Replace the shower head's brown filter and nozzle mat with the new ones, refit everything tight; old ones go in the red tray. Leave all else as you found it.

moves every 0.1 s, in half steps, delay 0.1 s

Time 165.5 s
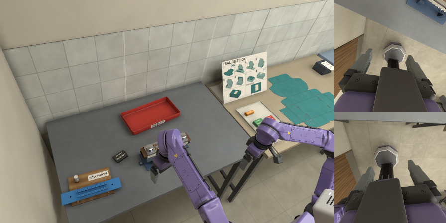C547 R608718389500600500578500563094e689684388 L516720371500600500578500563094e557681299

hold
R500496500 L500496500
R500484500e500484500 L500484500e500484500
R500466500e500466500 L500466500e500466500
R500448500e500450500 L500448500e500450500
R502434499e498440497 L502434499e499446503
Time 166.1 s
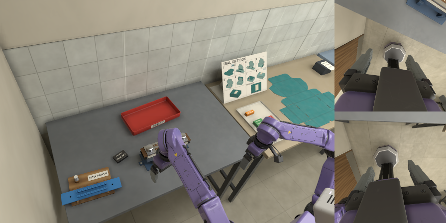C547 R608716389500600500578500563094e689682388 L516717371500600500577500563094e557679299

R502432499e498440497 L502432499e499446503
R500438500e499442498 L500438500e499446503
R500442500e499444498 L500442500e500446500
R500448500e500446500 L500448500e500446500
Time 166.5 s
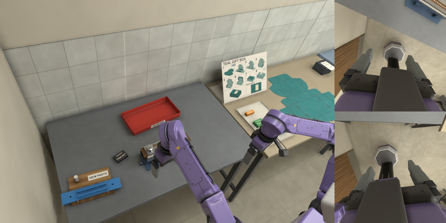C547 R608706389500600500578500563094e689673388 L516707371500600500578500563094e557670299

R500448500e500446500 L500448500e500446500
R500448500e500446500 L500448500e500446500
R500450500e501448502 L500450500e499444498
R500462500e501454506 L500462500e501446497
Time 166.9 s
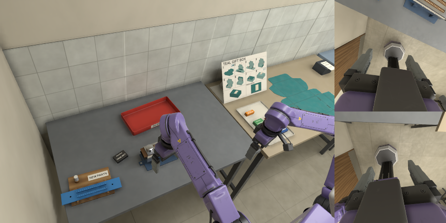C547 R608697389500600500578500563094e689664388 L516698371500600500578500563094e557661299

hold
hold
hold
hold
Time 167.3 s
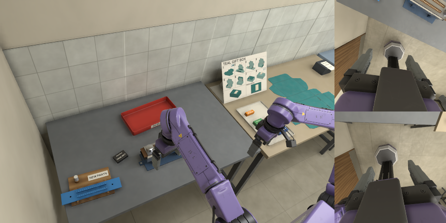C547 R608692389500600500578500563094e689658388 L516694371500600500578500563094e557655299

hold
hold
B502500501
B510500503
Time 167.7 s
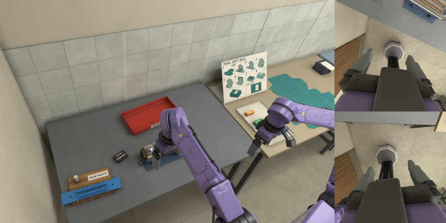C547 R608692389500600500578500563094e689658388 L516694371500600500578500563094e557655299

B523500508
B537500513
B549501518
B557501521
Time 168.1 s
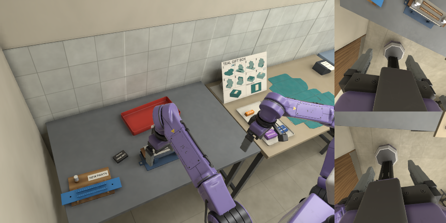C547 R599692396500600500576500565094e682658396 L508693376499600500576500565094e551655304

L492504502 B560501522
B560501521
B556501520
R502498496 B547501517
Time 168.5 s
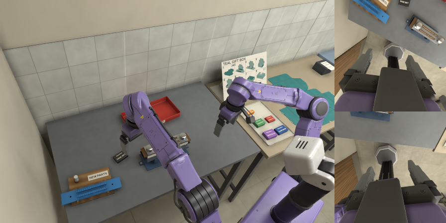C547 R572692415500600500571500570094e653658422 L482694388500600500571500571094e529655320

L503498498 B536501513
B522500507
B510500500
B511500494
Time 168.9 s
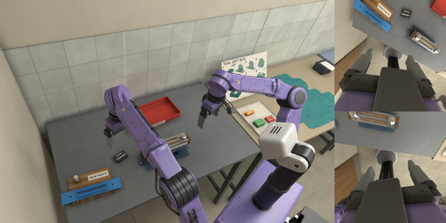C547 R561693422501600500569500572094e642658431 L472694392501600500569500572094e522655325

B522500487
B537500480
B549499473
L487510517 B557498468
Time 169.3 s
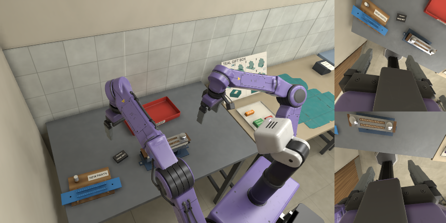C547 R559692430499600501572500569094e640658435 L469693404499600501572500569094e516654334

R498502508 B560498466
L507496500 B560498469
B556499471
B548499475
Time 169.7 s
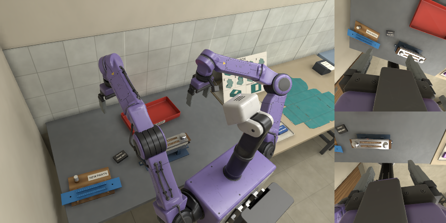C547 R550692457500600500579500561094e631658454 L458693441500600500579500561094e496655368

R498500497 B536499480
B522500487
L506494490
hold
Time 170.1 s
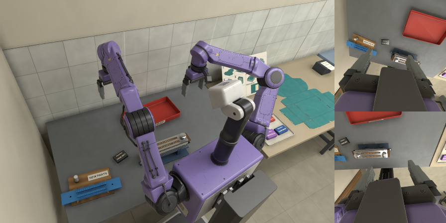C547 R547693468500600499582500558094e629658460 L454694456500600499582500558094e491655380

hold
hold
hold
hold
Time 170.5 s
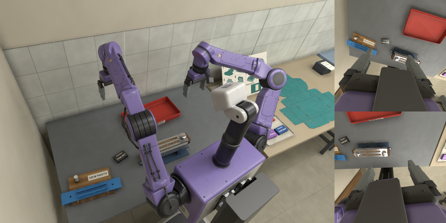C547 R548692466500600500582500558094e629658460 L455693454500600500582500558094e491655379

hold
hold
hold
hold
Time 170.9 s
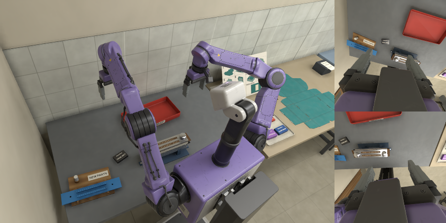C547 R548692466500600500582500558094e629658460 L455693453500600500582500558094e491655379

hold
hold
hold
hold
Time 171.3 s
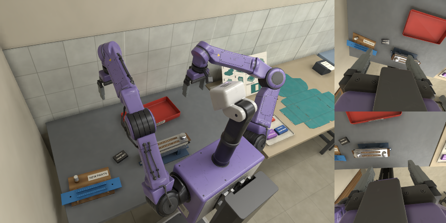C547 R548692466500600500582500558094e629658460 L455694454500600500582500558094e491655379

L501504497
L501522495496506498500
L503550489489512493500e481506495
L510582482484524489500e465510493
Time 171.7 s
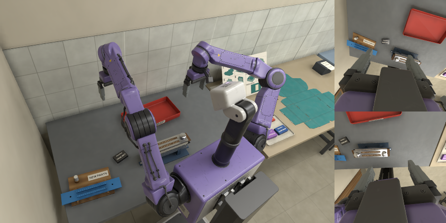C547 R548692466500600500582500558094e629658460 L455695453500600499582500557094e491654379

L522612471478536483500e453516488
L537636460476548479500e443520483
L556648450475562478500e435524476
L577650442478578478500e427530471
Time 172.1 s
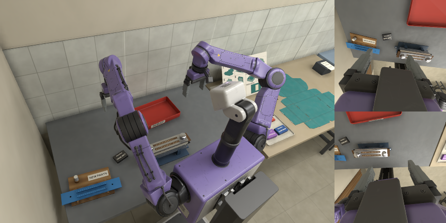C547 R548692466500600500582500558094e629658460 L459714448508599486592498539094e484656378

L595640437485590479500e422536467
L609622433495600480500e421540461
L614600434505606481500e422544455
L615576439515608482500e426546453
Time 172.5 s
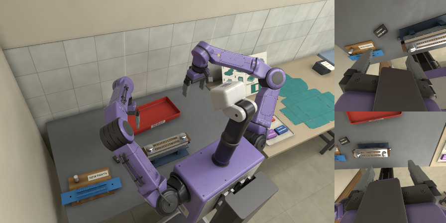C547 R548692466500600500582500558094e629658460 L474736438509596473599488490094e472662373

L610552446524606486500e432546452
L599532455531600489500e441544451
L587516462534590494500e449542453
L573506470533576497500e458536457
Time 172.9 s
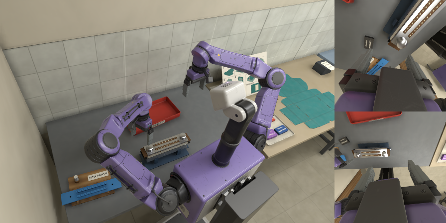C547 R548692466500600500582500558094e629658460 L493746429502599485571488430094e459671363

L557500478530560499500e468530466
L539498484522544498500e477522474
L524496490515526498500e485516483
hold
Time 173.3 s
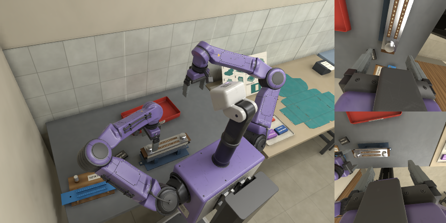C547 R548692466500600500582500558094e629658460 L501745426500600498549499413094e455674359

hold
hold
L500500500500500500500
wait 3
R498502501500502500500
R495506503501504502500
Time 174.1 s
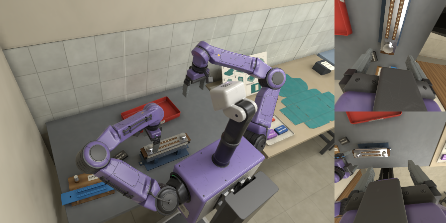C547 R548692466500600500582500558094e629658460 L501745426500600500546500411094e454675358

R494510506504508502500
R491516508505510504500
R487520510506514506500
R483524510506516506500
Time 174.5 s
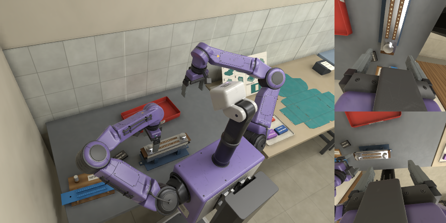C547 R547694467499600502584500554094e629659460 L501745426500600500546500411094e454675358

R479528512505520509500
R475532513506522510500e500506507
R473536514505526513500e501508506
R469540511506528515500e502508508
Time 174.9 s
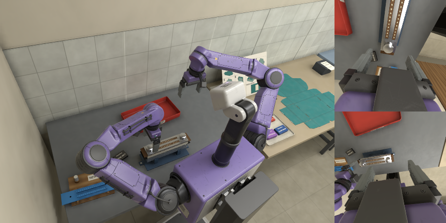C547 R543699469494600505589503545094e629660462 L501745426500600500546500411094e454675358

R465542512504532519500e503512512
R460546507503534521500e502514515
R456548505501536525500e502516515
R453548500497538527500e503518517
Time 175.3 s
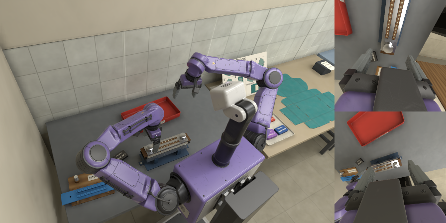C547 R537707471485598510596512526094e629662464 L501745426500600500546500411094e454675358

R452550494494540529500e503520517
R449550488489542532500e504520519
R447550481484544535500e504522519
R444548475481544539500e504522519
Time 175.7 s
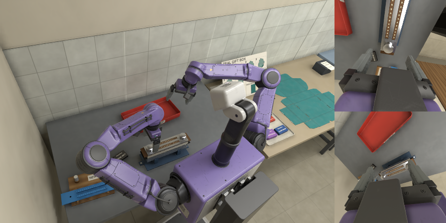C547 R530714470473596511596527505094e629664466 L501745426500600500546500411094e454675358

R437536484484542547500e505522516
R419500516505532560500
R403448553536514572500
R395398567560494578500
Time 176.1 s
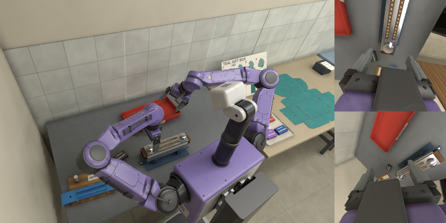C547 R516717471447582519581556485094e629667469 L501745426500600500546500411094e454675358

R398362551575478579500
R407346520579462574500e511486484
R423344488581452566500e513484483
R443354466587444553500e515484482
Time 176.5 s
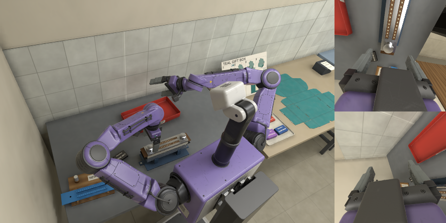C547 R502698478419547534555581519094e630666467 L501745426500600500546500411094e454675358

R462372455593444540500e515488486
R478394448600444527500e516492488
R490418443605446517500e517496490
R498444438606448507500e517498490
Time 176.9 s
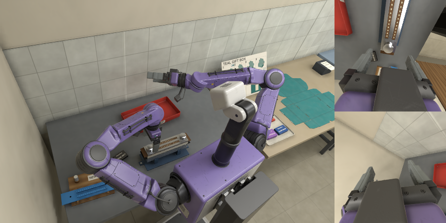C547 R496678471403513521524566571094e632663465 L501745426500600500546500411094e454675358

R506474440607450497500e515498491
R513500448608454489500e515496491
R520528463607460481500e515496491
R525570476595462464500e512498493
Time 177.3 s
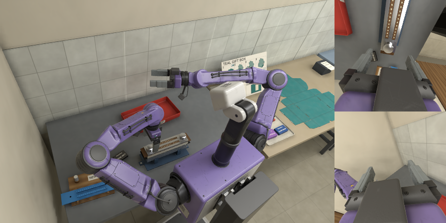C547 R497674461401510497497507600094e635662462 L501745426500600500546500411094e454675358

R531626477552466443500e499504503
R539672472497474420500e483510515
R553696459453486405500e471514526
R567688448435500399500e468516528
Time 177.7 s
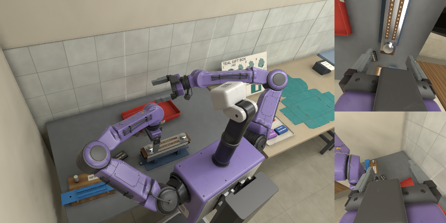C547 R502693457410540485481493598094e635663463 L502745426500600500546500411094e454675358

R576658443437512405500e469514523
R576626448448522417500e475510517
R571600455461530426500e479506512
R566582463471536431500e480504510
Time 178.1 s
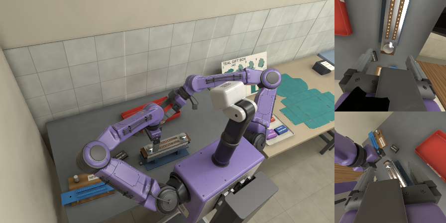C547 R514720448440574470498535593094e630666467 L501745426500600500546500411094e454675358

R564572471478540436500e482504509
R562564479483542440500e484504507
R562558487489544446500e486506508
R560552492495544449500e486504508
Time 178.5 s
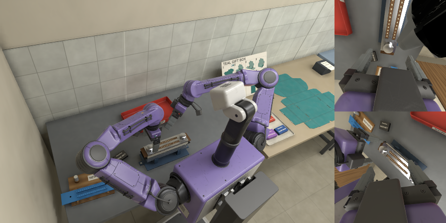C547 R523730444459587472528541587094e628666468 L501745426500600500546500411094e454675358

R556546497500544453500e485504506
R552540502503542459500e485504506
R549536504505540462500e487504505
R545532508508540467500e489504504
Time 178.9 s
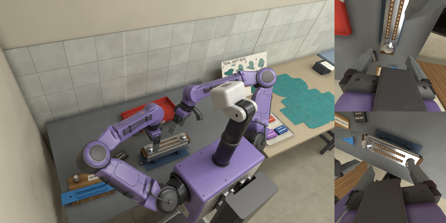C547 R533738444476595479557531576094e626667469 L501745426500600500546500411094e454675358

R541528510510538471500e489504504
R537522511512534474500e489504504
R532518511513532478500e490504503
R528514511512530481500e490504503 L500500500
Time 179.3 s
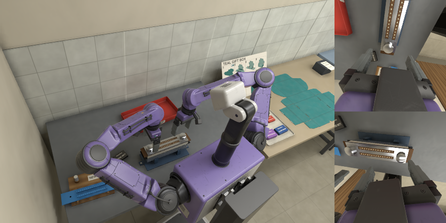C547 R539742445489599489575516564094e625668470 L501745426500600500546500411094e454675358

R525512511511526484500e493502504
R521510508511522487500e493502504
R518508508510518489500e495502503
R514506508508516493500e497502502
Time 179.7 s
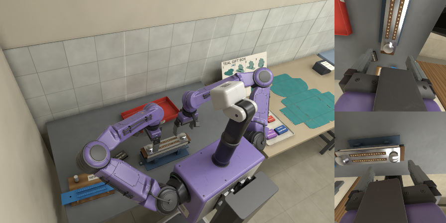C547 R543744447497600496585505552094e623668471 L501745426500600500546500411094e454675358

R510504506506512494500e498502501
R508504505505510497500e498500501
hold
hold
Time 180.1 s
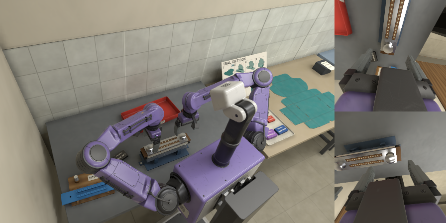C547 R545745448500600500589501546094e623669471 L501745426500600500546500411094e454675358

hold
hold
R498520504499500498462 L496520505500500500462
R496542509 L493542509
R494564510 L493566509
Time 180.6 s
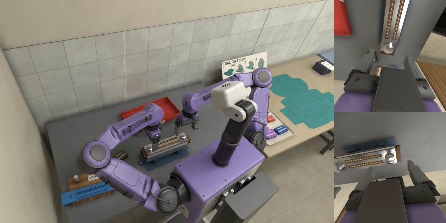C547 R545748449500600500589500546060e622669472 L501748426500600500546500411056e454676359

R495572508e475528520 L496574505
R499566503e478526518 L498566501
R502550499e485522514 L500550500
R502530499e491512508 L502530499
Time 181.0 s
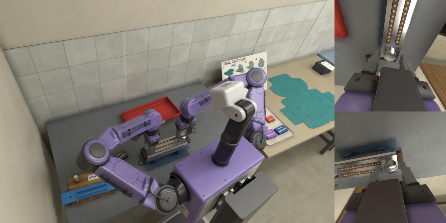C547 R544759450501600499589500546056e618673475 L500759427500600500546500411056e452680362

Re495506503
hold
hold
hold
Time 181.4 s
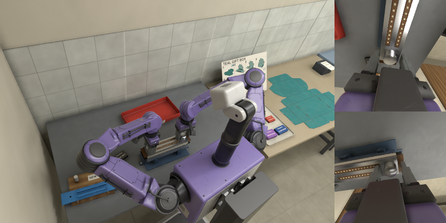C547 R544760450501600500589500546056e618674475 L501760427500600500546500411056e452681363

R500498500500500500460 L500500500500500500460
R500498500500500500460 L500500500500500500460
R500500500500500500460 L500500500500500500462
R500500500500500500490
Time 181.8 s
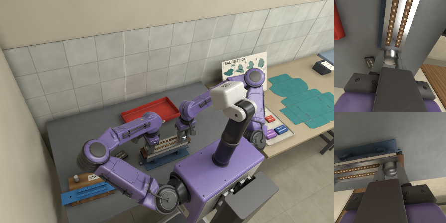C547 R544760449501600500589500546034e618674475 L501760427500600500546500411034e452681363

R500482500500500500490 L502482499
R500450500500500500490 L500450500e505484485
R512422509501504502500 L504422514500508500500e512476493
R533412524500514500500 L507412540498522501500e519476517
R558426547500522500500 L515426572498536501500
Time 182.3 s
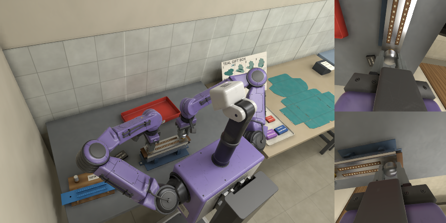C547 R544754450500600500589500545034e620672473 L500755427500600500545500411034e453679361

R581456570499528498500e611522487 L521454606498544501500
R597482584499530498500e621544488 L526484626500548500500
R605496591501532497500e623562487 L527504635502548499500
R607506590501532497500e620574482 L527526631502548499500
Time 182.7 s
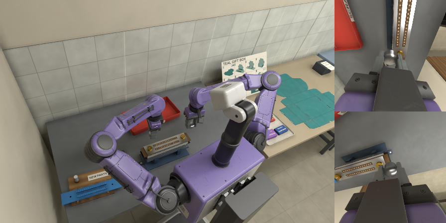C547 R555745459499600500594501533035e637674471 L503745441500600499525499403034e458677372

R606514588501532497500e609584480 L522552619502548499500
R601532584501532497500e597596479 L519582598503548501500
R594556579501532497500 L513608576503548501500
R580582569501532497500 L509626550503548501500
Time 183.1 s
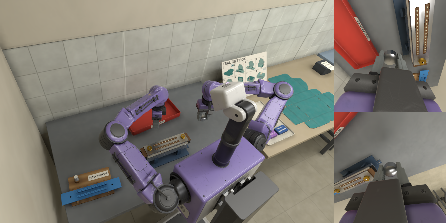C547 R572747474499600499599501516034e656687468 L507751461500600498498498400034e466686390

R563606551501530497500 L504636530503548501500e503592533
R544622534501530497500 L501636513503548501500
R526632520502532499500 L499628503502548499500
R512632509502532499500 L499608498502548499500
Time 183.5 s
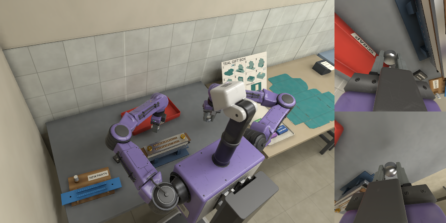C547 R583761483500600499600500499034e665702465 L508772468500600499471499404034e468700397

R507626503502532499500 L499582498502550499500
R504606500502530499500 L499554498502540499500e495544499
R502580499501530502500 L499528498502526499500
R502552499501526502500
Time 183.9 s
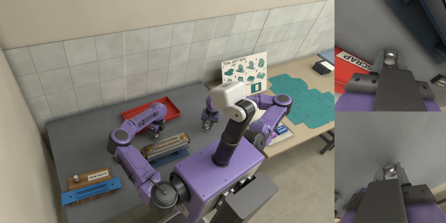C547 R585783485501600499598499479034e663704468 L508788468500600499445500416034e468711398

R502530499
hold
hold
hold
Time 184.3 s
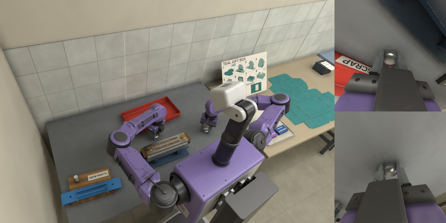C547 R585788485500600500595500470034e662704468 L508788468500600500443500418034e467712398

hold
R500502500500500500522 L500502500500500500522
hold
hold
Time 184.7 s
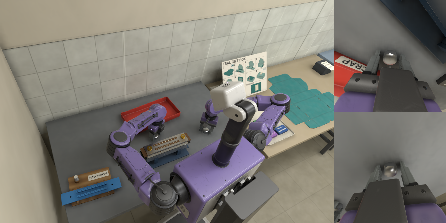C547 R585788485500600500595500470056e662704468 L508788468500600500443500418056e467712398

hold
R499480498 L500480500500508500500
R499446498500496500500 L500446500500524500500
R499410498500494500484 L500406500500538500484
R499382498500492500500 L500378500501546502500e493448488
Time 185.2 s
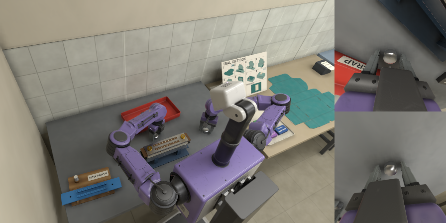C547 R585786485500600500595500470056e663704467 L508786468500600500439500421056e467710398

R494366494500490500500 L500362493501550502500e490446483
R486360488499490498500e500472496 L497358483500550500500e488442479
R470366473499490498500 L492364463498550501500e480442466
R451378457499490498500 L487376438498550501500
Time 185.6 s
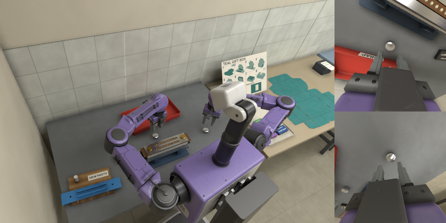C547 R584766484499600500597501475040e666704465 L508765467500600501421500439040e466701395

R431400439499490498500 L482400411498550501500
R413424424499490498500 L476428386499550498500
R400452410499490498500 L473458369497550499500e435488402
R393474406500490500500 L472480359497550499500e431508392
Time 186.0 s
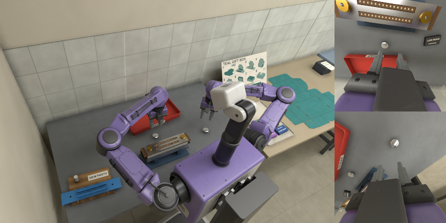C547 R573747474500600500598500481040e654683467 L506746453500600501406500467040e456693381

R389490403500490500500e375410514 L473508365498550501500
R389498403498490501500e369424510 L479540378498550501500
R394514407498490501500e368444509 L484564407498542501500
R406540416497490502500e373466510 L490576443497528499500
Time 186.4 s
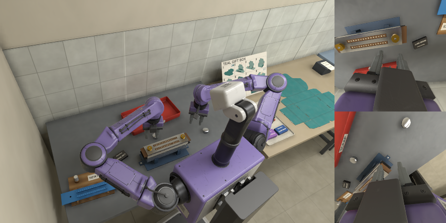C547 R558745461501600501599499485040e639672469 L502747434500600501400500491040e449696368

R428564438e394490514 L496572474
R457576463e424508517 L499558491497506499500
R481572483499498503500e455518518 L502538499
R496558493499498503500
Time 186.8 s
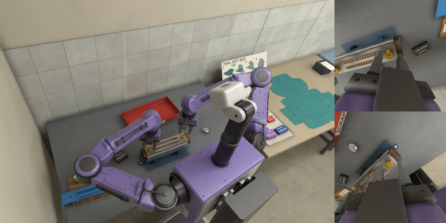C547 R545754450502600500599498490040e618668471 L500759427500600500400500504040e445705363

R500540496 L502508499
hold
hold
hold
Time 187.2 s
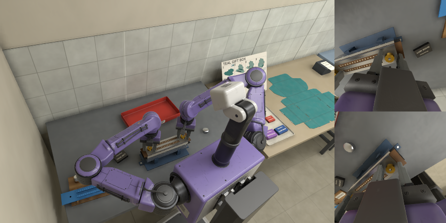C547 R544760449501600500600499490040e617670473 L500761427500600500400500504040e445706363

hold
hold
L501500502
L502500503500502500500
L502500503500516500500
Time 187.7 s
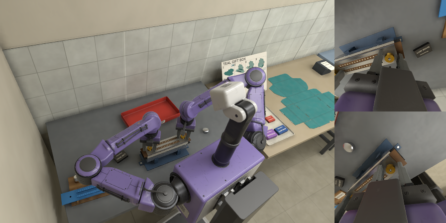C547 R544761449500600500600500490040e617670473 L500761427500600500400500504040e445706363

L502500503500530500500
L501500502500528500500
L500500500500518500500
hold
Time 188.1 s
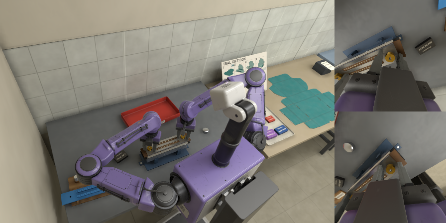C547 R544761449500600500600500490040e617670473 L501761427500600500401500517040e445706364

R500500500500500500460 L500500500500502500460
hold
L500500500
hold
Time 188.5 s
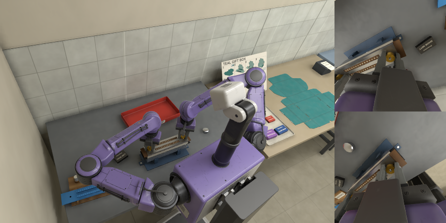C547 R544761449500600500600500490025e617670473 L501761427500600500402500518024e445707364

R500500500500492500500 L500500500500494500500
R500500500500454500500 L500500500500458500500
R500500500500410500500e507536524 L500500500500414500500e502474499
R500500500500378500500 L500500500500382500500
R500500500500362500500e510556533 L500500500500368500500e506462499
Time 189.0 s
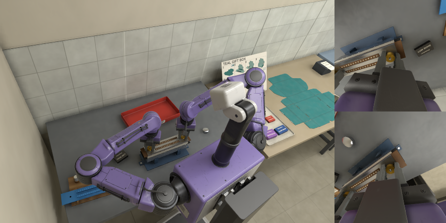C547 R544761449501600500599499511025e617672474 L501761427500600500400500500024e446705364

R500500500500356500500 L500500500500364500500
R500500500500354500500e509556527 L500500500500362500500e507460500
R500500500500354500500 L502500499500362500500
R500500500500354500500e506552522 L502500499500362500500e510458501
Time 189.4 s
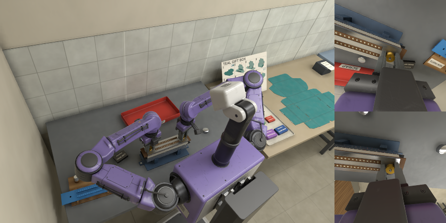C547 R544761449500600500554499584025e619683480 L501761427500600500434500425024e447696363

R500500500500354500500 L503500501500362500500
R501500502500354500500e506550518 L503500501500362500500e513458502
R501500502500356500500 L503500501500362500500
R501500502500356500500e504550514 L503500501500362500500e516458500
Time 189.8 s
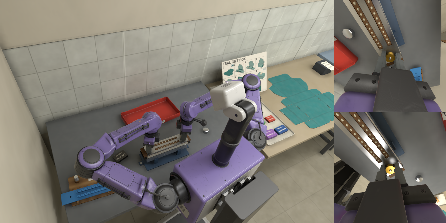C547 R544761449500600501486499599025e620689482 L501761427500600500495500400024e448691363

R501500502500354500500 L503500501500362500500
R501500502500354500500e502548511 L503500501500362500500e521456499
R501500502500354500500 L501500502500360500500
R501500502500354500500e501546509 L502500503500360500500e524454502
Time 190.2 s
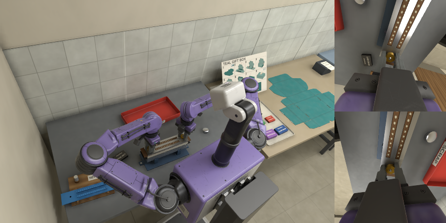C547 R544761449500600500413499549025e620698485 L501761427500600500573500432024e452682363

R499500503500354500500 L502500503500362500500
R499500503500354500500e497546507 L502500503500362500500e529452501
R499500503500354500500 L502500503500362500500
R499500503500354500500e496546505 L502500503500362500500e536448502
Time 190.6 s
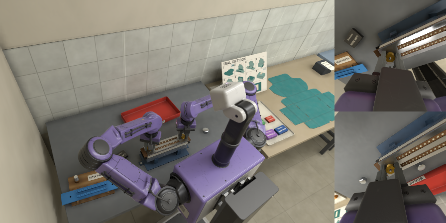C547 R544760449499600500405499470025e620705486 L501761427500600500600500504024e457674363

R498500501500354500500 L502500503500362500500
R498500501500354500500e495546503 L501500502500362500500e546446503
R498500501500354500500 L501500502500362500500
R498500501500362500500e493544500 L499500503500368500500e553448503
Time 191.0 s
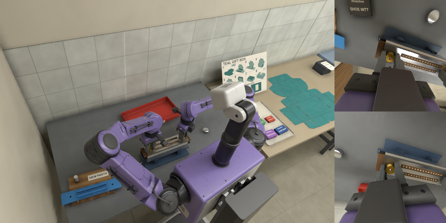C547 R544760449500600500457500410025e620712486 L501761427500600500569500572024e464665364

R498500501500400500500 L499500503500404500500
R498500501500444500500 L499500503500446500500
hold
hold
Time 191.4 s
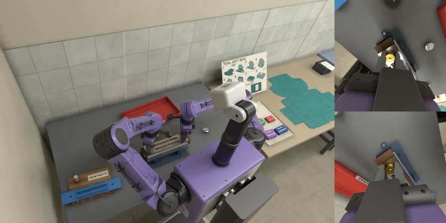C547 R544760449500600500508500400025e619716486 L501761427500600500525500597024e469660364

hold
hold
R498500501500500500515 L499500503500500500516
hold
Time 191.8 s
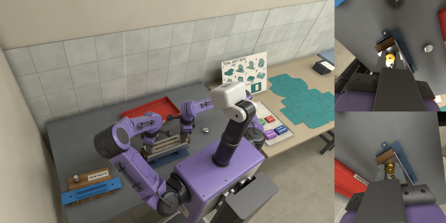C547 R544760449500600500510500401025e619716486 L501761427500600500523500597024e469660364

hold
L500500500500502500500
R502500499500526500500 L502500499500526500500
R502500499500568500500 L502500499500570500500e467528496
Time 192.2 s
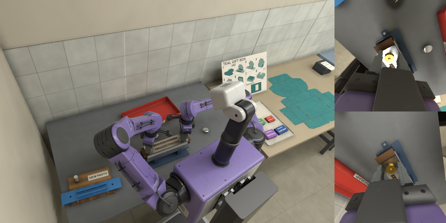C547 R544760450500600500510500401040e619716486 L501761428500600500523500597040e469660364

R500500500500608500500 L502500499500612500500
R500500500500632500500e504462500 L498500501500636500500e443556494
R499500498500642500500 L497500499500644500500
R500500500500646500500e503460498 L497500499502646499500e449562496
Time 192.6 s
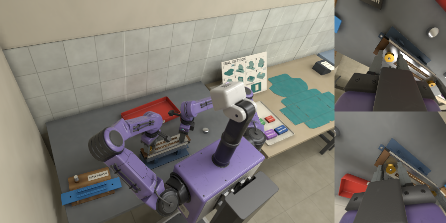C547 R544760450500600500463500407040e620711486 L501761427500600500567500574040e464665364

R500500500500646500500 L500500500500648500500
R500500500500646500500e502460496 L500500500500648500500e460560498
R500500500500646500500 L500500500500648500500
R500500500500646500500e499460494 L500500500500648500500e467558499
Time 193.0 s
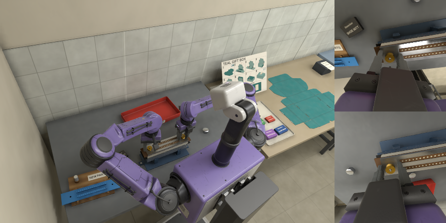C547 R544761449499600500407499463040e620704486 L501761427500600500600500501040e456675364

R500498500500646500500 L500500500500648500500
R500498500500646500500e498458492 L500500500500646500500e474554499
R500500500500646500500 L500500500502646499500
R500500500500646500500e498458489 L500500500502648499500e478552499
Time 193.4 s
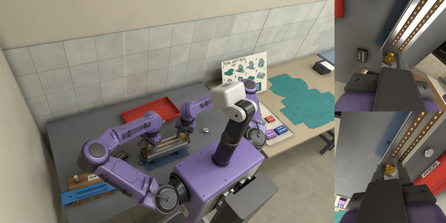C547 R544761449499600501410499543040e620697484 L501761427500600499568499427040e451684364

R500500500500646500500 L499500498500648500500
R502498499500646500500e497456488 L499500498501648502500e485548502
R502500499500644500500 L500500500501648502500
R502500499500644500500e497454483 L500500500500648500500e485550502
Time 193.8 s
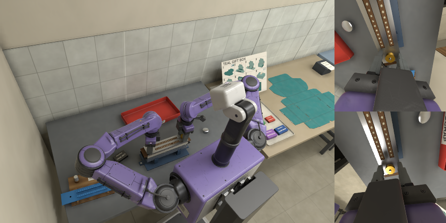C547 R544761449500600501470499595040e620690483 L501761427500600500492500400040e448691364

R500500500500646500500 L500500500500648500500
R500498500498646501500e497452479 L500500500500648500500
R498498501498646501500 L500500500500648500500
R500498500500646500500e495452475 L500500500500648500500e492548502
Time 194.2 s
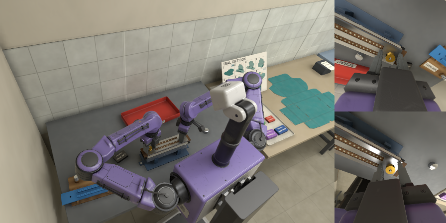C547 R544761449500600500557499582040e619680479 L501761427500600500415500447040e446701364

R500500500500646500500 L500500500500648500500
R500500500500646500500e492450470 L498502501500648500500
R500500500500620500500 L498500501500622500500
R500498500500578500500 L500500500500578500500
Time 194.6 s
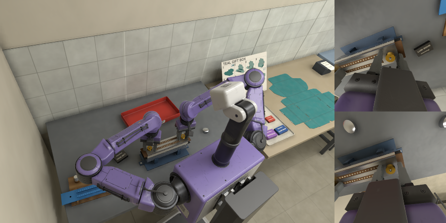C547 R544761449500600500599500514040e617672474 L501761427500600500404500527040e445708365

hold
hold
R500500500500502500460 L500500500500504500460
hold
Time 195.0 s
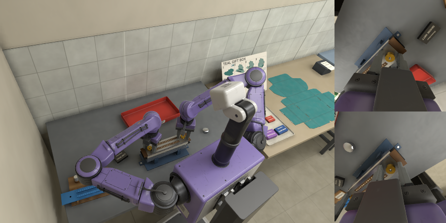C547 R544760449500600500600499490040e617670472 L501761427500600500413500549040e445709365

R500500500
hold
R500500500500476500500 L499500498500474500500e498500497
R500500500500432500500e508530521 L499500498500430500500
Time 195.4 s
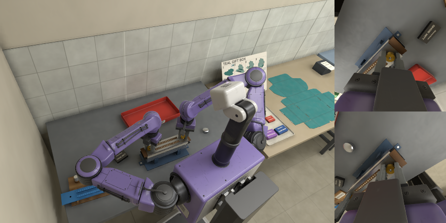C547 R544760449501600500600499490024e616670472 L501761427500600500413500550024e445709365

R500500500500392500500 L499500498500390500500
R500500500500368500500e512554532 L500500500500366500500
R500500500500358500500 L500500500500356500500
R500500500500356500500e510556529 L500500500500352500500e505458497
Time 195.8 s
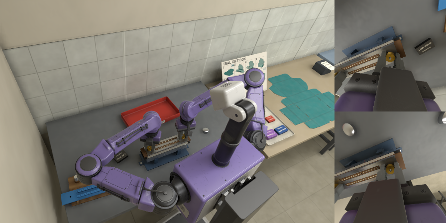C547 R544760449501600500593499538024e618675476 L501761427500600500400500503024e446705364

R500500500500354500500 L502500499500352500500
R500500500500354500500e507554524 L502500499500352500500e508458498
R500500500500354500500 L502500499500352500500
R500500500500354500500e505552520 L502500499500352500500e511456498
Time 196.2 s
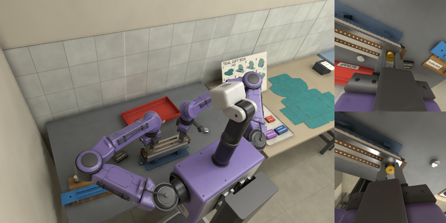C547 R544760449500600501536499593024e619684480 L501760427500600500430500429024e447698364

R501500502500354500500 L503500501500352500500
R501500502500354500500e505548516 L503500501500352500500e514456501
R501500502500354500500 L503500501500352500500
R501500502500354500500e502548511 L503500501500352500500e518454499
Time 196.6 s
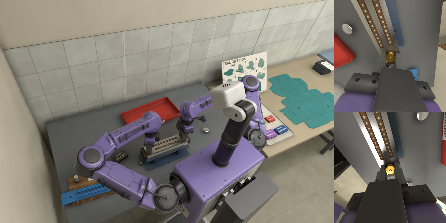C547 R544760449500600501448499585024e620693484 L500760427500600500516500401024e449688363

R501500502500354500500 L504500502500352500500
R501500502500356500500e501546509 L504500502500352500500e523452500
R501500502500356500500 L504500502500350500500
R499500503500354500500e497546507 L502500503500352500500e529448501
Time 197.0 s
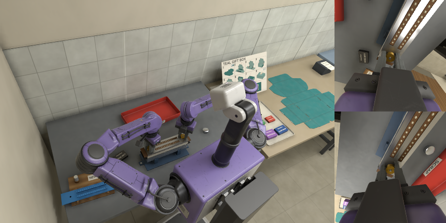C547 R544760449499600500405499530024e621699485 L501760427500600500577500437024e452682363

R499500503500354500500 L502500503500352500500
R499500503500354500500e496546505 L502500503500352500500e534446503
R499500503500354500500 L502500503500352500500
R498500501500354500500e495546503 L500500504500352500500e543444502
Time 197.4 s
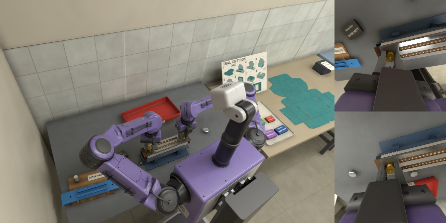C547 R544760449499600500413499451024e620706486 L501760427500600500599500515024e457673363

R498500501500354500500 L500500504500352500500
R498500501500354500500e493546500 L500500504500352500500e556444504
R498500501500378500500 L499500503500376500500
R498500501500422500500 L499500503501420502500
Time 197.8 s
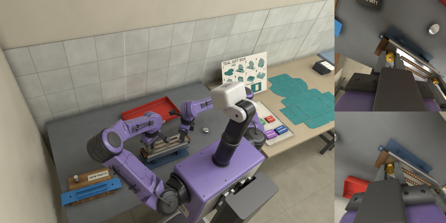C547 R544760449500600500476500403024e620713486 L501760427500600500556500583024e465664364

hold
hold
L499500503500496500500
hold
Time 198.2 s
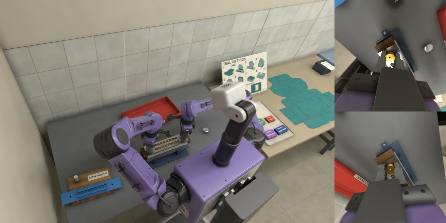C547 R544760449500600500510500401024e619716486 L501760427500600500524500597024e469660364

hold
R498500501500500500516 L499500503500502500516
hold
hold
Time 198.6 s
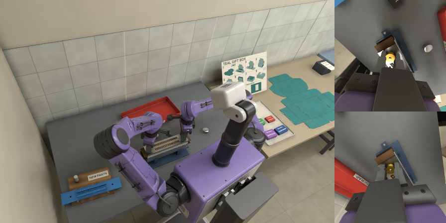C547 R544760449500600500510500401027e619716486 L501760427500600500523500597030e469660364

L500502500500500500500
R502500499500508500500 L502500499500508500500
R502500499500546500500 L501500497500546500500e476520498
R500500500500590500500e503476501 L500500500500590500500
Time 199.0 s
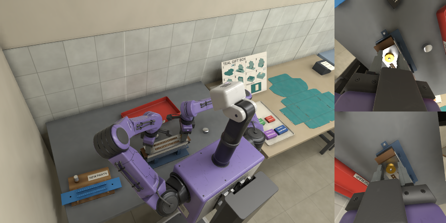C547 R544760450500600500510500400040e619716486 L501760427500600500524500597040e469660364

R500500500500624500500 L497500499500626500500
R499500498500638500500e504460500 L497500499500640500500e444560496
R500500500500644500500 L499500498500646500500
R500500500500646500500e501458497 L500500500500648500500e452562498
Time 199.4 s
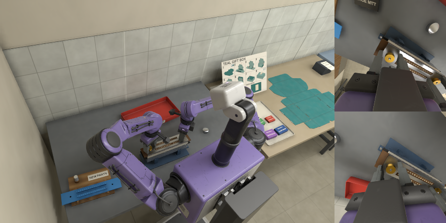C547 R544760450500600500454500411040e620711486 L501760427500600500574500567040e462667364

R500500500500646500500 L500500500500648500500
R500500500500646500500e500458496 L500500500500648500500e462558499
R500498500500646500500 L500500500500646500500
R500498500500646500500e500458493 L500500500500648500500e470556501
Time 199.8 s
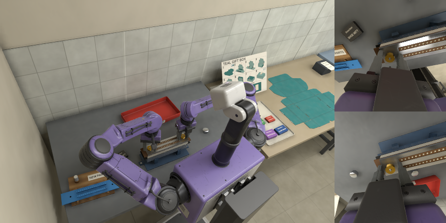C547 R544760449499600500404499473040e620704486 L501760427500600500600500491040e455676363

R500498500500646500500 L500500500500648500500
R500500500500646500500e499460491 L500500500500648500500e475556501
R500500500500646500500 L498500501500648500500
R500500500500646500500e498458489 L498500501500648500500
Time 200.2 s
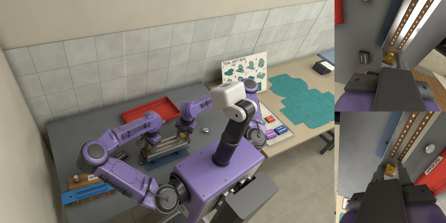C547 R544760449500600501415499552040e620696484 L501760427500600499560499420040e451685363

R500498500500644500500 L500500500502648499500
R500498500500644500500e496456486 L500500500502648499500e486548499
R500500500500646500500 L500500500500648500500
R500500500500646500500e497454483 L500502500501648502500e488548503
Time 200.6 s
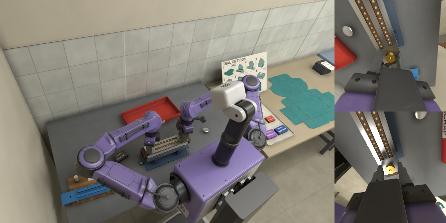C547 R544760449500600501489499599040e619687482 L501760427500600500472500404040e447695364

R501500502500646500500 L500502500501648502500
R503500501500646500500e497454479 L500502500500648500500e489550502
R502498499500646500500 L500500500500648500500
R502498499500646500500e495452475 L500500500500648500500
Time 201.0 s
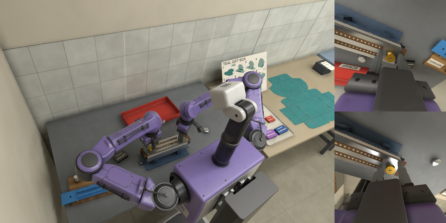C547 R544760450500600501557499582040e619681479 L501760427500600500415500447040e446700364

R500498500500644500500 L499500498500648500500e497544502
R500500500500638500500 L499500498500640500500
R500500500500600500500 L500500500500600500500
L500500500500556500500
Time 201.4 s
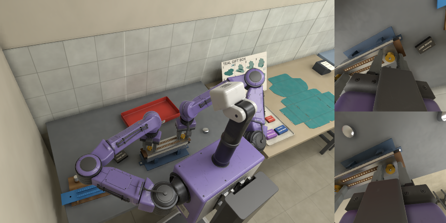C547 R544760449501600500599499515040e617673475 L501760427500600500404500527040e445707364

R500500500501522502500
R500500500500506500460 L500500500500506500460
hold
hold
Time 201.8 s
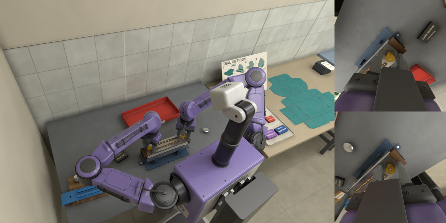C547 R544760449501600500600499490040e617670472 L501760427500600500413500549031e445709364

L500500500500500500500
hold
hold
R500500500500492500500 L500500500500492500500
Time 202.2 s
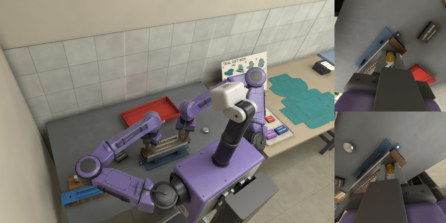C547 R544760449501600500600499490025e617670472 L501760427500600500413500549024e445709364

R500500500500454500500e505518516 L500500500500454500500e499492498
R500500500500410500500 L500500500500410500500
R500500500500378500500e510548533 L500500500500376500500e501468497
R500500500500362500500 L500500500500360500500
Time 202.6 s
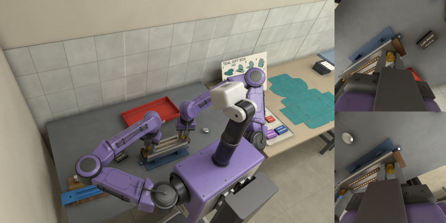C547 R544760449501600500596499529025e617674475 L501760427500600500401500513024e445706364

R500500500498356501500e511556531 L500500500500354500500e505458497
R500500500498354501500 L500500500500352500500
R500500500498354501500e508556525 L500500500500352500500e508456498
R500500500500356500500 L500500500500352500500
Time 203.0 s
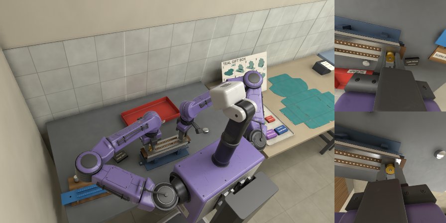C547 R544760449500600501554499584025e619680479 L501760427500600500417500445024e446701364

R500500500500356500500e508554521 L502500499500352500500e511458498
R500500500500356500500 L503500501500350500500
R500500500500354500500e505552516 L503500501500350500500e513456499
R501500502500354500500 L503500501500352500500
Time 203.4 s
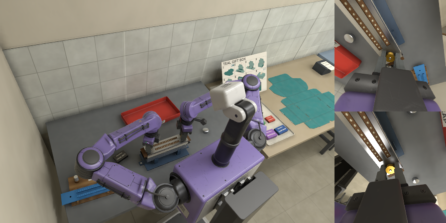C547 R544760449500600501476499597025e620689482 L501760427500600500485500401024e448693363

R501500502500354500500e501548513 L503500501500352500500e516454500
R501500502500354500500 L503500501500352500500
R501500502500354500500e499546510 L503500501500352500500e521452499
R501500502500354500500 L501500502500352500500
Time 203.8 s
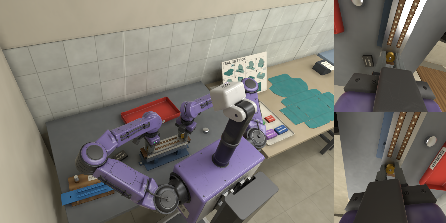C547 R544760449499600501408499540025e620698485 L501760427500600500571500429024e451683363

R498500501500354500500e498546508 L502500503500352500500e526450501
R498500501500354500500 L502500503500352500500
R498500501500354500500e496546505 L502500503500352500500e533448501
R498500501500354500500 L502500503500352500500
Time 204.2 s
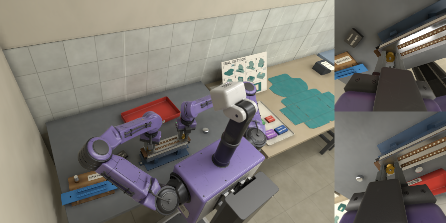C547 R544760449499600500408499460025e620705486 L501760427500600500600500505024e456675363

R498500501500354500500e495546503 L502500503500352500500e541444503
R498500501500354500500 L501500502500352500500
R498500501500354500500e494546501 L501500502500352500500e551442504
R498500501500362500500 L499500503500358500500
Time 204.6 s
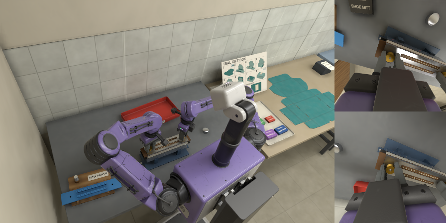C547 R544760449500600500466500406025e620712486 L501760427500600500564500577024e463665363

R498500501500400500500 L499500503500398500500
R498500501500444500500 L499500503500442500500e524480502
hold
hold
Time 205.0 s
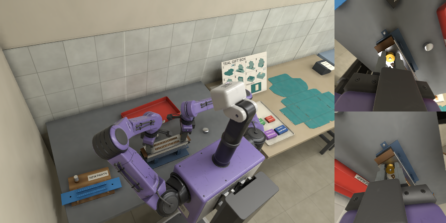C547 R544760449500600500509500400025e619715486 L501760427501600500525500597024e468661364

hold
hold
R498500501500500500515 L499500503500502500516
hold
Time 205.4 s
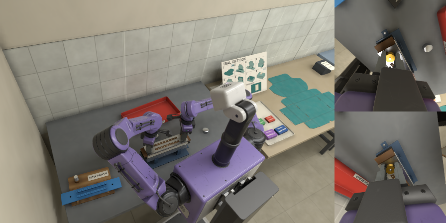C547 R544760449500600500510500401025e619716486 L501760427501600500523500597025e468661364

hold
hold
R502500499500526500500e503498501 L502498499501526502500
R502500499500568500500 L502498499501570502500
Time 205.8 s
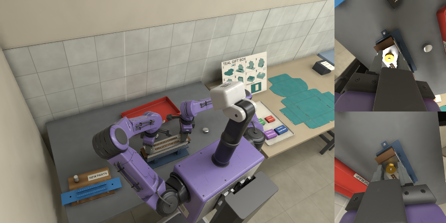C547 R544760450500600500510500401040e619716486 L501760427501600500524500597040e468661364

R502500499500610500500e504470500 L500500500500610500500e454544497
R500500500500634500500 L499500498500634500500
R499500498500642500500e503458498 L497500499500644500500e443560499
R500500500500644500500 L499500498500646500500
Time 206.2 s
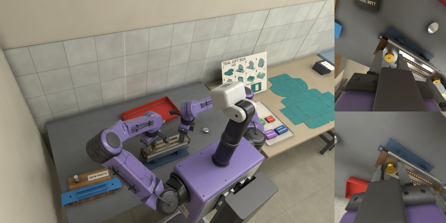C547 R544760450500600500445500417040e620710486 L501760427500600500580500559040e461668363

R500498500500644500500e502458496 L500500500500648500500e455562499
R500498500500646500500 L500500500500648500500
R500500500500646500500e500458496 L500500500500648500500e465558500
R500500500500646500500 L500500500500646500500
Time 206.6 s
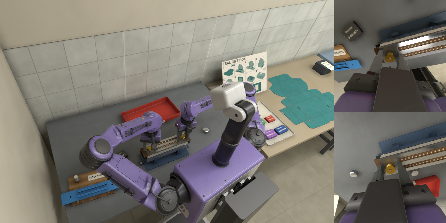C547 R544760449499600500404500473040e620705486 L501760427501600500600499491040e455676363

R500500500500646500500e500460493 L498500501501646502500e473554502
R500498500500646500500 L498500501501648502500
R500500500500646500500e499458491 L500500500500648500500e478552502
R500498500500646500500 L500500500500648500500
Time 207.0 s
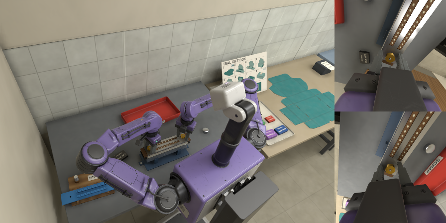C547 R544760449500600501414499552040e620698485 L501760427500600500560500420040e451684363

R500500500500646500500e498458489 L500502500500648500500e482550501
R500500500500646500500 L500502500500648500500
R500500500500646500500e496456486 L500500500500648500500e487550501
R500498500500646500500 L500500500500648500500
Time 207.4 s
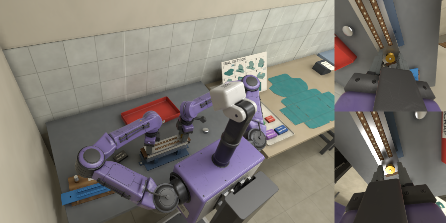C547 R544760449500600501479499598040e620690483 L501760427500600500482500402040e448692364

R500498500500646500500e496454481 L500500500500648500500e487550501
R500498500500644500500 L500500500500648500500
R502500499500644500500e497454479 L500500500500648500500
R500500500500646500500 L500500500500648500500
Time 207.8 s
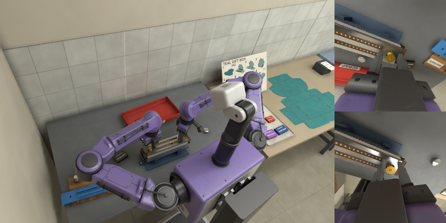C547 R544760449501600500557499582040e619682480 L501760427500600500415499447040e446700364

R500500500500646500500e494450474 L500500500502648499500e494548501
R500498500500646500500 L500500500502648499500
R500500500500622500500e494456474 L499500498500622500500
R500500500501578502500 L499500498500578500500
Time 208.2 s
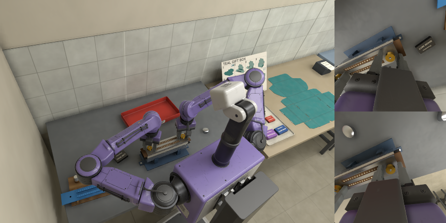C547 R544760449501600500599499515040e617674475 L501760427500600500404500527040e445707364

hold
hold
R501500502500502500460 L501500502500504500460
hold
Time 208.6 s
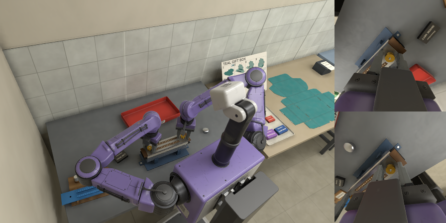C547 R544760449500600500600500490040e617670473 L501760427500600500413500549040e445709364

hold
hold
R500498500500476500500 L500500500500474500500
R500498500500432500500e506526518 L500500500500430500500e501484497
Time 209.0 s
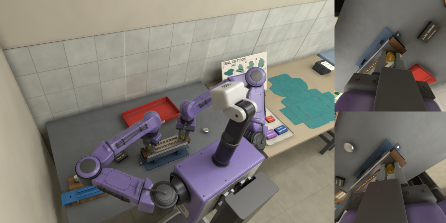C547 R544760449500600500600500493024e617671473 L501760427500600500412500548024e445709364

R500498500500392500500 L500500500500390500500
R500498500500368500500e509552532 L500500500500366500500e503464498
R500498500500358500500 L500500500500356500500
R500498500500356500500e507556528 L500500500500352500500e505458497
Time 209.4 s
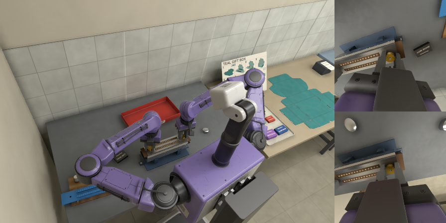C547 R544760449500600500589500546024e618675476 L501760427500600500400500493024e445705364

R500498500500354500500 L500500500500352500500
R500498500500354500500e506554522 L500500500500352500500e508458498
R500498500500354500500 L500500500500352500500
R501498502500354500500e504550519 L502500499500352500500e511456498
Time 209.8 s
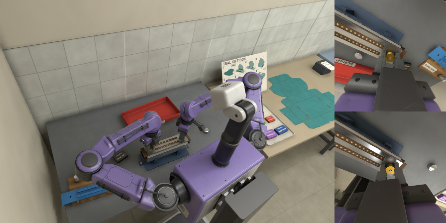C547 R544760449500600500517500599024e620686481 L501760427500600500446500416024e447696363

R501498502500354500500 L503500501500352500500
R501498502500354500500e502548515 L503500501500352500500e514454501
R501498502500354500500 L503500501500352500500
R501498502500354500500e502548511 L503500501500352500500e518454499
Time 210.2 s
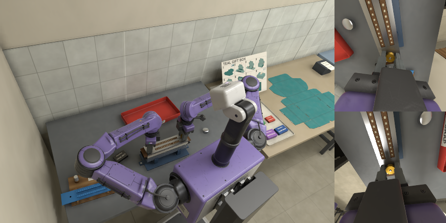C547 R544760449500600500448500585024e620692483 L501760427500600500516500401024e448690363

R501498502500354500500 L501500502500352500500
R501498502500356500500e501546509 L501500502500352500500e521452499
R499498503500356500500 L501500502500350500500
R499498503500354500500e500546507 L501500502500352500500e526450501
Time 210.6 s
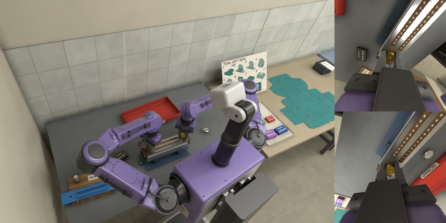C547 R544760449500600500402500520024e620699485 L501760427500600500584500445024e452683363

R499498503500354500500 L502500503500352500500
R499498503500354500500 L502500503500352500500e532448499
R499498503500354500500 L502500503500352500500
R499498503500354500500e497546502 L501500502500352500500e542444501
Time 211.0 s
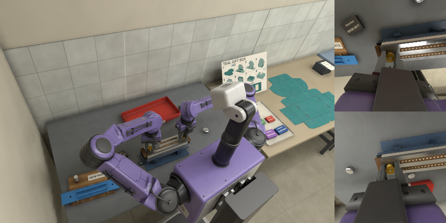C547 R544760449500600500418500443024e620706486 L501760427500600500597500525024e456674363

R498498501500354500500 L501500502500352500500
R498498501498354501500 L501500502500350500500e553442503
R498498501498378501500 L499498503500376500500
R498498501500422500500 L499496503502420499500
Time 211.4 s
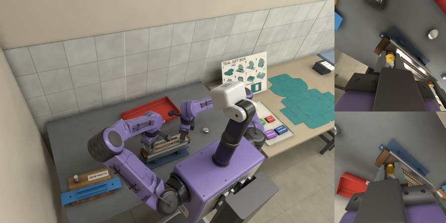C547 R544760449500600499494499400024e619714486 L501760427500600499539500592024e466662364

R498496501 L499494503
hold
hold
hold
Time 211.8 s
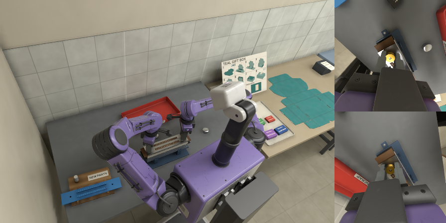C547 R544759449501600500510500401024e619715486 L501759427500600500524500597024e468660363

hold
R500470500 L500470500
R502442503499504503500e503468501 L495442503500502500500e500490469
R517420518501514502500e524452497 L473420509500514500500e490496459
R539420535500526500500e554452493 L446420518500528500500e476510460
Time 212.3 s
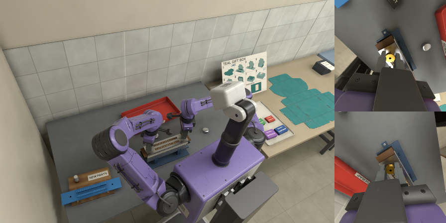C547 R544754450500600500510500400024e620711486 L500754428500600500524500597024e468659360

R564442557500536500500e587464486 L412442529500538500500e462528471
R582470572499542498500e612484477 L387468537500544500500e454542485
R592498585499546498500e624502466 L371490542499546503500e451550496
R595520585499548498500e623514460 L365500543499548503500e456552505
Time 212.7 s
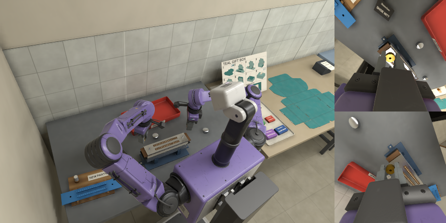C547 R553745457499600500494500400024e631707484 L489745431501600501541499591024e463663356

R585550577499548498500 L365510543499548503500e461554512
R575578563499548498500 L367520542501550502500e465558519
R553602545501546497500 L374542538501550502500e466562525
R536618530502546499500 L384566536501548502500e466568529
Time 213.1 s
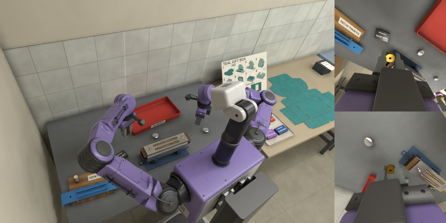C547 R567751470499600499468499405024e649711478 L468746438501600500564499577024e456672357

R520626518502546499500 L406594530501548502500e470570532
R511630507500546500500 L429616521501548502500e473574532
R505622501501546502500 L457630514501550502500e477574528
R503608501501546502500 L478636506501550502500e479574524
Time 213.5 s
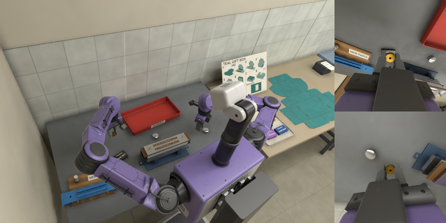C547 R571771474500600499445500417024e655716474 L451759444501600500582499557024e451683362

R502582499501546502500 L492630502501550502500e484570524
R499560498501544502500 L498620501501548502500e488564519
R499534498500532500500 L502594499501548502500
L503568501501546502500
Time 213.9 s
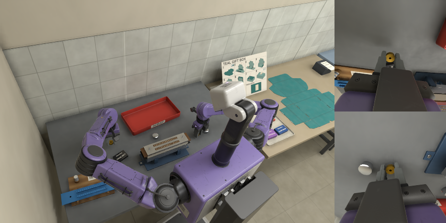C547 R571786474500600500425499433024e655720474 L448780444500600499594500533024e448694366

L503538501500534500500
L503518501500520500500
hold
hold
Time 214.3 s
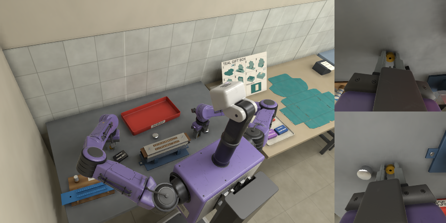C547 R571788474500600500421500439024e654721474 L448788445500600499599500513024e448699368

hold
hold
L502502499500500500516
hold
hold
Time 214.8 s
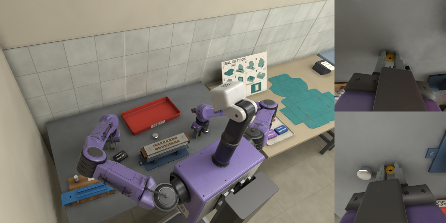C547 R571788474500600500421500439024e654721474 L449788445500600500599500511039e448699368

hold
L500482500500506500500
L500450500500520500500
L500412500500532500540e497474476
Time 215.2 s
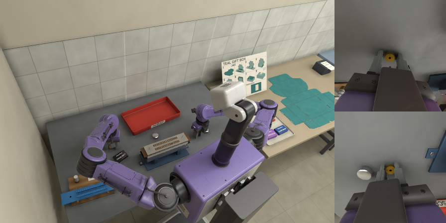C547 R571788474500600500421500439024e654721474 L449787444500600500600500510040e448699368

L500384500500538500500
L504370500500540500500
L515364498500542500500
L536368497499542498500
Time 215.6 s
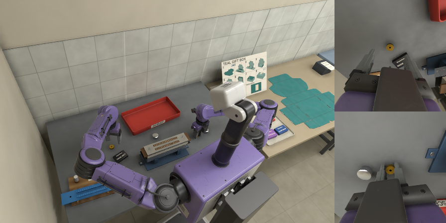C547 R571788474500600500421500439024e654721474 L449769444500600500599500489080e448693364

L558376496499544498500e512454486
L584396492499544498500e513460490
L606422490498542501500e514464496
L624448489498542501500
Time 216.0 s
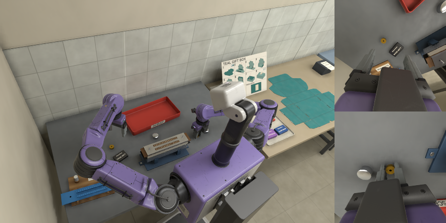C547 R571788474500600500421500439024e654721474 L459750444500600500594500465080e449686361

L635472488498542501500
L641486486499542498500
L641496486499542498500e520482530
L642498488499542498500e522486538
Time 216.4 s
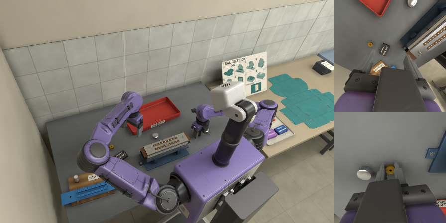C547 R571788474500600500421500439024e654721474 L480745442500600500583500444080e452680362

L641500486500542500500e528486546
L642500488500542500500e532484551
L643500487499542498500e538484556
L635516488499542498500e537494562
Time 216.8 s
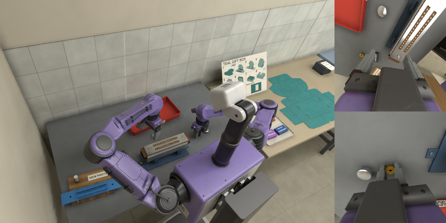C547 R571788474500600500421500439024e654721474 L503745440499600500568501426080e457678369

L617540489499542498500
L587566490499538498500
L551584495501528497500
L521584497e498544532
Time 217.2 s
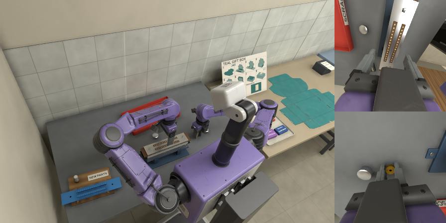C547 R571788474500600500421499439024e654721474 L521751438499600499550500413080e463678380

L506570499e493538520
L502546499e494530513
L500524500e497514507
hold
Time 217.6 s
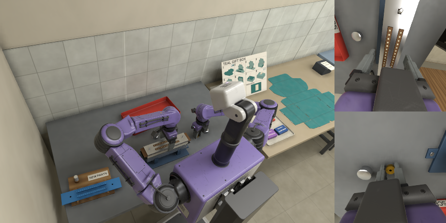C547 R571788474500600500421500439024e654721474 L522762438500600500546500411080e462684384

hold
hold
hold
R500502500500500500516 L500500500500502500460
L500500500500502500460
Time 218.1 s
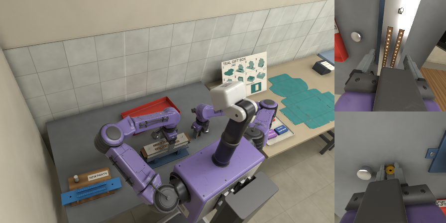C547 R571788474500600500421500439024e654721474 L522763438500600500545500411071e462684384

L500500500500500500460
L500500500500500500490
R500500500500518500500 L500492500500500500490
R500498500500552500500 L500478500500500500490
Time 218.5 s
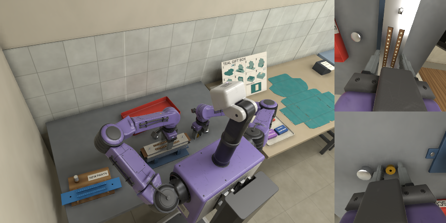C547 R571789474500600500420500440040e654721474 L522763438500600500545500411055e462684384

R500498500500582500500 L500470500
R502498499500600500500
R500500500502588499500
R500500500500558500500 L500494500
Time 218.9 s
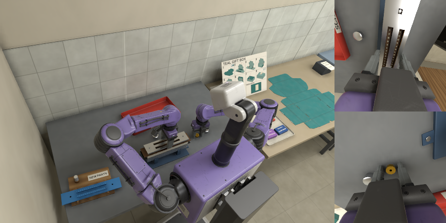C547 R571788474500600500402499479040e654720474 L522759438500600500545500411055e462682383

hold
L500498500
hold
hold
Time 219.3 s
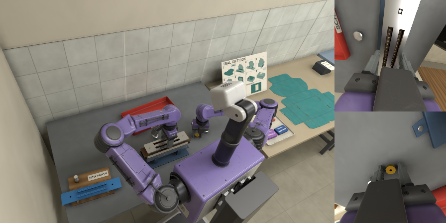C547 R571788474499600500400499497040e654719474 L522759438500600500545500411055e462682383

R500468500502514499500 L500472500
R500432500502526499512e507486496 L496446500e502480485
R500396500500538500500e508476498 L472424507e494476471
R498378497500542500500e504470500 L442422516e484482461
R493368492500544500500e494464506 L406442526e473498458
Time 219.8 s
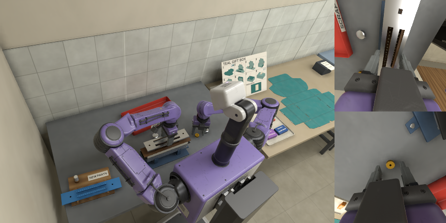C547 R571780474499600500400499508052e655717474 L521752438500600500545500411055e462679381

R483366487500544500500e479462515 L380468534e467514459
R464374475499542498500 L366488538e464526463
R444386461499542498500 L360498539e467534471
R426408446499542498500 L357500538
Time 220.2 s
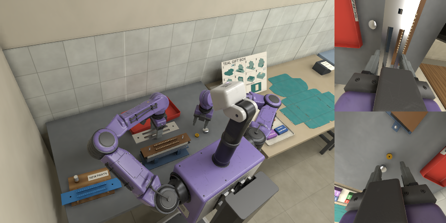C547 R569759472499600501405499532052e653712475 L505745443501600500545499411055e457681374

R411432432499544498500 L356500539
R399458425499544498500 L356500539
R392476420500544500500e366452529 L359500540e487528498
R391490418500544500500e361458517 L359500540e490530506
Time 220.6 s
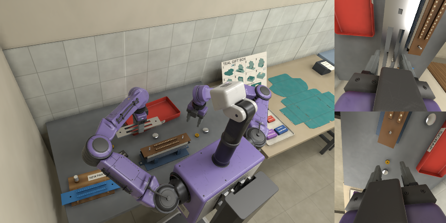C547 R556746463500600500416500554052e637703482 L482745450501600499545499411055e453685371

R388496418500544500500e360460507 L359502540e495532515
R387498416499544503500e361460494 L359506540e500530523
R390504417499544503500e364464483 L360514539e506534534
R402526426499542503500e381482480 L369534538e510540541
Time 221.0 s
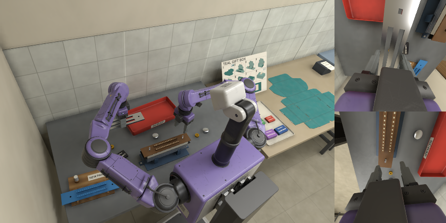C547 R536745448501600501434500575052e608694484 L456746457501600499545499411055e453692374

R418554440499540503500e398502481 L379556535e513550546
R446578460499532503500e431526490 L401586529e511560542
R472588480499524503500e460540498 L424610524
R490578492e481542504 L452630517
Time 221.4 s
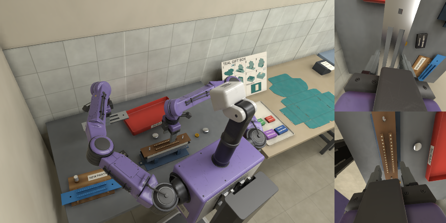C547 R524751439501600501450500587052e596694481 L438753462502600499545499411055e454698380

R499560498e494536506 L474638511502500503500
R501536497 L489634504
L498624501
L501598502
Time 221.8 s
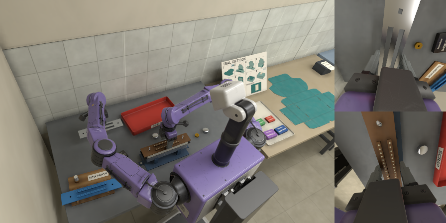C547 R522762439500600500455500589052e594700482 L432774464501600499545499411055e455709384

L503572501
L504540502
hold
L503506501
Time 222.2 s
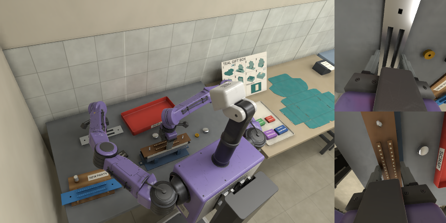C547 R522763438500600500455500589052e594700482 L432788464500600500545500411055e456715386

hold
hold
R501500502500500500460
R501500502500500500460
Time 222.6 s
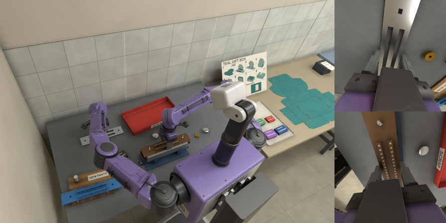C547 R522763438500600500455499589052e594700482 L432788464500600500545500411055e456715386

R500500500500500500460
hold
R498498501
R498488501
R500472500
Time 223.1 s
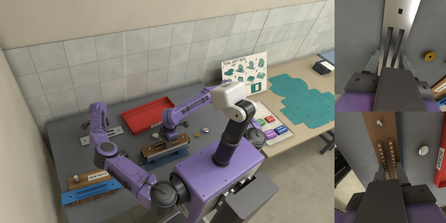C547 R522763438500600500455499589033e594700482 L432788464500600500545500411055e456715386

R500446500
R499424505e508460493
R491414531e513462495
R481416562500498500500e517470497
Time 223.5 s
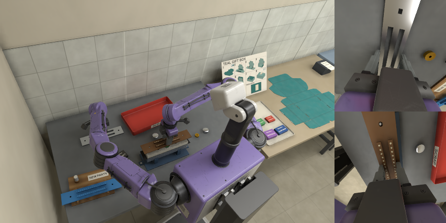C547 R522752439500600501455499589033e595694481 L432788464500600500545500411055e456715386

R470440599500496500500e517488501
R464468624500494500500e510510506
R460488640e501524506
R459498646500496500500e494528506
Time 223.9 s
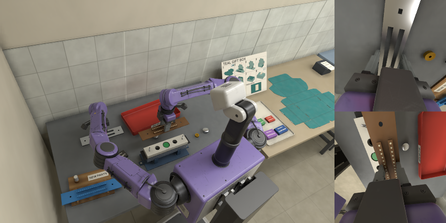C547 R518745454500600500453500588033e597693481 L432788464500600500545500411055e456715386

R458500648502494499500e485528502
R460504647e471528499
R459514646503494501500e465532495
R460532640e461538493
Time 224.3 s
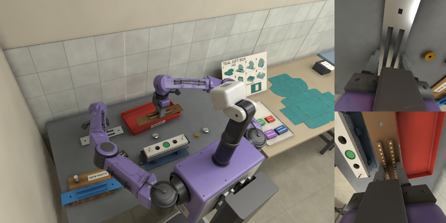C547 R511745478501600500450501587033e595698482 L432788464500600500545500411055e456715386

R464562624501494502500e458550492
R471590603503494501500e460558491
R480610572503494501500e471564494
R487610545503494501500e482562497
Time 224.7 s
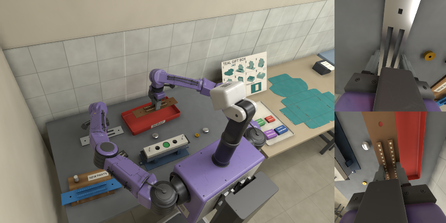C547 R505755497501600499447501585033e588705481 L432788464500600500545500411055e456715386

R493582520
R495546508
hold
hold
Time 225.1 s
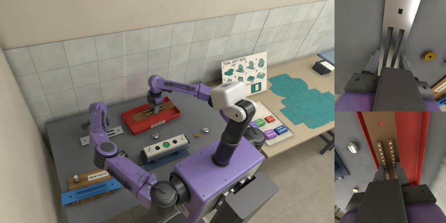C547 R504767501500600500446500584033e585713480 L432788464500600500545500411055e456715386

R500502500
hold
R500516500
R500544500
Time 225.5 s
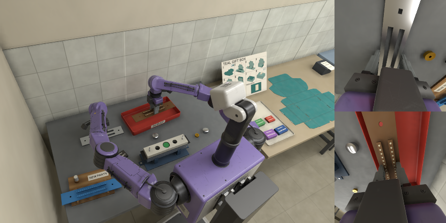C547 R504768501500600500446500584033e585713480 L432788464500600500545500411055e456715386

R500574500
R500592500e500546496
R500588500
R500570500
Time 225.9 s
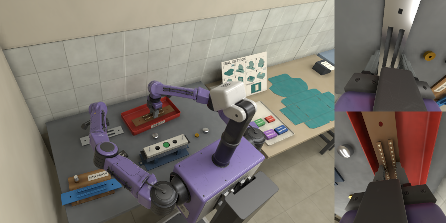C547 R504779501500600500446500584033e585717480 L432788464500600500545500411055e456715386

R500546500
hold
R499510498500500500514 L500502500500500500525
R499504498500500500513
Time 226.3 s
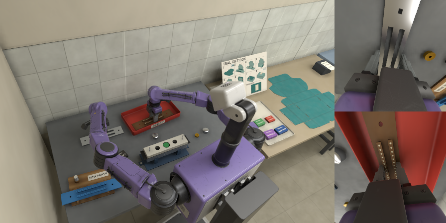C547 R504786501500600500446500584033e584722479 L432788464500600500545500411055e456715386

hold
R500500500
R500480500 L500482500
R500448500500502500500 L500448500
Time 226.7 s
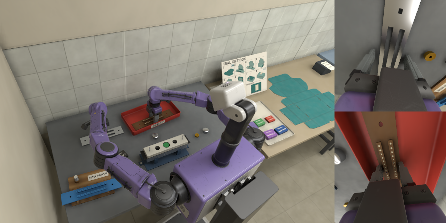C547 R504787501500600500446500584046e584722479 L432789464500600500545500411080e456715386

R500410500501504502534e510460508 L502412499e490462483
R502382499e509448507 L509384495502500496500e486450476
R504368491500504500500e509440507 L525376483503500493460e477446458
R508362479e512436505 L548382467504500491460
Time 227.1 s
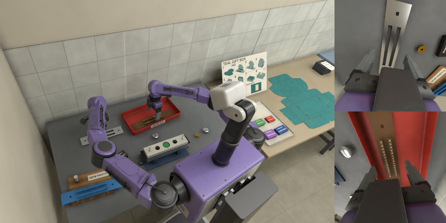C547 R504770501499600501447499585080e586714480 L433772463502600501545500411080e454708382

R513370455499504498500 L571408446506500490460
R519382430 L592438431506500490480
R528406406500504500500 L607468418505500488500
R533434387500504500500e541450506 L614486414503500486500e469486405
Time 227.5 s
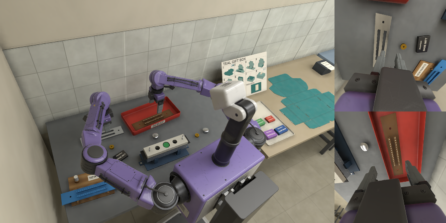C547 R506752494500600501449499586080e588706481 L444761456506600504545501411029e449701372

R539460374499504498500e538462505 L617496412503500486500e475496408
R541480366e533470504 L617500412503500486500e481502413
R542492363498504497500e526472501 L617500412505500488500e485502420
R543498361497504499500e518474499 L617500412503500486500e488504426
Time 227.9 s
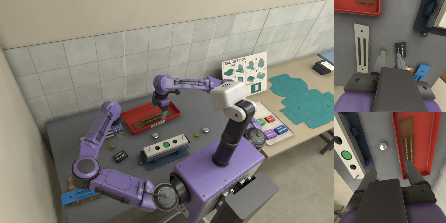C547 R512745474499600501450498587080e595698482 L462760442512599507545501411029e444699357

R542500359497504499500e510474497 L617500412505500488500e493506430
R543500361497504499500e500472493 L618502413505500488500e495508438
R539516370499504498500e491482493 L609518426505500488500
R535542384499504498500 L593542445503502486500
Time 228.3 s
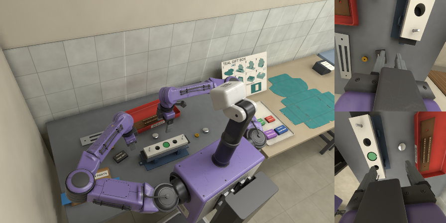C547 R518745452499600501453499588080e597694482 L481760428517598510546501411029e443700345

R527578412 L568556466
R516610449497504499500e484552507 L542554484
R507616477e487564510 L521536497500500496500
R503600493e491560508 L510520501
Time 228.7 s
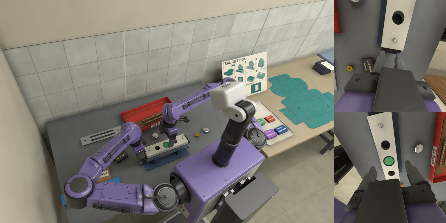C547 R522760439500600501455499589080e594699482 L491768422523597511545500411029e442703342

R502568496e493542504
R501536497e497524502
hold
R500504500
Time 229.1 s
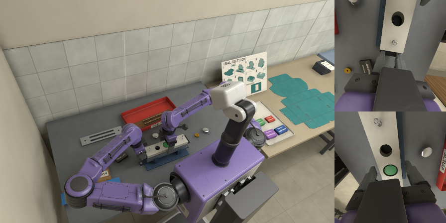C547 R522768438500600500455500589080e593703482 L492769422523597511545500411029e442704342

hold
hold
R500500500500500500460 L500500500
R500500500500500500460
R500500500500500500460
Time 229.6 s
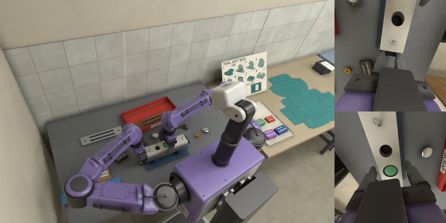C547 R522768438500600500455500589068e593704482 L492769423523597511545500411029e442704342

R500500500500500500490
R500496500500500500490
R500476500500500500490
R500454500
R500456500
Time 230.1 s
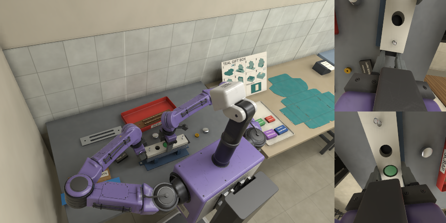C547 R522768438500600500455500589055e593703482 L492769423523597511545499411029e442704342

R502472499
R500488500
hold
hold
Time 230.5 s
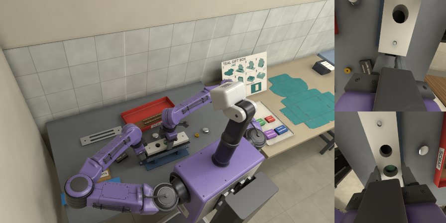C547 R522762438500600500455500589055e594699482 L492769422523597511545500411029e442704342

hold
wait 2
L491470496499500503500
R500498500 L480438491497500507516
R502488499e500500500 L462408487493500516500
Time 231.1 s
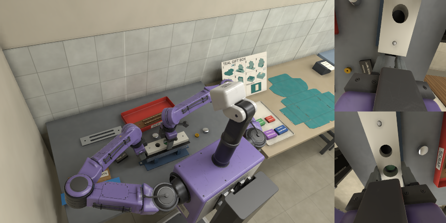C547 R522762438500600500455500589055e594699482 L491767422522597511545500411032e443702341

R502474499 L449396484488500526500
R502450499 L440396485483500534500
R503430505 L441408486481500535500e515442517
R514418524 L457436491486500527500
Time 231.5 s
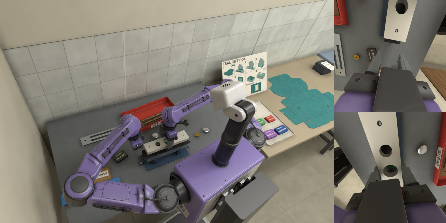C547 R522759438500600500455500589055e594698482 L484753420512599506545500411045e444695340

R531420549e556466504 L479466496491502517500
R552442576e583488514 L520486509495514508500
R567468597e599510518 L558496526499528503500
R576488613e610520516 L590498542500540500500
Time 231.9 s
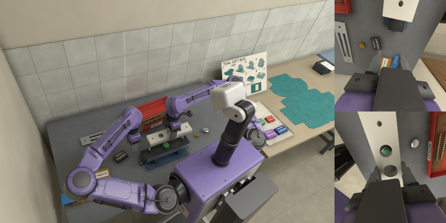C547 R527746446499600500455499589055e606693483 L481745420500600500542500409045e446689345

R580498620e610524509 L611500550500544500500
R580500620e609528503 L619500552500546500500
R580502620e603530497 L624500552500546500500
R579508618e595532492 L624500552500546500500
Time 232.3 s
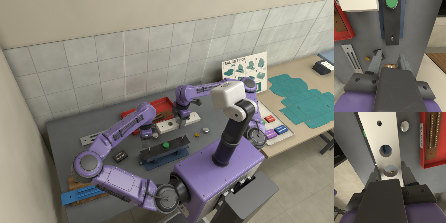C547 R538745463499600500455500589055e620696484 L496745427499600500522500402045e448686357

R578520616e589538489 L621504551501546497500
R575542611 L610526548501546497500
R569564601 L592556541501546497500
R555590581 L559594525502544499500e520562569
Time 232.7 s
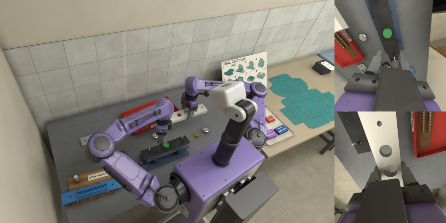C547 R551747481499600500455500589055e634702483 L515746435499600499496499400045e456684376

R540612560 L530618512502538499500e504582549
R524628537 L511612503502526499500
R514634520 L502588499
R507630508 L499552498
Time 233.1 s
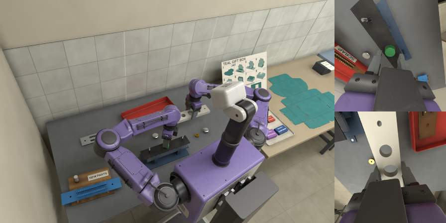C547 R558764493500600500455500589055e641710481 L523762438499600499474499403045e459695386

R504618502e496542500
R502592499e497540499
R501566497e497530499
R499538498 L500502500
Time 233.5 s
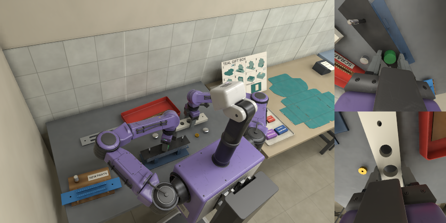C547 R559783494500600500455500589055e641716481 L523768438500600500472500404045e458698386

hold
hold
hold
R500502500500500500525 L499498498
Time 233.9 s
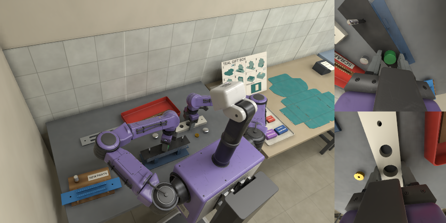C547 R559788494500600500455499589055e641719481 L523769438500600500472500404045e458699386

L499498498500506500500
L497498499500530500500
L499500498500556500500e492526498
L500500500500578500500
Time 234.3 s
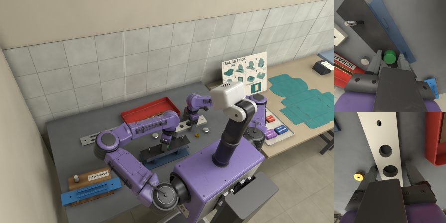C547 R559788494500600500455500589080e641719481 L522769438500600500464500407045e458699386

L500500500500582500500
L500500500500562500500
hold
L500500500
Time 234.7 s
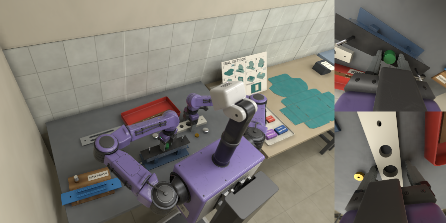C547 R559788494500600500455500589080e641718481 L522769438500600500429500429045e457704386

L500500500500504500460
L500500500500500500460
L497500499500500500469
R499498498
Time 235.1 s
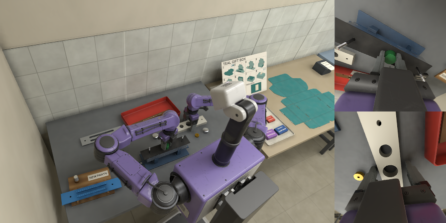C547 R559788494500600500455500589080e641718481 L523769438500600500428500430030e457704386

L497500499500494500500
L497500499500458500500e498492497
L497500499500416500500
L499500498500382500500e506464499
L499500498500366500500
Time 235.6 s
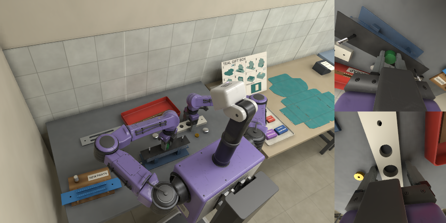C547 R559788494500600500455500589080e641718481 L523769438500600500448500414030e458701386

L499500498500362500500e513450499
L499500498500360500500
L499500498500362500500e517446497
L499500498500362500500
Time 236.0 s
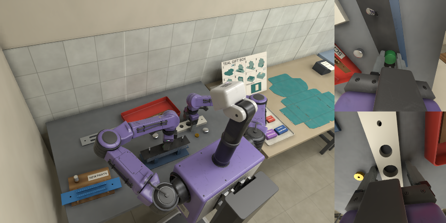C547 R559788494500600500455500589080e641719481 L523768438500600500521500402030e460692386

L499500498500362500500e522448498
L499500498500362500500
L499500498500362500500e527446498
L499500498500362500500
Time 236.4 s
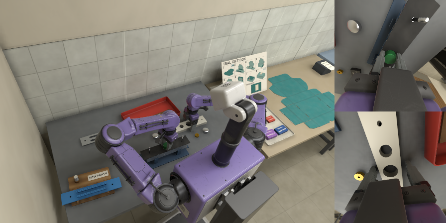C547 R559788494500600500455500589080e641719481 L523768438501600500583499445030e464683386

L499500498498362501500e534446498
L499500498498362501500
L499500498498362501500e543446498
L499500498500362500500
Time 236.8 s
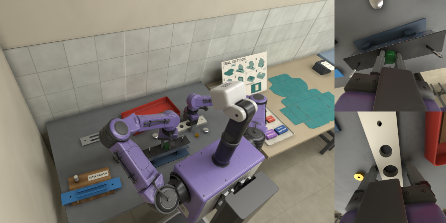C547 R559788494500600500455500589080e641718481 L523768438500600500600500509030e468677385

L499500498500362500500e551446495
L499500498498370501500
L499500498498406501500
hold
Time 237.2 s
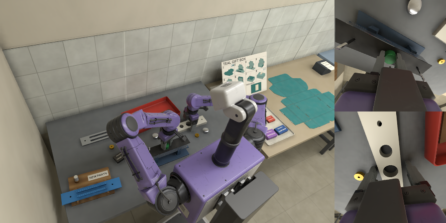C547 R559788494500600500455500589080e641719481 L522768438500600500566500576030e476668385

L499500498500480500500
hold
hold
hold
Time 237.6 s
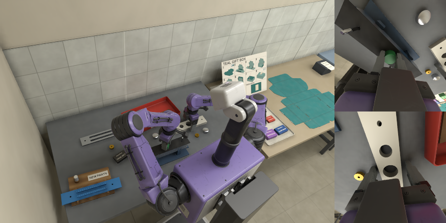C547 R559788494500600500455500589080e641719481 L522768438500600500547500588030e479665384

L499500498500500500515
hold
hold
hold
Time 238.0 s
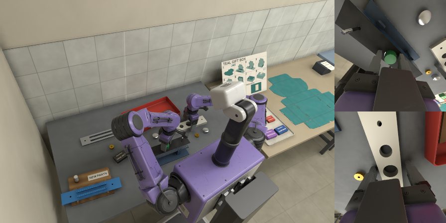C547 R559788494500600500455500589080e641719481 L522768438500600500547500588045e479665384

L500500500500524500500e485514502
L500500500500568500500
L500500500500610500500e449548505
L500500500500634500500
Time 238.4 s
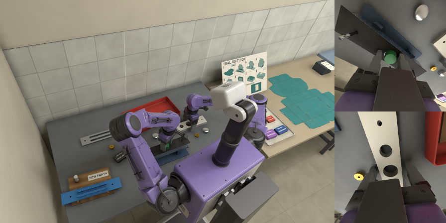C547 R559788494500600500455499589080e641719481 L522768438500600500563500577045e477666384

L500500500500644500500e445562505
L500500500501646502500
L500500500500648500500e454566504
L500500500500648500500
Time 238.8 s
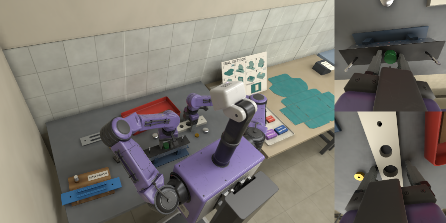C547 R559788494500600500455500589080e641718481 L522768438500600500600500508045e469675385

L500500500500648500500e463566504
L498500501501648502500
L500500500501648502500e472562503
L500500500501648502500
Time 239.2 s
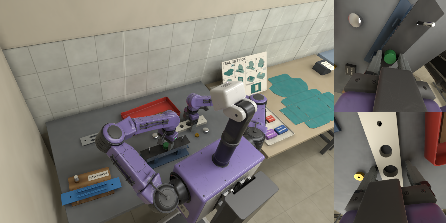C547 R559788494500600500455500589080e641718481 L522768438500600500566500425045e462688386

L499502498500648500500e477562500
L499502498500648500500
L499502498500648500500e484560500
L500500500500648500500
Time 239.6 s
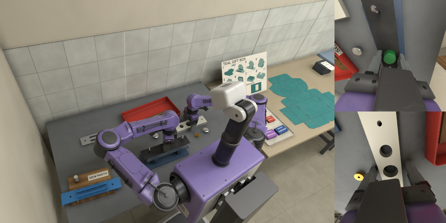C547 R559788494500600500455500589080e641719481 L522768438500600500499500400045e459695386

L500500500500648500500e489558502
L500500500500646500500
L500500500500648500500e494556501
L498500501500648500500
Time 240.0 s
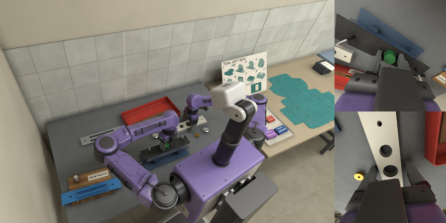C547 R559788494500600500455499589080e641718481 L522768438500600500425500433045e457704386

L498500501500648500500e496558500
L500500500502648499500
L500500500502648499500e502560499
L500500500502648499500
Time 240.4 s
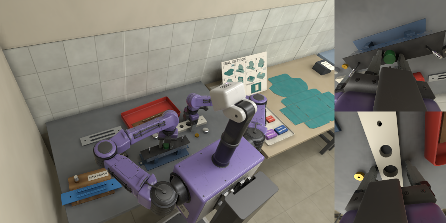C547 R559788494500600500455499589080e641719481 L522768438500600500401500511045e456713386

L500500500500622500500e504548500
L500502500500578500500
hold
R500500500
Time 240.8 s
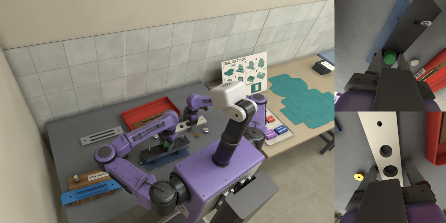C547 R559788494500600500455500589080e641718481 L522768438500600500426500567045e457721386

L500500500501504502460
L501500497500502500460
L501500497500500500461
hold
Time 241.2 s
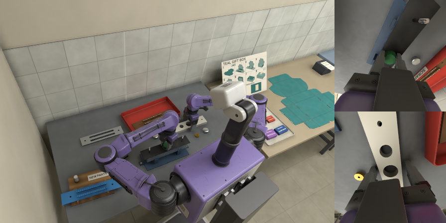C547 R559788494500600500455500589080e641718481 L522768438500600500428500569031e457721386

L500500500500474500500
L500500500500430500500e499474503
L500498500500390500500
L500498500500366500500e495452499
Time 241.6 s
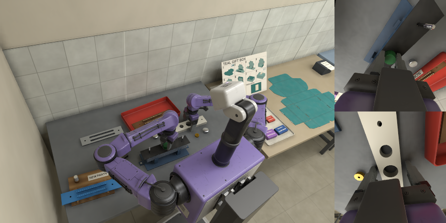C547 R559788494500600500455499589080e641718481 L522768438500600500411500545031e457718386

L500498500500356500500
L498498501500352500500e500448500
L498498501500352500500
L498498501500352500500e504444500
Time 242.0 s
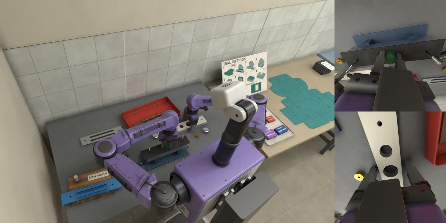C547 R559788494500600500455499589080e641718481 L523768438500600500403500476031e456711386

L497498499500352500500e507448500
L497498499500352500500
L497498499500352500500e511442498
L497498499500352500500e513442499
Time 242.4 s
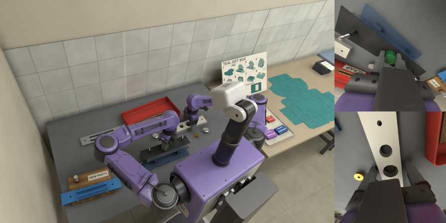C547 R559788494500600500455500589080e641719481 L523768438500600500452500412031e457703386

L497498499500352500500
L497498499500352500500e518444499
L496498498500352500500
L496498498500350500500e521444497
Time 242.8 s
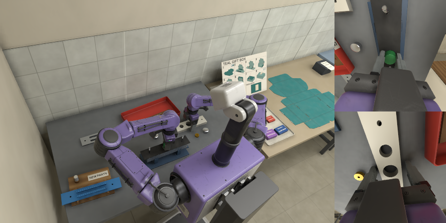C547 R559788494500600500455500589080e641719481 L523768438500600500542500409031e460691386

L496498498500350500500
L498498497500352500500e528442497
L498498497500352500500
L498498497500352500500e537440496
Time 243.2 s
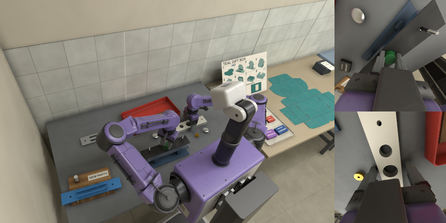C547 R559788494500600500455500589080e641719481 L523768438500600500592500461031e464684386

L498498497500352500500
L498498497500352500500e546440496
L500498496500352500500
L500498496500352500500e555442495
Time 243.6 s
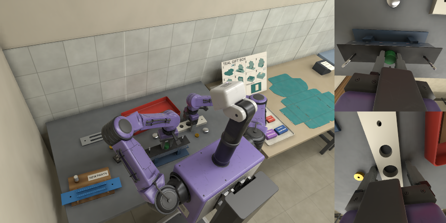C547 R559788494500600500455500589080e641719481 L522768438500600500591500541031e470674385

L500498496500376500500
L501500497500420500500
hold
hold
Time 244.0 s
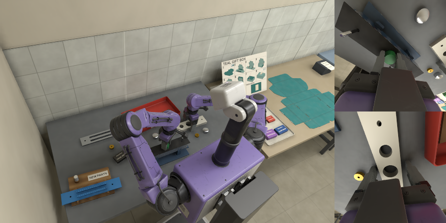C547 R559788494500600500455500589080e641719481 L522768438500600500549500587031e478666384

L501500497
hold
L501500497500500500515
hold
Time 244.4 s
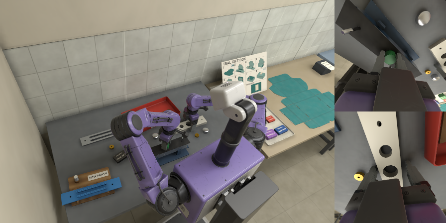C547 R559788494500600500455500589080e641719481 L522768438500600500546500589031e479665384

hold
hold
L500498500500508500500
L500498500500548500500
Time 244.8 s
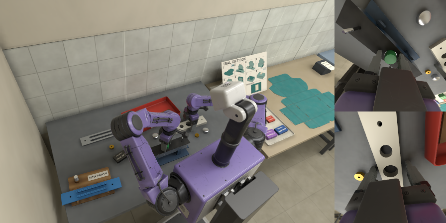C547 R559788494500600500455500589080e641719481 L522768438500600500547500588046e479665384

L500500500500592500500e458540504
L500500500500626500500
L498502501500640500500e443562506
L498500501500644500500
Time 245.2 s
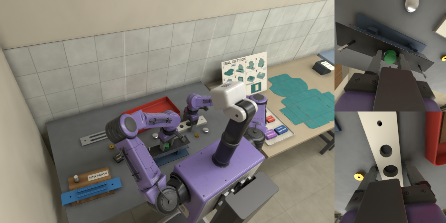C547 R559788494500600500455499589080e641719481 L523768438500600500583500556046e474669385

L500500500500646500500e452566505
L500500500500648500500
L500500500500648500500e463566504
L500500500501648502500
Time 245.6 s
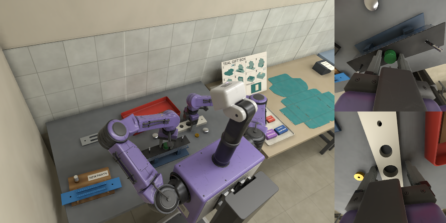C547 R559788494500600500455499589080e641718481 L523768438501600500597499477046e466679385

L500500500501648502500e472562503
L500500500501648502500
L499500498500648500500e476562503
L499500498500648500500
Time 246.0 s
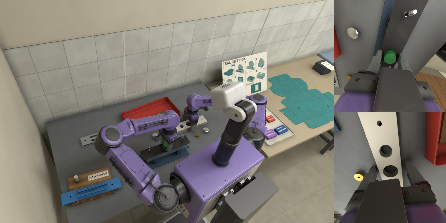C547 R559788494500600500455499589080e641719481 L523768438500600500549500413046e461689386

L500500500500648500500e483560503
L500502500500648500500
L500502500500648500500e486560499
L498500501500648500500
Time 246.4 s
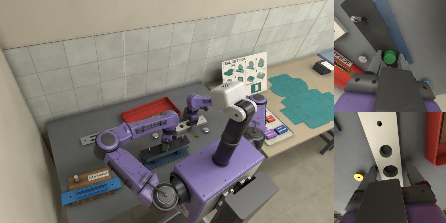C547 R559788494500600500455500589080e641718481 L522768438500600500468500405046e458698386

L500500500500648500500e490558499
L500500500500648500500
L500500500500648500500e494560501
L500500500502648499500
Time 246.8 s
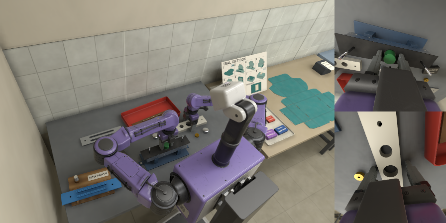C547 R559788494500600500455499589080e641719481 L522768438500600499405500470046e457709386

L500500500502646499500e498560497
L500500500502646499500
L500500500501640502500e505550501
L500500500501602502500
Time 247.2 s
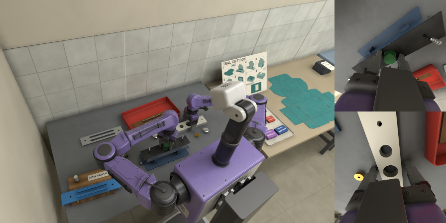C547 R559788494500600500455500589080e641718481 L522768438500600500408500540046e456716386

L500502500500558500500
hold
L500500500500506500460
L500500500500502500460
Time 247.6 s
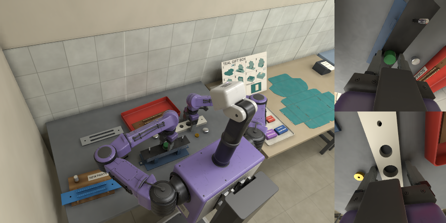C547 R559788494500600500455500589080e641719481 L522768438500600500428500569043e457721386

L500500500500500500460
L500500500500500500490
L500500500500492500490
L500500500500454500490e497486499
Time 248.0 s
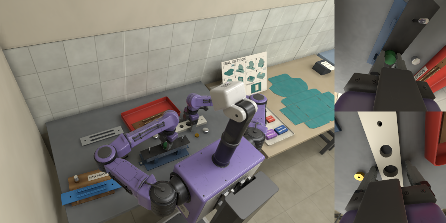C547 R559788494500600500455499589080e641719481 L522768438500600500427500569030e457721386

L500498500500408500500
L500498500500374500500e496452500
L500498500500358500500e497448502
L500498500500354500500
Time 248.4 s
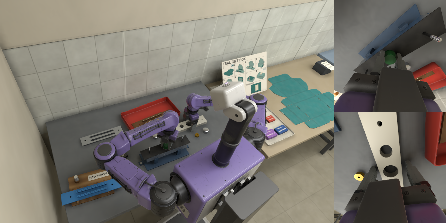C547 R559788494500600500455499589080e641719481 L523768438500600500404500527030e457717386

L498498501500352500500e499448498
L498498501500352500500
L498498501500352500500e504448500
L497498499500352500500
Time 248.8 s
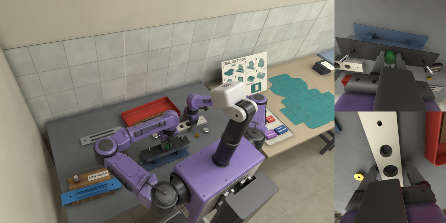C547 R559788494500600500455499589080e641719481 L523768438500600500415500448030e457708386

L497498499500352500500e508444498
L497498499500352500500
L497498499500352500500e512444497
L497498499500352500500
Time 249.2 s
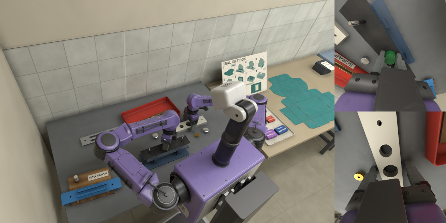C547 R559788494500600500455500589080e641719481 L523768438500600500481500402030e458699386

L496498498500352500500e517444497
L496498498500352500500
L496498498500352500500e523444496
L496498498500352500500
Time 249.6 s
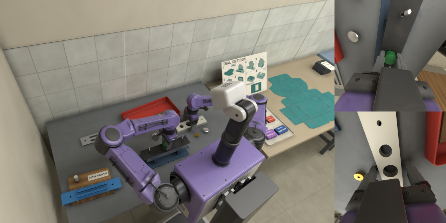C547 R559788494500600500455500589080e641718481 L523768438500600500560500420030e461690386

L498498497500350500500e530442496
L498498497500350500500
L498498497500352500500e537440496
L498498497500352500500
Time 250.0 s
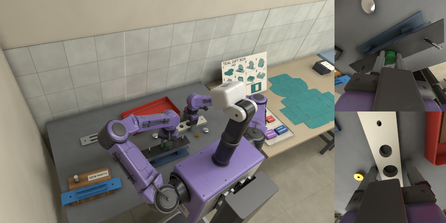C547 R559788494500600500455500589080e641719481 L523768438500600500600500491030e466680385

L500498496500352500500e548440495
L500498496500352500500
L501498497500360500500e555446495
L501496497500398500500
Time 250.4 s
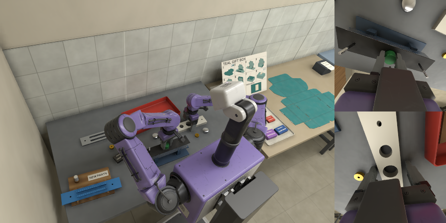C547 R559788494500600500455500589080e641719481 L522768438500600501574500567030e473670385

L501494497500442500500
hold
hold
hold
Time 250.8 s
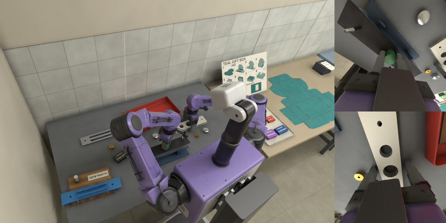C547 R559788494500600500455499589080e641719481 L522767438500600501546500589030e479665384

hold
R500464500 L500484500
R500426500500500500460 L500462500500502500500
R499388498500500500460 L499428498500508500500
R498370497500500500467e504458500 L495402499498518501500e483480456
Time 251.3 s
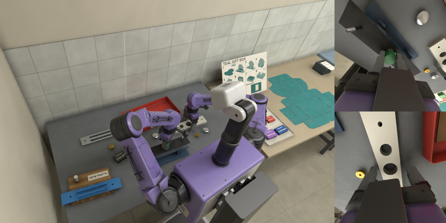C547 R559784494500600500455499589071e642717481 L522765438500600501546500589030e479664383

R492360486e496454500 L471394506498530501500
R485362474e486454504 L439406515497542499500
R468372454 L403436525499548498500
R452390431 L377466531499550498500
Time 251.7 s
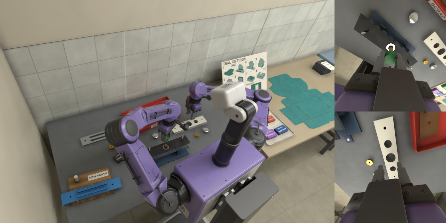C547 R558760492499600501455499589038e641708481 L517748439500600500561500579030e472663374

R439416409 L361488536500550500500e435550476
R429442393 L356498536499550503500e440556482
R424468384 L356506536499550503500e445560486
R421484379 L356514536499550503500e451560492
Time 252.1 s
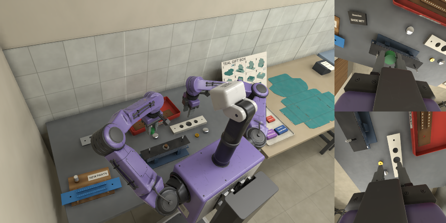C547 R548746477499600501455499589038e630699484 L496745445501600500581499559030e461671370

R420494378 L361532536501550502500e457564498
R420498378 L371554533501550502500e461568505
R419502376 L391584528501550502500e465576512
R421506379 L413608522501552502500e470580516
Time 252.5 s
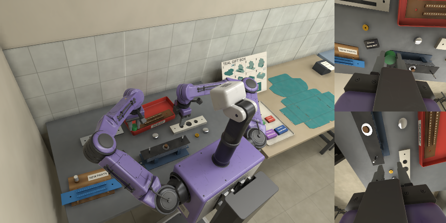C547 R537745460500600501455499589038e617695484 L476749450501600500593499537030e456679370

R430528390 L444628515501552502500e475582517
R441550409 L467638508501550502500e481582518
R461560439 L486638504501550502500
R481554467 L497626502503550501500
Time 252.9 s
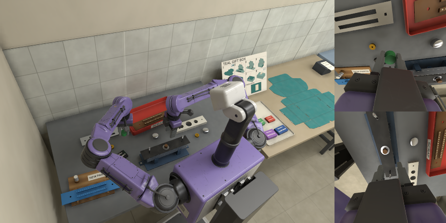C547 R525748442500600501455499589038e599693482 L465767453500600499600500509030e452692373

R493536488 L501600502503552501500
L504572502503548501500
L503542501500536500500
L503520501500520500500
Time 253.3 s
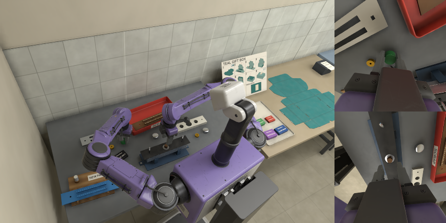C547 R522755438500600501455499589038e594696481 L464785453500600500598500481030e451702375

hold
hold
hold
hold
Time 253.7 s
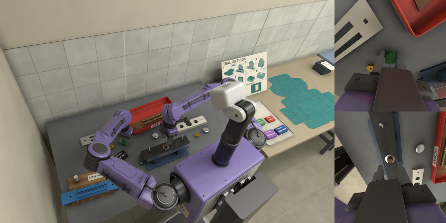C547 R522755438500600500455499589038e594696481 L464788454500600500596500473030e451703376

hold
R500534500e495524503
R500564500499500498500e489542504
R500576500e490550506
R499564498 Le498504497
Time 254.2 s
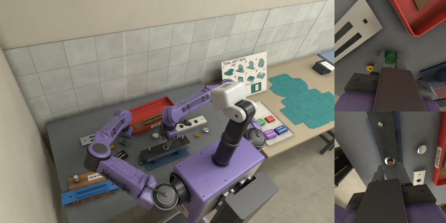C547 R522761438500600500455500589038e594699482 L464788454500600500596500473030e451703376

R499542498
hold
hold
hold
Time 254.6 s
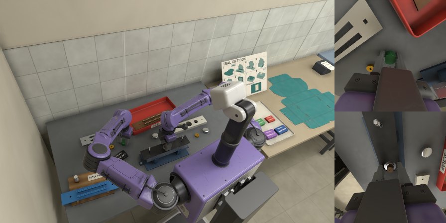C547 R522768438500600500455500589038e593704482 L464788454500600500596500473030e451704376

hold
R500500500500500500462 L499502498500500500516
hold
hold
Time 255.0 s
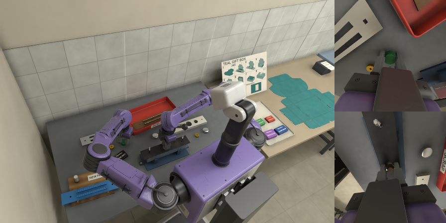C547 R522768438500600500455500589016e593704482 L464788454500600500596500473030e450704376

hold
hold
hold
R502498499 L503492501
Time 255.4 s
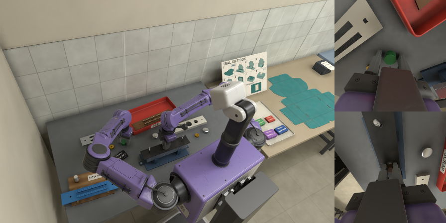C547 R522768438500600500455500589016e593704482 L464788453500600500596500473046e450704376

R502488499 L503462501500498500500
R500476500 L499428498500494500492
R500454500 L490396487500486500500e495448468
R500434500 L479380473500478500500e491446454
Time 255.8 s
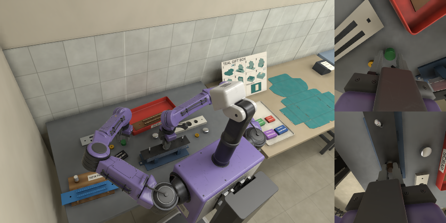C547 R522766438500600500455500589016e593703482 L464781453500600500597500474038e450701375

R500414500 L460388449500472500500e484450430
R500402504500498500500 L443408427500468500500e479460410
R497402530 L426440407500468500500e475478396
R496412563500496500500 L416468394499468498500e476494389
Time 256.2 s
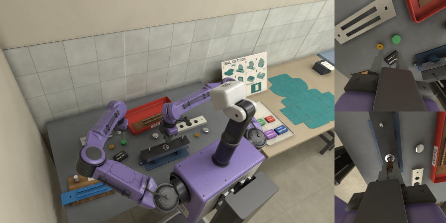C547 R522750439500600500454500589016e595694481 L456763443500600501600500492038e447692361

R495438601 L410486388497468499500e479508382
R494468627500496500500 L408496387497468499500e485516388
R493488644502496499500 L408500387497466499500e491524387
R491498650502496499500 L409502386497466499500
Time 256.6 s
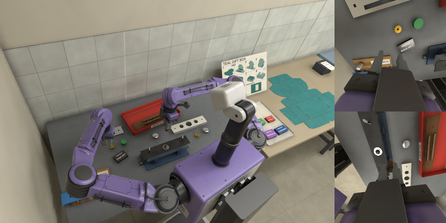C547 R521743454500600499453501588016e600693482 L443761428500600501600500507038e445693346

R491500650502496499500e515528510 L408502385497466499500
R492502651e507528508 L408502385498468501500
R492502651503496501500e499526505 L407502383498468501500
R492502651e488524503 L412506387498468501500
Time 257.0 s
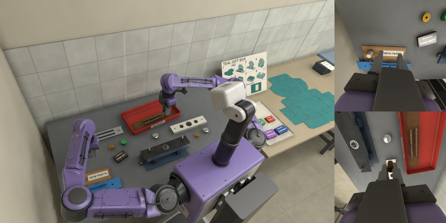C547 R519742482500600499451501587016e603698484 L426761407500600501596500527038e445700325

R492502651503496501500e477522500 L423524402497468499500
R492504651503496501500e467522496 L438542423498470501500
R491512650e454524493 L461540451498478501500
R492528647502496499500e442528485 L480526475
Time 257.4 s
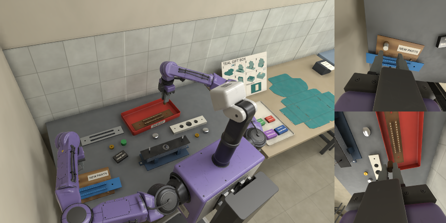C547 R518742503500600499449501586016e600700484 L416765395500600500591500542038e447704317

R493556630502496499500e437538484 L492510491500494500500
R497586609503496501500 L498502497
R498606575503496501500
R497608546503496501500
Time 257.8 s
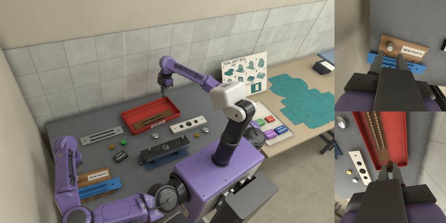C547 R517751523500600499447501585016e590706481 L415767393500600500589500545038e447706315

R497580523
R499546510
hold
hold
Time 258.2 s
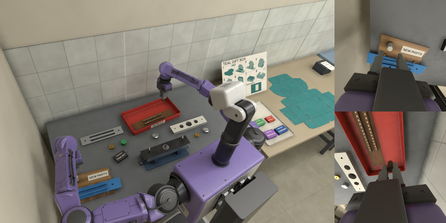C547 R517763528500600500446500584016e586712480 L415767393500600500589500545038e447706315

hold
hold
R499544498 L498534501
R499582498e501544497 L497564502
R500600500 L498576501
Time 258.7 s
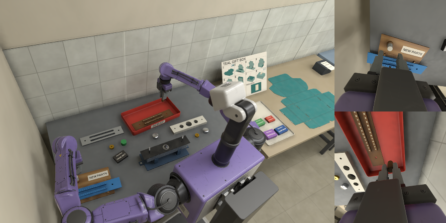C547 R517767527501600500446500584016e586714480 L415769392500600500589500545038e447706316

R498586501 L498566501
R500556500 L500540500
L502520499500500500500
L502506499
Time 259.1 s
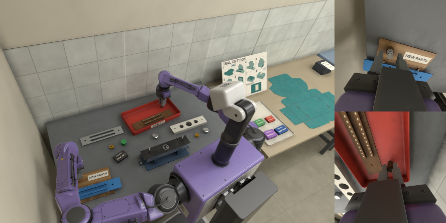C547 R517779528501600500446501584016e586719480 L414779393500600500589500545038e447707317

hold
hold
R501500502500500500522 L500500500500500500462
L500500500
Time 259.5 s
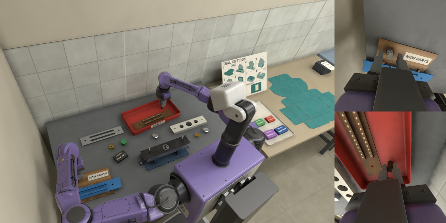C547 R517780527500600500446500584016e586720480 L414779393500600500589500545038e446707317

hold
R500500500
R500494500 L500496500
R500464500 L500476500
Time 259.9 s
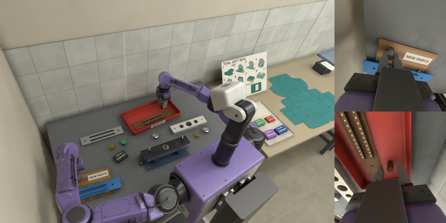C547 R517780527500600500446500584038e586720480 L414779393500600500589500545016e446707317

R502430496500500500540 L500450500500504500500
R520402483500502500540 L503412501500514500500
R542398466500504500526e580458529 L508384502500526500500
R572420445500506500500e616470535 L523368507500536500500
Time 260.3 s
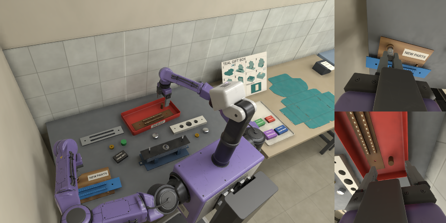C547 R518770526500600500446500584080e588716481 L414771393500600500591500542016e447706316

R596452427e640482528 L540366516498542501500e500480504
R610478416497506499500e648488519 L566380528498544501500e501472509
R615492408497506499500e646492506 L590400537497544499500e499468517
R616500405497506499500e639494494 L609430547499544498500e497466523
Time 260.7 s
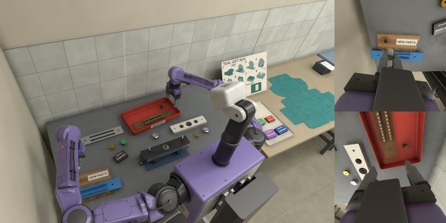C547 R533761515500600501449499586080e609711486 L421750396500600500598500520016e447703316

R614504406497506499500e631498485 L623456550499544498500e496468528
R610522411497506499500e619502478 L632478554499542498500
R601544419496506498500e607512473 L635490555500542500500
R577572438496506498500 L636496556500542500500
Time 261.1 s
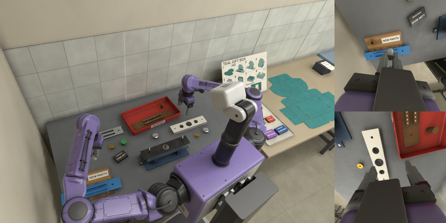C547 R551763501499600501452498588080e631711484 L441743404499600500600501496016e447698320

R552586458496506498500 L636500556501544497500
R526568477 L637500558501544497500
L637502558501544497500
L637502558502544499500e505454590
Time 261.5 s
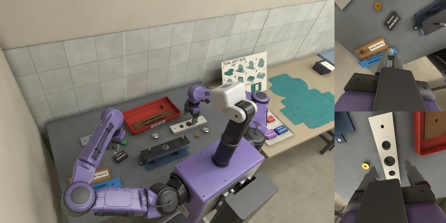C547 R559775494500600500455500589080e642715481 L465742414499600499595501470016e447689333

R501504497500500500500e502506499 L638502555502544499500e509458597
R501502497 L638500555501544497500e516462605
L639500557501542497500e523466610
L639500557501542497500e533468615
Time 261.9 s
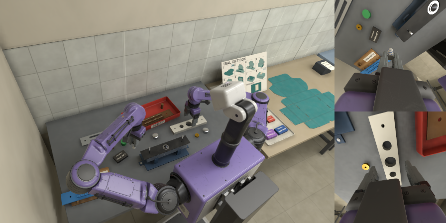C547 R559775494500600500455500589080e642715481 L484742422499600499587501450016e448683345

L639502557501542497500e540474618
L639502557502544499500e549478618
L636506556502544499500e553486617
L624526552501544497500e552504611
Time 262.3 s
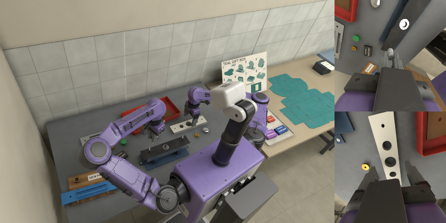C547 R559775494500600500455500589080e642716481 L506743431499600499572500431016e454678364

L604552543501544497500e543524600
L570580528501542497500e523548577
L537590515502540499500e504560554
L515572505502528499500e494550529
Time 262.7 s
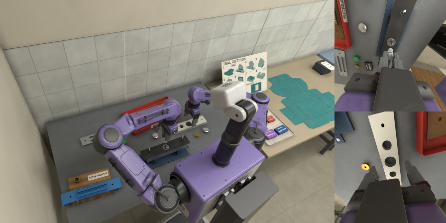C547 R559776494500600500455500589080e642716481 L521751438499600499554500416016e461680380

L505542501502516499500e494530513
Le498510504
hold
hold
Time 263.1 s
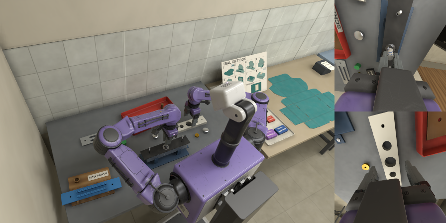C547 R559775494500600500455500589080e642716481 L522758438499600500546500411016e461687384

hold
L499504498
L499506498501500497500
L499512498
L499516498
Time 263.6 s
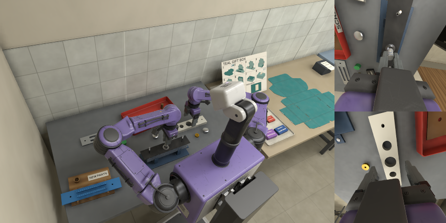C547 R559775494500600500455500589080e642716481 L522759438500600500546500411016e460687384

L500518500500500500500
L500518500
L500514500
hold
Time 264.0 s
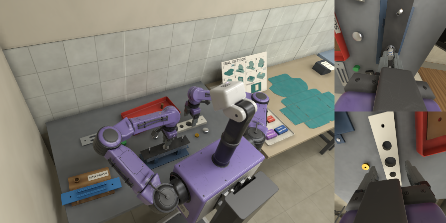C547 R559775494500600500455500589080e642716481 L522761438500600500546500411016e460688384

hold
hold
hold
L500516500
L500532500
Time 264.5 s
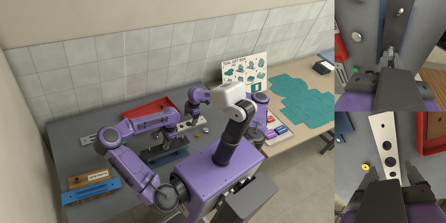C547 R559775494500600500455500589080e642716481 L522762438500600500546500411016e460689384

L500538500
L500530500
L499518498
hold
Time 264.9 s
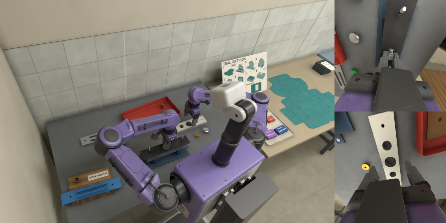C547 R559775494500600500455500589080e642716481 L522768438500600500546500411016e460691386

hold
L500502500
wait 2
L500502500500500500522
hold
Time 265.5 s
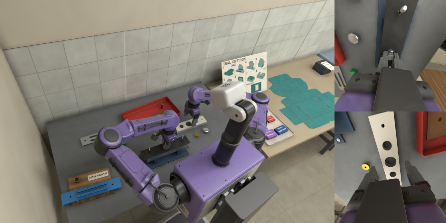C547 R559775494500600500455500589080e642716481 L522768438500600500546500411016e460691386

hold
hold
L500486500e498500497
L500460500e499486491
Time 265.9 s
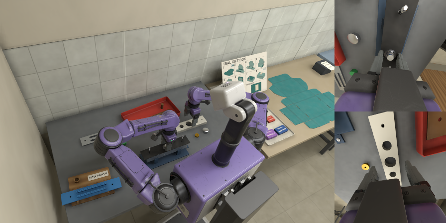C547 R559775494500600500455500589080e642716481 L522768438500600500546500411038e460691386

L500430500500496500508e502466485
L500406500500490500500e508446479
L488396503500480500500e506442471
L463402508500468500500e500448461
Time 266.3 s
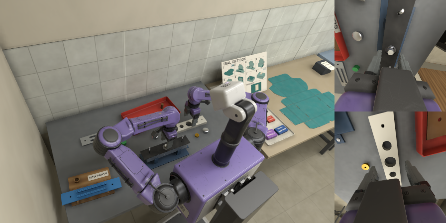C547 R559775494500600500455500589080e642716481 L522759438500600500547500412046e460687384

R500500500 L433422517500460500500e490464455
L401454526500456500500e480484454
L383480530498454501500e475500459
L373494533498454501500
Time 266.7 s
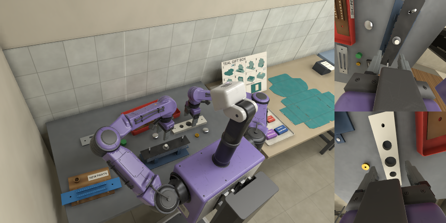C547 R559775494500600500455500589080e642716481 L514746440500600501564500423046e459680377

L371500533498454501500
L369500534500454500500
L371508533500454500500e481518479
L372520532501454502500e482524490
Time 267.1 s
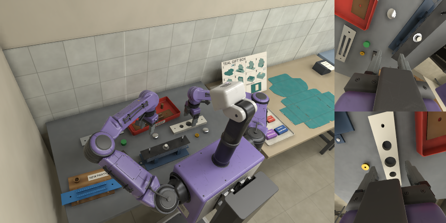C547 R559775494500600500455500589080e642716481 L493745446500600500581499442046e456681371

L378542530501454502500
L392564529501454502500
L411588523500454500500
L435608516500454500500e489548516
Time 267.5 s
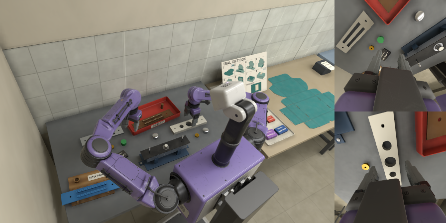C547 R559775494500600500455500589080e642716481 L473750451501600500594500465046e453686370

L458616511501454502500e491548517
L478616506501454502500e494546517
L490592503501462502500
L498556501
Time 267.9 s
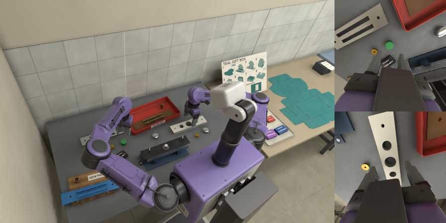C547 R559775494500600500455500589080e642716481 L464768453500600500600499490046e451693373

hold
L502508499
hold
hold
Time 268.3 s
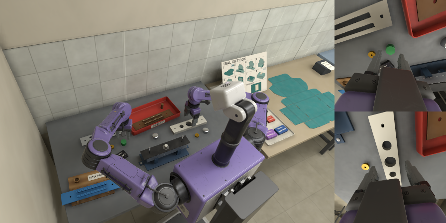C547 R559775494500600500455500589080e642716481 L464775454500600500600500500046e451695374

L502534499
L502562496
L501576495
L501564497e497532507
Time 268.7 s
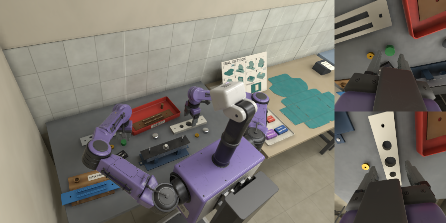C547 R559775494500600500455500589080e642716481 L464779453500600500600500500046e451697375

L499542498
hold
hold
hold
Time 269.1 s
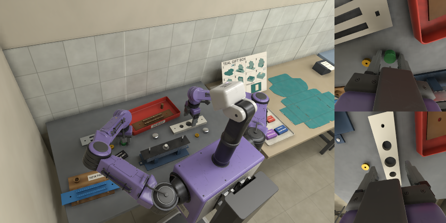C547 R559775494500600500455500589080e642716481 L464787453500600500600500500046e451701376

hold
L500500500500500500460
L500500500500500500460
L500500500500500500460
L502500499500500500490
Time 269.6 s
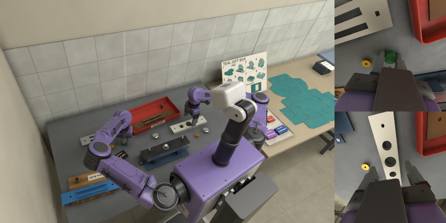C547 R559775494500600500455500589080e642716481 L464788453500600500600500500031e451701376

L502488499500500500490
L500466500500500500490
L500434500500492500500
L500402500500480500500e503450482
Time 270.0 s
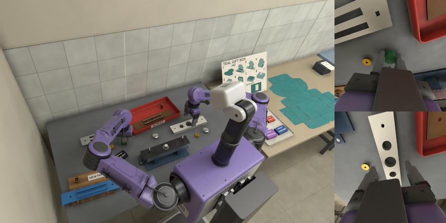C547 R559775494500600500455500589080e642716481 L464785453500600500600500500031e451700376

L503378498500468500500e506440478
L511366496500462500500e510432478
L526366494500460500500e518426480
L548372488500458500500e525422483
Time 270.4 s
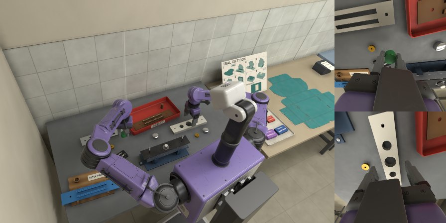C547 R559775494500600500455500589080e642716481 L465766453500600501599500517031e452691372

L573390482497458499500e529426485
L597412475497458499500e533428490
L617438470497458499500e536434495
L628464466499458498500e540440502
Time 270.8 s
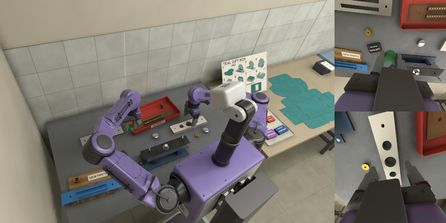C547 R559775494500600500455500589080e642716481 L477749450500600501592500540031e456679370

L635482464499458498500e545444508
L637494465499458498500e549446513
L637498465499456498500e555448518
L639500464499456498500e562450522
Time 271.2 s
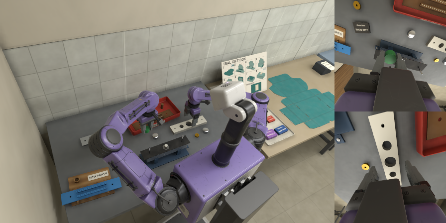C547 R559775494500600500455500589080e642716481 L501745444500600500578500562031e465667371

L631514466500458500500e565456527
L616540468500458500500e563468535
L586572477500456500500e553484543
L552598485499454498500
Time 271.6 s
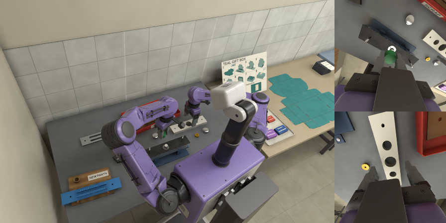C547 R559775494500600500455500589080e642716481 L518748439499600500563501577031e473662375

L522594494501462497500
L508564498501476497500
hold
L501510497
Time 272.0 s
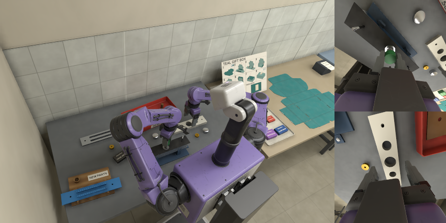C547 R559776494500600500455500589080e642716481 L523761438500600500547500588031e479662381

hold
hold
L498504501
L500506500
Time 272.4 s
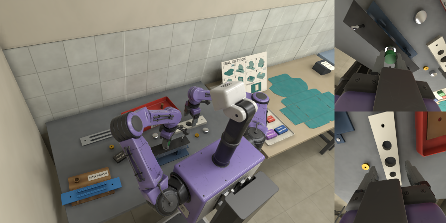C547 R559775494500600500455500589080e642716481 L523762438500600500547500589031e479662382

L500512500
L500516500
L500520500
L500522500
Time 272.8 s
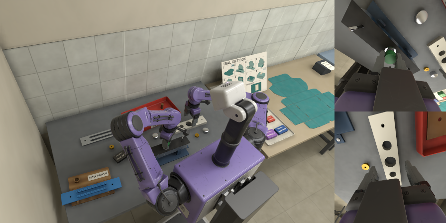C547 R559775494500600500455500589080e642716481 L523764438500600500547500588031e479663383

L500522500
L500520500e499510510
L500514500e497508507
Le498506504
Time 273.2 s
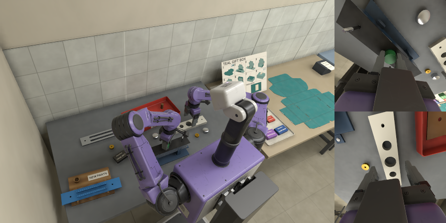C547 R559775494500600500455500589080e642716481 L523768438500600500547500588031e480664384

L500502500
hold
hold
L500502500500546500500
L500502500500592500500e458538504
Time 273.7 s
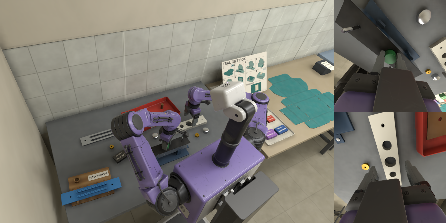C547 R559775494500600500455500589080e642716481 L523768438500600500547500588031e479665385

L500502500500630500500
L500502500500644500500e442562504
L501502502500648500500
L501502502500648500500e449568505
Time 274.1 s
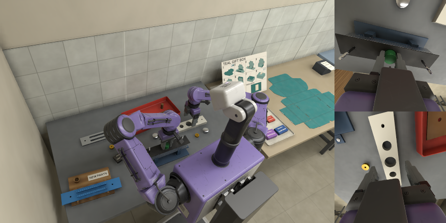C547 R559775494500600500455500589080e642716481 L523768438500600500592500539031e473671385

L501502502502648499500
L501502502502650499500e458568504
L503502501500650500500
L503502501500650500500e467566503
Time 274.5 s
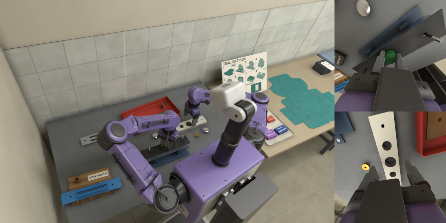C547 R559775494500600500455500589080e642716481 L522768438500600500586500449031e464684386

L503502501500650500500
L503502501502650499500e472568500
L503502501502650499500
L504502500500650500500e480564502
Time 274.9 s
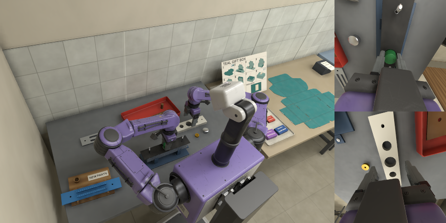C547 R559775494500600500455500589080e642716481 L522768438500600500520500402031e460693386

L504502500500650500500
L504502500500650500500e488562503
L503502498500650500500
L503502498500650500500e490560499
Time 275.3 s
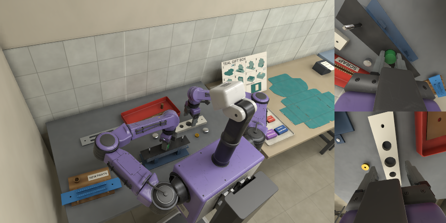C547 R559775494500600500455500589080e642716481 L522768438500600500450500413031e458700386

L503502498500650500500
L503502498500650500500e497562502
L502502496500650500500
L502502496500642500500e499560498
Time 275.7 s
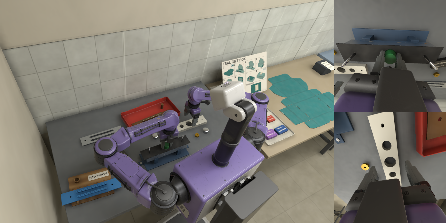C547 R559775494500600500455500589080e642716481 L523768438500600500401500489031e457712386

L502502496500604500500
L501502497500560500500
hold
hold
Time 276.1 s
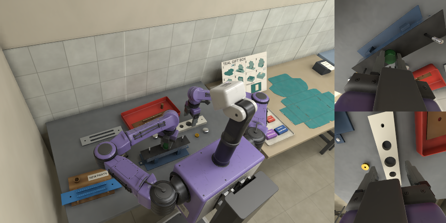C547 R559775494500600500455500589080e642715481 L523768438500600500406500533031e457717386

L501502497
hold
L501502497500500500515
hold
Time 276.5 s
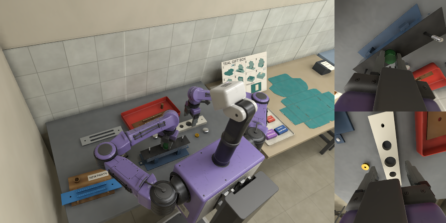C547 R559776494500600500455500589080e642715481 L523768438500600500406500534034e457717386

hold
hold
L500500500500476500500
L500500500500432500500
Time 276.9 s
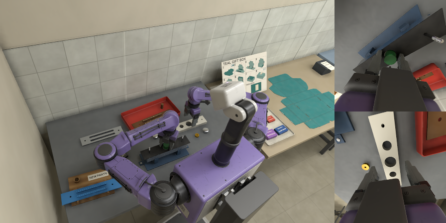C547 R559775494500600500455500589080e642716481 L523769438500600500406500534046e457717386

L500498500500390500500e501460502
L500498500500366500500
L500498500499356498500e502448499
L500498500499352498500e504446500
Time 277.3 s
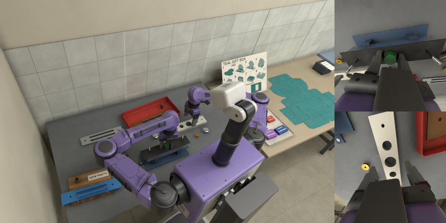C547 R559775494500600500455500589080e642716481 L523768438500600500403500476046e457711386

L500500500500352500500
L500500500500352500500e506448499
L500500500500352500500
L500498500500352500500e511448498
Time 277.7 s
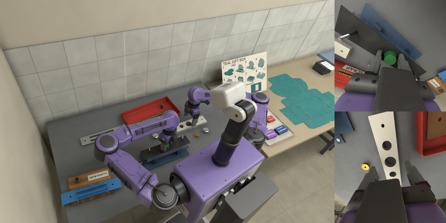C547 R559775494500600500455500589080e642716481 L523768438500600500452500412046e458702386

L499498498500352500500
L500498500500352500500e518444499
L500498500500352500500
L500498500500352500500e522444498
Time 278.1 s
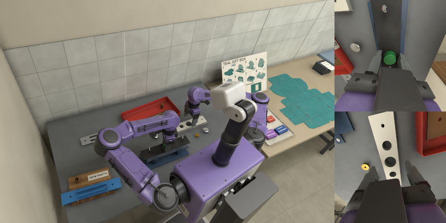C547 R559775494500600500455500589080e642716481 L523768438500600500532500405046e460693386

L500498500499352498500
L500500500499352498500e528444497
L500500500500352500500e533440497
L500500500500352500500
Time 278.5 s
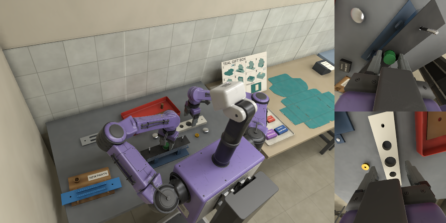C547 R559775494500600500455500589080e642716481 L523768438500600500592500460046e464684386

L500498500500352500500e540440497
L500498500500352500500
L499498498500352500500e548442495
L499498498500352500500
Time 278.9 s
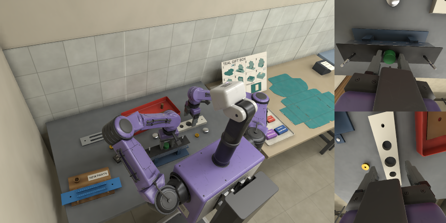C547 R559775494500600500455500589080e642716481 L523768438500600500591500541046e471674386

L500498500500376500500e548454495
L500500500500420500500
hold
hold
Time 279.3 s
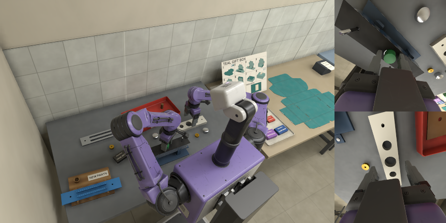C547 R559775494500600500455500589080e642716481 L523768438500600500549500587046e479666385

L498500501502498499460
L500498500500500500460
L500498500500500500463
hold
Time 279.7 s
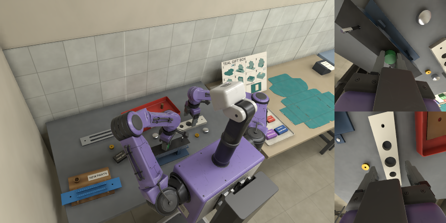C547 R559775494500600500455500589080e642716481 L523768438500600500546500589031e479665385

L500498500500526500500
L500498500500570500500e469528502
L500498500500610500500
L500498500500634500500e444556503
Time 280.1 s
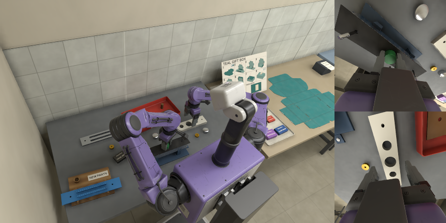C547 R559775494500600500455500589080e642716481 L523768438500600500570500571030e476668385

L500500500500644500500
L501498502500648500500e446566504
L501498502500648500500
L503498501500648500500e457566502
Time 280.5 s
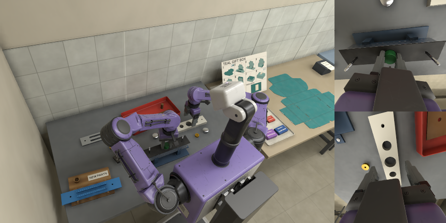C547 R559775494500600500455500589080e642716481 L523768438500600500600500508030e469676386

L503498501500648500500
L503500501502648499500e466564502
L503500501500648500500
L503500501500648500500e473564502
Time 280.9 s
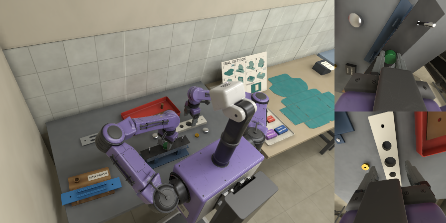C547 R559775494500600500455500589080e642716481 L522768438500600500566500425030e462688386

L503500501500650500500
L503498501500648500500e479562501
L504498500500648500500
L503500498500648500500e487558501
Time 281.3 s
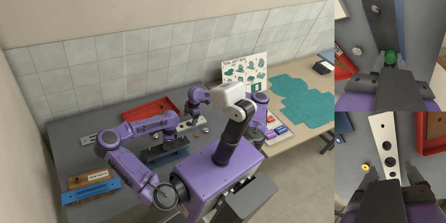C547 R559775494500600500455500589080e642716481 L522768438500600500499500400030e459695386

L503500498499650498500
L503500498499650498500e490556499
L503500498499648498500e493558500
L503500498500648500500
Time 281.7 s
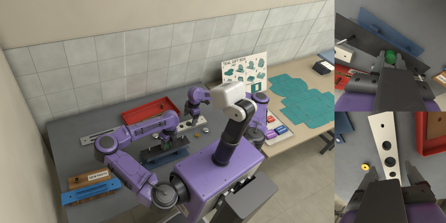C547 R559776494500600500455500589080e642716481 L522769438500600500425500434030e457704386

L503500498500648500500e497560499
L502500496500648500500
L501500497500624500500
L501498497500580500500
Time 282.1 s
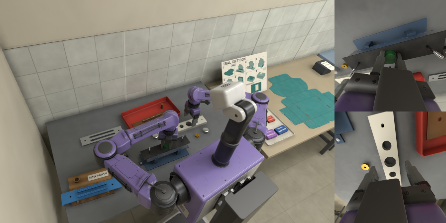C547 R559776494500600500455500589080e642716481 L523769438500600500402500518030e457715386

hold
hold
hold
hold
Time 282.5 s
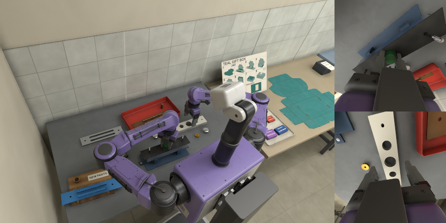C547 R559776494500600500455500589080e642716481 L523769438500600500406500534030e457716386

L501498497500500500515
hold
hold
hold
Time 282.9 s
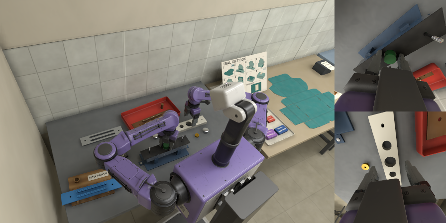C547 R559775494500600500455500589080e642716481 L523768438500600500406500534045e457716386

L500502500500492500500
L500502500500454500500e500492500
L500500500500410500500
L502500499500374500500e501458502
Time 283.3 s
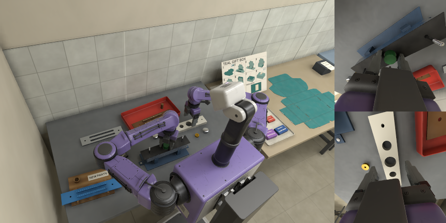C547 R559775494500600500455500589080e642716481 L523769438500600500402500522045e457716386

L500500500500358500500
L500500500499354498500e502450499
L500498500499352498500
L500498500500352500500e507446500
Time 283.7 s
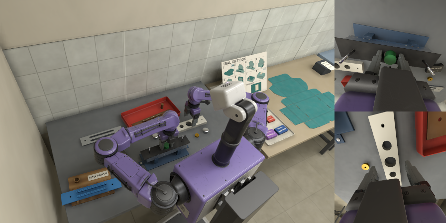C547 R559776494500600500455500589080e642716481 L523769438500600500415500448045e457708386

L500498500500352500500
L500498500500352500500e512448500
L500498500500352500500
L500500500500352500500e512448497
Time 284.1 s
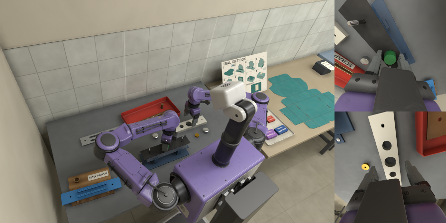C547 R559775494500600500455500589080e642716481 L523769438500600500492500400045e459697386

L500500500500352500500
L500500500500352500500e517446497
L500498500500352500500
L500498500499352498500e526442496
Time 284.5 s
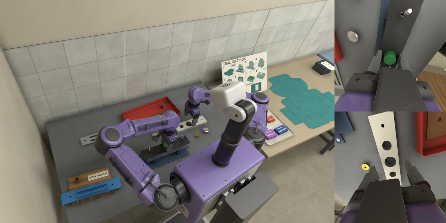C547 R559775494500600500455500589080e642716481 L523769438500600500560500420045e461690386

L500498500499352498500
L500500500500352500500e533442497
L500500500500352500500
L500500500500352500500e540442497
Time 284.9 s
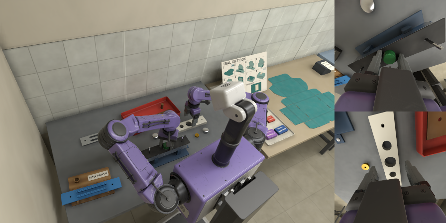C547 R559775494500600500455500589080e642716481 L523769438500600500600500501045e468678386

L500498500500352500500
L500498500500352500500e551442495
L500498500500360500500
L498498501500398500500
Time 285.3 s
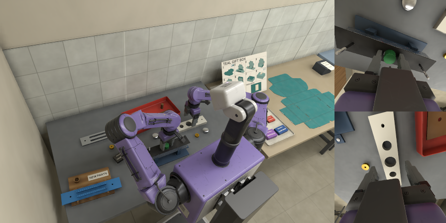C547 R559776494500600500455500589080e642716481 L523769438500600500567500574045e476668385

L498500501500442500500
hold
L499500498502494499460
L499500498502500499460
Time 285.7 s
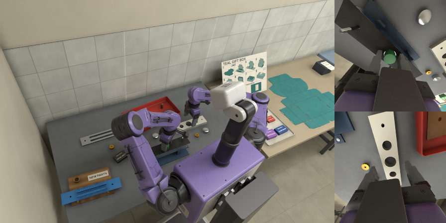C547 R559775494500600500455500589080e642716481 L523769438500600500546500589040e479665385

L500500500500500500469
hold
L500500500500508500500e491506501
L502500499502546499500e473522502
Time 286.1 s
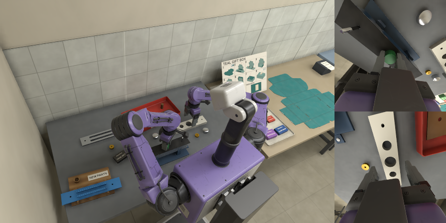C547 R559775494500600500455500589080e642716481 L523769438500600500547500588030e479665385

L502500499500592500500
L502500499500626500500e446554504
L502500499500642500500
L502500499500646500500e446566504
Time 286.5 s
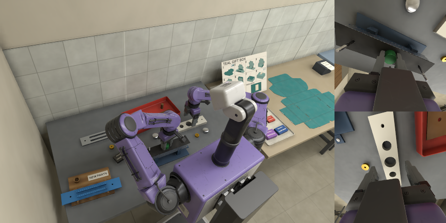C547 R559776494500600500455500589080e642716481 L523769438500600500588500548030e472672385

L503500501500648500500
L503500501500648500500e454566502
L503500501500650500500
L503500501500650500500e466564502
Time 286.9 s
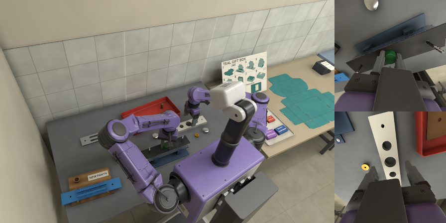C547 R559775494500600500455500589080e642716481 L523769438500600500598500478030e466680386

L503500501500650500500
L503500501500650500500e473564502
L503500501500648500500
L503500501500648500500e477562500
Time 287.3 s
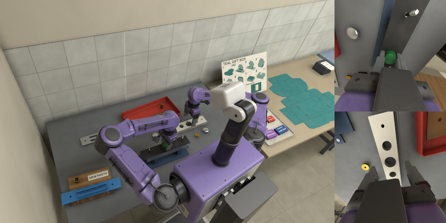C547 R559775494500600500455500589080e642716481 L522769438500600500549500413030e461690386

L503500501500648500500
L502500499500650500500e484560500
L503500498500650500500
L503500498500650500500e492560502
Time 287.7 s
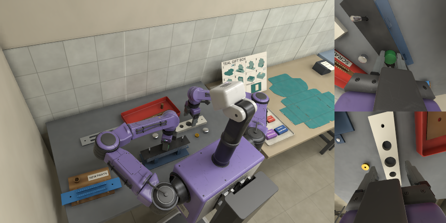C547 R559775494500600500455500589080e642716481 L522769438500600500469500405030e458699386

L503500498500650500500
L503500498500650500500e497558502
L502500499500652500500
L500500500500654500500e496558498
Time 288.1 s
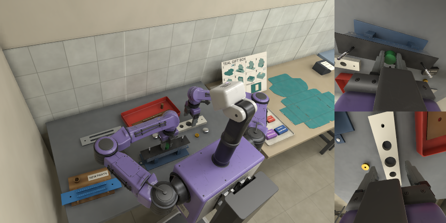C547 R559775494500600500455500589080e642716481 L523769438500600500405500467031e457710386

L501500502500646500500
L501500502500608500500e503546501
L502500499500562500500
hold
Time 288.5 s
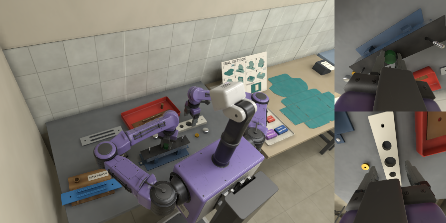C547 R559775494500600500455500589080e642716481 L523769438500600500405500530031e457717386

hold
hold
hold
R500532500
R500562500
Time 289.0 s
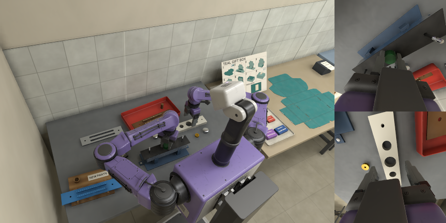C547 R559776494500600500455500589080e642716481 L523769438500600500406500533030e457717386

R499574498
R499564498
R501540497
R502520499
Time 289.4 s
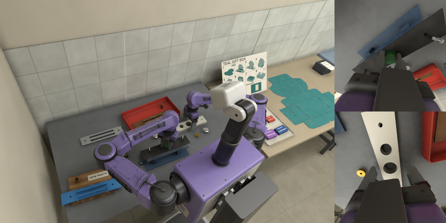C547 R559785494501600500455500589080e641718481 L523769438500600500406500533030e457717386

hold
hold
hold
R499498498500500500460 L502500499499502498515
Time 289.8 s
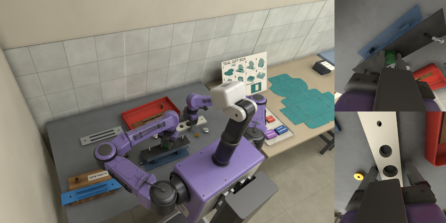C547 R559788494500600500455500589080e641719481 L523769438500600500406499533030e457717386

R499498498500500500460
R500498500500500500460
R500500500500500500490 L500500500500502500500
R500500500500500500490 L500500500500494500500
R500498500500500500490 L500500500500462500500
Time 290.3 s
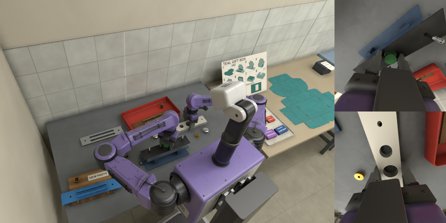C547 R559788494500600500455500589055e641719481 L523769438500600500406500534045e457718386

L500500500500422500500e497472499
L500500500500392500500
R500496500 L499500498500378500500e500456500
R500474500 L500500500500374500500
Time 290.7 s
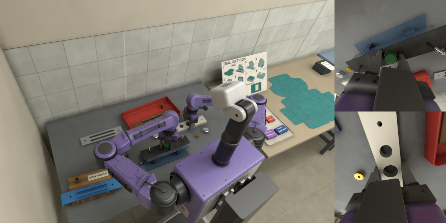C547 R559788494500600500455500589055e641719481 L523769438500600500400500501045e457714386

R500446500e506488499 L500494500500380500500e502454499
R500406500e509472499 L500470500500414500500
R499376498e507462500 L499442498500452500507
R495358491e501452502 L499414498500478500500e501464495
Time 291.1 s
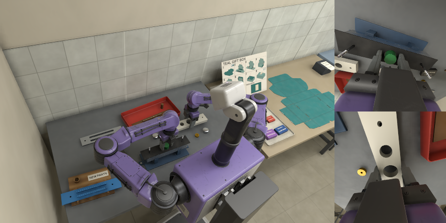C547 R559781494500600500455500589055e642717481 L523768438500600500420500440045e457706386

R488352479500500500500e490448503 L495396496500488500500e503434486
R474360460 L476398484500484500500
R459374438 L450408467500474500500
R443402413 L422438447500466500500
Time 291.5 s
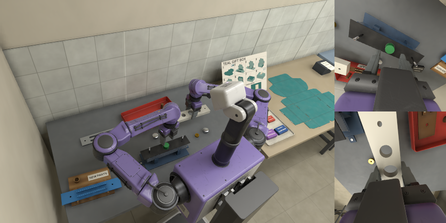C547 R557758492499600500455500589055e641709481 L522753438500600500427500431052e457697384

R429428393e427450513 L400466429499464498500e446486386
R422458381e413460514 L386488421497462499500e445506372
R418478374e404466511 L379498418497462499500e452516364
R417492372e395468507 L380500420498462501500e460520359
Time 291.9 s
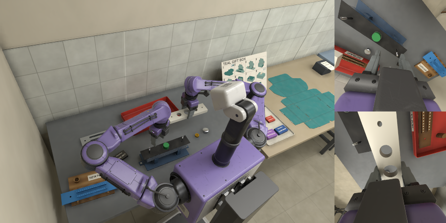C547 R546744474500600500455500589055e626699484 L505745426501600500444501417052e447693361

R419496371e388468499 L382502419498462501500e472526359
R419498371e381470492 L383502416498460501500e482532357
R418504374e379474484 L380502415498460501500
R425526386e387492481 L378502416498460501500
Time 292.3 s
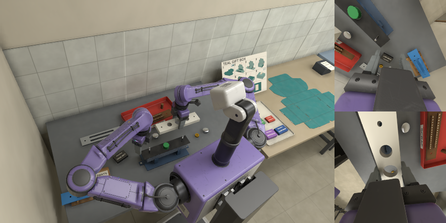C547 R534744456500600501455500589055e612695484 L489745415501600501461501408052e444696344

R438550404e401512482 L379502418498462501500
R460556437 L380502420498462501500
R481548467 L382504419498462501500
R494530490 L382506419498462501500
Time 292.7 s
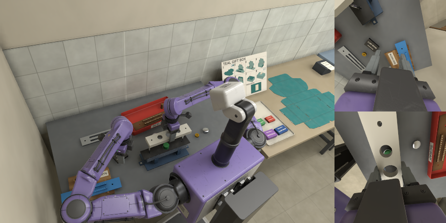C547 R523750439501600501455500589055e596695481 L469745402501600501482501402052e445703322

L382514419498460501500
L386532421497460502500
L392554424497460502500
L408582436498462501500
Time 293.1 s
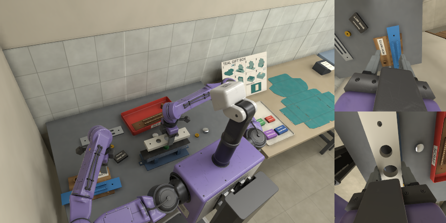C547 R523753438500600500455500589055e594697482 L450747390501600501504501400052e451710307

L428604450498462501500
L452614466498462501500
L471610478498464501500
L486580488499474503500
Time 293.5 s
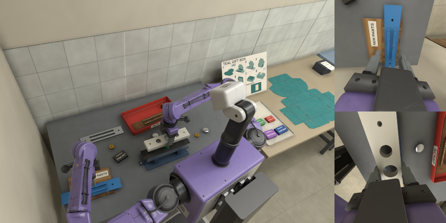C547 R522753438500600500455500589055e594697482 L438761381501600501525500403052e456715300

hold
L498518497499494503500
hold
hold
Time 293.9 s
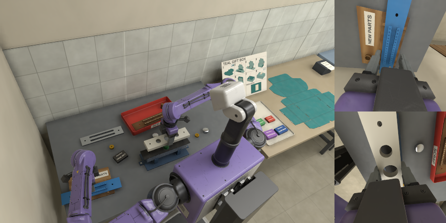C547 R522753438500600500455500589055e594697482 L436771380500600500536500407052e457716298

hold
R497502499
R497506499
R499510498
R500514500
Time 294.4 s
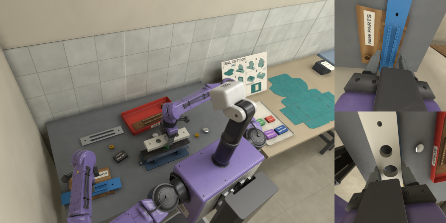C547 R522754438500600500455500589055e594697482 L436771380500600500537500407052e457716298

R500516500
R500518500
hold
hold
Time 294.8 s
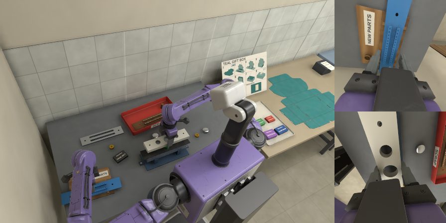C547 R522756438500600500455500589055e594699482 L436771380500600500537500407052e457716298

hold
hold
R502518499e499516503 L497532499
R502538499e495530503 L497562499
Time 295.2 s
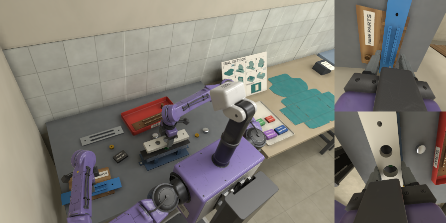C547 R522758438500600500455500589055e594699482 L436772380500600500537500407052e457717298

R502554499 L497574499
R500554500 L499564498
R500546500 L500540500
R500532500
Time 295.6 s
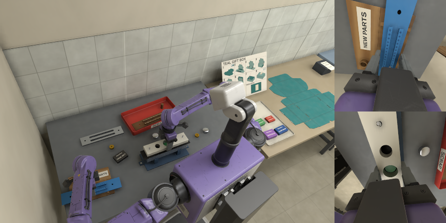C547 R522766438500600500455500589055e593705482 L435783380500600500537500407052e456717299

R500518500
hold
hold
L500500500500500500460
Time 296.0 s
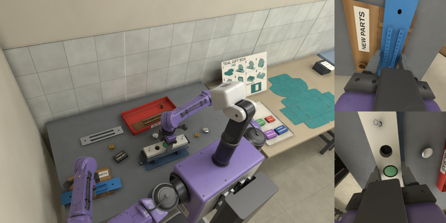C547 R522769438500600500455500589055e593706483 L435783379500600500537500407052e456717299

L500500500500500500460
L500500500500500500466
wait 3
R502500499500498500525
hold
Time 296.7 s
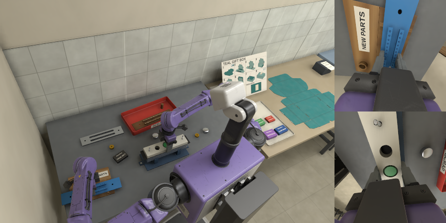C547 R522769438500600500455500589055e593706482 L435783380500600500537500407033e456717299

hold
hold
R500486500 L500486500
R500460500e504480500 L500464500
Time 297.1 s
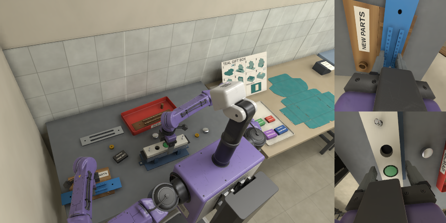C547 R522769438500600500454500589080e593706483 L435783379500600500537500407033e456717299

R500428500500496500460e505464497 L501428502
R500404500500490500500e506450494 L503394501500498500500
R512394509500478500500e519448496 L510368506
R533400524500468500500e544458504 L519358512500498500500
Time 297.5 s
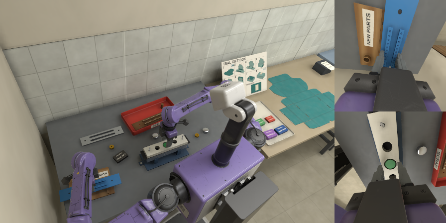C547 R522757438500600500451500587040e594701482 L435772380500600500537500407033e457717298

R559422544500460500500e573480513 L539364526499498498500
R583454562500454500500e602502519 L562378542499498498500
R601480575500454500500e621526519 L586404558497498499500
R609494582500452500500 L605430570498496501500
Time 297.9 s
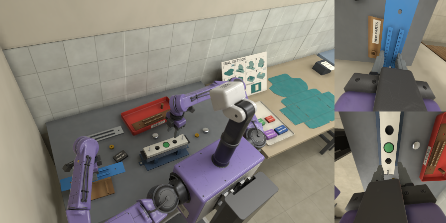C547 R531745445499600500433499574040e603697484 L442751384500600501538500408033e454714301

R612502582501454497500 L616458578
R611504581501452497500 L622478581
R611512578501452497500e635542480 L625492581501498497500
R609522577501452497500e631548471 L628498582501498497500e470454611
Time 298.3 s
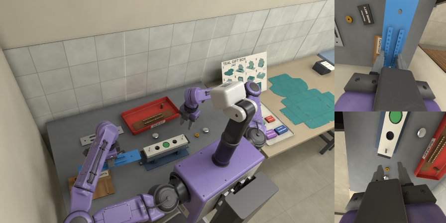C547 R551745460499600500414499552040e631704484 L462743398499600500540500408033e447704317

R603544576501454497500e620552463 L628500582501496497500
R594568568501454497500 L629500584
R577592555501454497500 L627500585
R557610538502454499500 L627500585502498499500
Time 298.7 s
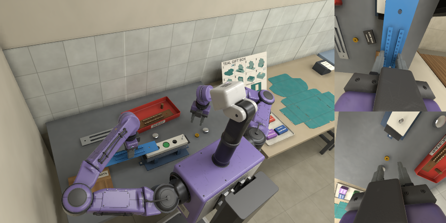C547 R565752470500600500405500531040e645710480 L480743410500600499542499409033e444698332

R538618524502454499500 L626500583e522454643
R522616513500452500500 L626500583502496499500e535460645
R510592506500460500500 L629502584e545466643
R504556502 L629502584e558470640
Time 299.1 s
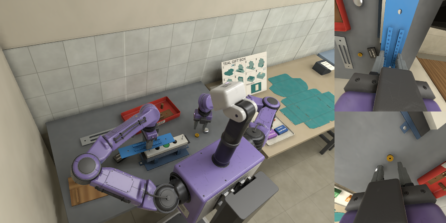C547 R571772474500600500400500502040e655718474 L502743425499600499543500410033e449688361

R501526502 L621514579502498499500e562482628
R500508500501496502500 L606538569503496498500e558504612
L579554551
L545554529
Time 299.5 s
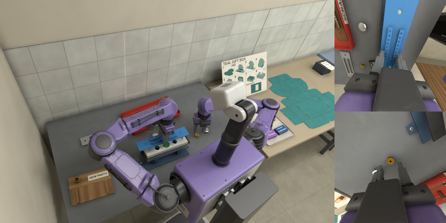C547 R571776474500600500400500497040e655719474 L519747436499600499545500410033e456686377

L520540514
hold
hold
hold
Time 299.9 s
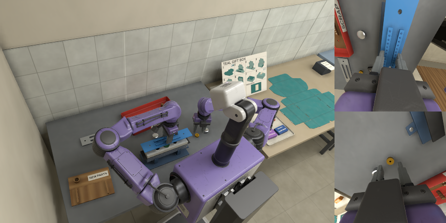C547 R571776474500600500400500497040e655719474 L522753438500600500545500411033e459689383

hold
hold
L499504498498500501500
L499506498
L499512498
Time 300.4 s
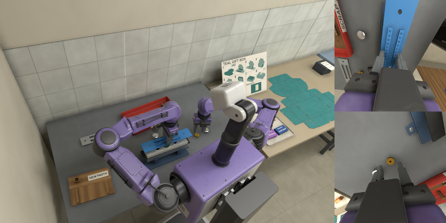C547 R571776474500600500400500497040e655719474 L522753438500600500545500411033e459689384

L500514500
L500518500
L500516500
L499512498
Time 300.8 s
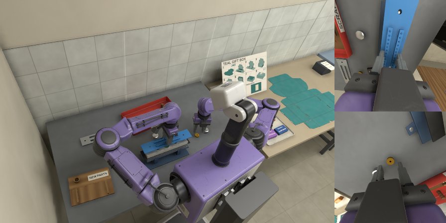C547 R571776474500600500400500497040e655719474 L522755438500600500545500411033e459690384

hold
hold
hold
L500518500
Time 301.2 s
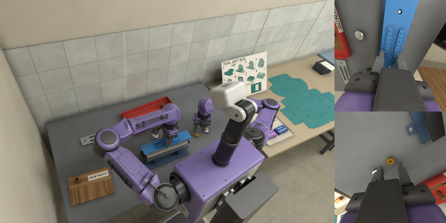C547 R571776474500600500400500497040e655719474 L522757438500600500545500411033e459691384

L500534500e497524507
L500540500
L500532500
L500518500
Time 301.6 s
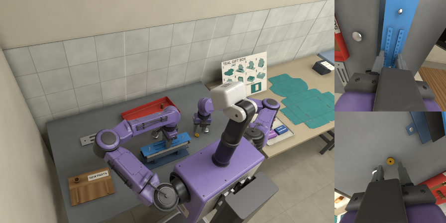C547 R571776474500600500400500497040e655719474 L522762438500600500545500411033e459694385

hold
hold
hold
L500504500500500500519
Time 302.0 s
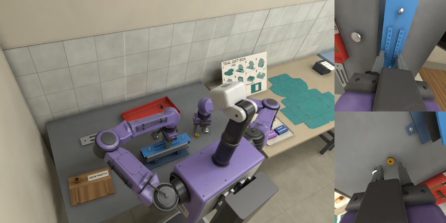C547 R571776474500600500400500497040e655719474 L522763438500600500545500411033e458695385

hold
L500502500
hold
L500494500
L500456500
L496414500500500500528e504456484
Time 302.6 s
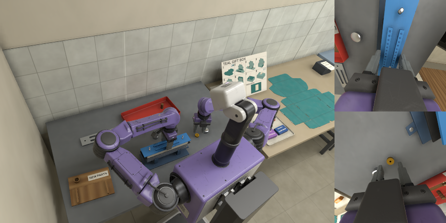C547 R571776474500600500400500497040e655719474 L522763438500600500545500411052e458695385

L470394508e496452470
L439404515e486466462
L404436527e475486454
L376466534e469510456
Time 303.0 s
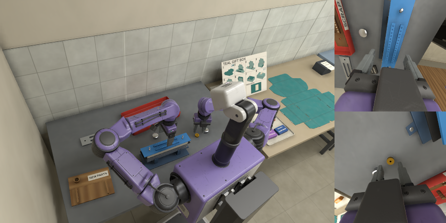C547 R571776474500600500400500497040e655719474 L519749439500600500545500411080e458688381

L360488539e467526459
L356498539
L356500539
L356502539
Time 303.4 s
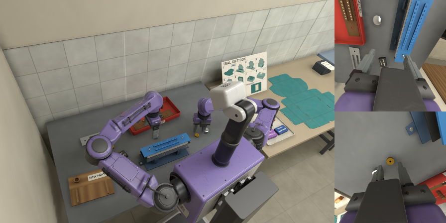C547 R571776474500600500400500497040e655719474 L495745446501600500545499411080e452692373

L354502540e487526489
L354502540e491528496
L354502540e496528509
L354502540e501524513
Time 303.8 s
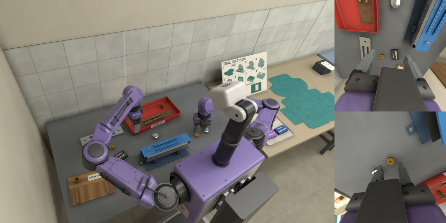C547 R571776474500600500400500497040e655719474 L472745453501600499545499411080e450696372

L355510542e506526526
L359520540e512526535
L366546538e515536540
L380572534e517548544
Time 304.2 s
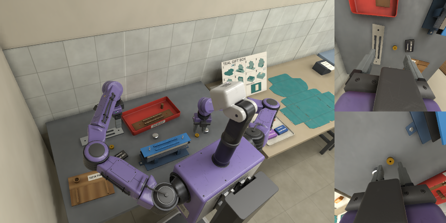C547 R571776474500600500400500497040e655719474 L451746458501600499545499411080e451699375

L405600528e516558539
L431620520e513564534
L459628513
L480622505
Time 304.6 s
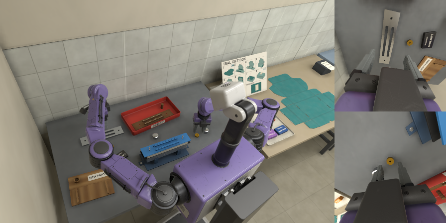C547 R571776474500600500400500497040e655719474 L434760463501600499545499411080e454707382

L492586502
L498548501
L501518502
hold
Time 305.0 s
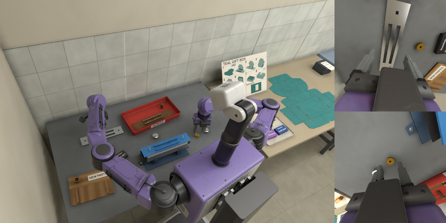C547 R571776474500600500400500497040e655719474 L432775464500600499545499411080e455714384

hold
hold
L500532500
L500562500
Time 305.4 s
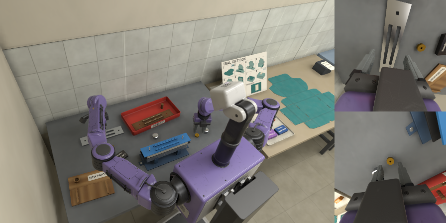C547 R571776474500600500400500497040e655719474 L432776464500600500545500411080e455715384

L502576499500498500500
L500566500
L500540500
hold
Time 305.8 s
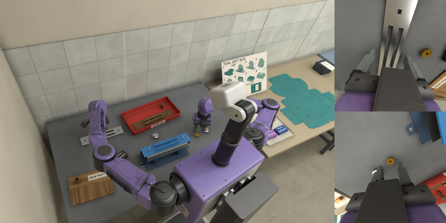C547 R571776474500600500400500497040e655719474 L432786464500600500546500411080e456718384

hold
hold
hold
L500502500500500500460
L500500500500500500460
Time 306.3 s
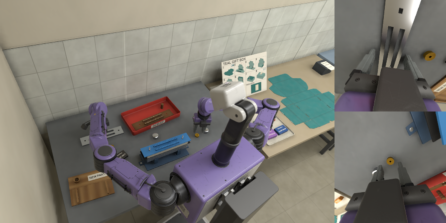C547 R571776474500600500400500497040e655719474 L432788464500600500546500411080e456719385

L500500500500500500460e501508497
hold
hold
hold
L500500500500500500460
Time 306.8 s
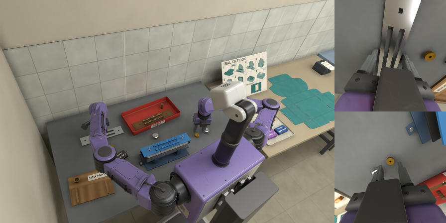C547 R571776474500600500400500497040e655719474 L432788464500600500546500411055e456720385

L500500500500500500490
L500488500500500500490
L500466500500500500490
L500432500
L502398499
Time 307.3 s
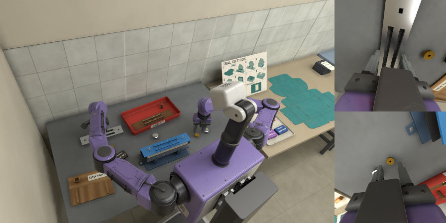C547 R571776474500600500400500497040e655719474 L432786464500600500546500411055e456719384

L506374499e492444491
L510362497e494442494
L524362493e494442485
L541368487
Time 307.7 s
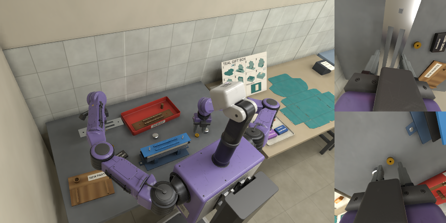C547 R571776474500600500400500497040e655719474 L433763464500600500546500411055e454709382

L568384481
L593406473
L615432467
L626458462e487468463
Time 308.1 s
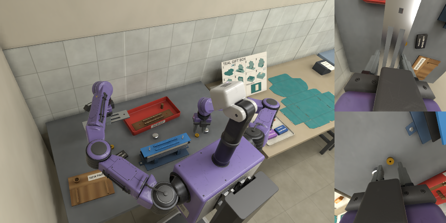C547 R571776474500600500400500497040e655718474 L444748461499600501546501411055e452701378

L634478460e490478467
L637492460e494482478
L639496459e499480487
L640500458e503478493
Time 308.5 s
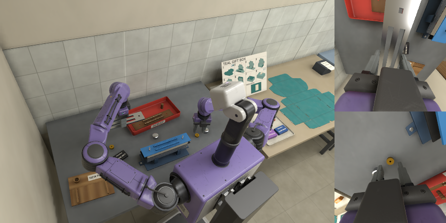C547 R571776474500600500400500497040e655719474 L465744455499600500546501411055e450697372

L640500458e507476500
L641500460e512478512
L640500461
L641500460
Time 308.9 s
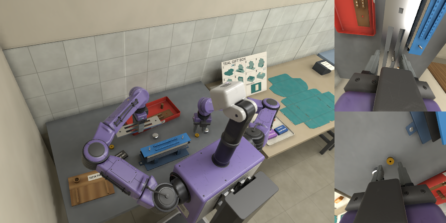C547 R571776474500600500400500497040e655719474 L487744448499600500546500411055e451693372

L639500459
L640500458e531472537
L631514462e533484543
L613540468
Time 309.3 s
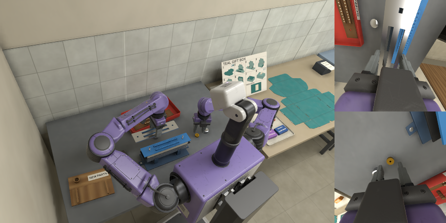C547 R571776474500600500400500497040e655718474 L512745441499600500546500411055e457687378

L583556476
L549554485
L521538492
L507520496
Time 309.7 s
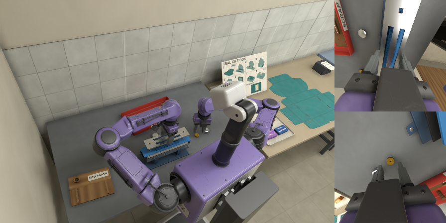C547 R571776474500600500400500497040e655719474 L522752438500600500546500411055e459688383

hold
hold
hold
L497504499
L497506499
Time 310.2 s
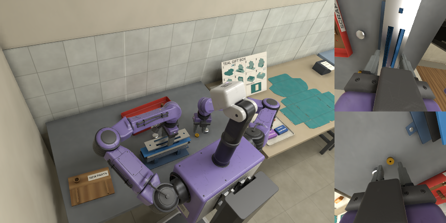C547 R571776474500600500400500497040e655719474 L523754438500600500546500411055e459689384

L496512498
L497514499
L497518499
L500518500
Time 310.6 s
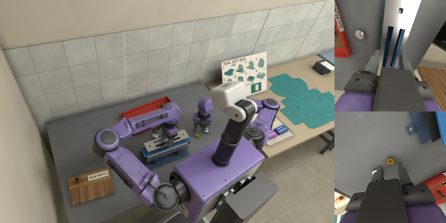C547 R571776474500600500400500497040e655719474 L522756438500600500546500411055e459690384

Le497514502
hold
hold
hold
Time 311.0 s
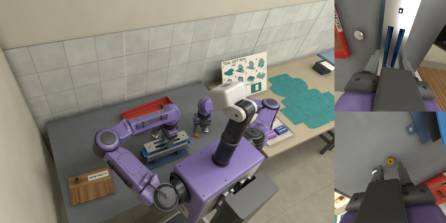C547 R571776474500600500400500497040e655719474 L522758438500600500546500411055e459692384

hold
L500502500
L499506498
L499516498
L499524498
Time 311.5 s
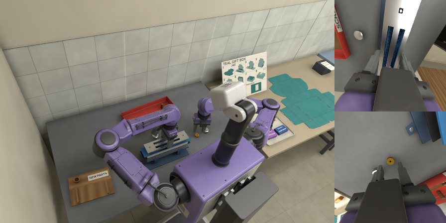C547 R571776474500600500400500497040e655719474 L522759438500600500546500411055e458693384

L500528500
L500524500
L500516500
hold
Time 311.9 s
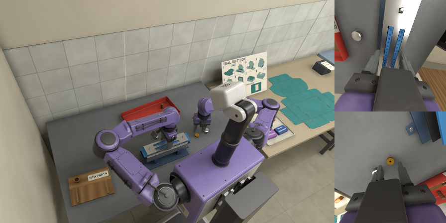C547 R571776474500600500400500497040e655719474 L522763438500600500546500411055e458694385

hold
hold
L500502500500500500525
hold
hold
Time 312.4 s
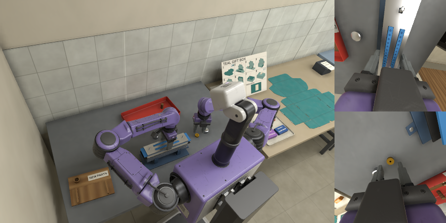C547 R571776474500600500400500497040e655719474 L522763438500600500546500411080e458695385

hold
L502476499
L500434500e503466489
L485404502500492500460e499450475
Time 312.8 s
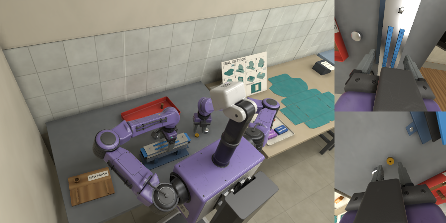C547 R571776474500600500400500497040e655719474 L522762438500600500546500411080e458694385

L460396503500478500500e492448458
L426420504500464500500e482460446
L396452508500456500500e472478437
L375480509500452500500e466498434
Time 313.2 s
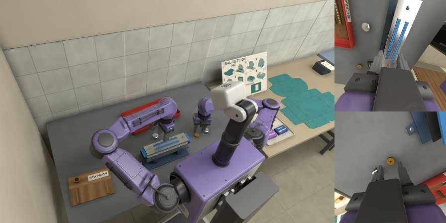C547 R571776474500600500400500497040e655719474 L515747439500600500557500418040e457687379

L364494511500452500500e465508437
L361498513500452500500e468514442
L361498513498452501500
L363500512498452501500
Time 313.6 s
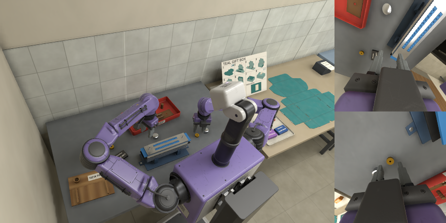C547 R571776474500600500400500497040e655719474 L491745441500600500579500438040e451688367

L363502512499452503500
L363508512501454502500e484516470
L363520512501454502500e486522476
L371540509500452500500e486530485
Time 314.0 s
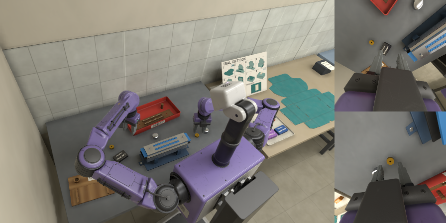C547 R571776474500600500400500497040e655719474 L471746443500600500591500458040e449689362

L382564509500452500500e487536494
L405590508501452502500e488540500
L429612505499452503500e490546506
L455620503499452503500
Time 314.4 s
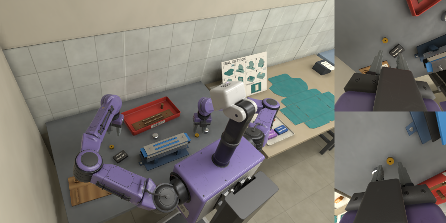C547 R571776474500600500400500497040e655719474 L451759444500600500599500488040e446696361

L476618503501452502500
L492594502501462502500
L500560500501476502500
hold
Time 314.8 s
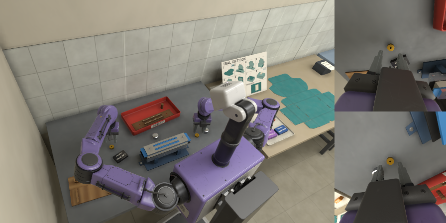C547 R571776474500600500400500497040e655718474 L448774445500600499600500509040e446700363

hold
hold
hold
R500532500 L500534500502500499500
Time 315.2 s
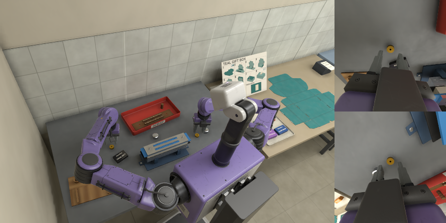C547 R571776474500600500400500497040e655719474 L448776445499600500599501512040e446701363

R499562498 L501562502e498534508
R499576498 L500576500
R497566499 L501566502
R500540500 L500542500
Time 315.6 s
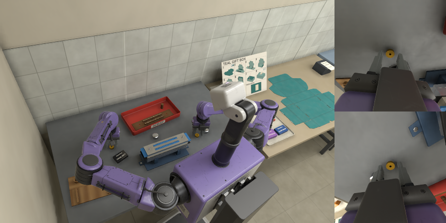C547 R571785474500600500400500497040e655721474 L449785445500600500599500512040e445705364

hold
R502506499
hold
hold
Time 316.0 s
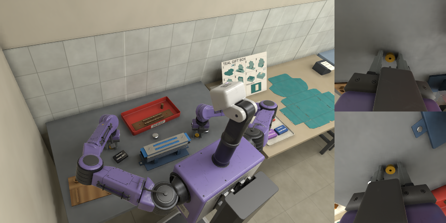C547 R571788474500600500400500497040e654722474 L449788445500600500599500512040e446707365

R500500500502500499460 L500500500500500500460
R500500500
hold
hold
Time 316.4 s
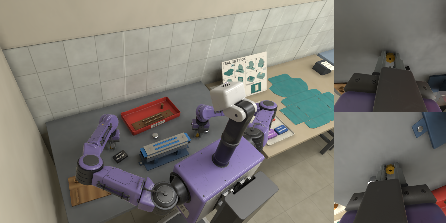C547 R571788474500600501400500497024e654722474 L449788445500600500599500512024e446707365

R500496500 L500496500
R500476500 L500476500
R500454500498498501500 L500448500500496500500
R500434500500484500500 L500414500500484500500e500464484
R500426500499470498500 L501390497499468498500
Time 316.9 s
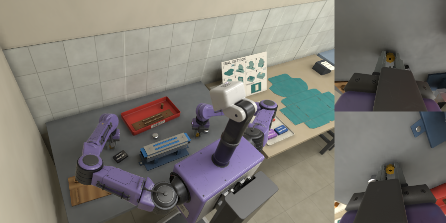C547 R571785474500600500400500497024e655721474 L449785445500600500599500512024e445706364

R499422498499458498500e499486503 L505374497499456498500
R499420498499454498500 L511368496499452498500
R499422498500450500500 L529372490500450500500
R499422498500450500500 L549378485500450500500e514434480
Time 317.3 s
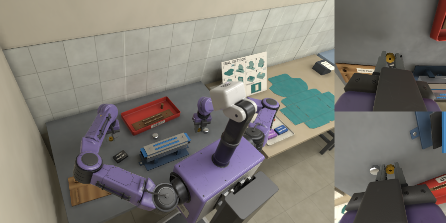C547 R571771474500600500403500474024e655718474 L449764444500600501594500535024e447694361

R495422496500450500500 L572396476500450500500
R492422491500452500500 L593416468499448498500
R485424486500452500500 L609442463499448498500
R479426480500452500500 L620464459497448499500e521448485
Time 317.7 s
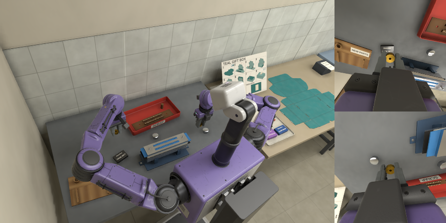C547 R570759473500600500414500449024e653714476 L461748441500600501580499560024e449684357

R472432472499450498500 L626482458497450499500e521454492
R464440468499450498500 L628494457499450498500e524456497
R456452461500450500500 L629498456499448498500e527452503
R449466453500452500500e431494529 L628506457499448498500e533450508
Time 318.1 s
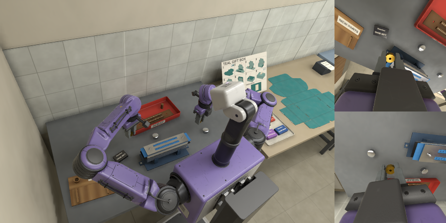C547 R566749470500600500429500429024e648712479 L478744435499600501563500578024e452678356

R446478448500452500500e426500528 L614526460499448498500e529460518
R445488447500450500500 L593550468499450498500
R442494446500450500500 L559558479499458498500
R442500446498450501500 L531550489501468497500
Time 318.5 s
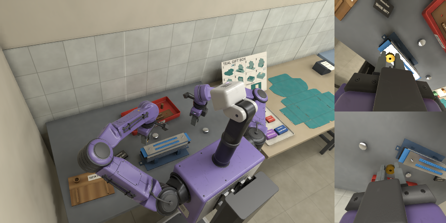C547 R557744461500600501454501411024e632711484 L498749428499600500535500594024e458670359

R442506446498452501500 L511530496501480497500
R443512448498452501500
R456530457500452500500 L502504499
R468544470501452502500e454552502
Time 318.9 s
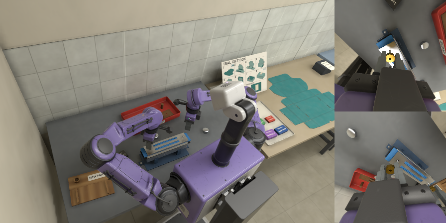C547 R549745453501600500477500403024e622712486 L501754427500600500524500597024e458670361

R483548482499454503500e478560499
R493542492499460503500e487558494
R498528497500472500500e499536498
hold
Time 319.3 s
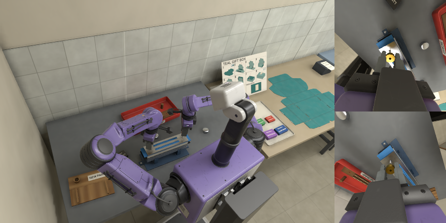C547 R544752449500600500503500400024e617720486 L501754427500600500524500597024e458670360

hold
R500500500
hold
hold
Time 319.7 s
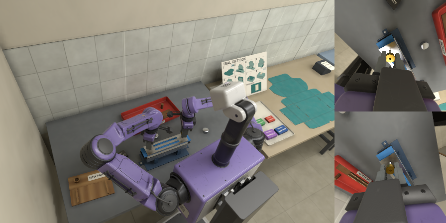C547 R544754449500600500510500400024e616722486 L501754427500600500524500597024e458670361

R500502500 L502502499
R500506500 L501506497
R500512500 L501512497
R502516499 L502516499
R502518499 L500518500
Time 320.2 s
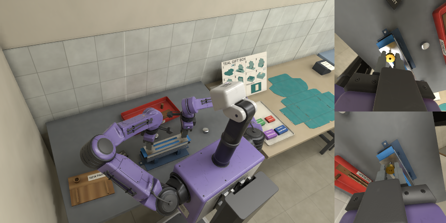C547 R544755449500600500510500400024e616722486 L501755427500600500524500597024e458670361

R502516499498500501500 L500518500
R500512500
hold
hold
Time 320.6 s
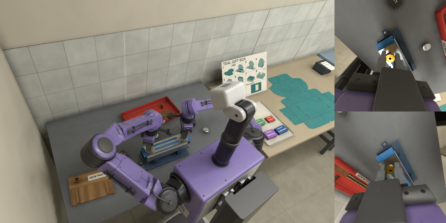C547 R544757449500600500510500400024e617725485 L501757427500600500524500597024e458671362

hold
hold
R500504500 L500504500
R500508500 L500508500
R500514500 L500514500e495510508
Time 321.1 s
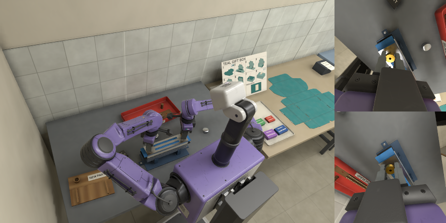C547 R544758449500600500510500400024e617725485 L501758427500600500524500597024e458671362

R500516500500508500500 L502516499500508500500e493514509
R500512500500544500500 L502514499500544500500e485526506
R500508500500586500500e505478504 L500508500500586500500e476538503
R500502500500618500500e506464506 L500504500500618500500e472546500
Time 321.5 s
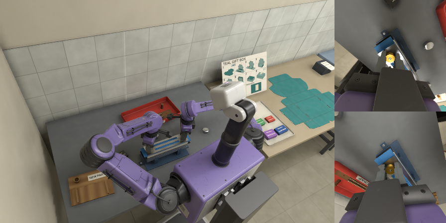C547 R545760449500600500498500400024e618726485 L501760427500600500535500594024e457673363

R500502500500634500500 L502502499500634500500
R500502500500638500500e505456504 L502502499500638500500e472552500
R500502500500640500500 L502502499500640500500
R500502500500640500500e504458502 L502502499500642500500e475554501
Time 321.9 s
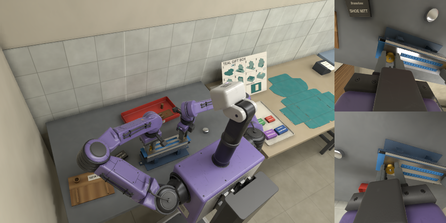C547 R544760449500600500425500434024e619718486 L501760427500600500593500538024e451682363

R501502502500640500500 L502502499500642500500
R501502502500640500500e503460501 L502502499500642500500e482552501
R501502502500640500500 L502502499500642500500
R501502502500640500500e502460499 L502502499500642500500e484552500
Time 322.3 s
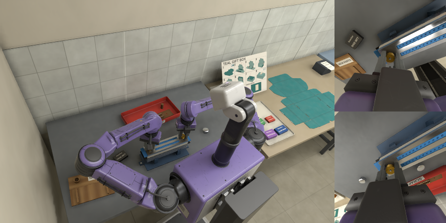C547 R544760449499600500400499497024e620712486 L501760427500600500595500470024e449688363

R501502502500640500500 L502502499500642500500
R501502502500640500500e501462497 L502502499500642500500e489546502
R501502502500640500500 L502502499500642500500
R501502502499640498500e500462496 L502502499500642500500e492546502
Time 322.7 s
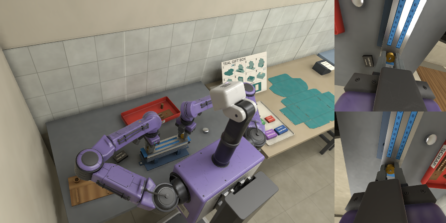C547 R544760449499600500427499569024e620705486 L501760427500600500546500411024e447696363

R501502502499642498500 L502502499500642500500
R503502501500642500500e499464494 L502502499500642500500e495548503
R503502501500640500500 L502502499500642500500
R503502501500640500500e499462491 L502502499500642500500e496546505
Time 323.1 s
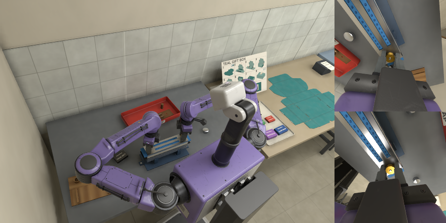C547 R544760449500600500498500600024e620699485 L501760427500600500469500405024e446702364

R503502501500640500500 L502502499500642500500
R503502501500640500500e497458488 L502502499500642500500e498548504
R502502499500640500500 L502502499500642500500
R502502499500640500500e496460486 L502502499500642500500e502548503
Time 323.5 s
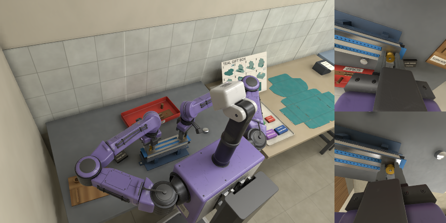C547 R544760449500600500569500572024e620692483 L501760427500600500411500455024e445709364

R502502499500640500500 L502502499500642500500
R502502499500640500500e497458483 L502502499500642500500e505548504
R502502499500634500500 L502502499500634500500
R502502499500598500500 L502502499500598500500
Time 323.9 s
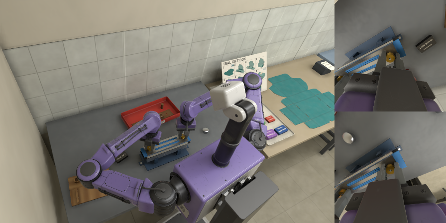C547 R544760449500600500600500502024e619684480 L501760427500600500405500531024e445716365

L502502499500556500500
hold
R500502500500506500500
hold
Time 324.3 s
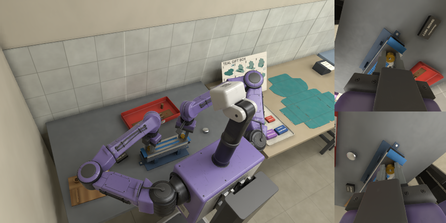C547 R544760449500600500595500469024e619680478 L501760427500600500420500560024e446720365

hold
R500502500500498500516 L501502497500500500516
hold
hold
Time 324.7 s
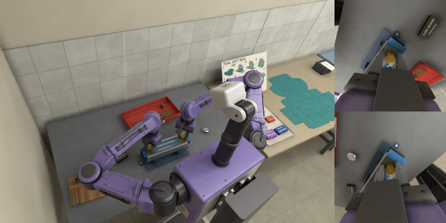C547 R544761450500600500595500468040e619680478 L501761427500600500420500561040e446720365

hold
R501498497500476500500e502514508 L500500500500476500500
R501498497500434500500 L500500500500436500500e500484500
R500500500500396500500e507542519 L501500502500396500500
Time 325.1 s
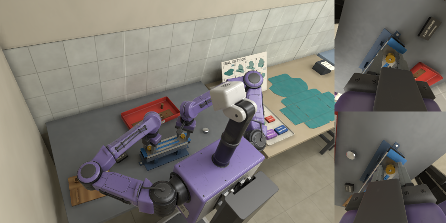C547 R544761449500600500597500475040e619680479 L501761427500600500417500555040e446720365

R500500500500372500500 L501500502500372500500
R501500502500364500500e507548516 L500500500500364500500
R500500500500360500500 L500498500500360500500
R500500500500360500500e502548515 L500498500500360500500e500458496
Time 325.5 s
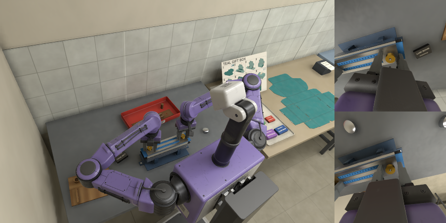C547 R544760449500600500590500543040e620687481 L501761427500600500401500490040e445715365

R500500500500360500500 L500498500500360500500
R500500500499360498500e501546513 L500500500500360500500e501462495
R500500500500360500500 L500500500500360500500
R500500500500360500500e499546510 L500498500500360500500e504458495
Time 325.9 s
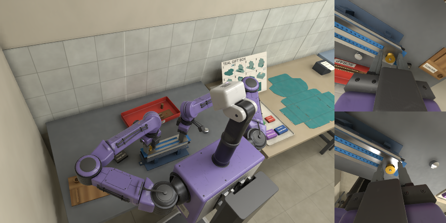C547 R544760449500600500533500594040e620694484 L501761427500600500437500422040e445707364

R500500500500360500500 L500498500500360500500
R500500500500360500500e498544508 L500498500500360500500e505460497
R500500500500360500500 L500500500500360500500
R500500500500360500500e499544505 L500500500500360500500e509458499
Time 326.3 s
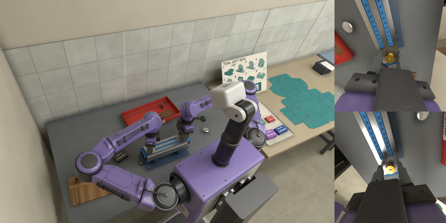C547 R544760449500600500457500590040e620701485 L501761427500600500511500401040e446700364

R500500500500360500500 L500498500500360500500e511456498
R500500500500360500500 L500498500500360500500
R500500500501360502500e497542502 L500498500500360500500e511460498
R500500500501360502500 L500500500499360498500
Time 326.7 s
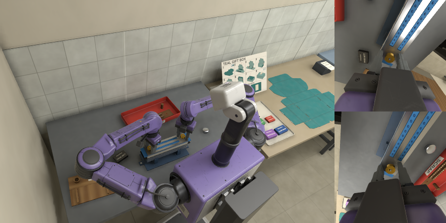C547 R544760449500600500403500524040e620709486 L501760427500600500584500445040e448691363

R500500500501360502500e496546500 L499500498499360498500e515458498
R500500500500360500500 L499500498500360500500e517454497
R500500500500360500500 L500500500500360500500
R500500500500360500500e493546497 L500498500500360500500e521452499
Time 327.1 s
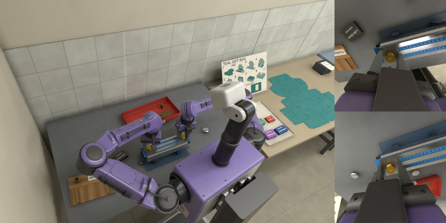C547 R544760449500600500415500448040e619716486 L501761427500600500598500521040e451684363

R500500500500360500500 L500498500500358500500
R500500500500360500500e492548495 L500498500500360500500e525452499
R500500500500360500500 L500500500500360500500
R500500500500382500500 L500500500500384500500e525460499
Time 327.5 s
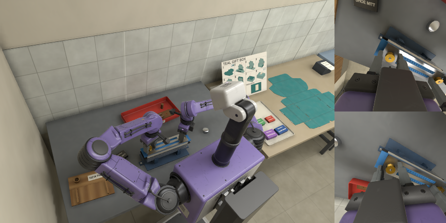C547 R544760449500600500467500406040e618722486 L501760427500600500562500578040e454678363

R500500500500424500500 L500498500500424500500
hold
hold
R500500500500498500460 L500500500500498500460
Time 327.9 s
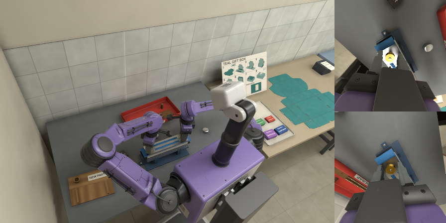C547 R544760449500600500509500400040e617726485 L501760427500600500524500597040e457673363

hold
hold
hold
R500500500501524502500 L500500500500524500500
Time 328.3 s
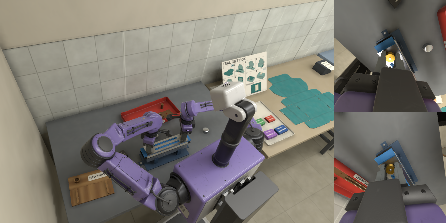C547 R544760449500600500510500400024e617727485 L501760427500600500524500597024e457673363

R500500500501566502500e504482502 L500500500500566500500e482526497
R500500500500604500500 L500500500500604500500
R500500500500628500500e508460505 L500500500500628500500e468550498
R500500500500636500500 L500500500500636500500
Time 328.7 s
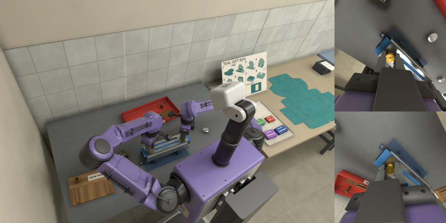C547 R544760449500600500473500404024e618724485 L501760427500600500557500582024e455675363

R500500500500640500500e507456503 L500500500500638500500e471554499
R500500500500640500500 L500500500500640500500
R500500500500640500500e505458501 L501500502500640500500e477552500
R500500500500640500500 L501500502500640500500
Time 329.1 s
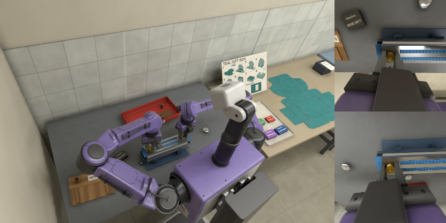C547 R544760449500600500413500450024e619717486 L501760427500600500598500518024e451684363

R500500500500640500500e503460501 L501500502500640500500e482550501
R500500500500640500500 L503500501500640500500
R500500500500640500500e502460499 L503500501500640500500e488546503
R500500500500642500500 L503500501500640500500
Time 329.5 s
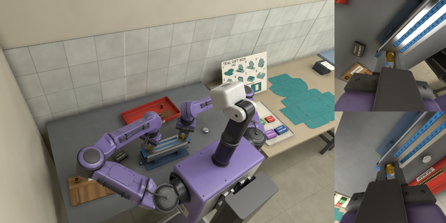C547 R544760449500600500407500536024e620708486 L501760427500600500576500436024e448693363

R500500500500642500500e502460496 L503500501500642500500e488550503
R500500500500640500500 L503500501499642498500
R500500500500640500500e501460495 L503500501499640498500
R500500500500640500500 L503500501499640498500
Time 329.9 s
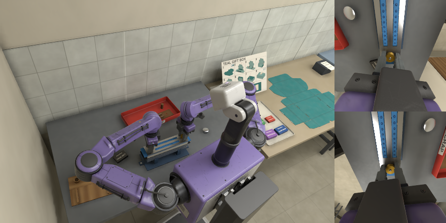C547 R544760449500600500451500587024e620703485 L501760427500600500517500402024e446699363

R500500500500640500500e500462493 L503500498500640500500e495544503
R500500500500640500500 L503500498500640500500
R500500500500640500500e499462491 L503500498500640500500e498546504
R500500500500642500500 L503500498500640500500
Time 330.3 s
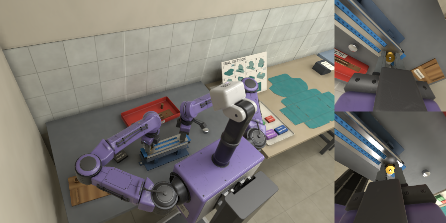C547 R544760449500600500527500596024e620696484 L501760427500600500443500418024e445705364

R500500500500642500500e500460488 L503500498500642500500e500546504
R500500500500640500500 L503500498500642500500
R500500500500640500500e498458485 L502500499500642500500e503546505
R500500500500640500500e497456483 L501500497498640501500
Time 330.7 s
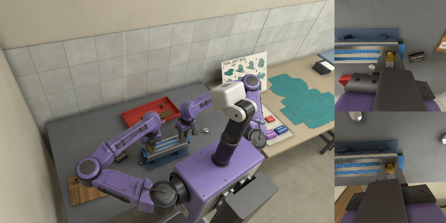C547 R544760449500600500587500549024e620689482 L501760427500600500401500483024e445712364

R500500500500640500500e496456481 L501500497498640501500
R500500500500618500500 L501500497498616501500
R500500500502576499500 L501500497500576500500
hold
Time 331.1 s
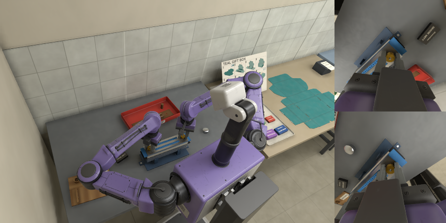C547 R544760449500600499598500478024e619682479 L501760427500600500415500553024e446719365

hold
hold
hold
R500500500500500500516 L501500497500500500516
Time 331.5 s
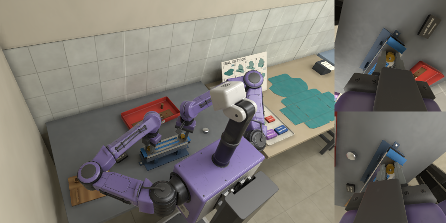C547 R544760449500600500595500469024e619680478 L501760427500600500421500561024e446721365

hold
hold
hold
R500500500500492500500 L500500500498492501500
R500500500500456500500e503520510 L500500500500456500500
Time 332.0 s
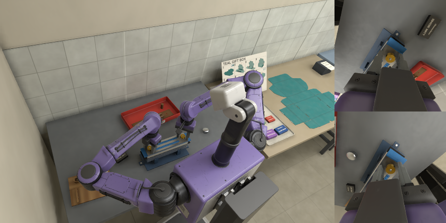C547 R544760449500600500595500469040e619680478 L501760427500600500421500561040e446721365

R500500500500414500500 L500500500500414500500
R503500501500382500500e505546520 L500500500500380500500e496466498
R502500499500366500500 L500500500500366500500
R500500500500362500500e505552520 L500500500499362498500
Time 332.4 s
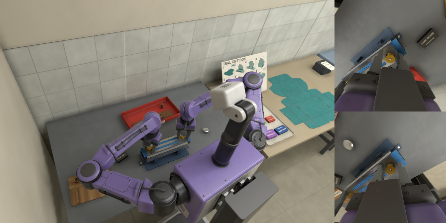C547 R544760449500600500600500505040e619684480 L501761427500600500404500528040e445717365

R500500500500360500500 L500500500500360500500
R500500500500360500500e504548514 L500500500500360500500e498460497
R500500500500360500500 L500498500500360500500
R500500500500360500500e500544512 L500500500500360500500e502462496
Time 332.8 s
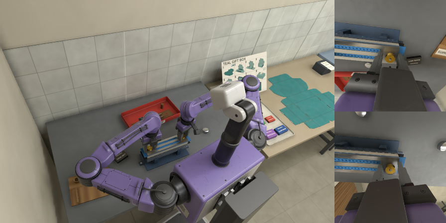C547 R544760449500600500560500580040e620693483 L501761427500600500417500444040e445708364

R500500500500360500500 L500498500500360500500
R500500500500360500500e501544509 L500500500500360500500e503460498
R500500500500360500500 L500500500500360500500
R500500500500360500500e500546507 L500500500500360500500e505460497
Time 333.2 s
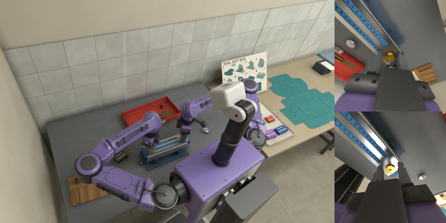C547 R544760449500600500485500599040e620700485 L501761427500600500481500402040e446701364

R500500500500360500500 L500500500500360500500
R500500500500360500500e499546505 L500498500500358500500e508460498
R500500500500360500500 L500498500500358500500
R500500500500360500500e498544504 L500498500500360500500e511460498
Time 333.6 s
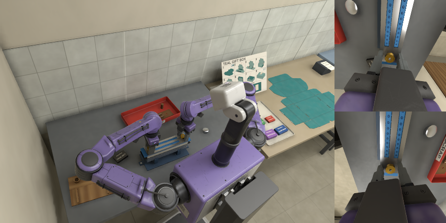C547 R544760449500600500426500567040e620705486 L501761427500600500548500412040e447696363

R500500500500360500500 L500500500500360500500
R500500500500360500500e498546501 L500500500500360500500e513458499
R500502500501360502500 L500500500500360500500
R500502500500360500500e497546499 L500500500500360500500e518456499
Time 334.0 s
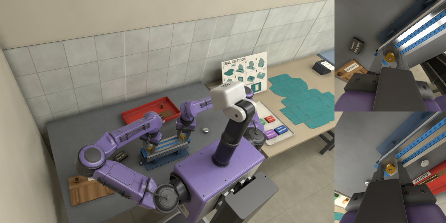C547 R544760449500600500401500485040e619714486 L501761427500600500598500482040e450687363

R500502500500360500500 L500498500500360500500
R500500500500360500500e493546497 L500498500502360499500e522454498
R500500500500360500500 L500498500502360499500
R502500499500360500500e494550494 L500500500500360500500e526452501
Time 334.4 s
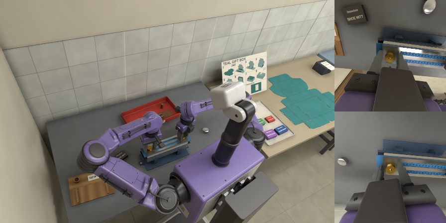C547 R544760450500600500441500419040e618721486 L501761427500600500582500557040e453679363

R502500499500366500500 L500500500500366500500
R500500500500404500500 L500500500500404500500
R500500500500446500500 L500500500500446500500
hold
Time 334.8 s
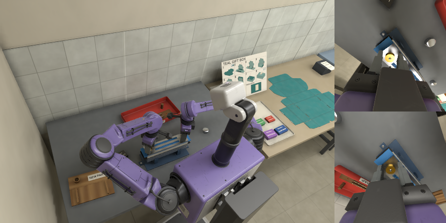C547 R544760449500600500500500400040e618726485 L501761427500600500533500595040e457673363

R499500498500494500460 L499500498500494500460
hold
R500500500
hold
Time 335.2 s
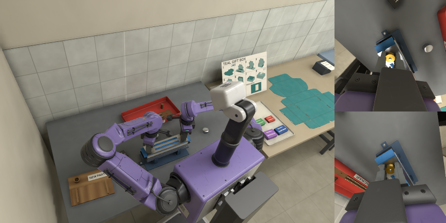C547 R544760449500600500510500400025e617727485 L501761427500600500524500597024e458672363

R500500500500508500500 L500498500500508500500
R500500500500544500500e504490502 L500498500500544500500e485522498
R500500500500586500500 L500498500500586500500
R500500500500618500500e508464505 L500498500500618500500e468550498
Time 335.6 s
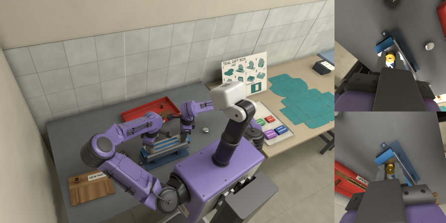C547 R544760449500600500498500400025e617726485 L501761427500600500535500594024e457673363

R500500500500634500500 L500498500500634500500
R500500500500638500500e508456505 L500498500500638500500e471552499
R500500500500640500500 L500500500500640500500
R500500500500640500500e505458501 L500498500500640500500e477552500
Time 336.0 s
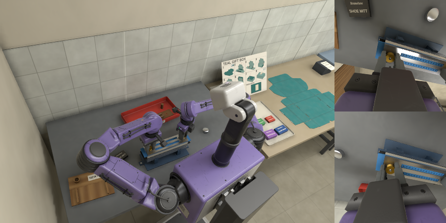C547 R544760449500600500425500434025e619718486 L501761427500600500593500537024e451683363

R500500500500640500500 L501498502500640500500
R500500500500640500500e504460500 L503498501500640500500e482550501
R501500502500640500500 L503500501500640500500
R501500502500640500500e503460498 L503500501500640500500e488544503
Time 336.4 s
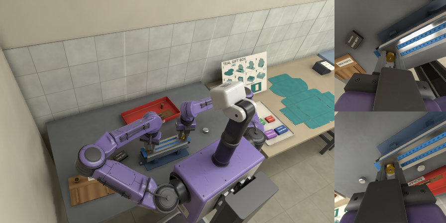C547 R544761449500600500400500507025e620711486 L501761427500600500592500460024e448691363

R501500502500640500500 L503500501500640500500
R501500502500640500500e501460497 L503500501500640500500e489546502
R501500502500640500500 L503500501500640500500
R501500502500642500500e500462496 L502500499500640500500e491550501
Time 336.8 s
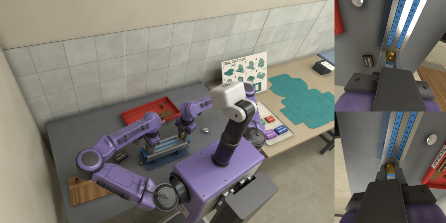C547 R544761449500600500435500576025e620704486 L501761427500600500537500407024e446698363

R501500502500642500500 L502500499500640500500
R501500502500640500500e500460493 L502500499500642500500
R501500502500640500500e497460490 L502500499500642500500
R503500501500640500500 L502500499500642500500
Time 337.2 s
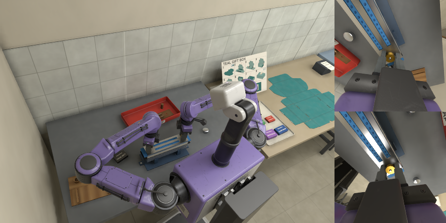C547 R544761449500600500498500600025e620699485 L501761427500600500469500405024e446703364

R503500501500640500500e498460489 L502500499500640500500e499544503
R502500499499640498500 L502500499500640500500
R502500499499640498500e497460488 L502500499500640500500e500546504
R502500499500640500500 L502500499500640500500
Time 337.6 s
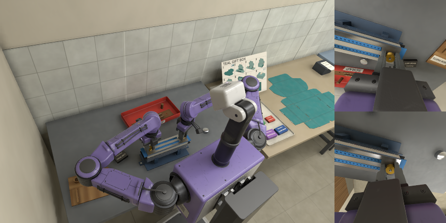C547 R544761449500600500569500572025e620692483 L501761427500600500411500455024e445710364

R502500499500640500500e495458484 L502500499500640500500e503546505
R502500499500640500500 L501500497500640500500
R502500499500634500500e494458482 L501500497500634500500e505546504
R500500500500598500500 L501500497500598500500
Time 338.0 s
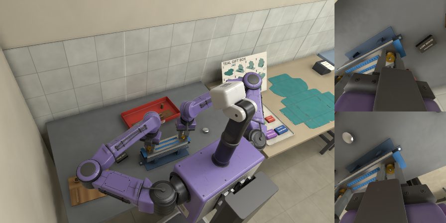C547 R544761449500600500600500502025e619684480 L501761427500600500405500531024e445717365

hold
L501500497500522500500
hold
R500500500500502500500
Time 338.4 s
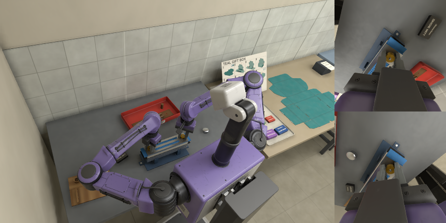C547 R544761449500600500595500469025e619680479 L501761427500600500421500561024e446721365

hold
hold
R500500500500500500515 L501500497500498500515
hold
hold
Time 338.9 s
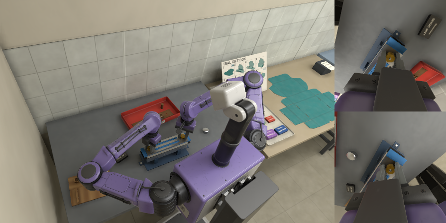C547 R544761449500600500595500469039e619680479 L501761427500600500421500561030e446721365

L500500500
R502500499500476500500 L500500500500476500500
R500500500500434500500e502524511 L500500500500434500500
R500500500500396500500 L500498500500396500500
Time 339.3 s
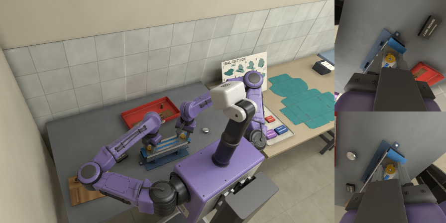C547 R544761449500600500596500471040e619681479 L501761427500600500419500559039e446721365

R500500500500372500500e504546519 L500498500500372500500e496460498
R500500500500364500500 L500498500500364500500
R500500500500360500500e503550517 L500500500500360500500e499460498
R500500500500360500500 L500500500500360500500
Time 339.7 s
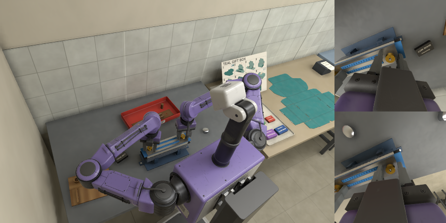C547 R544761449500600500594500534040e620687481 L501761427500600500400500499039e445715365

R500500500500360500500e502548515 L500500500500360500500e502460496
R500500500500360500500 L500498500500360500500
R502500499500360500500e500546512 L500498500500360500500e503460498
R500500500500360500500 L500500500500360500500
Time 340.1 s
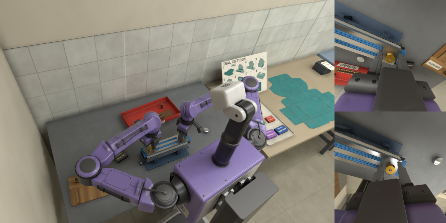C547 R544761449500600500534500594040e620696484 L501761427500600500437500422039e445706364

R500500500500360500500e501544509 L500500500500360500500e503464498
R500500500500360500500 L500500500500360500500
R500500500500360500500e500546507 L500498500500360500500
R500500500500360500500 L500498500500360500500
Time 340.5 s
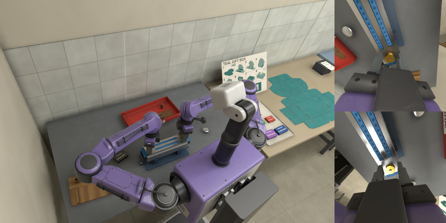C547 R544761449500600500466500594040e620701485 L501761427500600500501500400039e446701364

R500500500501360502500e499544505 L500498500500360500500e511458498
R500500500501360502500 L500500500500360500500
R502502499501360502500e499544503 L500500500499360498500e511460498
R500500500500360500500 L500500500500360500500
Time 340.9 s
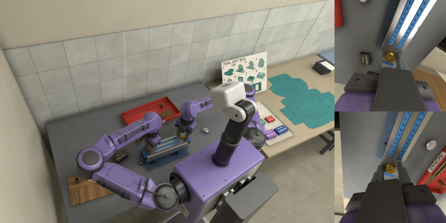C547 R544761449500600500406500533040e620709486 L501761427500600500578500437039e448692363

R500500500500360500500e496546500 L500500500500360500500e513458499
R500500500500360500500 L500500500500360500500
R500502500500360500500e495548499 L502500499502360499500e518458499
R500500500501360502500 L500498500502360499500
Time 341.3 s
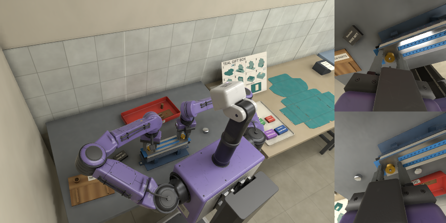C547 R544761449500600500410500457040e619716486 L501761427500600500599500511039e451685363

R500500500501360502500e493548497 L500498500500360500500e522454498
R500500500500360500500 L500498500500360500500
R500500500500360500500e491550493 L500500500500358500500e529450501
R500500500500382500500 L500500500500382500500
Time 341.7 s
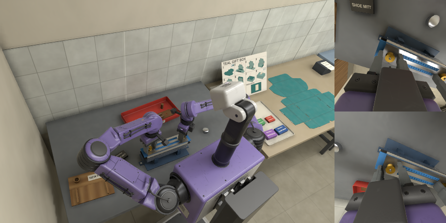C547 R544761449500600500467500406040e618724485 L501761427500600500562500578039e455676363

R500500500500424500500 L500500500500424500500
hold
hold
R500500500500498500460 L500500500500498500460
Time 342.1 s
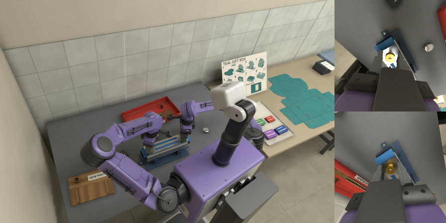C547 R544761449500600500509500400040e617727485 L501761427499600500525500597039e457673364

hold
hold
hold
R500500500500524500500 L500500500500524500500
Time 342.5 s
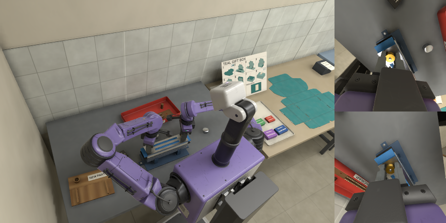C547 R544761449500600500510500400025e617727485 L501761427499600500524500597024e457673364

R500500500500566500500e505480504 L500500500500566500500e479530496
R500500500500604500500 L500500500500604500500
R500500500500628500500e509460507 L500500500500628500500e468554498
R500500500500636500500 L500500500500636500500
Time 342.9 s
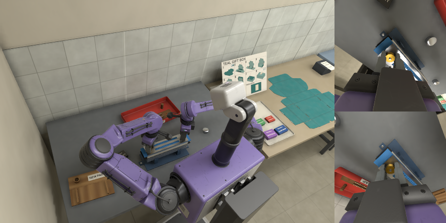C547 R544761449500600500473500404025e618722485 L501761427499600500557500582024e454678363

R500500500500640500500e507456503 L500500500500638500500e474552499
R500500500500640500500 L500500500499640498500
R500500500500640500500e504458502 L501500502500640500500e479550501
R500500500502640499500 L501500502500640500500
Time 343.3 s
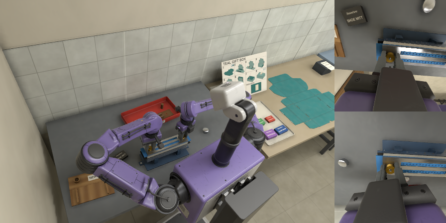C547 R544761449500600500418500442025e619717486 L501761427500600500596500528024e451684363

R500500500502640499500e502460499 L503500501500640500500e482550501
R500500500500640500500 L503500501500640500500
R500500500500640500500e501460497 L503500501500640500500e489544504
R500500500500642500500 L503500501500640500500e487548501
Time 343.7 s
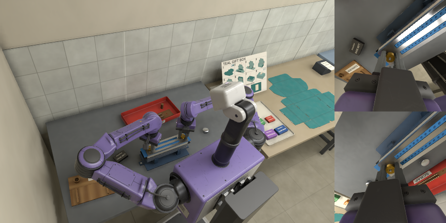C547 R544761449500600500401500517025e620710486 L501761427500600500588500452024e448692363

R500500500500642500500 L503500501500642500500
R500500500500640500500e500460496 L503500501500642500500
R500500500500640500500 L503500501500640500500
R500500500500640500500e499462494 L503500501500640500500e495544503
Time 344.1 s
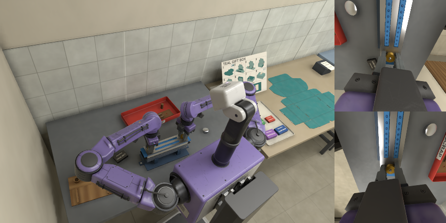C547 R544761449500600500451500587025e620701485 L501761427500600500517500402024e446700363

R500500500500640500500 L502500499500640500500
R500500500500640500500e499462491 L503500498500640500500e494546506
R500500500500642500500 L503500498500640500500
R500500500500642500500e498460489 L503500498500642500500e499546505
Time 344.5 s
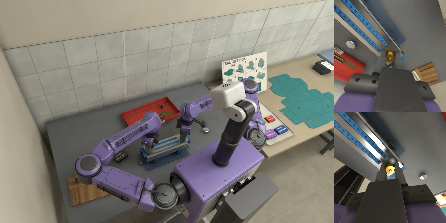C547 R544761449500600500517500599025e620696484 L501761427500600500451500413024e445705364

R500500500500642500500 L503500498500642500500
R500500500500642500500e497460488 L503500498500642500500e501546506
R502500499500642500500 L500500500500642500500
R502500499500642500500e498456485 L500500500500642500500e503548505
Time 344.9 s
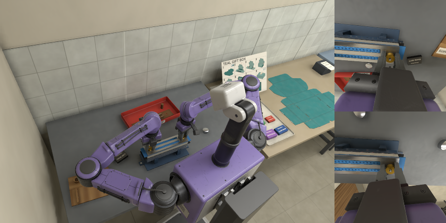C547 R544761449500600500582500557024e620689482 L501761427500600500404500473024e445712364

R500500500500642500500 L500500500500642500500
R500500500500620500500e497462483 L502500499500620500500
R501500502500578500500 L502500499500580500500
R501498502500538500500
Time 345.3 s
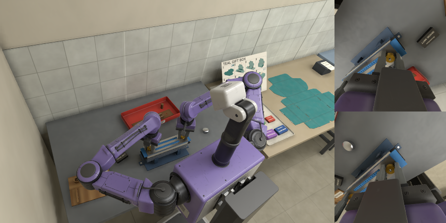C547 R544761449500600500598500479025e619681479 L501761427500600500415500552024e446720365

hold
hold
hold
R500498500500502500516 L502500499500502500516
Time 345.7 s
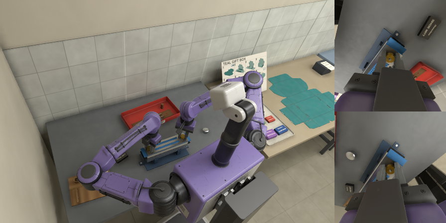C547 R544761449500600500595500470024e619681479 L501761427500600500420500560024e446721365

hold
hold
hold
R500496500 L500494500
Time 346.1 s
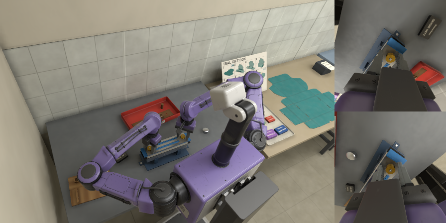C547 R544761449500600500595500469040e619681479 L501761427500600500420500561040e446721365

R500466500 L500466500
R504432502500500500516e521474485 L501432506500500500516
R522412517e553476483 L506412529
R548414537e580490482 L511414558
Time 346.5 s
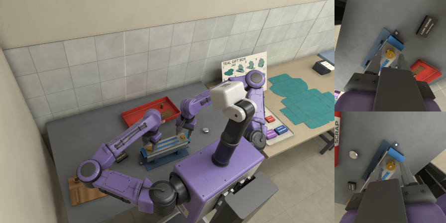C547 R545755450500600500595500469056e620679478 L501755427500600500420500561056e446717366

R575440563e607516485 L518440594
R592470580e622542486 L523468621e552486599
R605490591e627564483 L527496635e563506607
R609500593e623576476 L526518638e570520603
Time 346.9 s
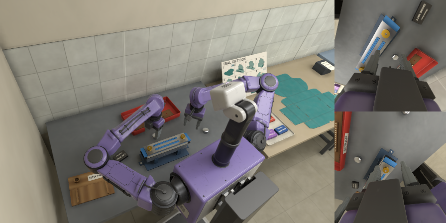C547 R558745461499600499595501469056e641683474 L504745445500600500420500561056e453710382

R608512592e615584471 L523546626e569538589
R606526588e602590465 L519576607e566558572
R598550583 L514604582e551574547
R589576575 L509624558e542590528
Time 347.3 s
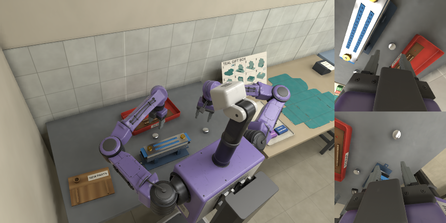C547 R573747474499600499595501469056e655693471 L507753462500600499420501561056e462714392

R570602559 L505628532
R550620540 L502620515
R530624524 L500584504
R516614511
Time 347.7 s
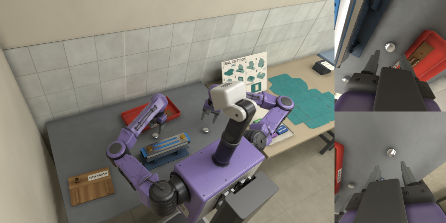C547 R584763484500600499595500469056e665706466 L508772468500600499420500561056e468727396

R509580504 L500518500
R504546500 L500506500500500500500
R502518499
hold
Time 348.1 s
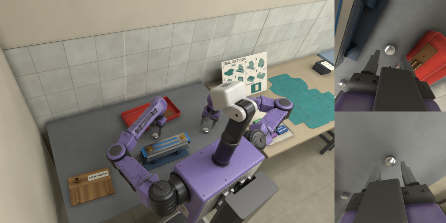C547 R585775485500600499595500469056e666709465 L508776468500600500420500561056e468731395

L499500498
hold
R500518500 L500518500
R500548500 L502548499e508534493
R500570500502500499500 L502570499e511546491
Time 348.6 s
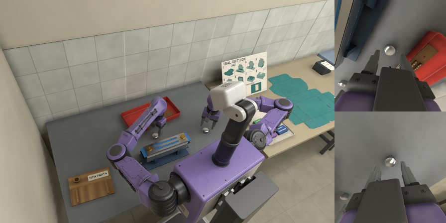C547 R585778485500600500595500469056e666709465 L508778468500600500420500561056e468732395

R499572498 L502570499
R500552500 L500552500
R499530498501500502500 L500530500
hold
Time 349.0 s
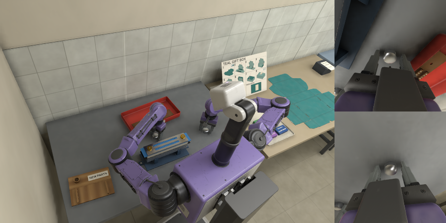C547 R585788485501600500595499469056e664709467 L509788468500600499420500561056e470738394

hold
R500500500
hold
R500498500500500500460 L499500498500500500460
R500498500500500500460 L499498498500500500460
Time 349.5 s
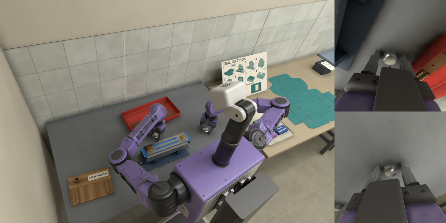C547 R585788485500600500595500469056e664709467 L509788468500600500420500561055e470738394

R500500500500500500460 L500498500500500500460
R500500500500500500490
R500486500500500500490 L500490500
R500462500500500500490 L500470500
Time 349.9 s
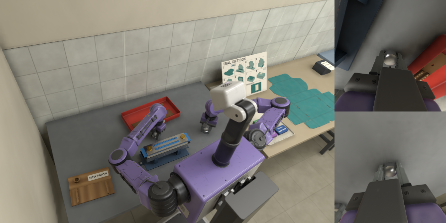C547 R585788485500600500595500469034e664709467 L509788468500600500420500561034e470738394

R500428500 L500440500e491472505
R500394500 L499408498e489454509
R497368495 L501384497e487440510
R489356490 L499372494
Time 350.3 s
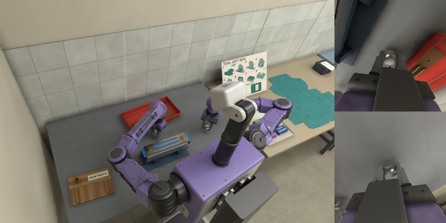C547 R585776485499600501595501469034e667709465 L509778468500600500420500561034e468731395

R475358478 L498370485
R456368461 L495372473
R435388441e445420533 L489382451e465422477
R415416423e425408538 L484398426
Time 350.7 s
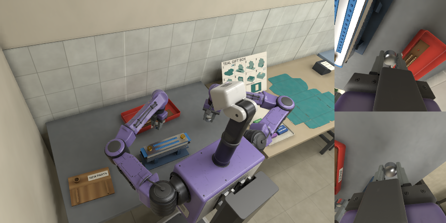C547 R581754481500600501595501469034e662701467 L508757465500600500420499561034e464718395

R398444411e406402537 L479424403
R389470403e389402536 L477452383
R384486399e376410530 L475476373
R383496397e366418521 L475490368
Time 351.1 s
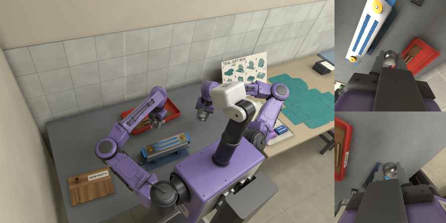C547 R567745469501600501595500469034e651689472 L506746453500600501421499561034e457712387

R392514404e366438517 L478512376
R405540415e372462516 L481538393
R429556435e397486515 L485556420
R457556463e434502511 L491556454
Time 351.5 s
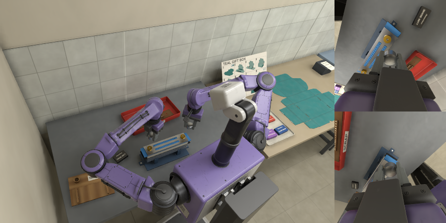C547 R550746454501600501595499469034e629677475 L502746433500600501420499561034e448712372

R481540483e467510508 L498540480
L501522495
R501510497 L502508499500500500500
hold
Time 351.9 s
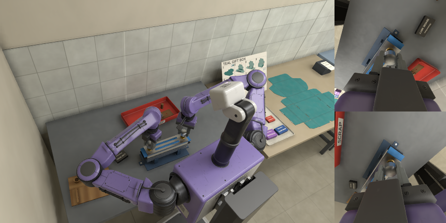C547 R544754450500600500595500469034e621678477 L501754427500600500421500561034e446717366

hold
hold
R500504500 L500504500
R500506500 L503508501
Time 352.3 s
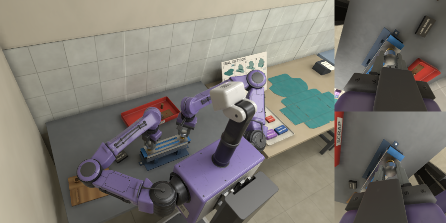C547 R544754449500600500595500469034e621678477 L501754427500600500421500561034e446717366

R500512500 L503514501
R500518500 L501518502
R500522500 L500522500
R500524500 L500522500
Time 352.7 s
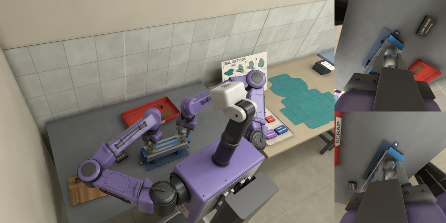C547 R544756449500600500595500469034e620678478 L501756427500600500420500561034e446719366

L500516500
R500510500 L500510500
hold
hold
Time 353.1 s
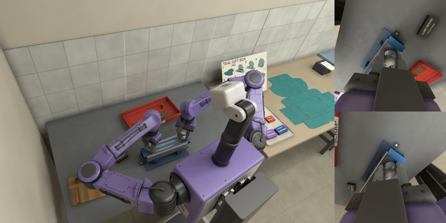C547 R544759450500600500595500469034e619679478 L501759427500600500420500561034e446720366

hold
R500506500 L500506500
R500514500 L500514500
R500520500 L500518500
R500520500 L500520500
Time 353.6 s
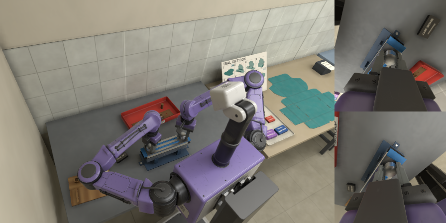C547 R544760450500600500595500469034e619679478 L501760427500600500420500561034e446721366

hold
R500514500 L500514500
hold
hold
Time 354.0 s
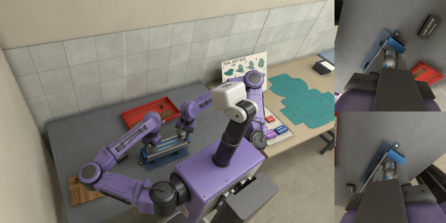C547 R544760450500600500595500469034e619680478 L501761427500600500421500561034e446721366

R500506500e500508504 L500506500
R500498500e502506503 L500498500
hold
R500496500
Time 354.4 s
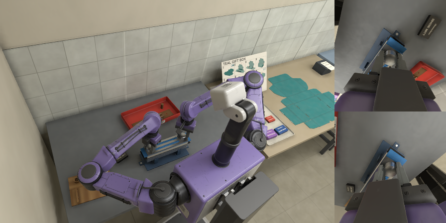C547 R544760450500600500595500469034e619680479 L501761427500600500421500561034e446721366

hold
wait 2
R500496500500500500536 L500498500500500500536
hold
hold
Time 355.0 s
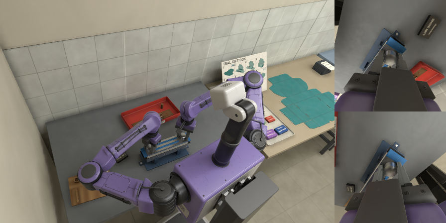C547 R544760450500600500595500469052e619680479 L501761427500600500420500561052e446721365

hold
R500486500 L500484500
R500460500 L500458500
R503430501 L497428499e499452505
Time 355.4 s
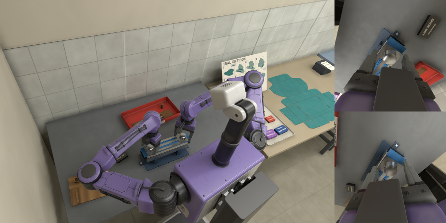C547 R544759450500600500595500469070e619680479 L501759427500600500420500561070e446720366

R508406502e531468477 L493404497e498440501
R521396508e546472475 L479394489
R538398517e566482475 L462396479
R552408525e576490476 L445408470
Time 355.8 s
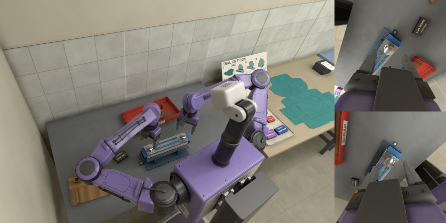C547 R546744450500600500595500469070e624675475 L499745426500600500420500561070e446712366

R559422528e577500477 L438422467
R551444523e561504482 L449444472500500500500
R533468516e536504490 L466466483
hold
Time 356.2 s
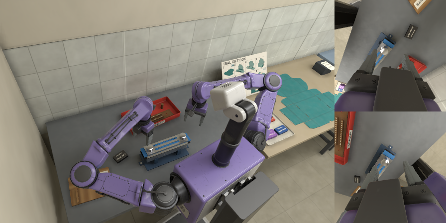C547 R555732454499600500595501469070e636674472 L490732422500600500420500561070e444704357

hold
hold
hold
hold
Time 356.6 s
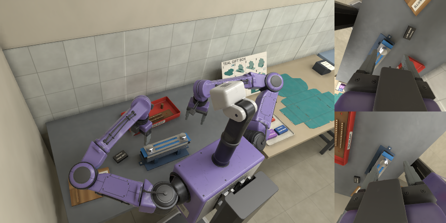C547 R556731455500600500595500469070e638675471 L489731421500600500421500561070e444703356

hold
hold
hold
hold
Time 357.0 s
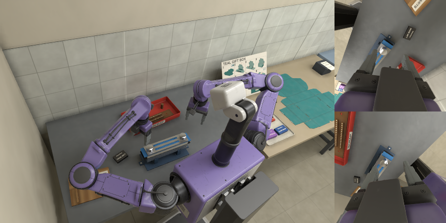C547 R556731455500600500595500469070e638675471 L489731421500600500421500561070e444703356

hold
hold
hold
hold
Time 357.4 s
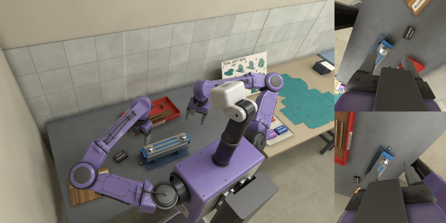C547 R556731455500600500595500469070e638675471 L489731421500600500421500561070e444703356

done
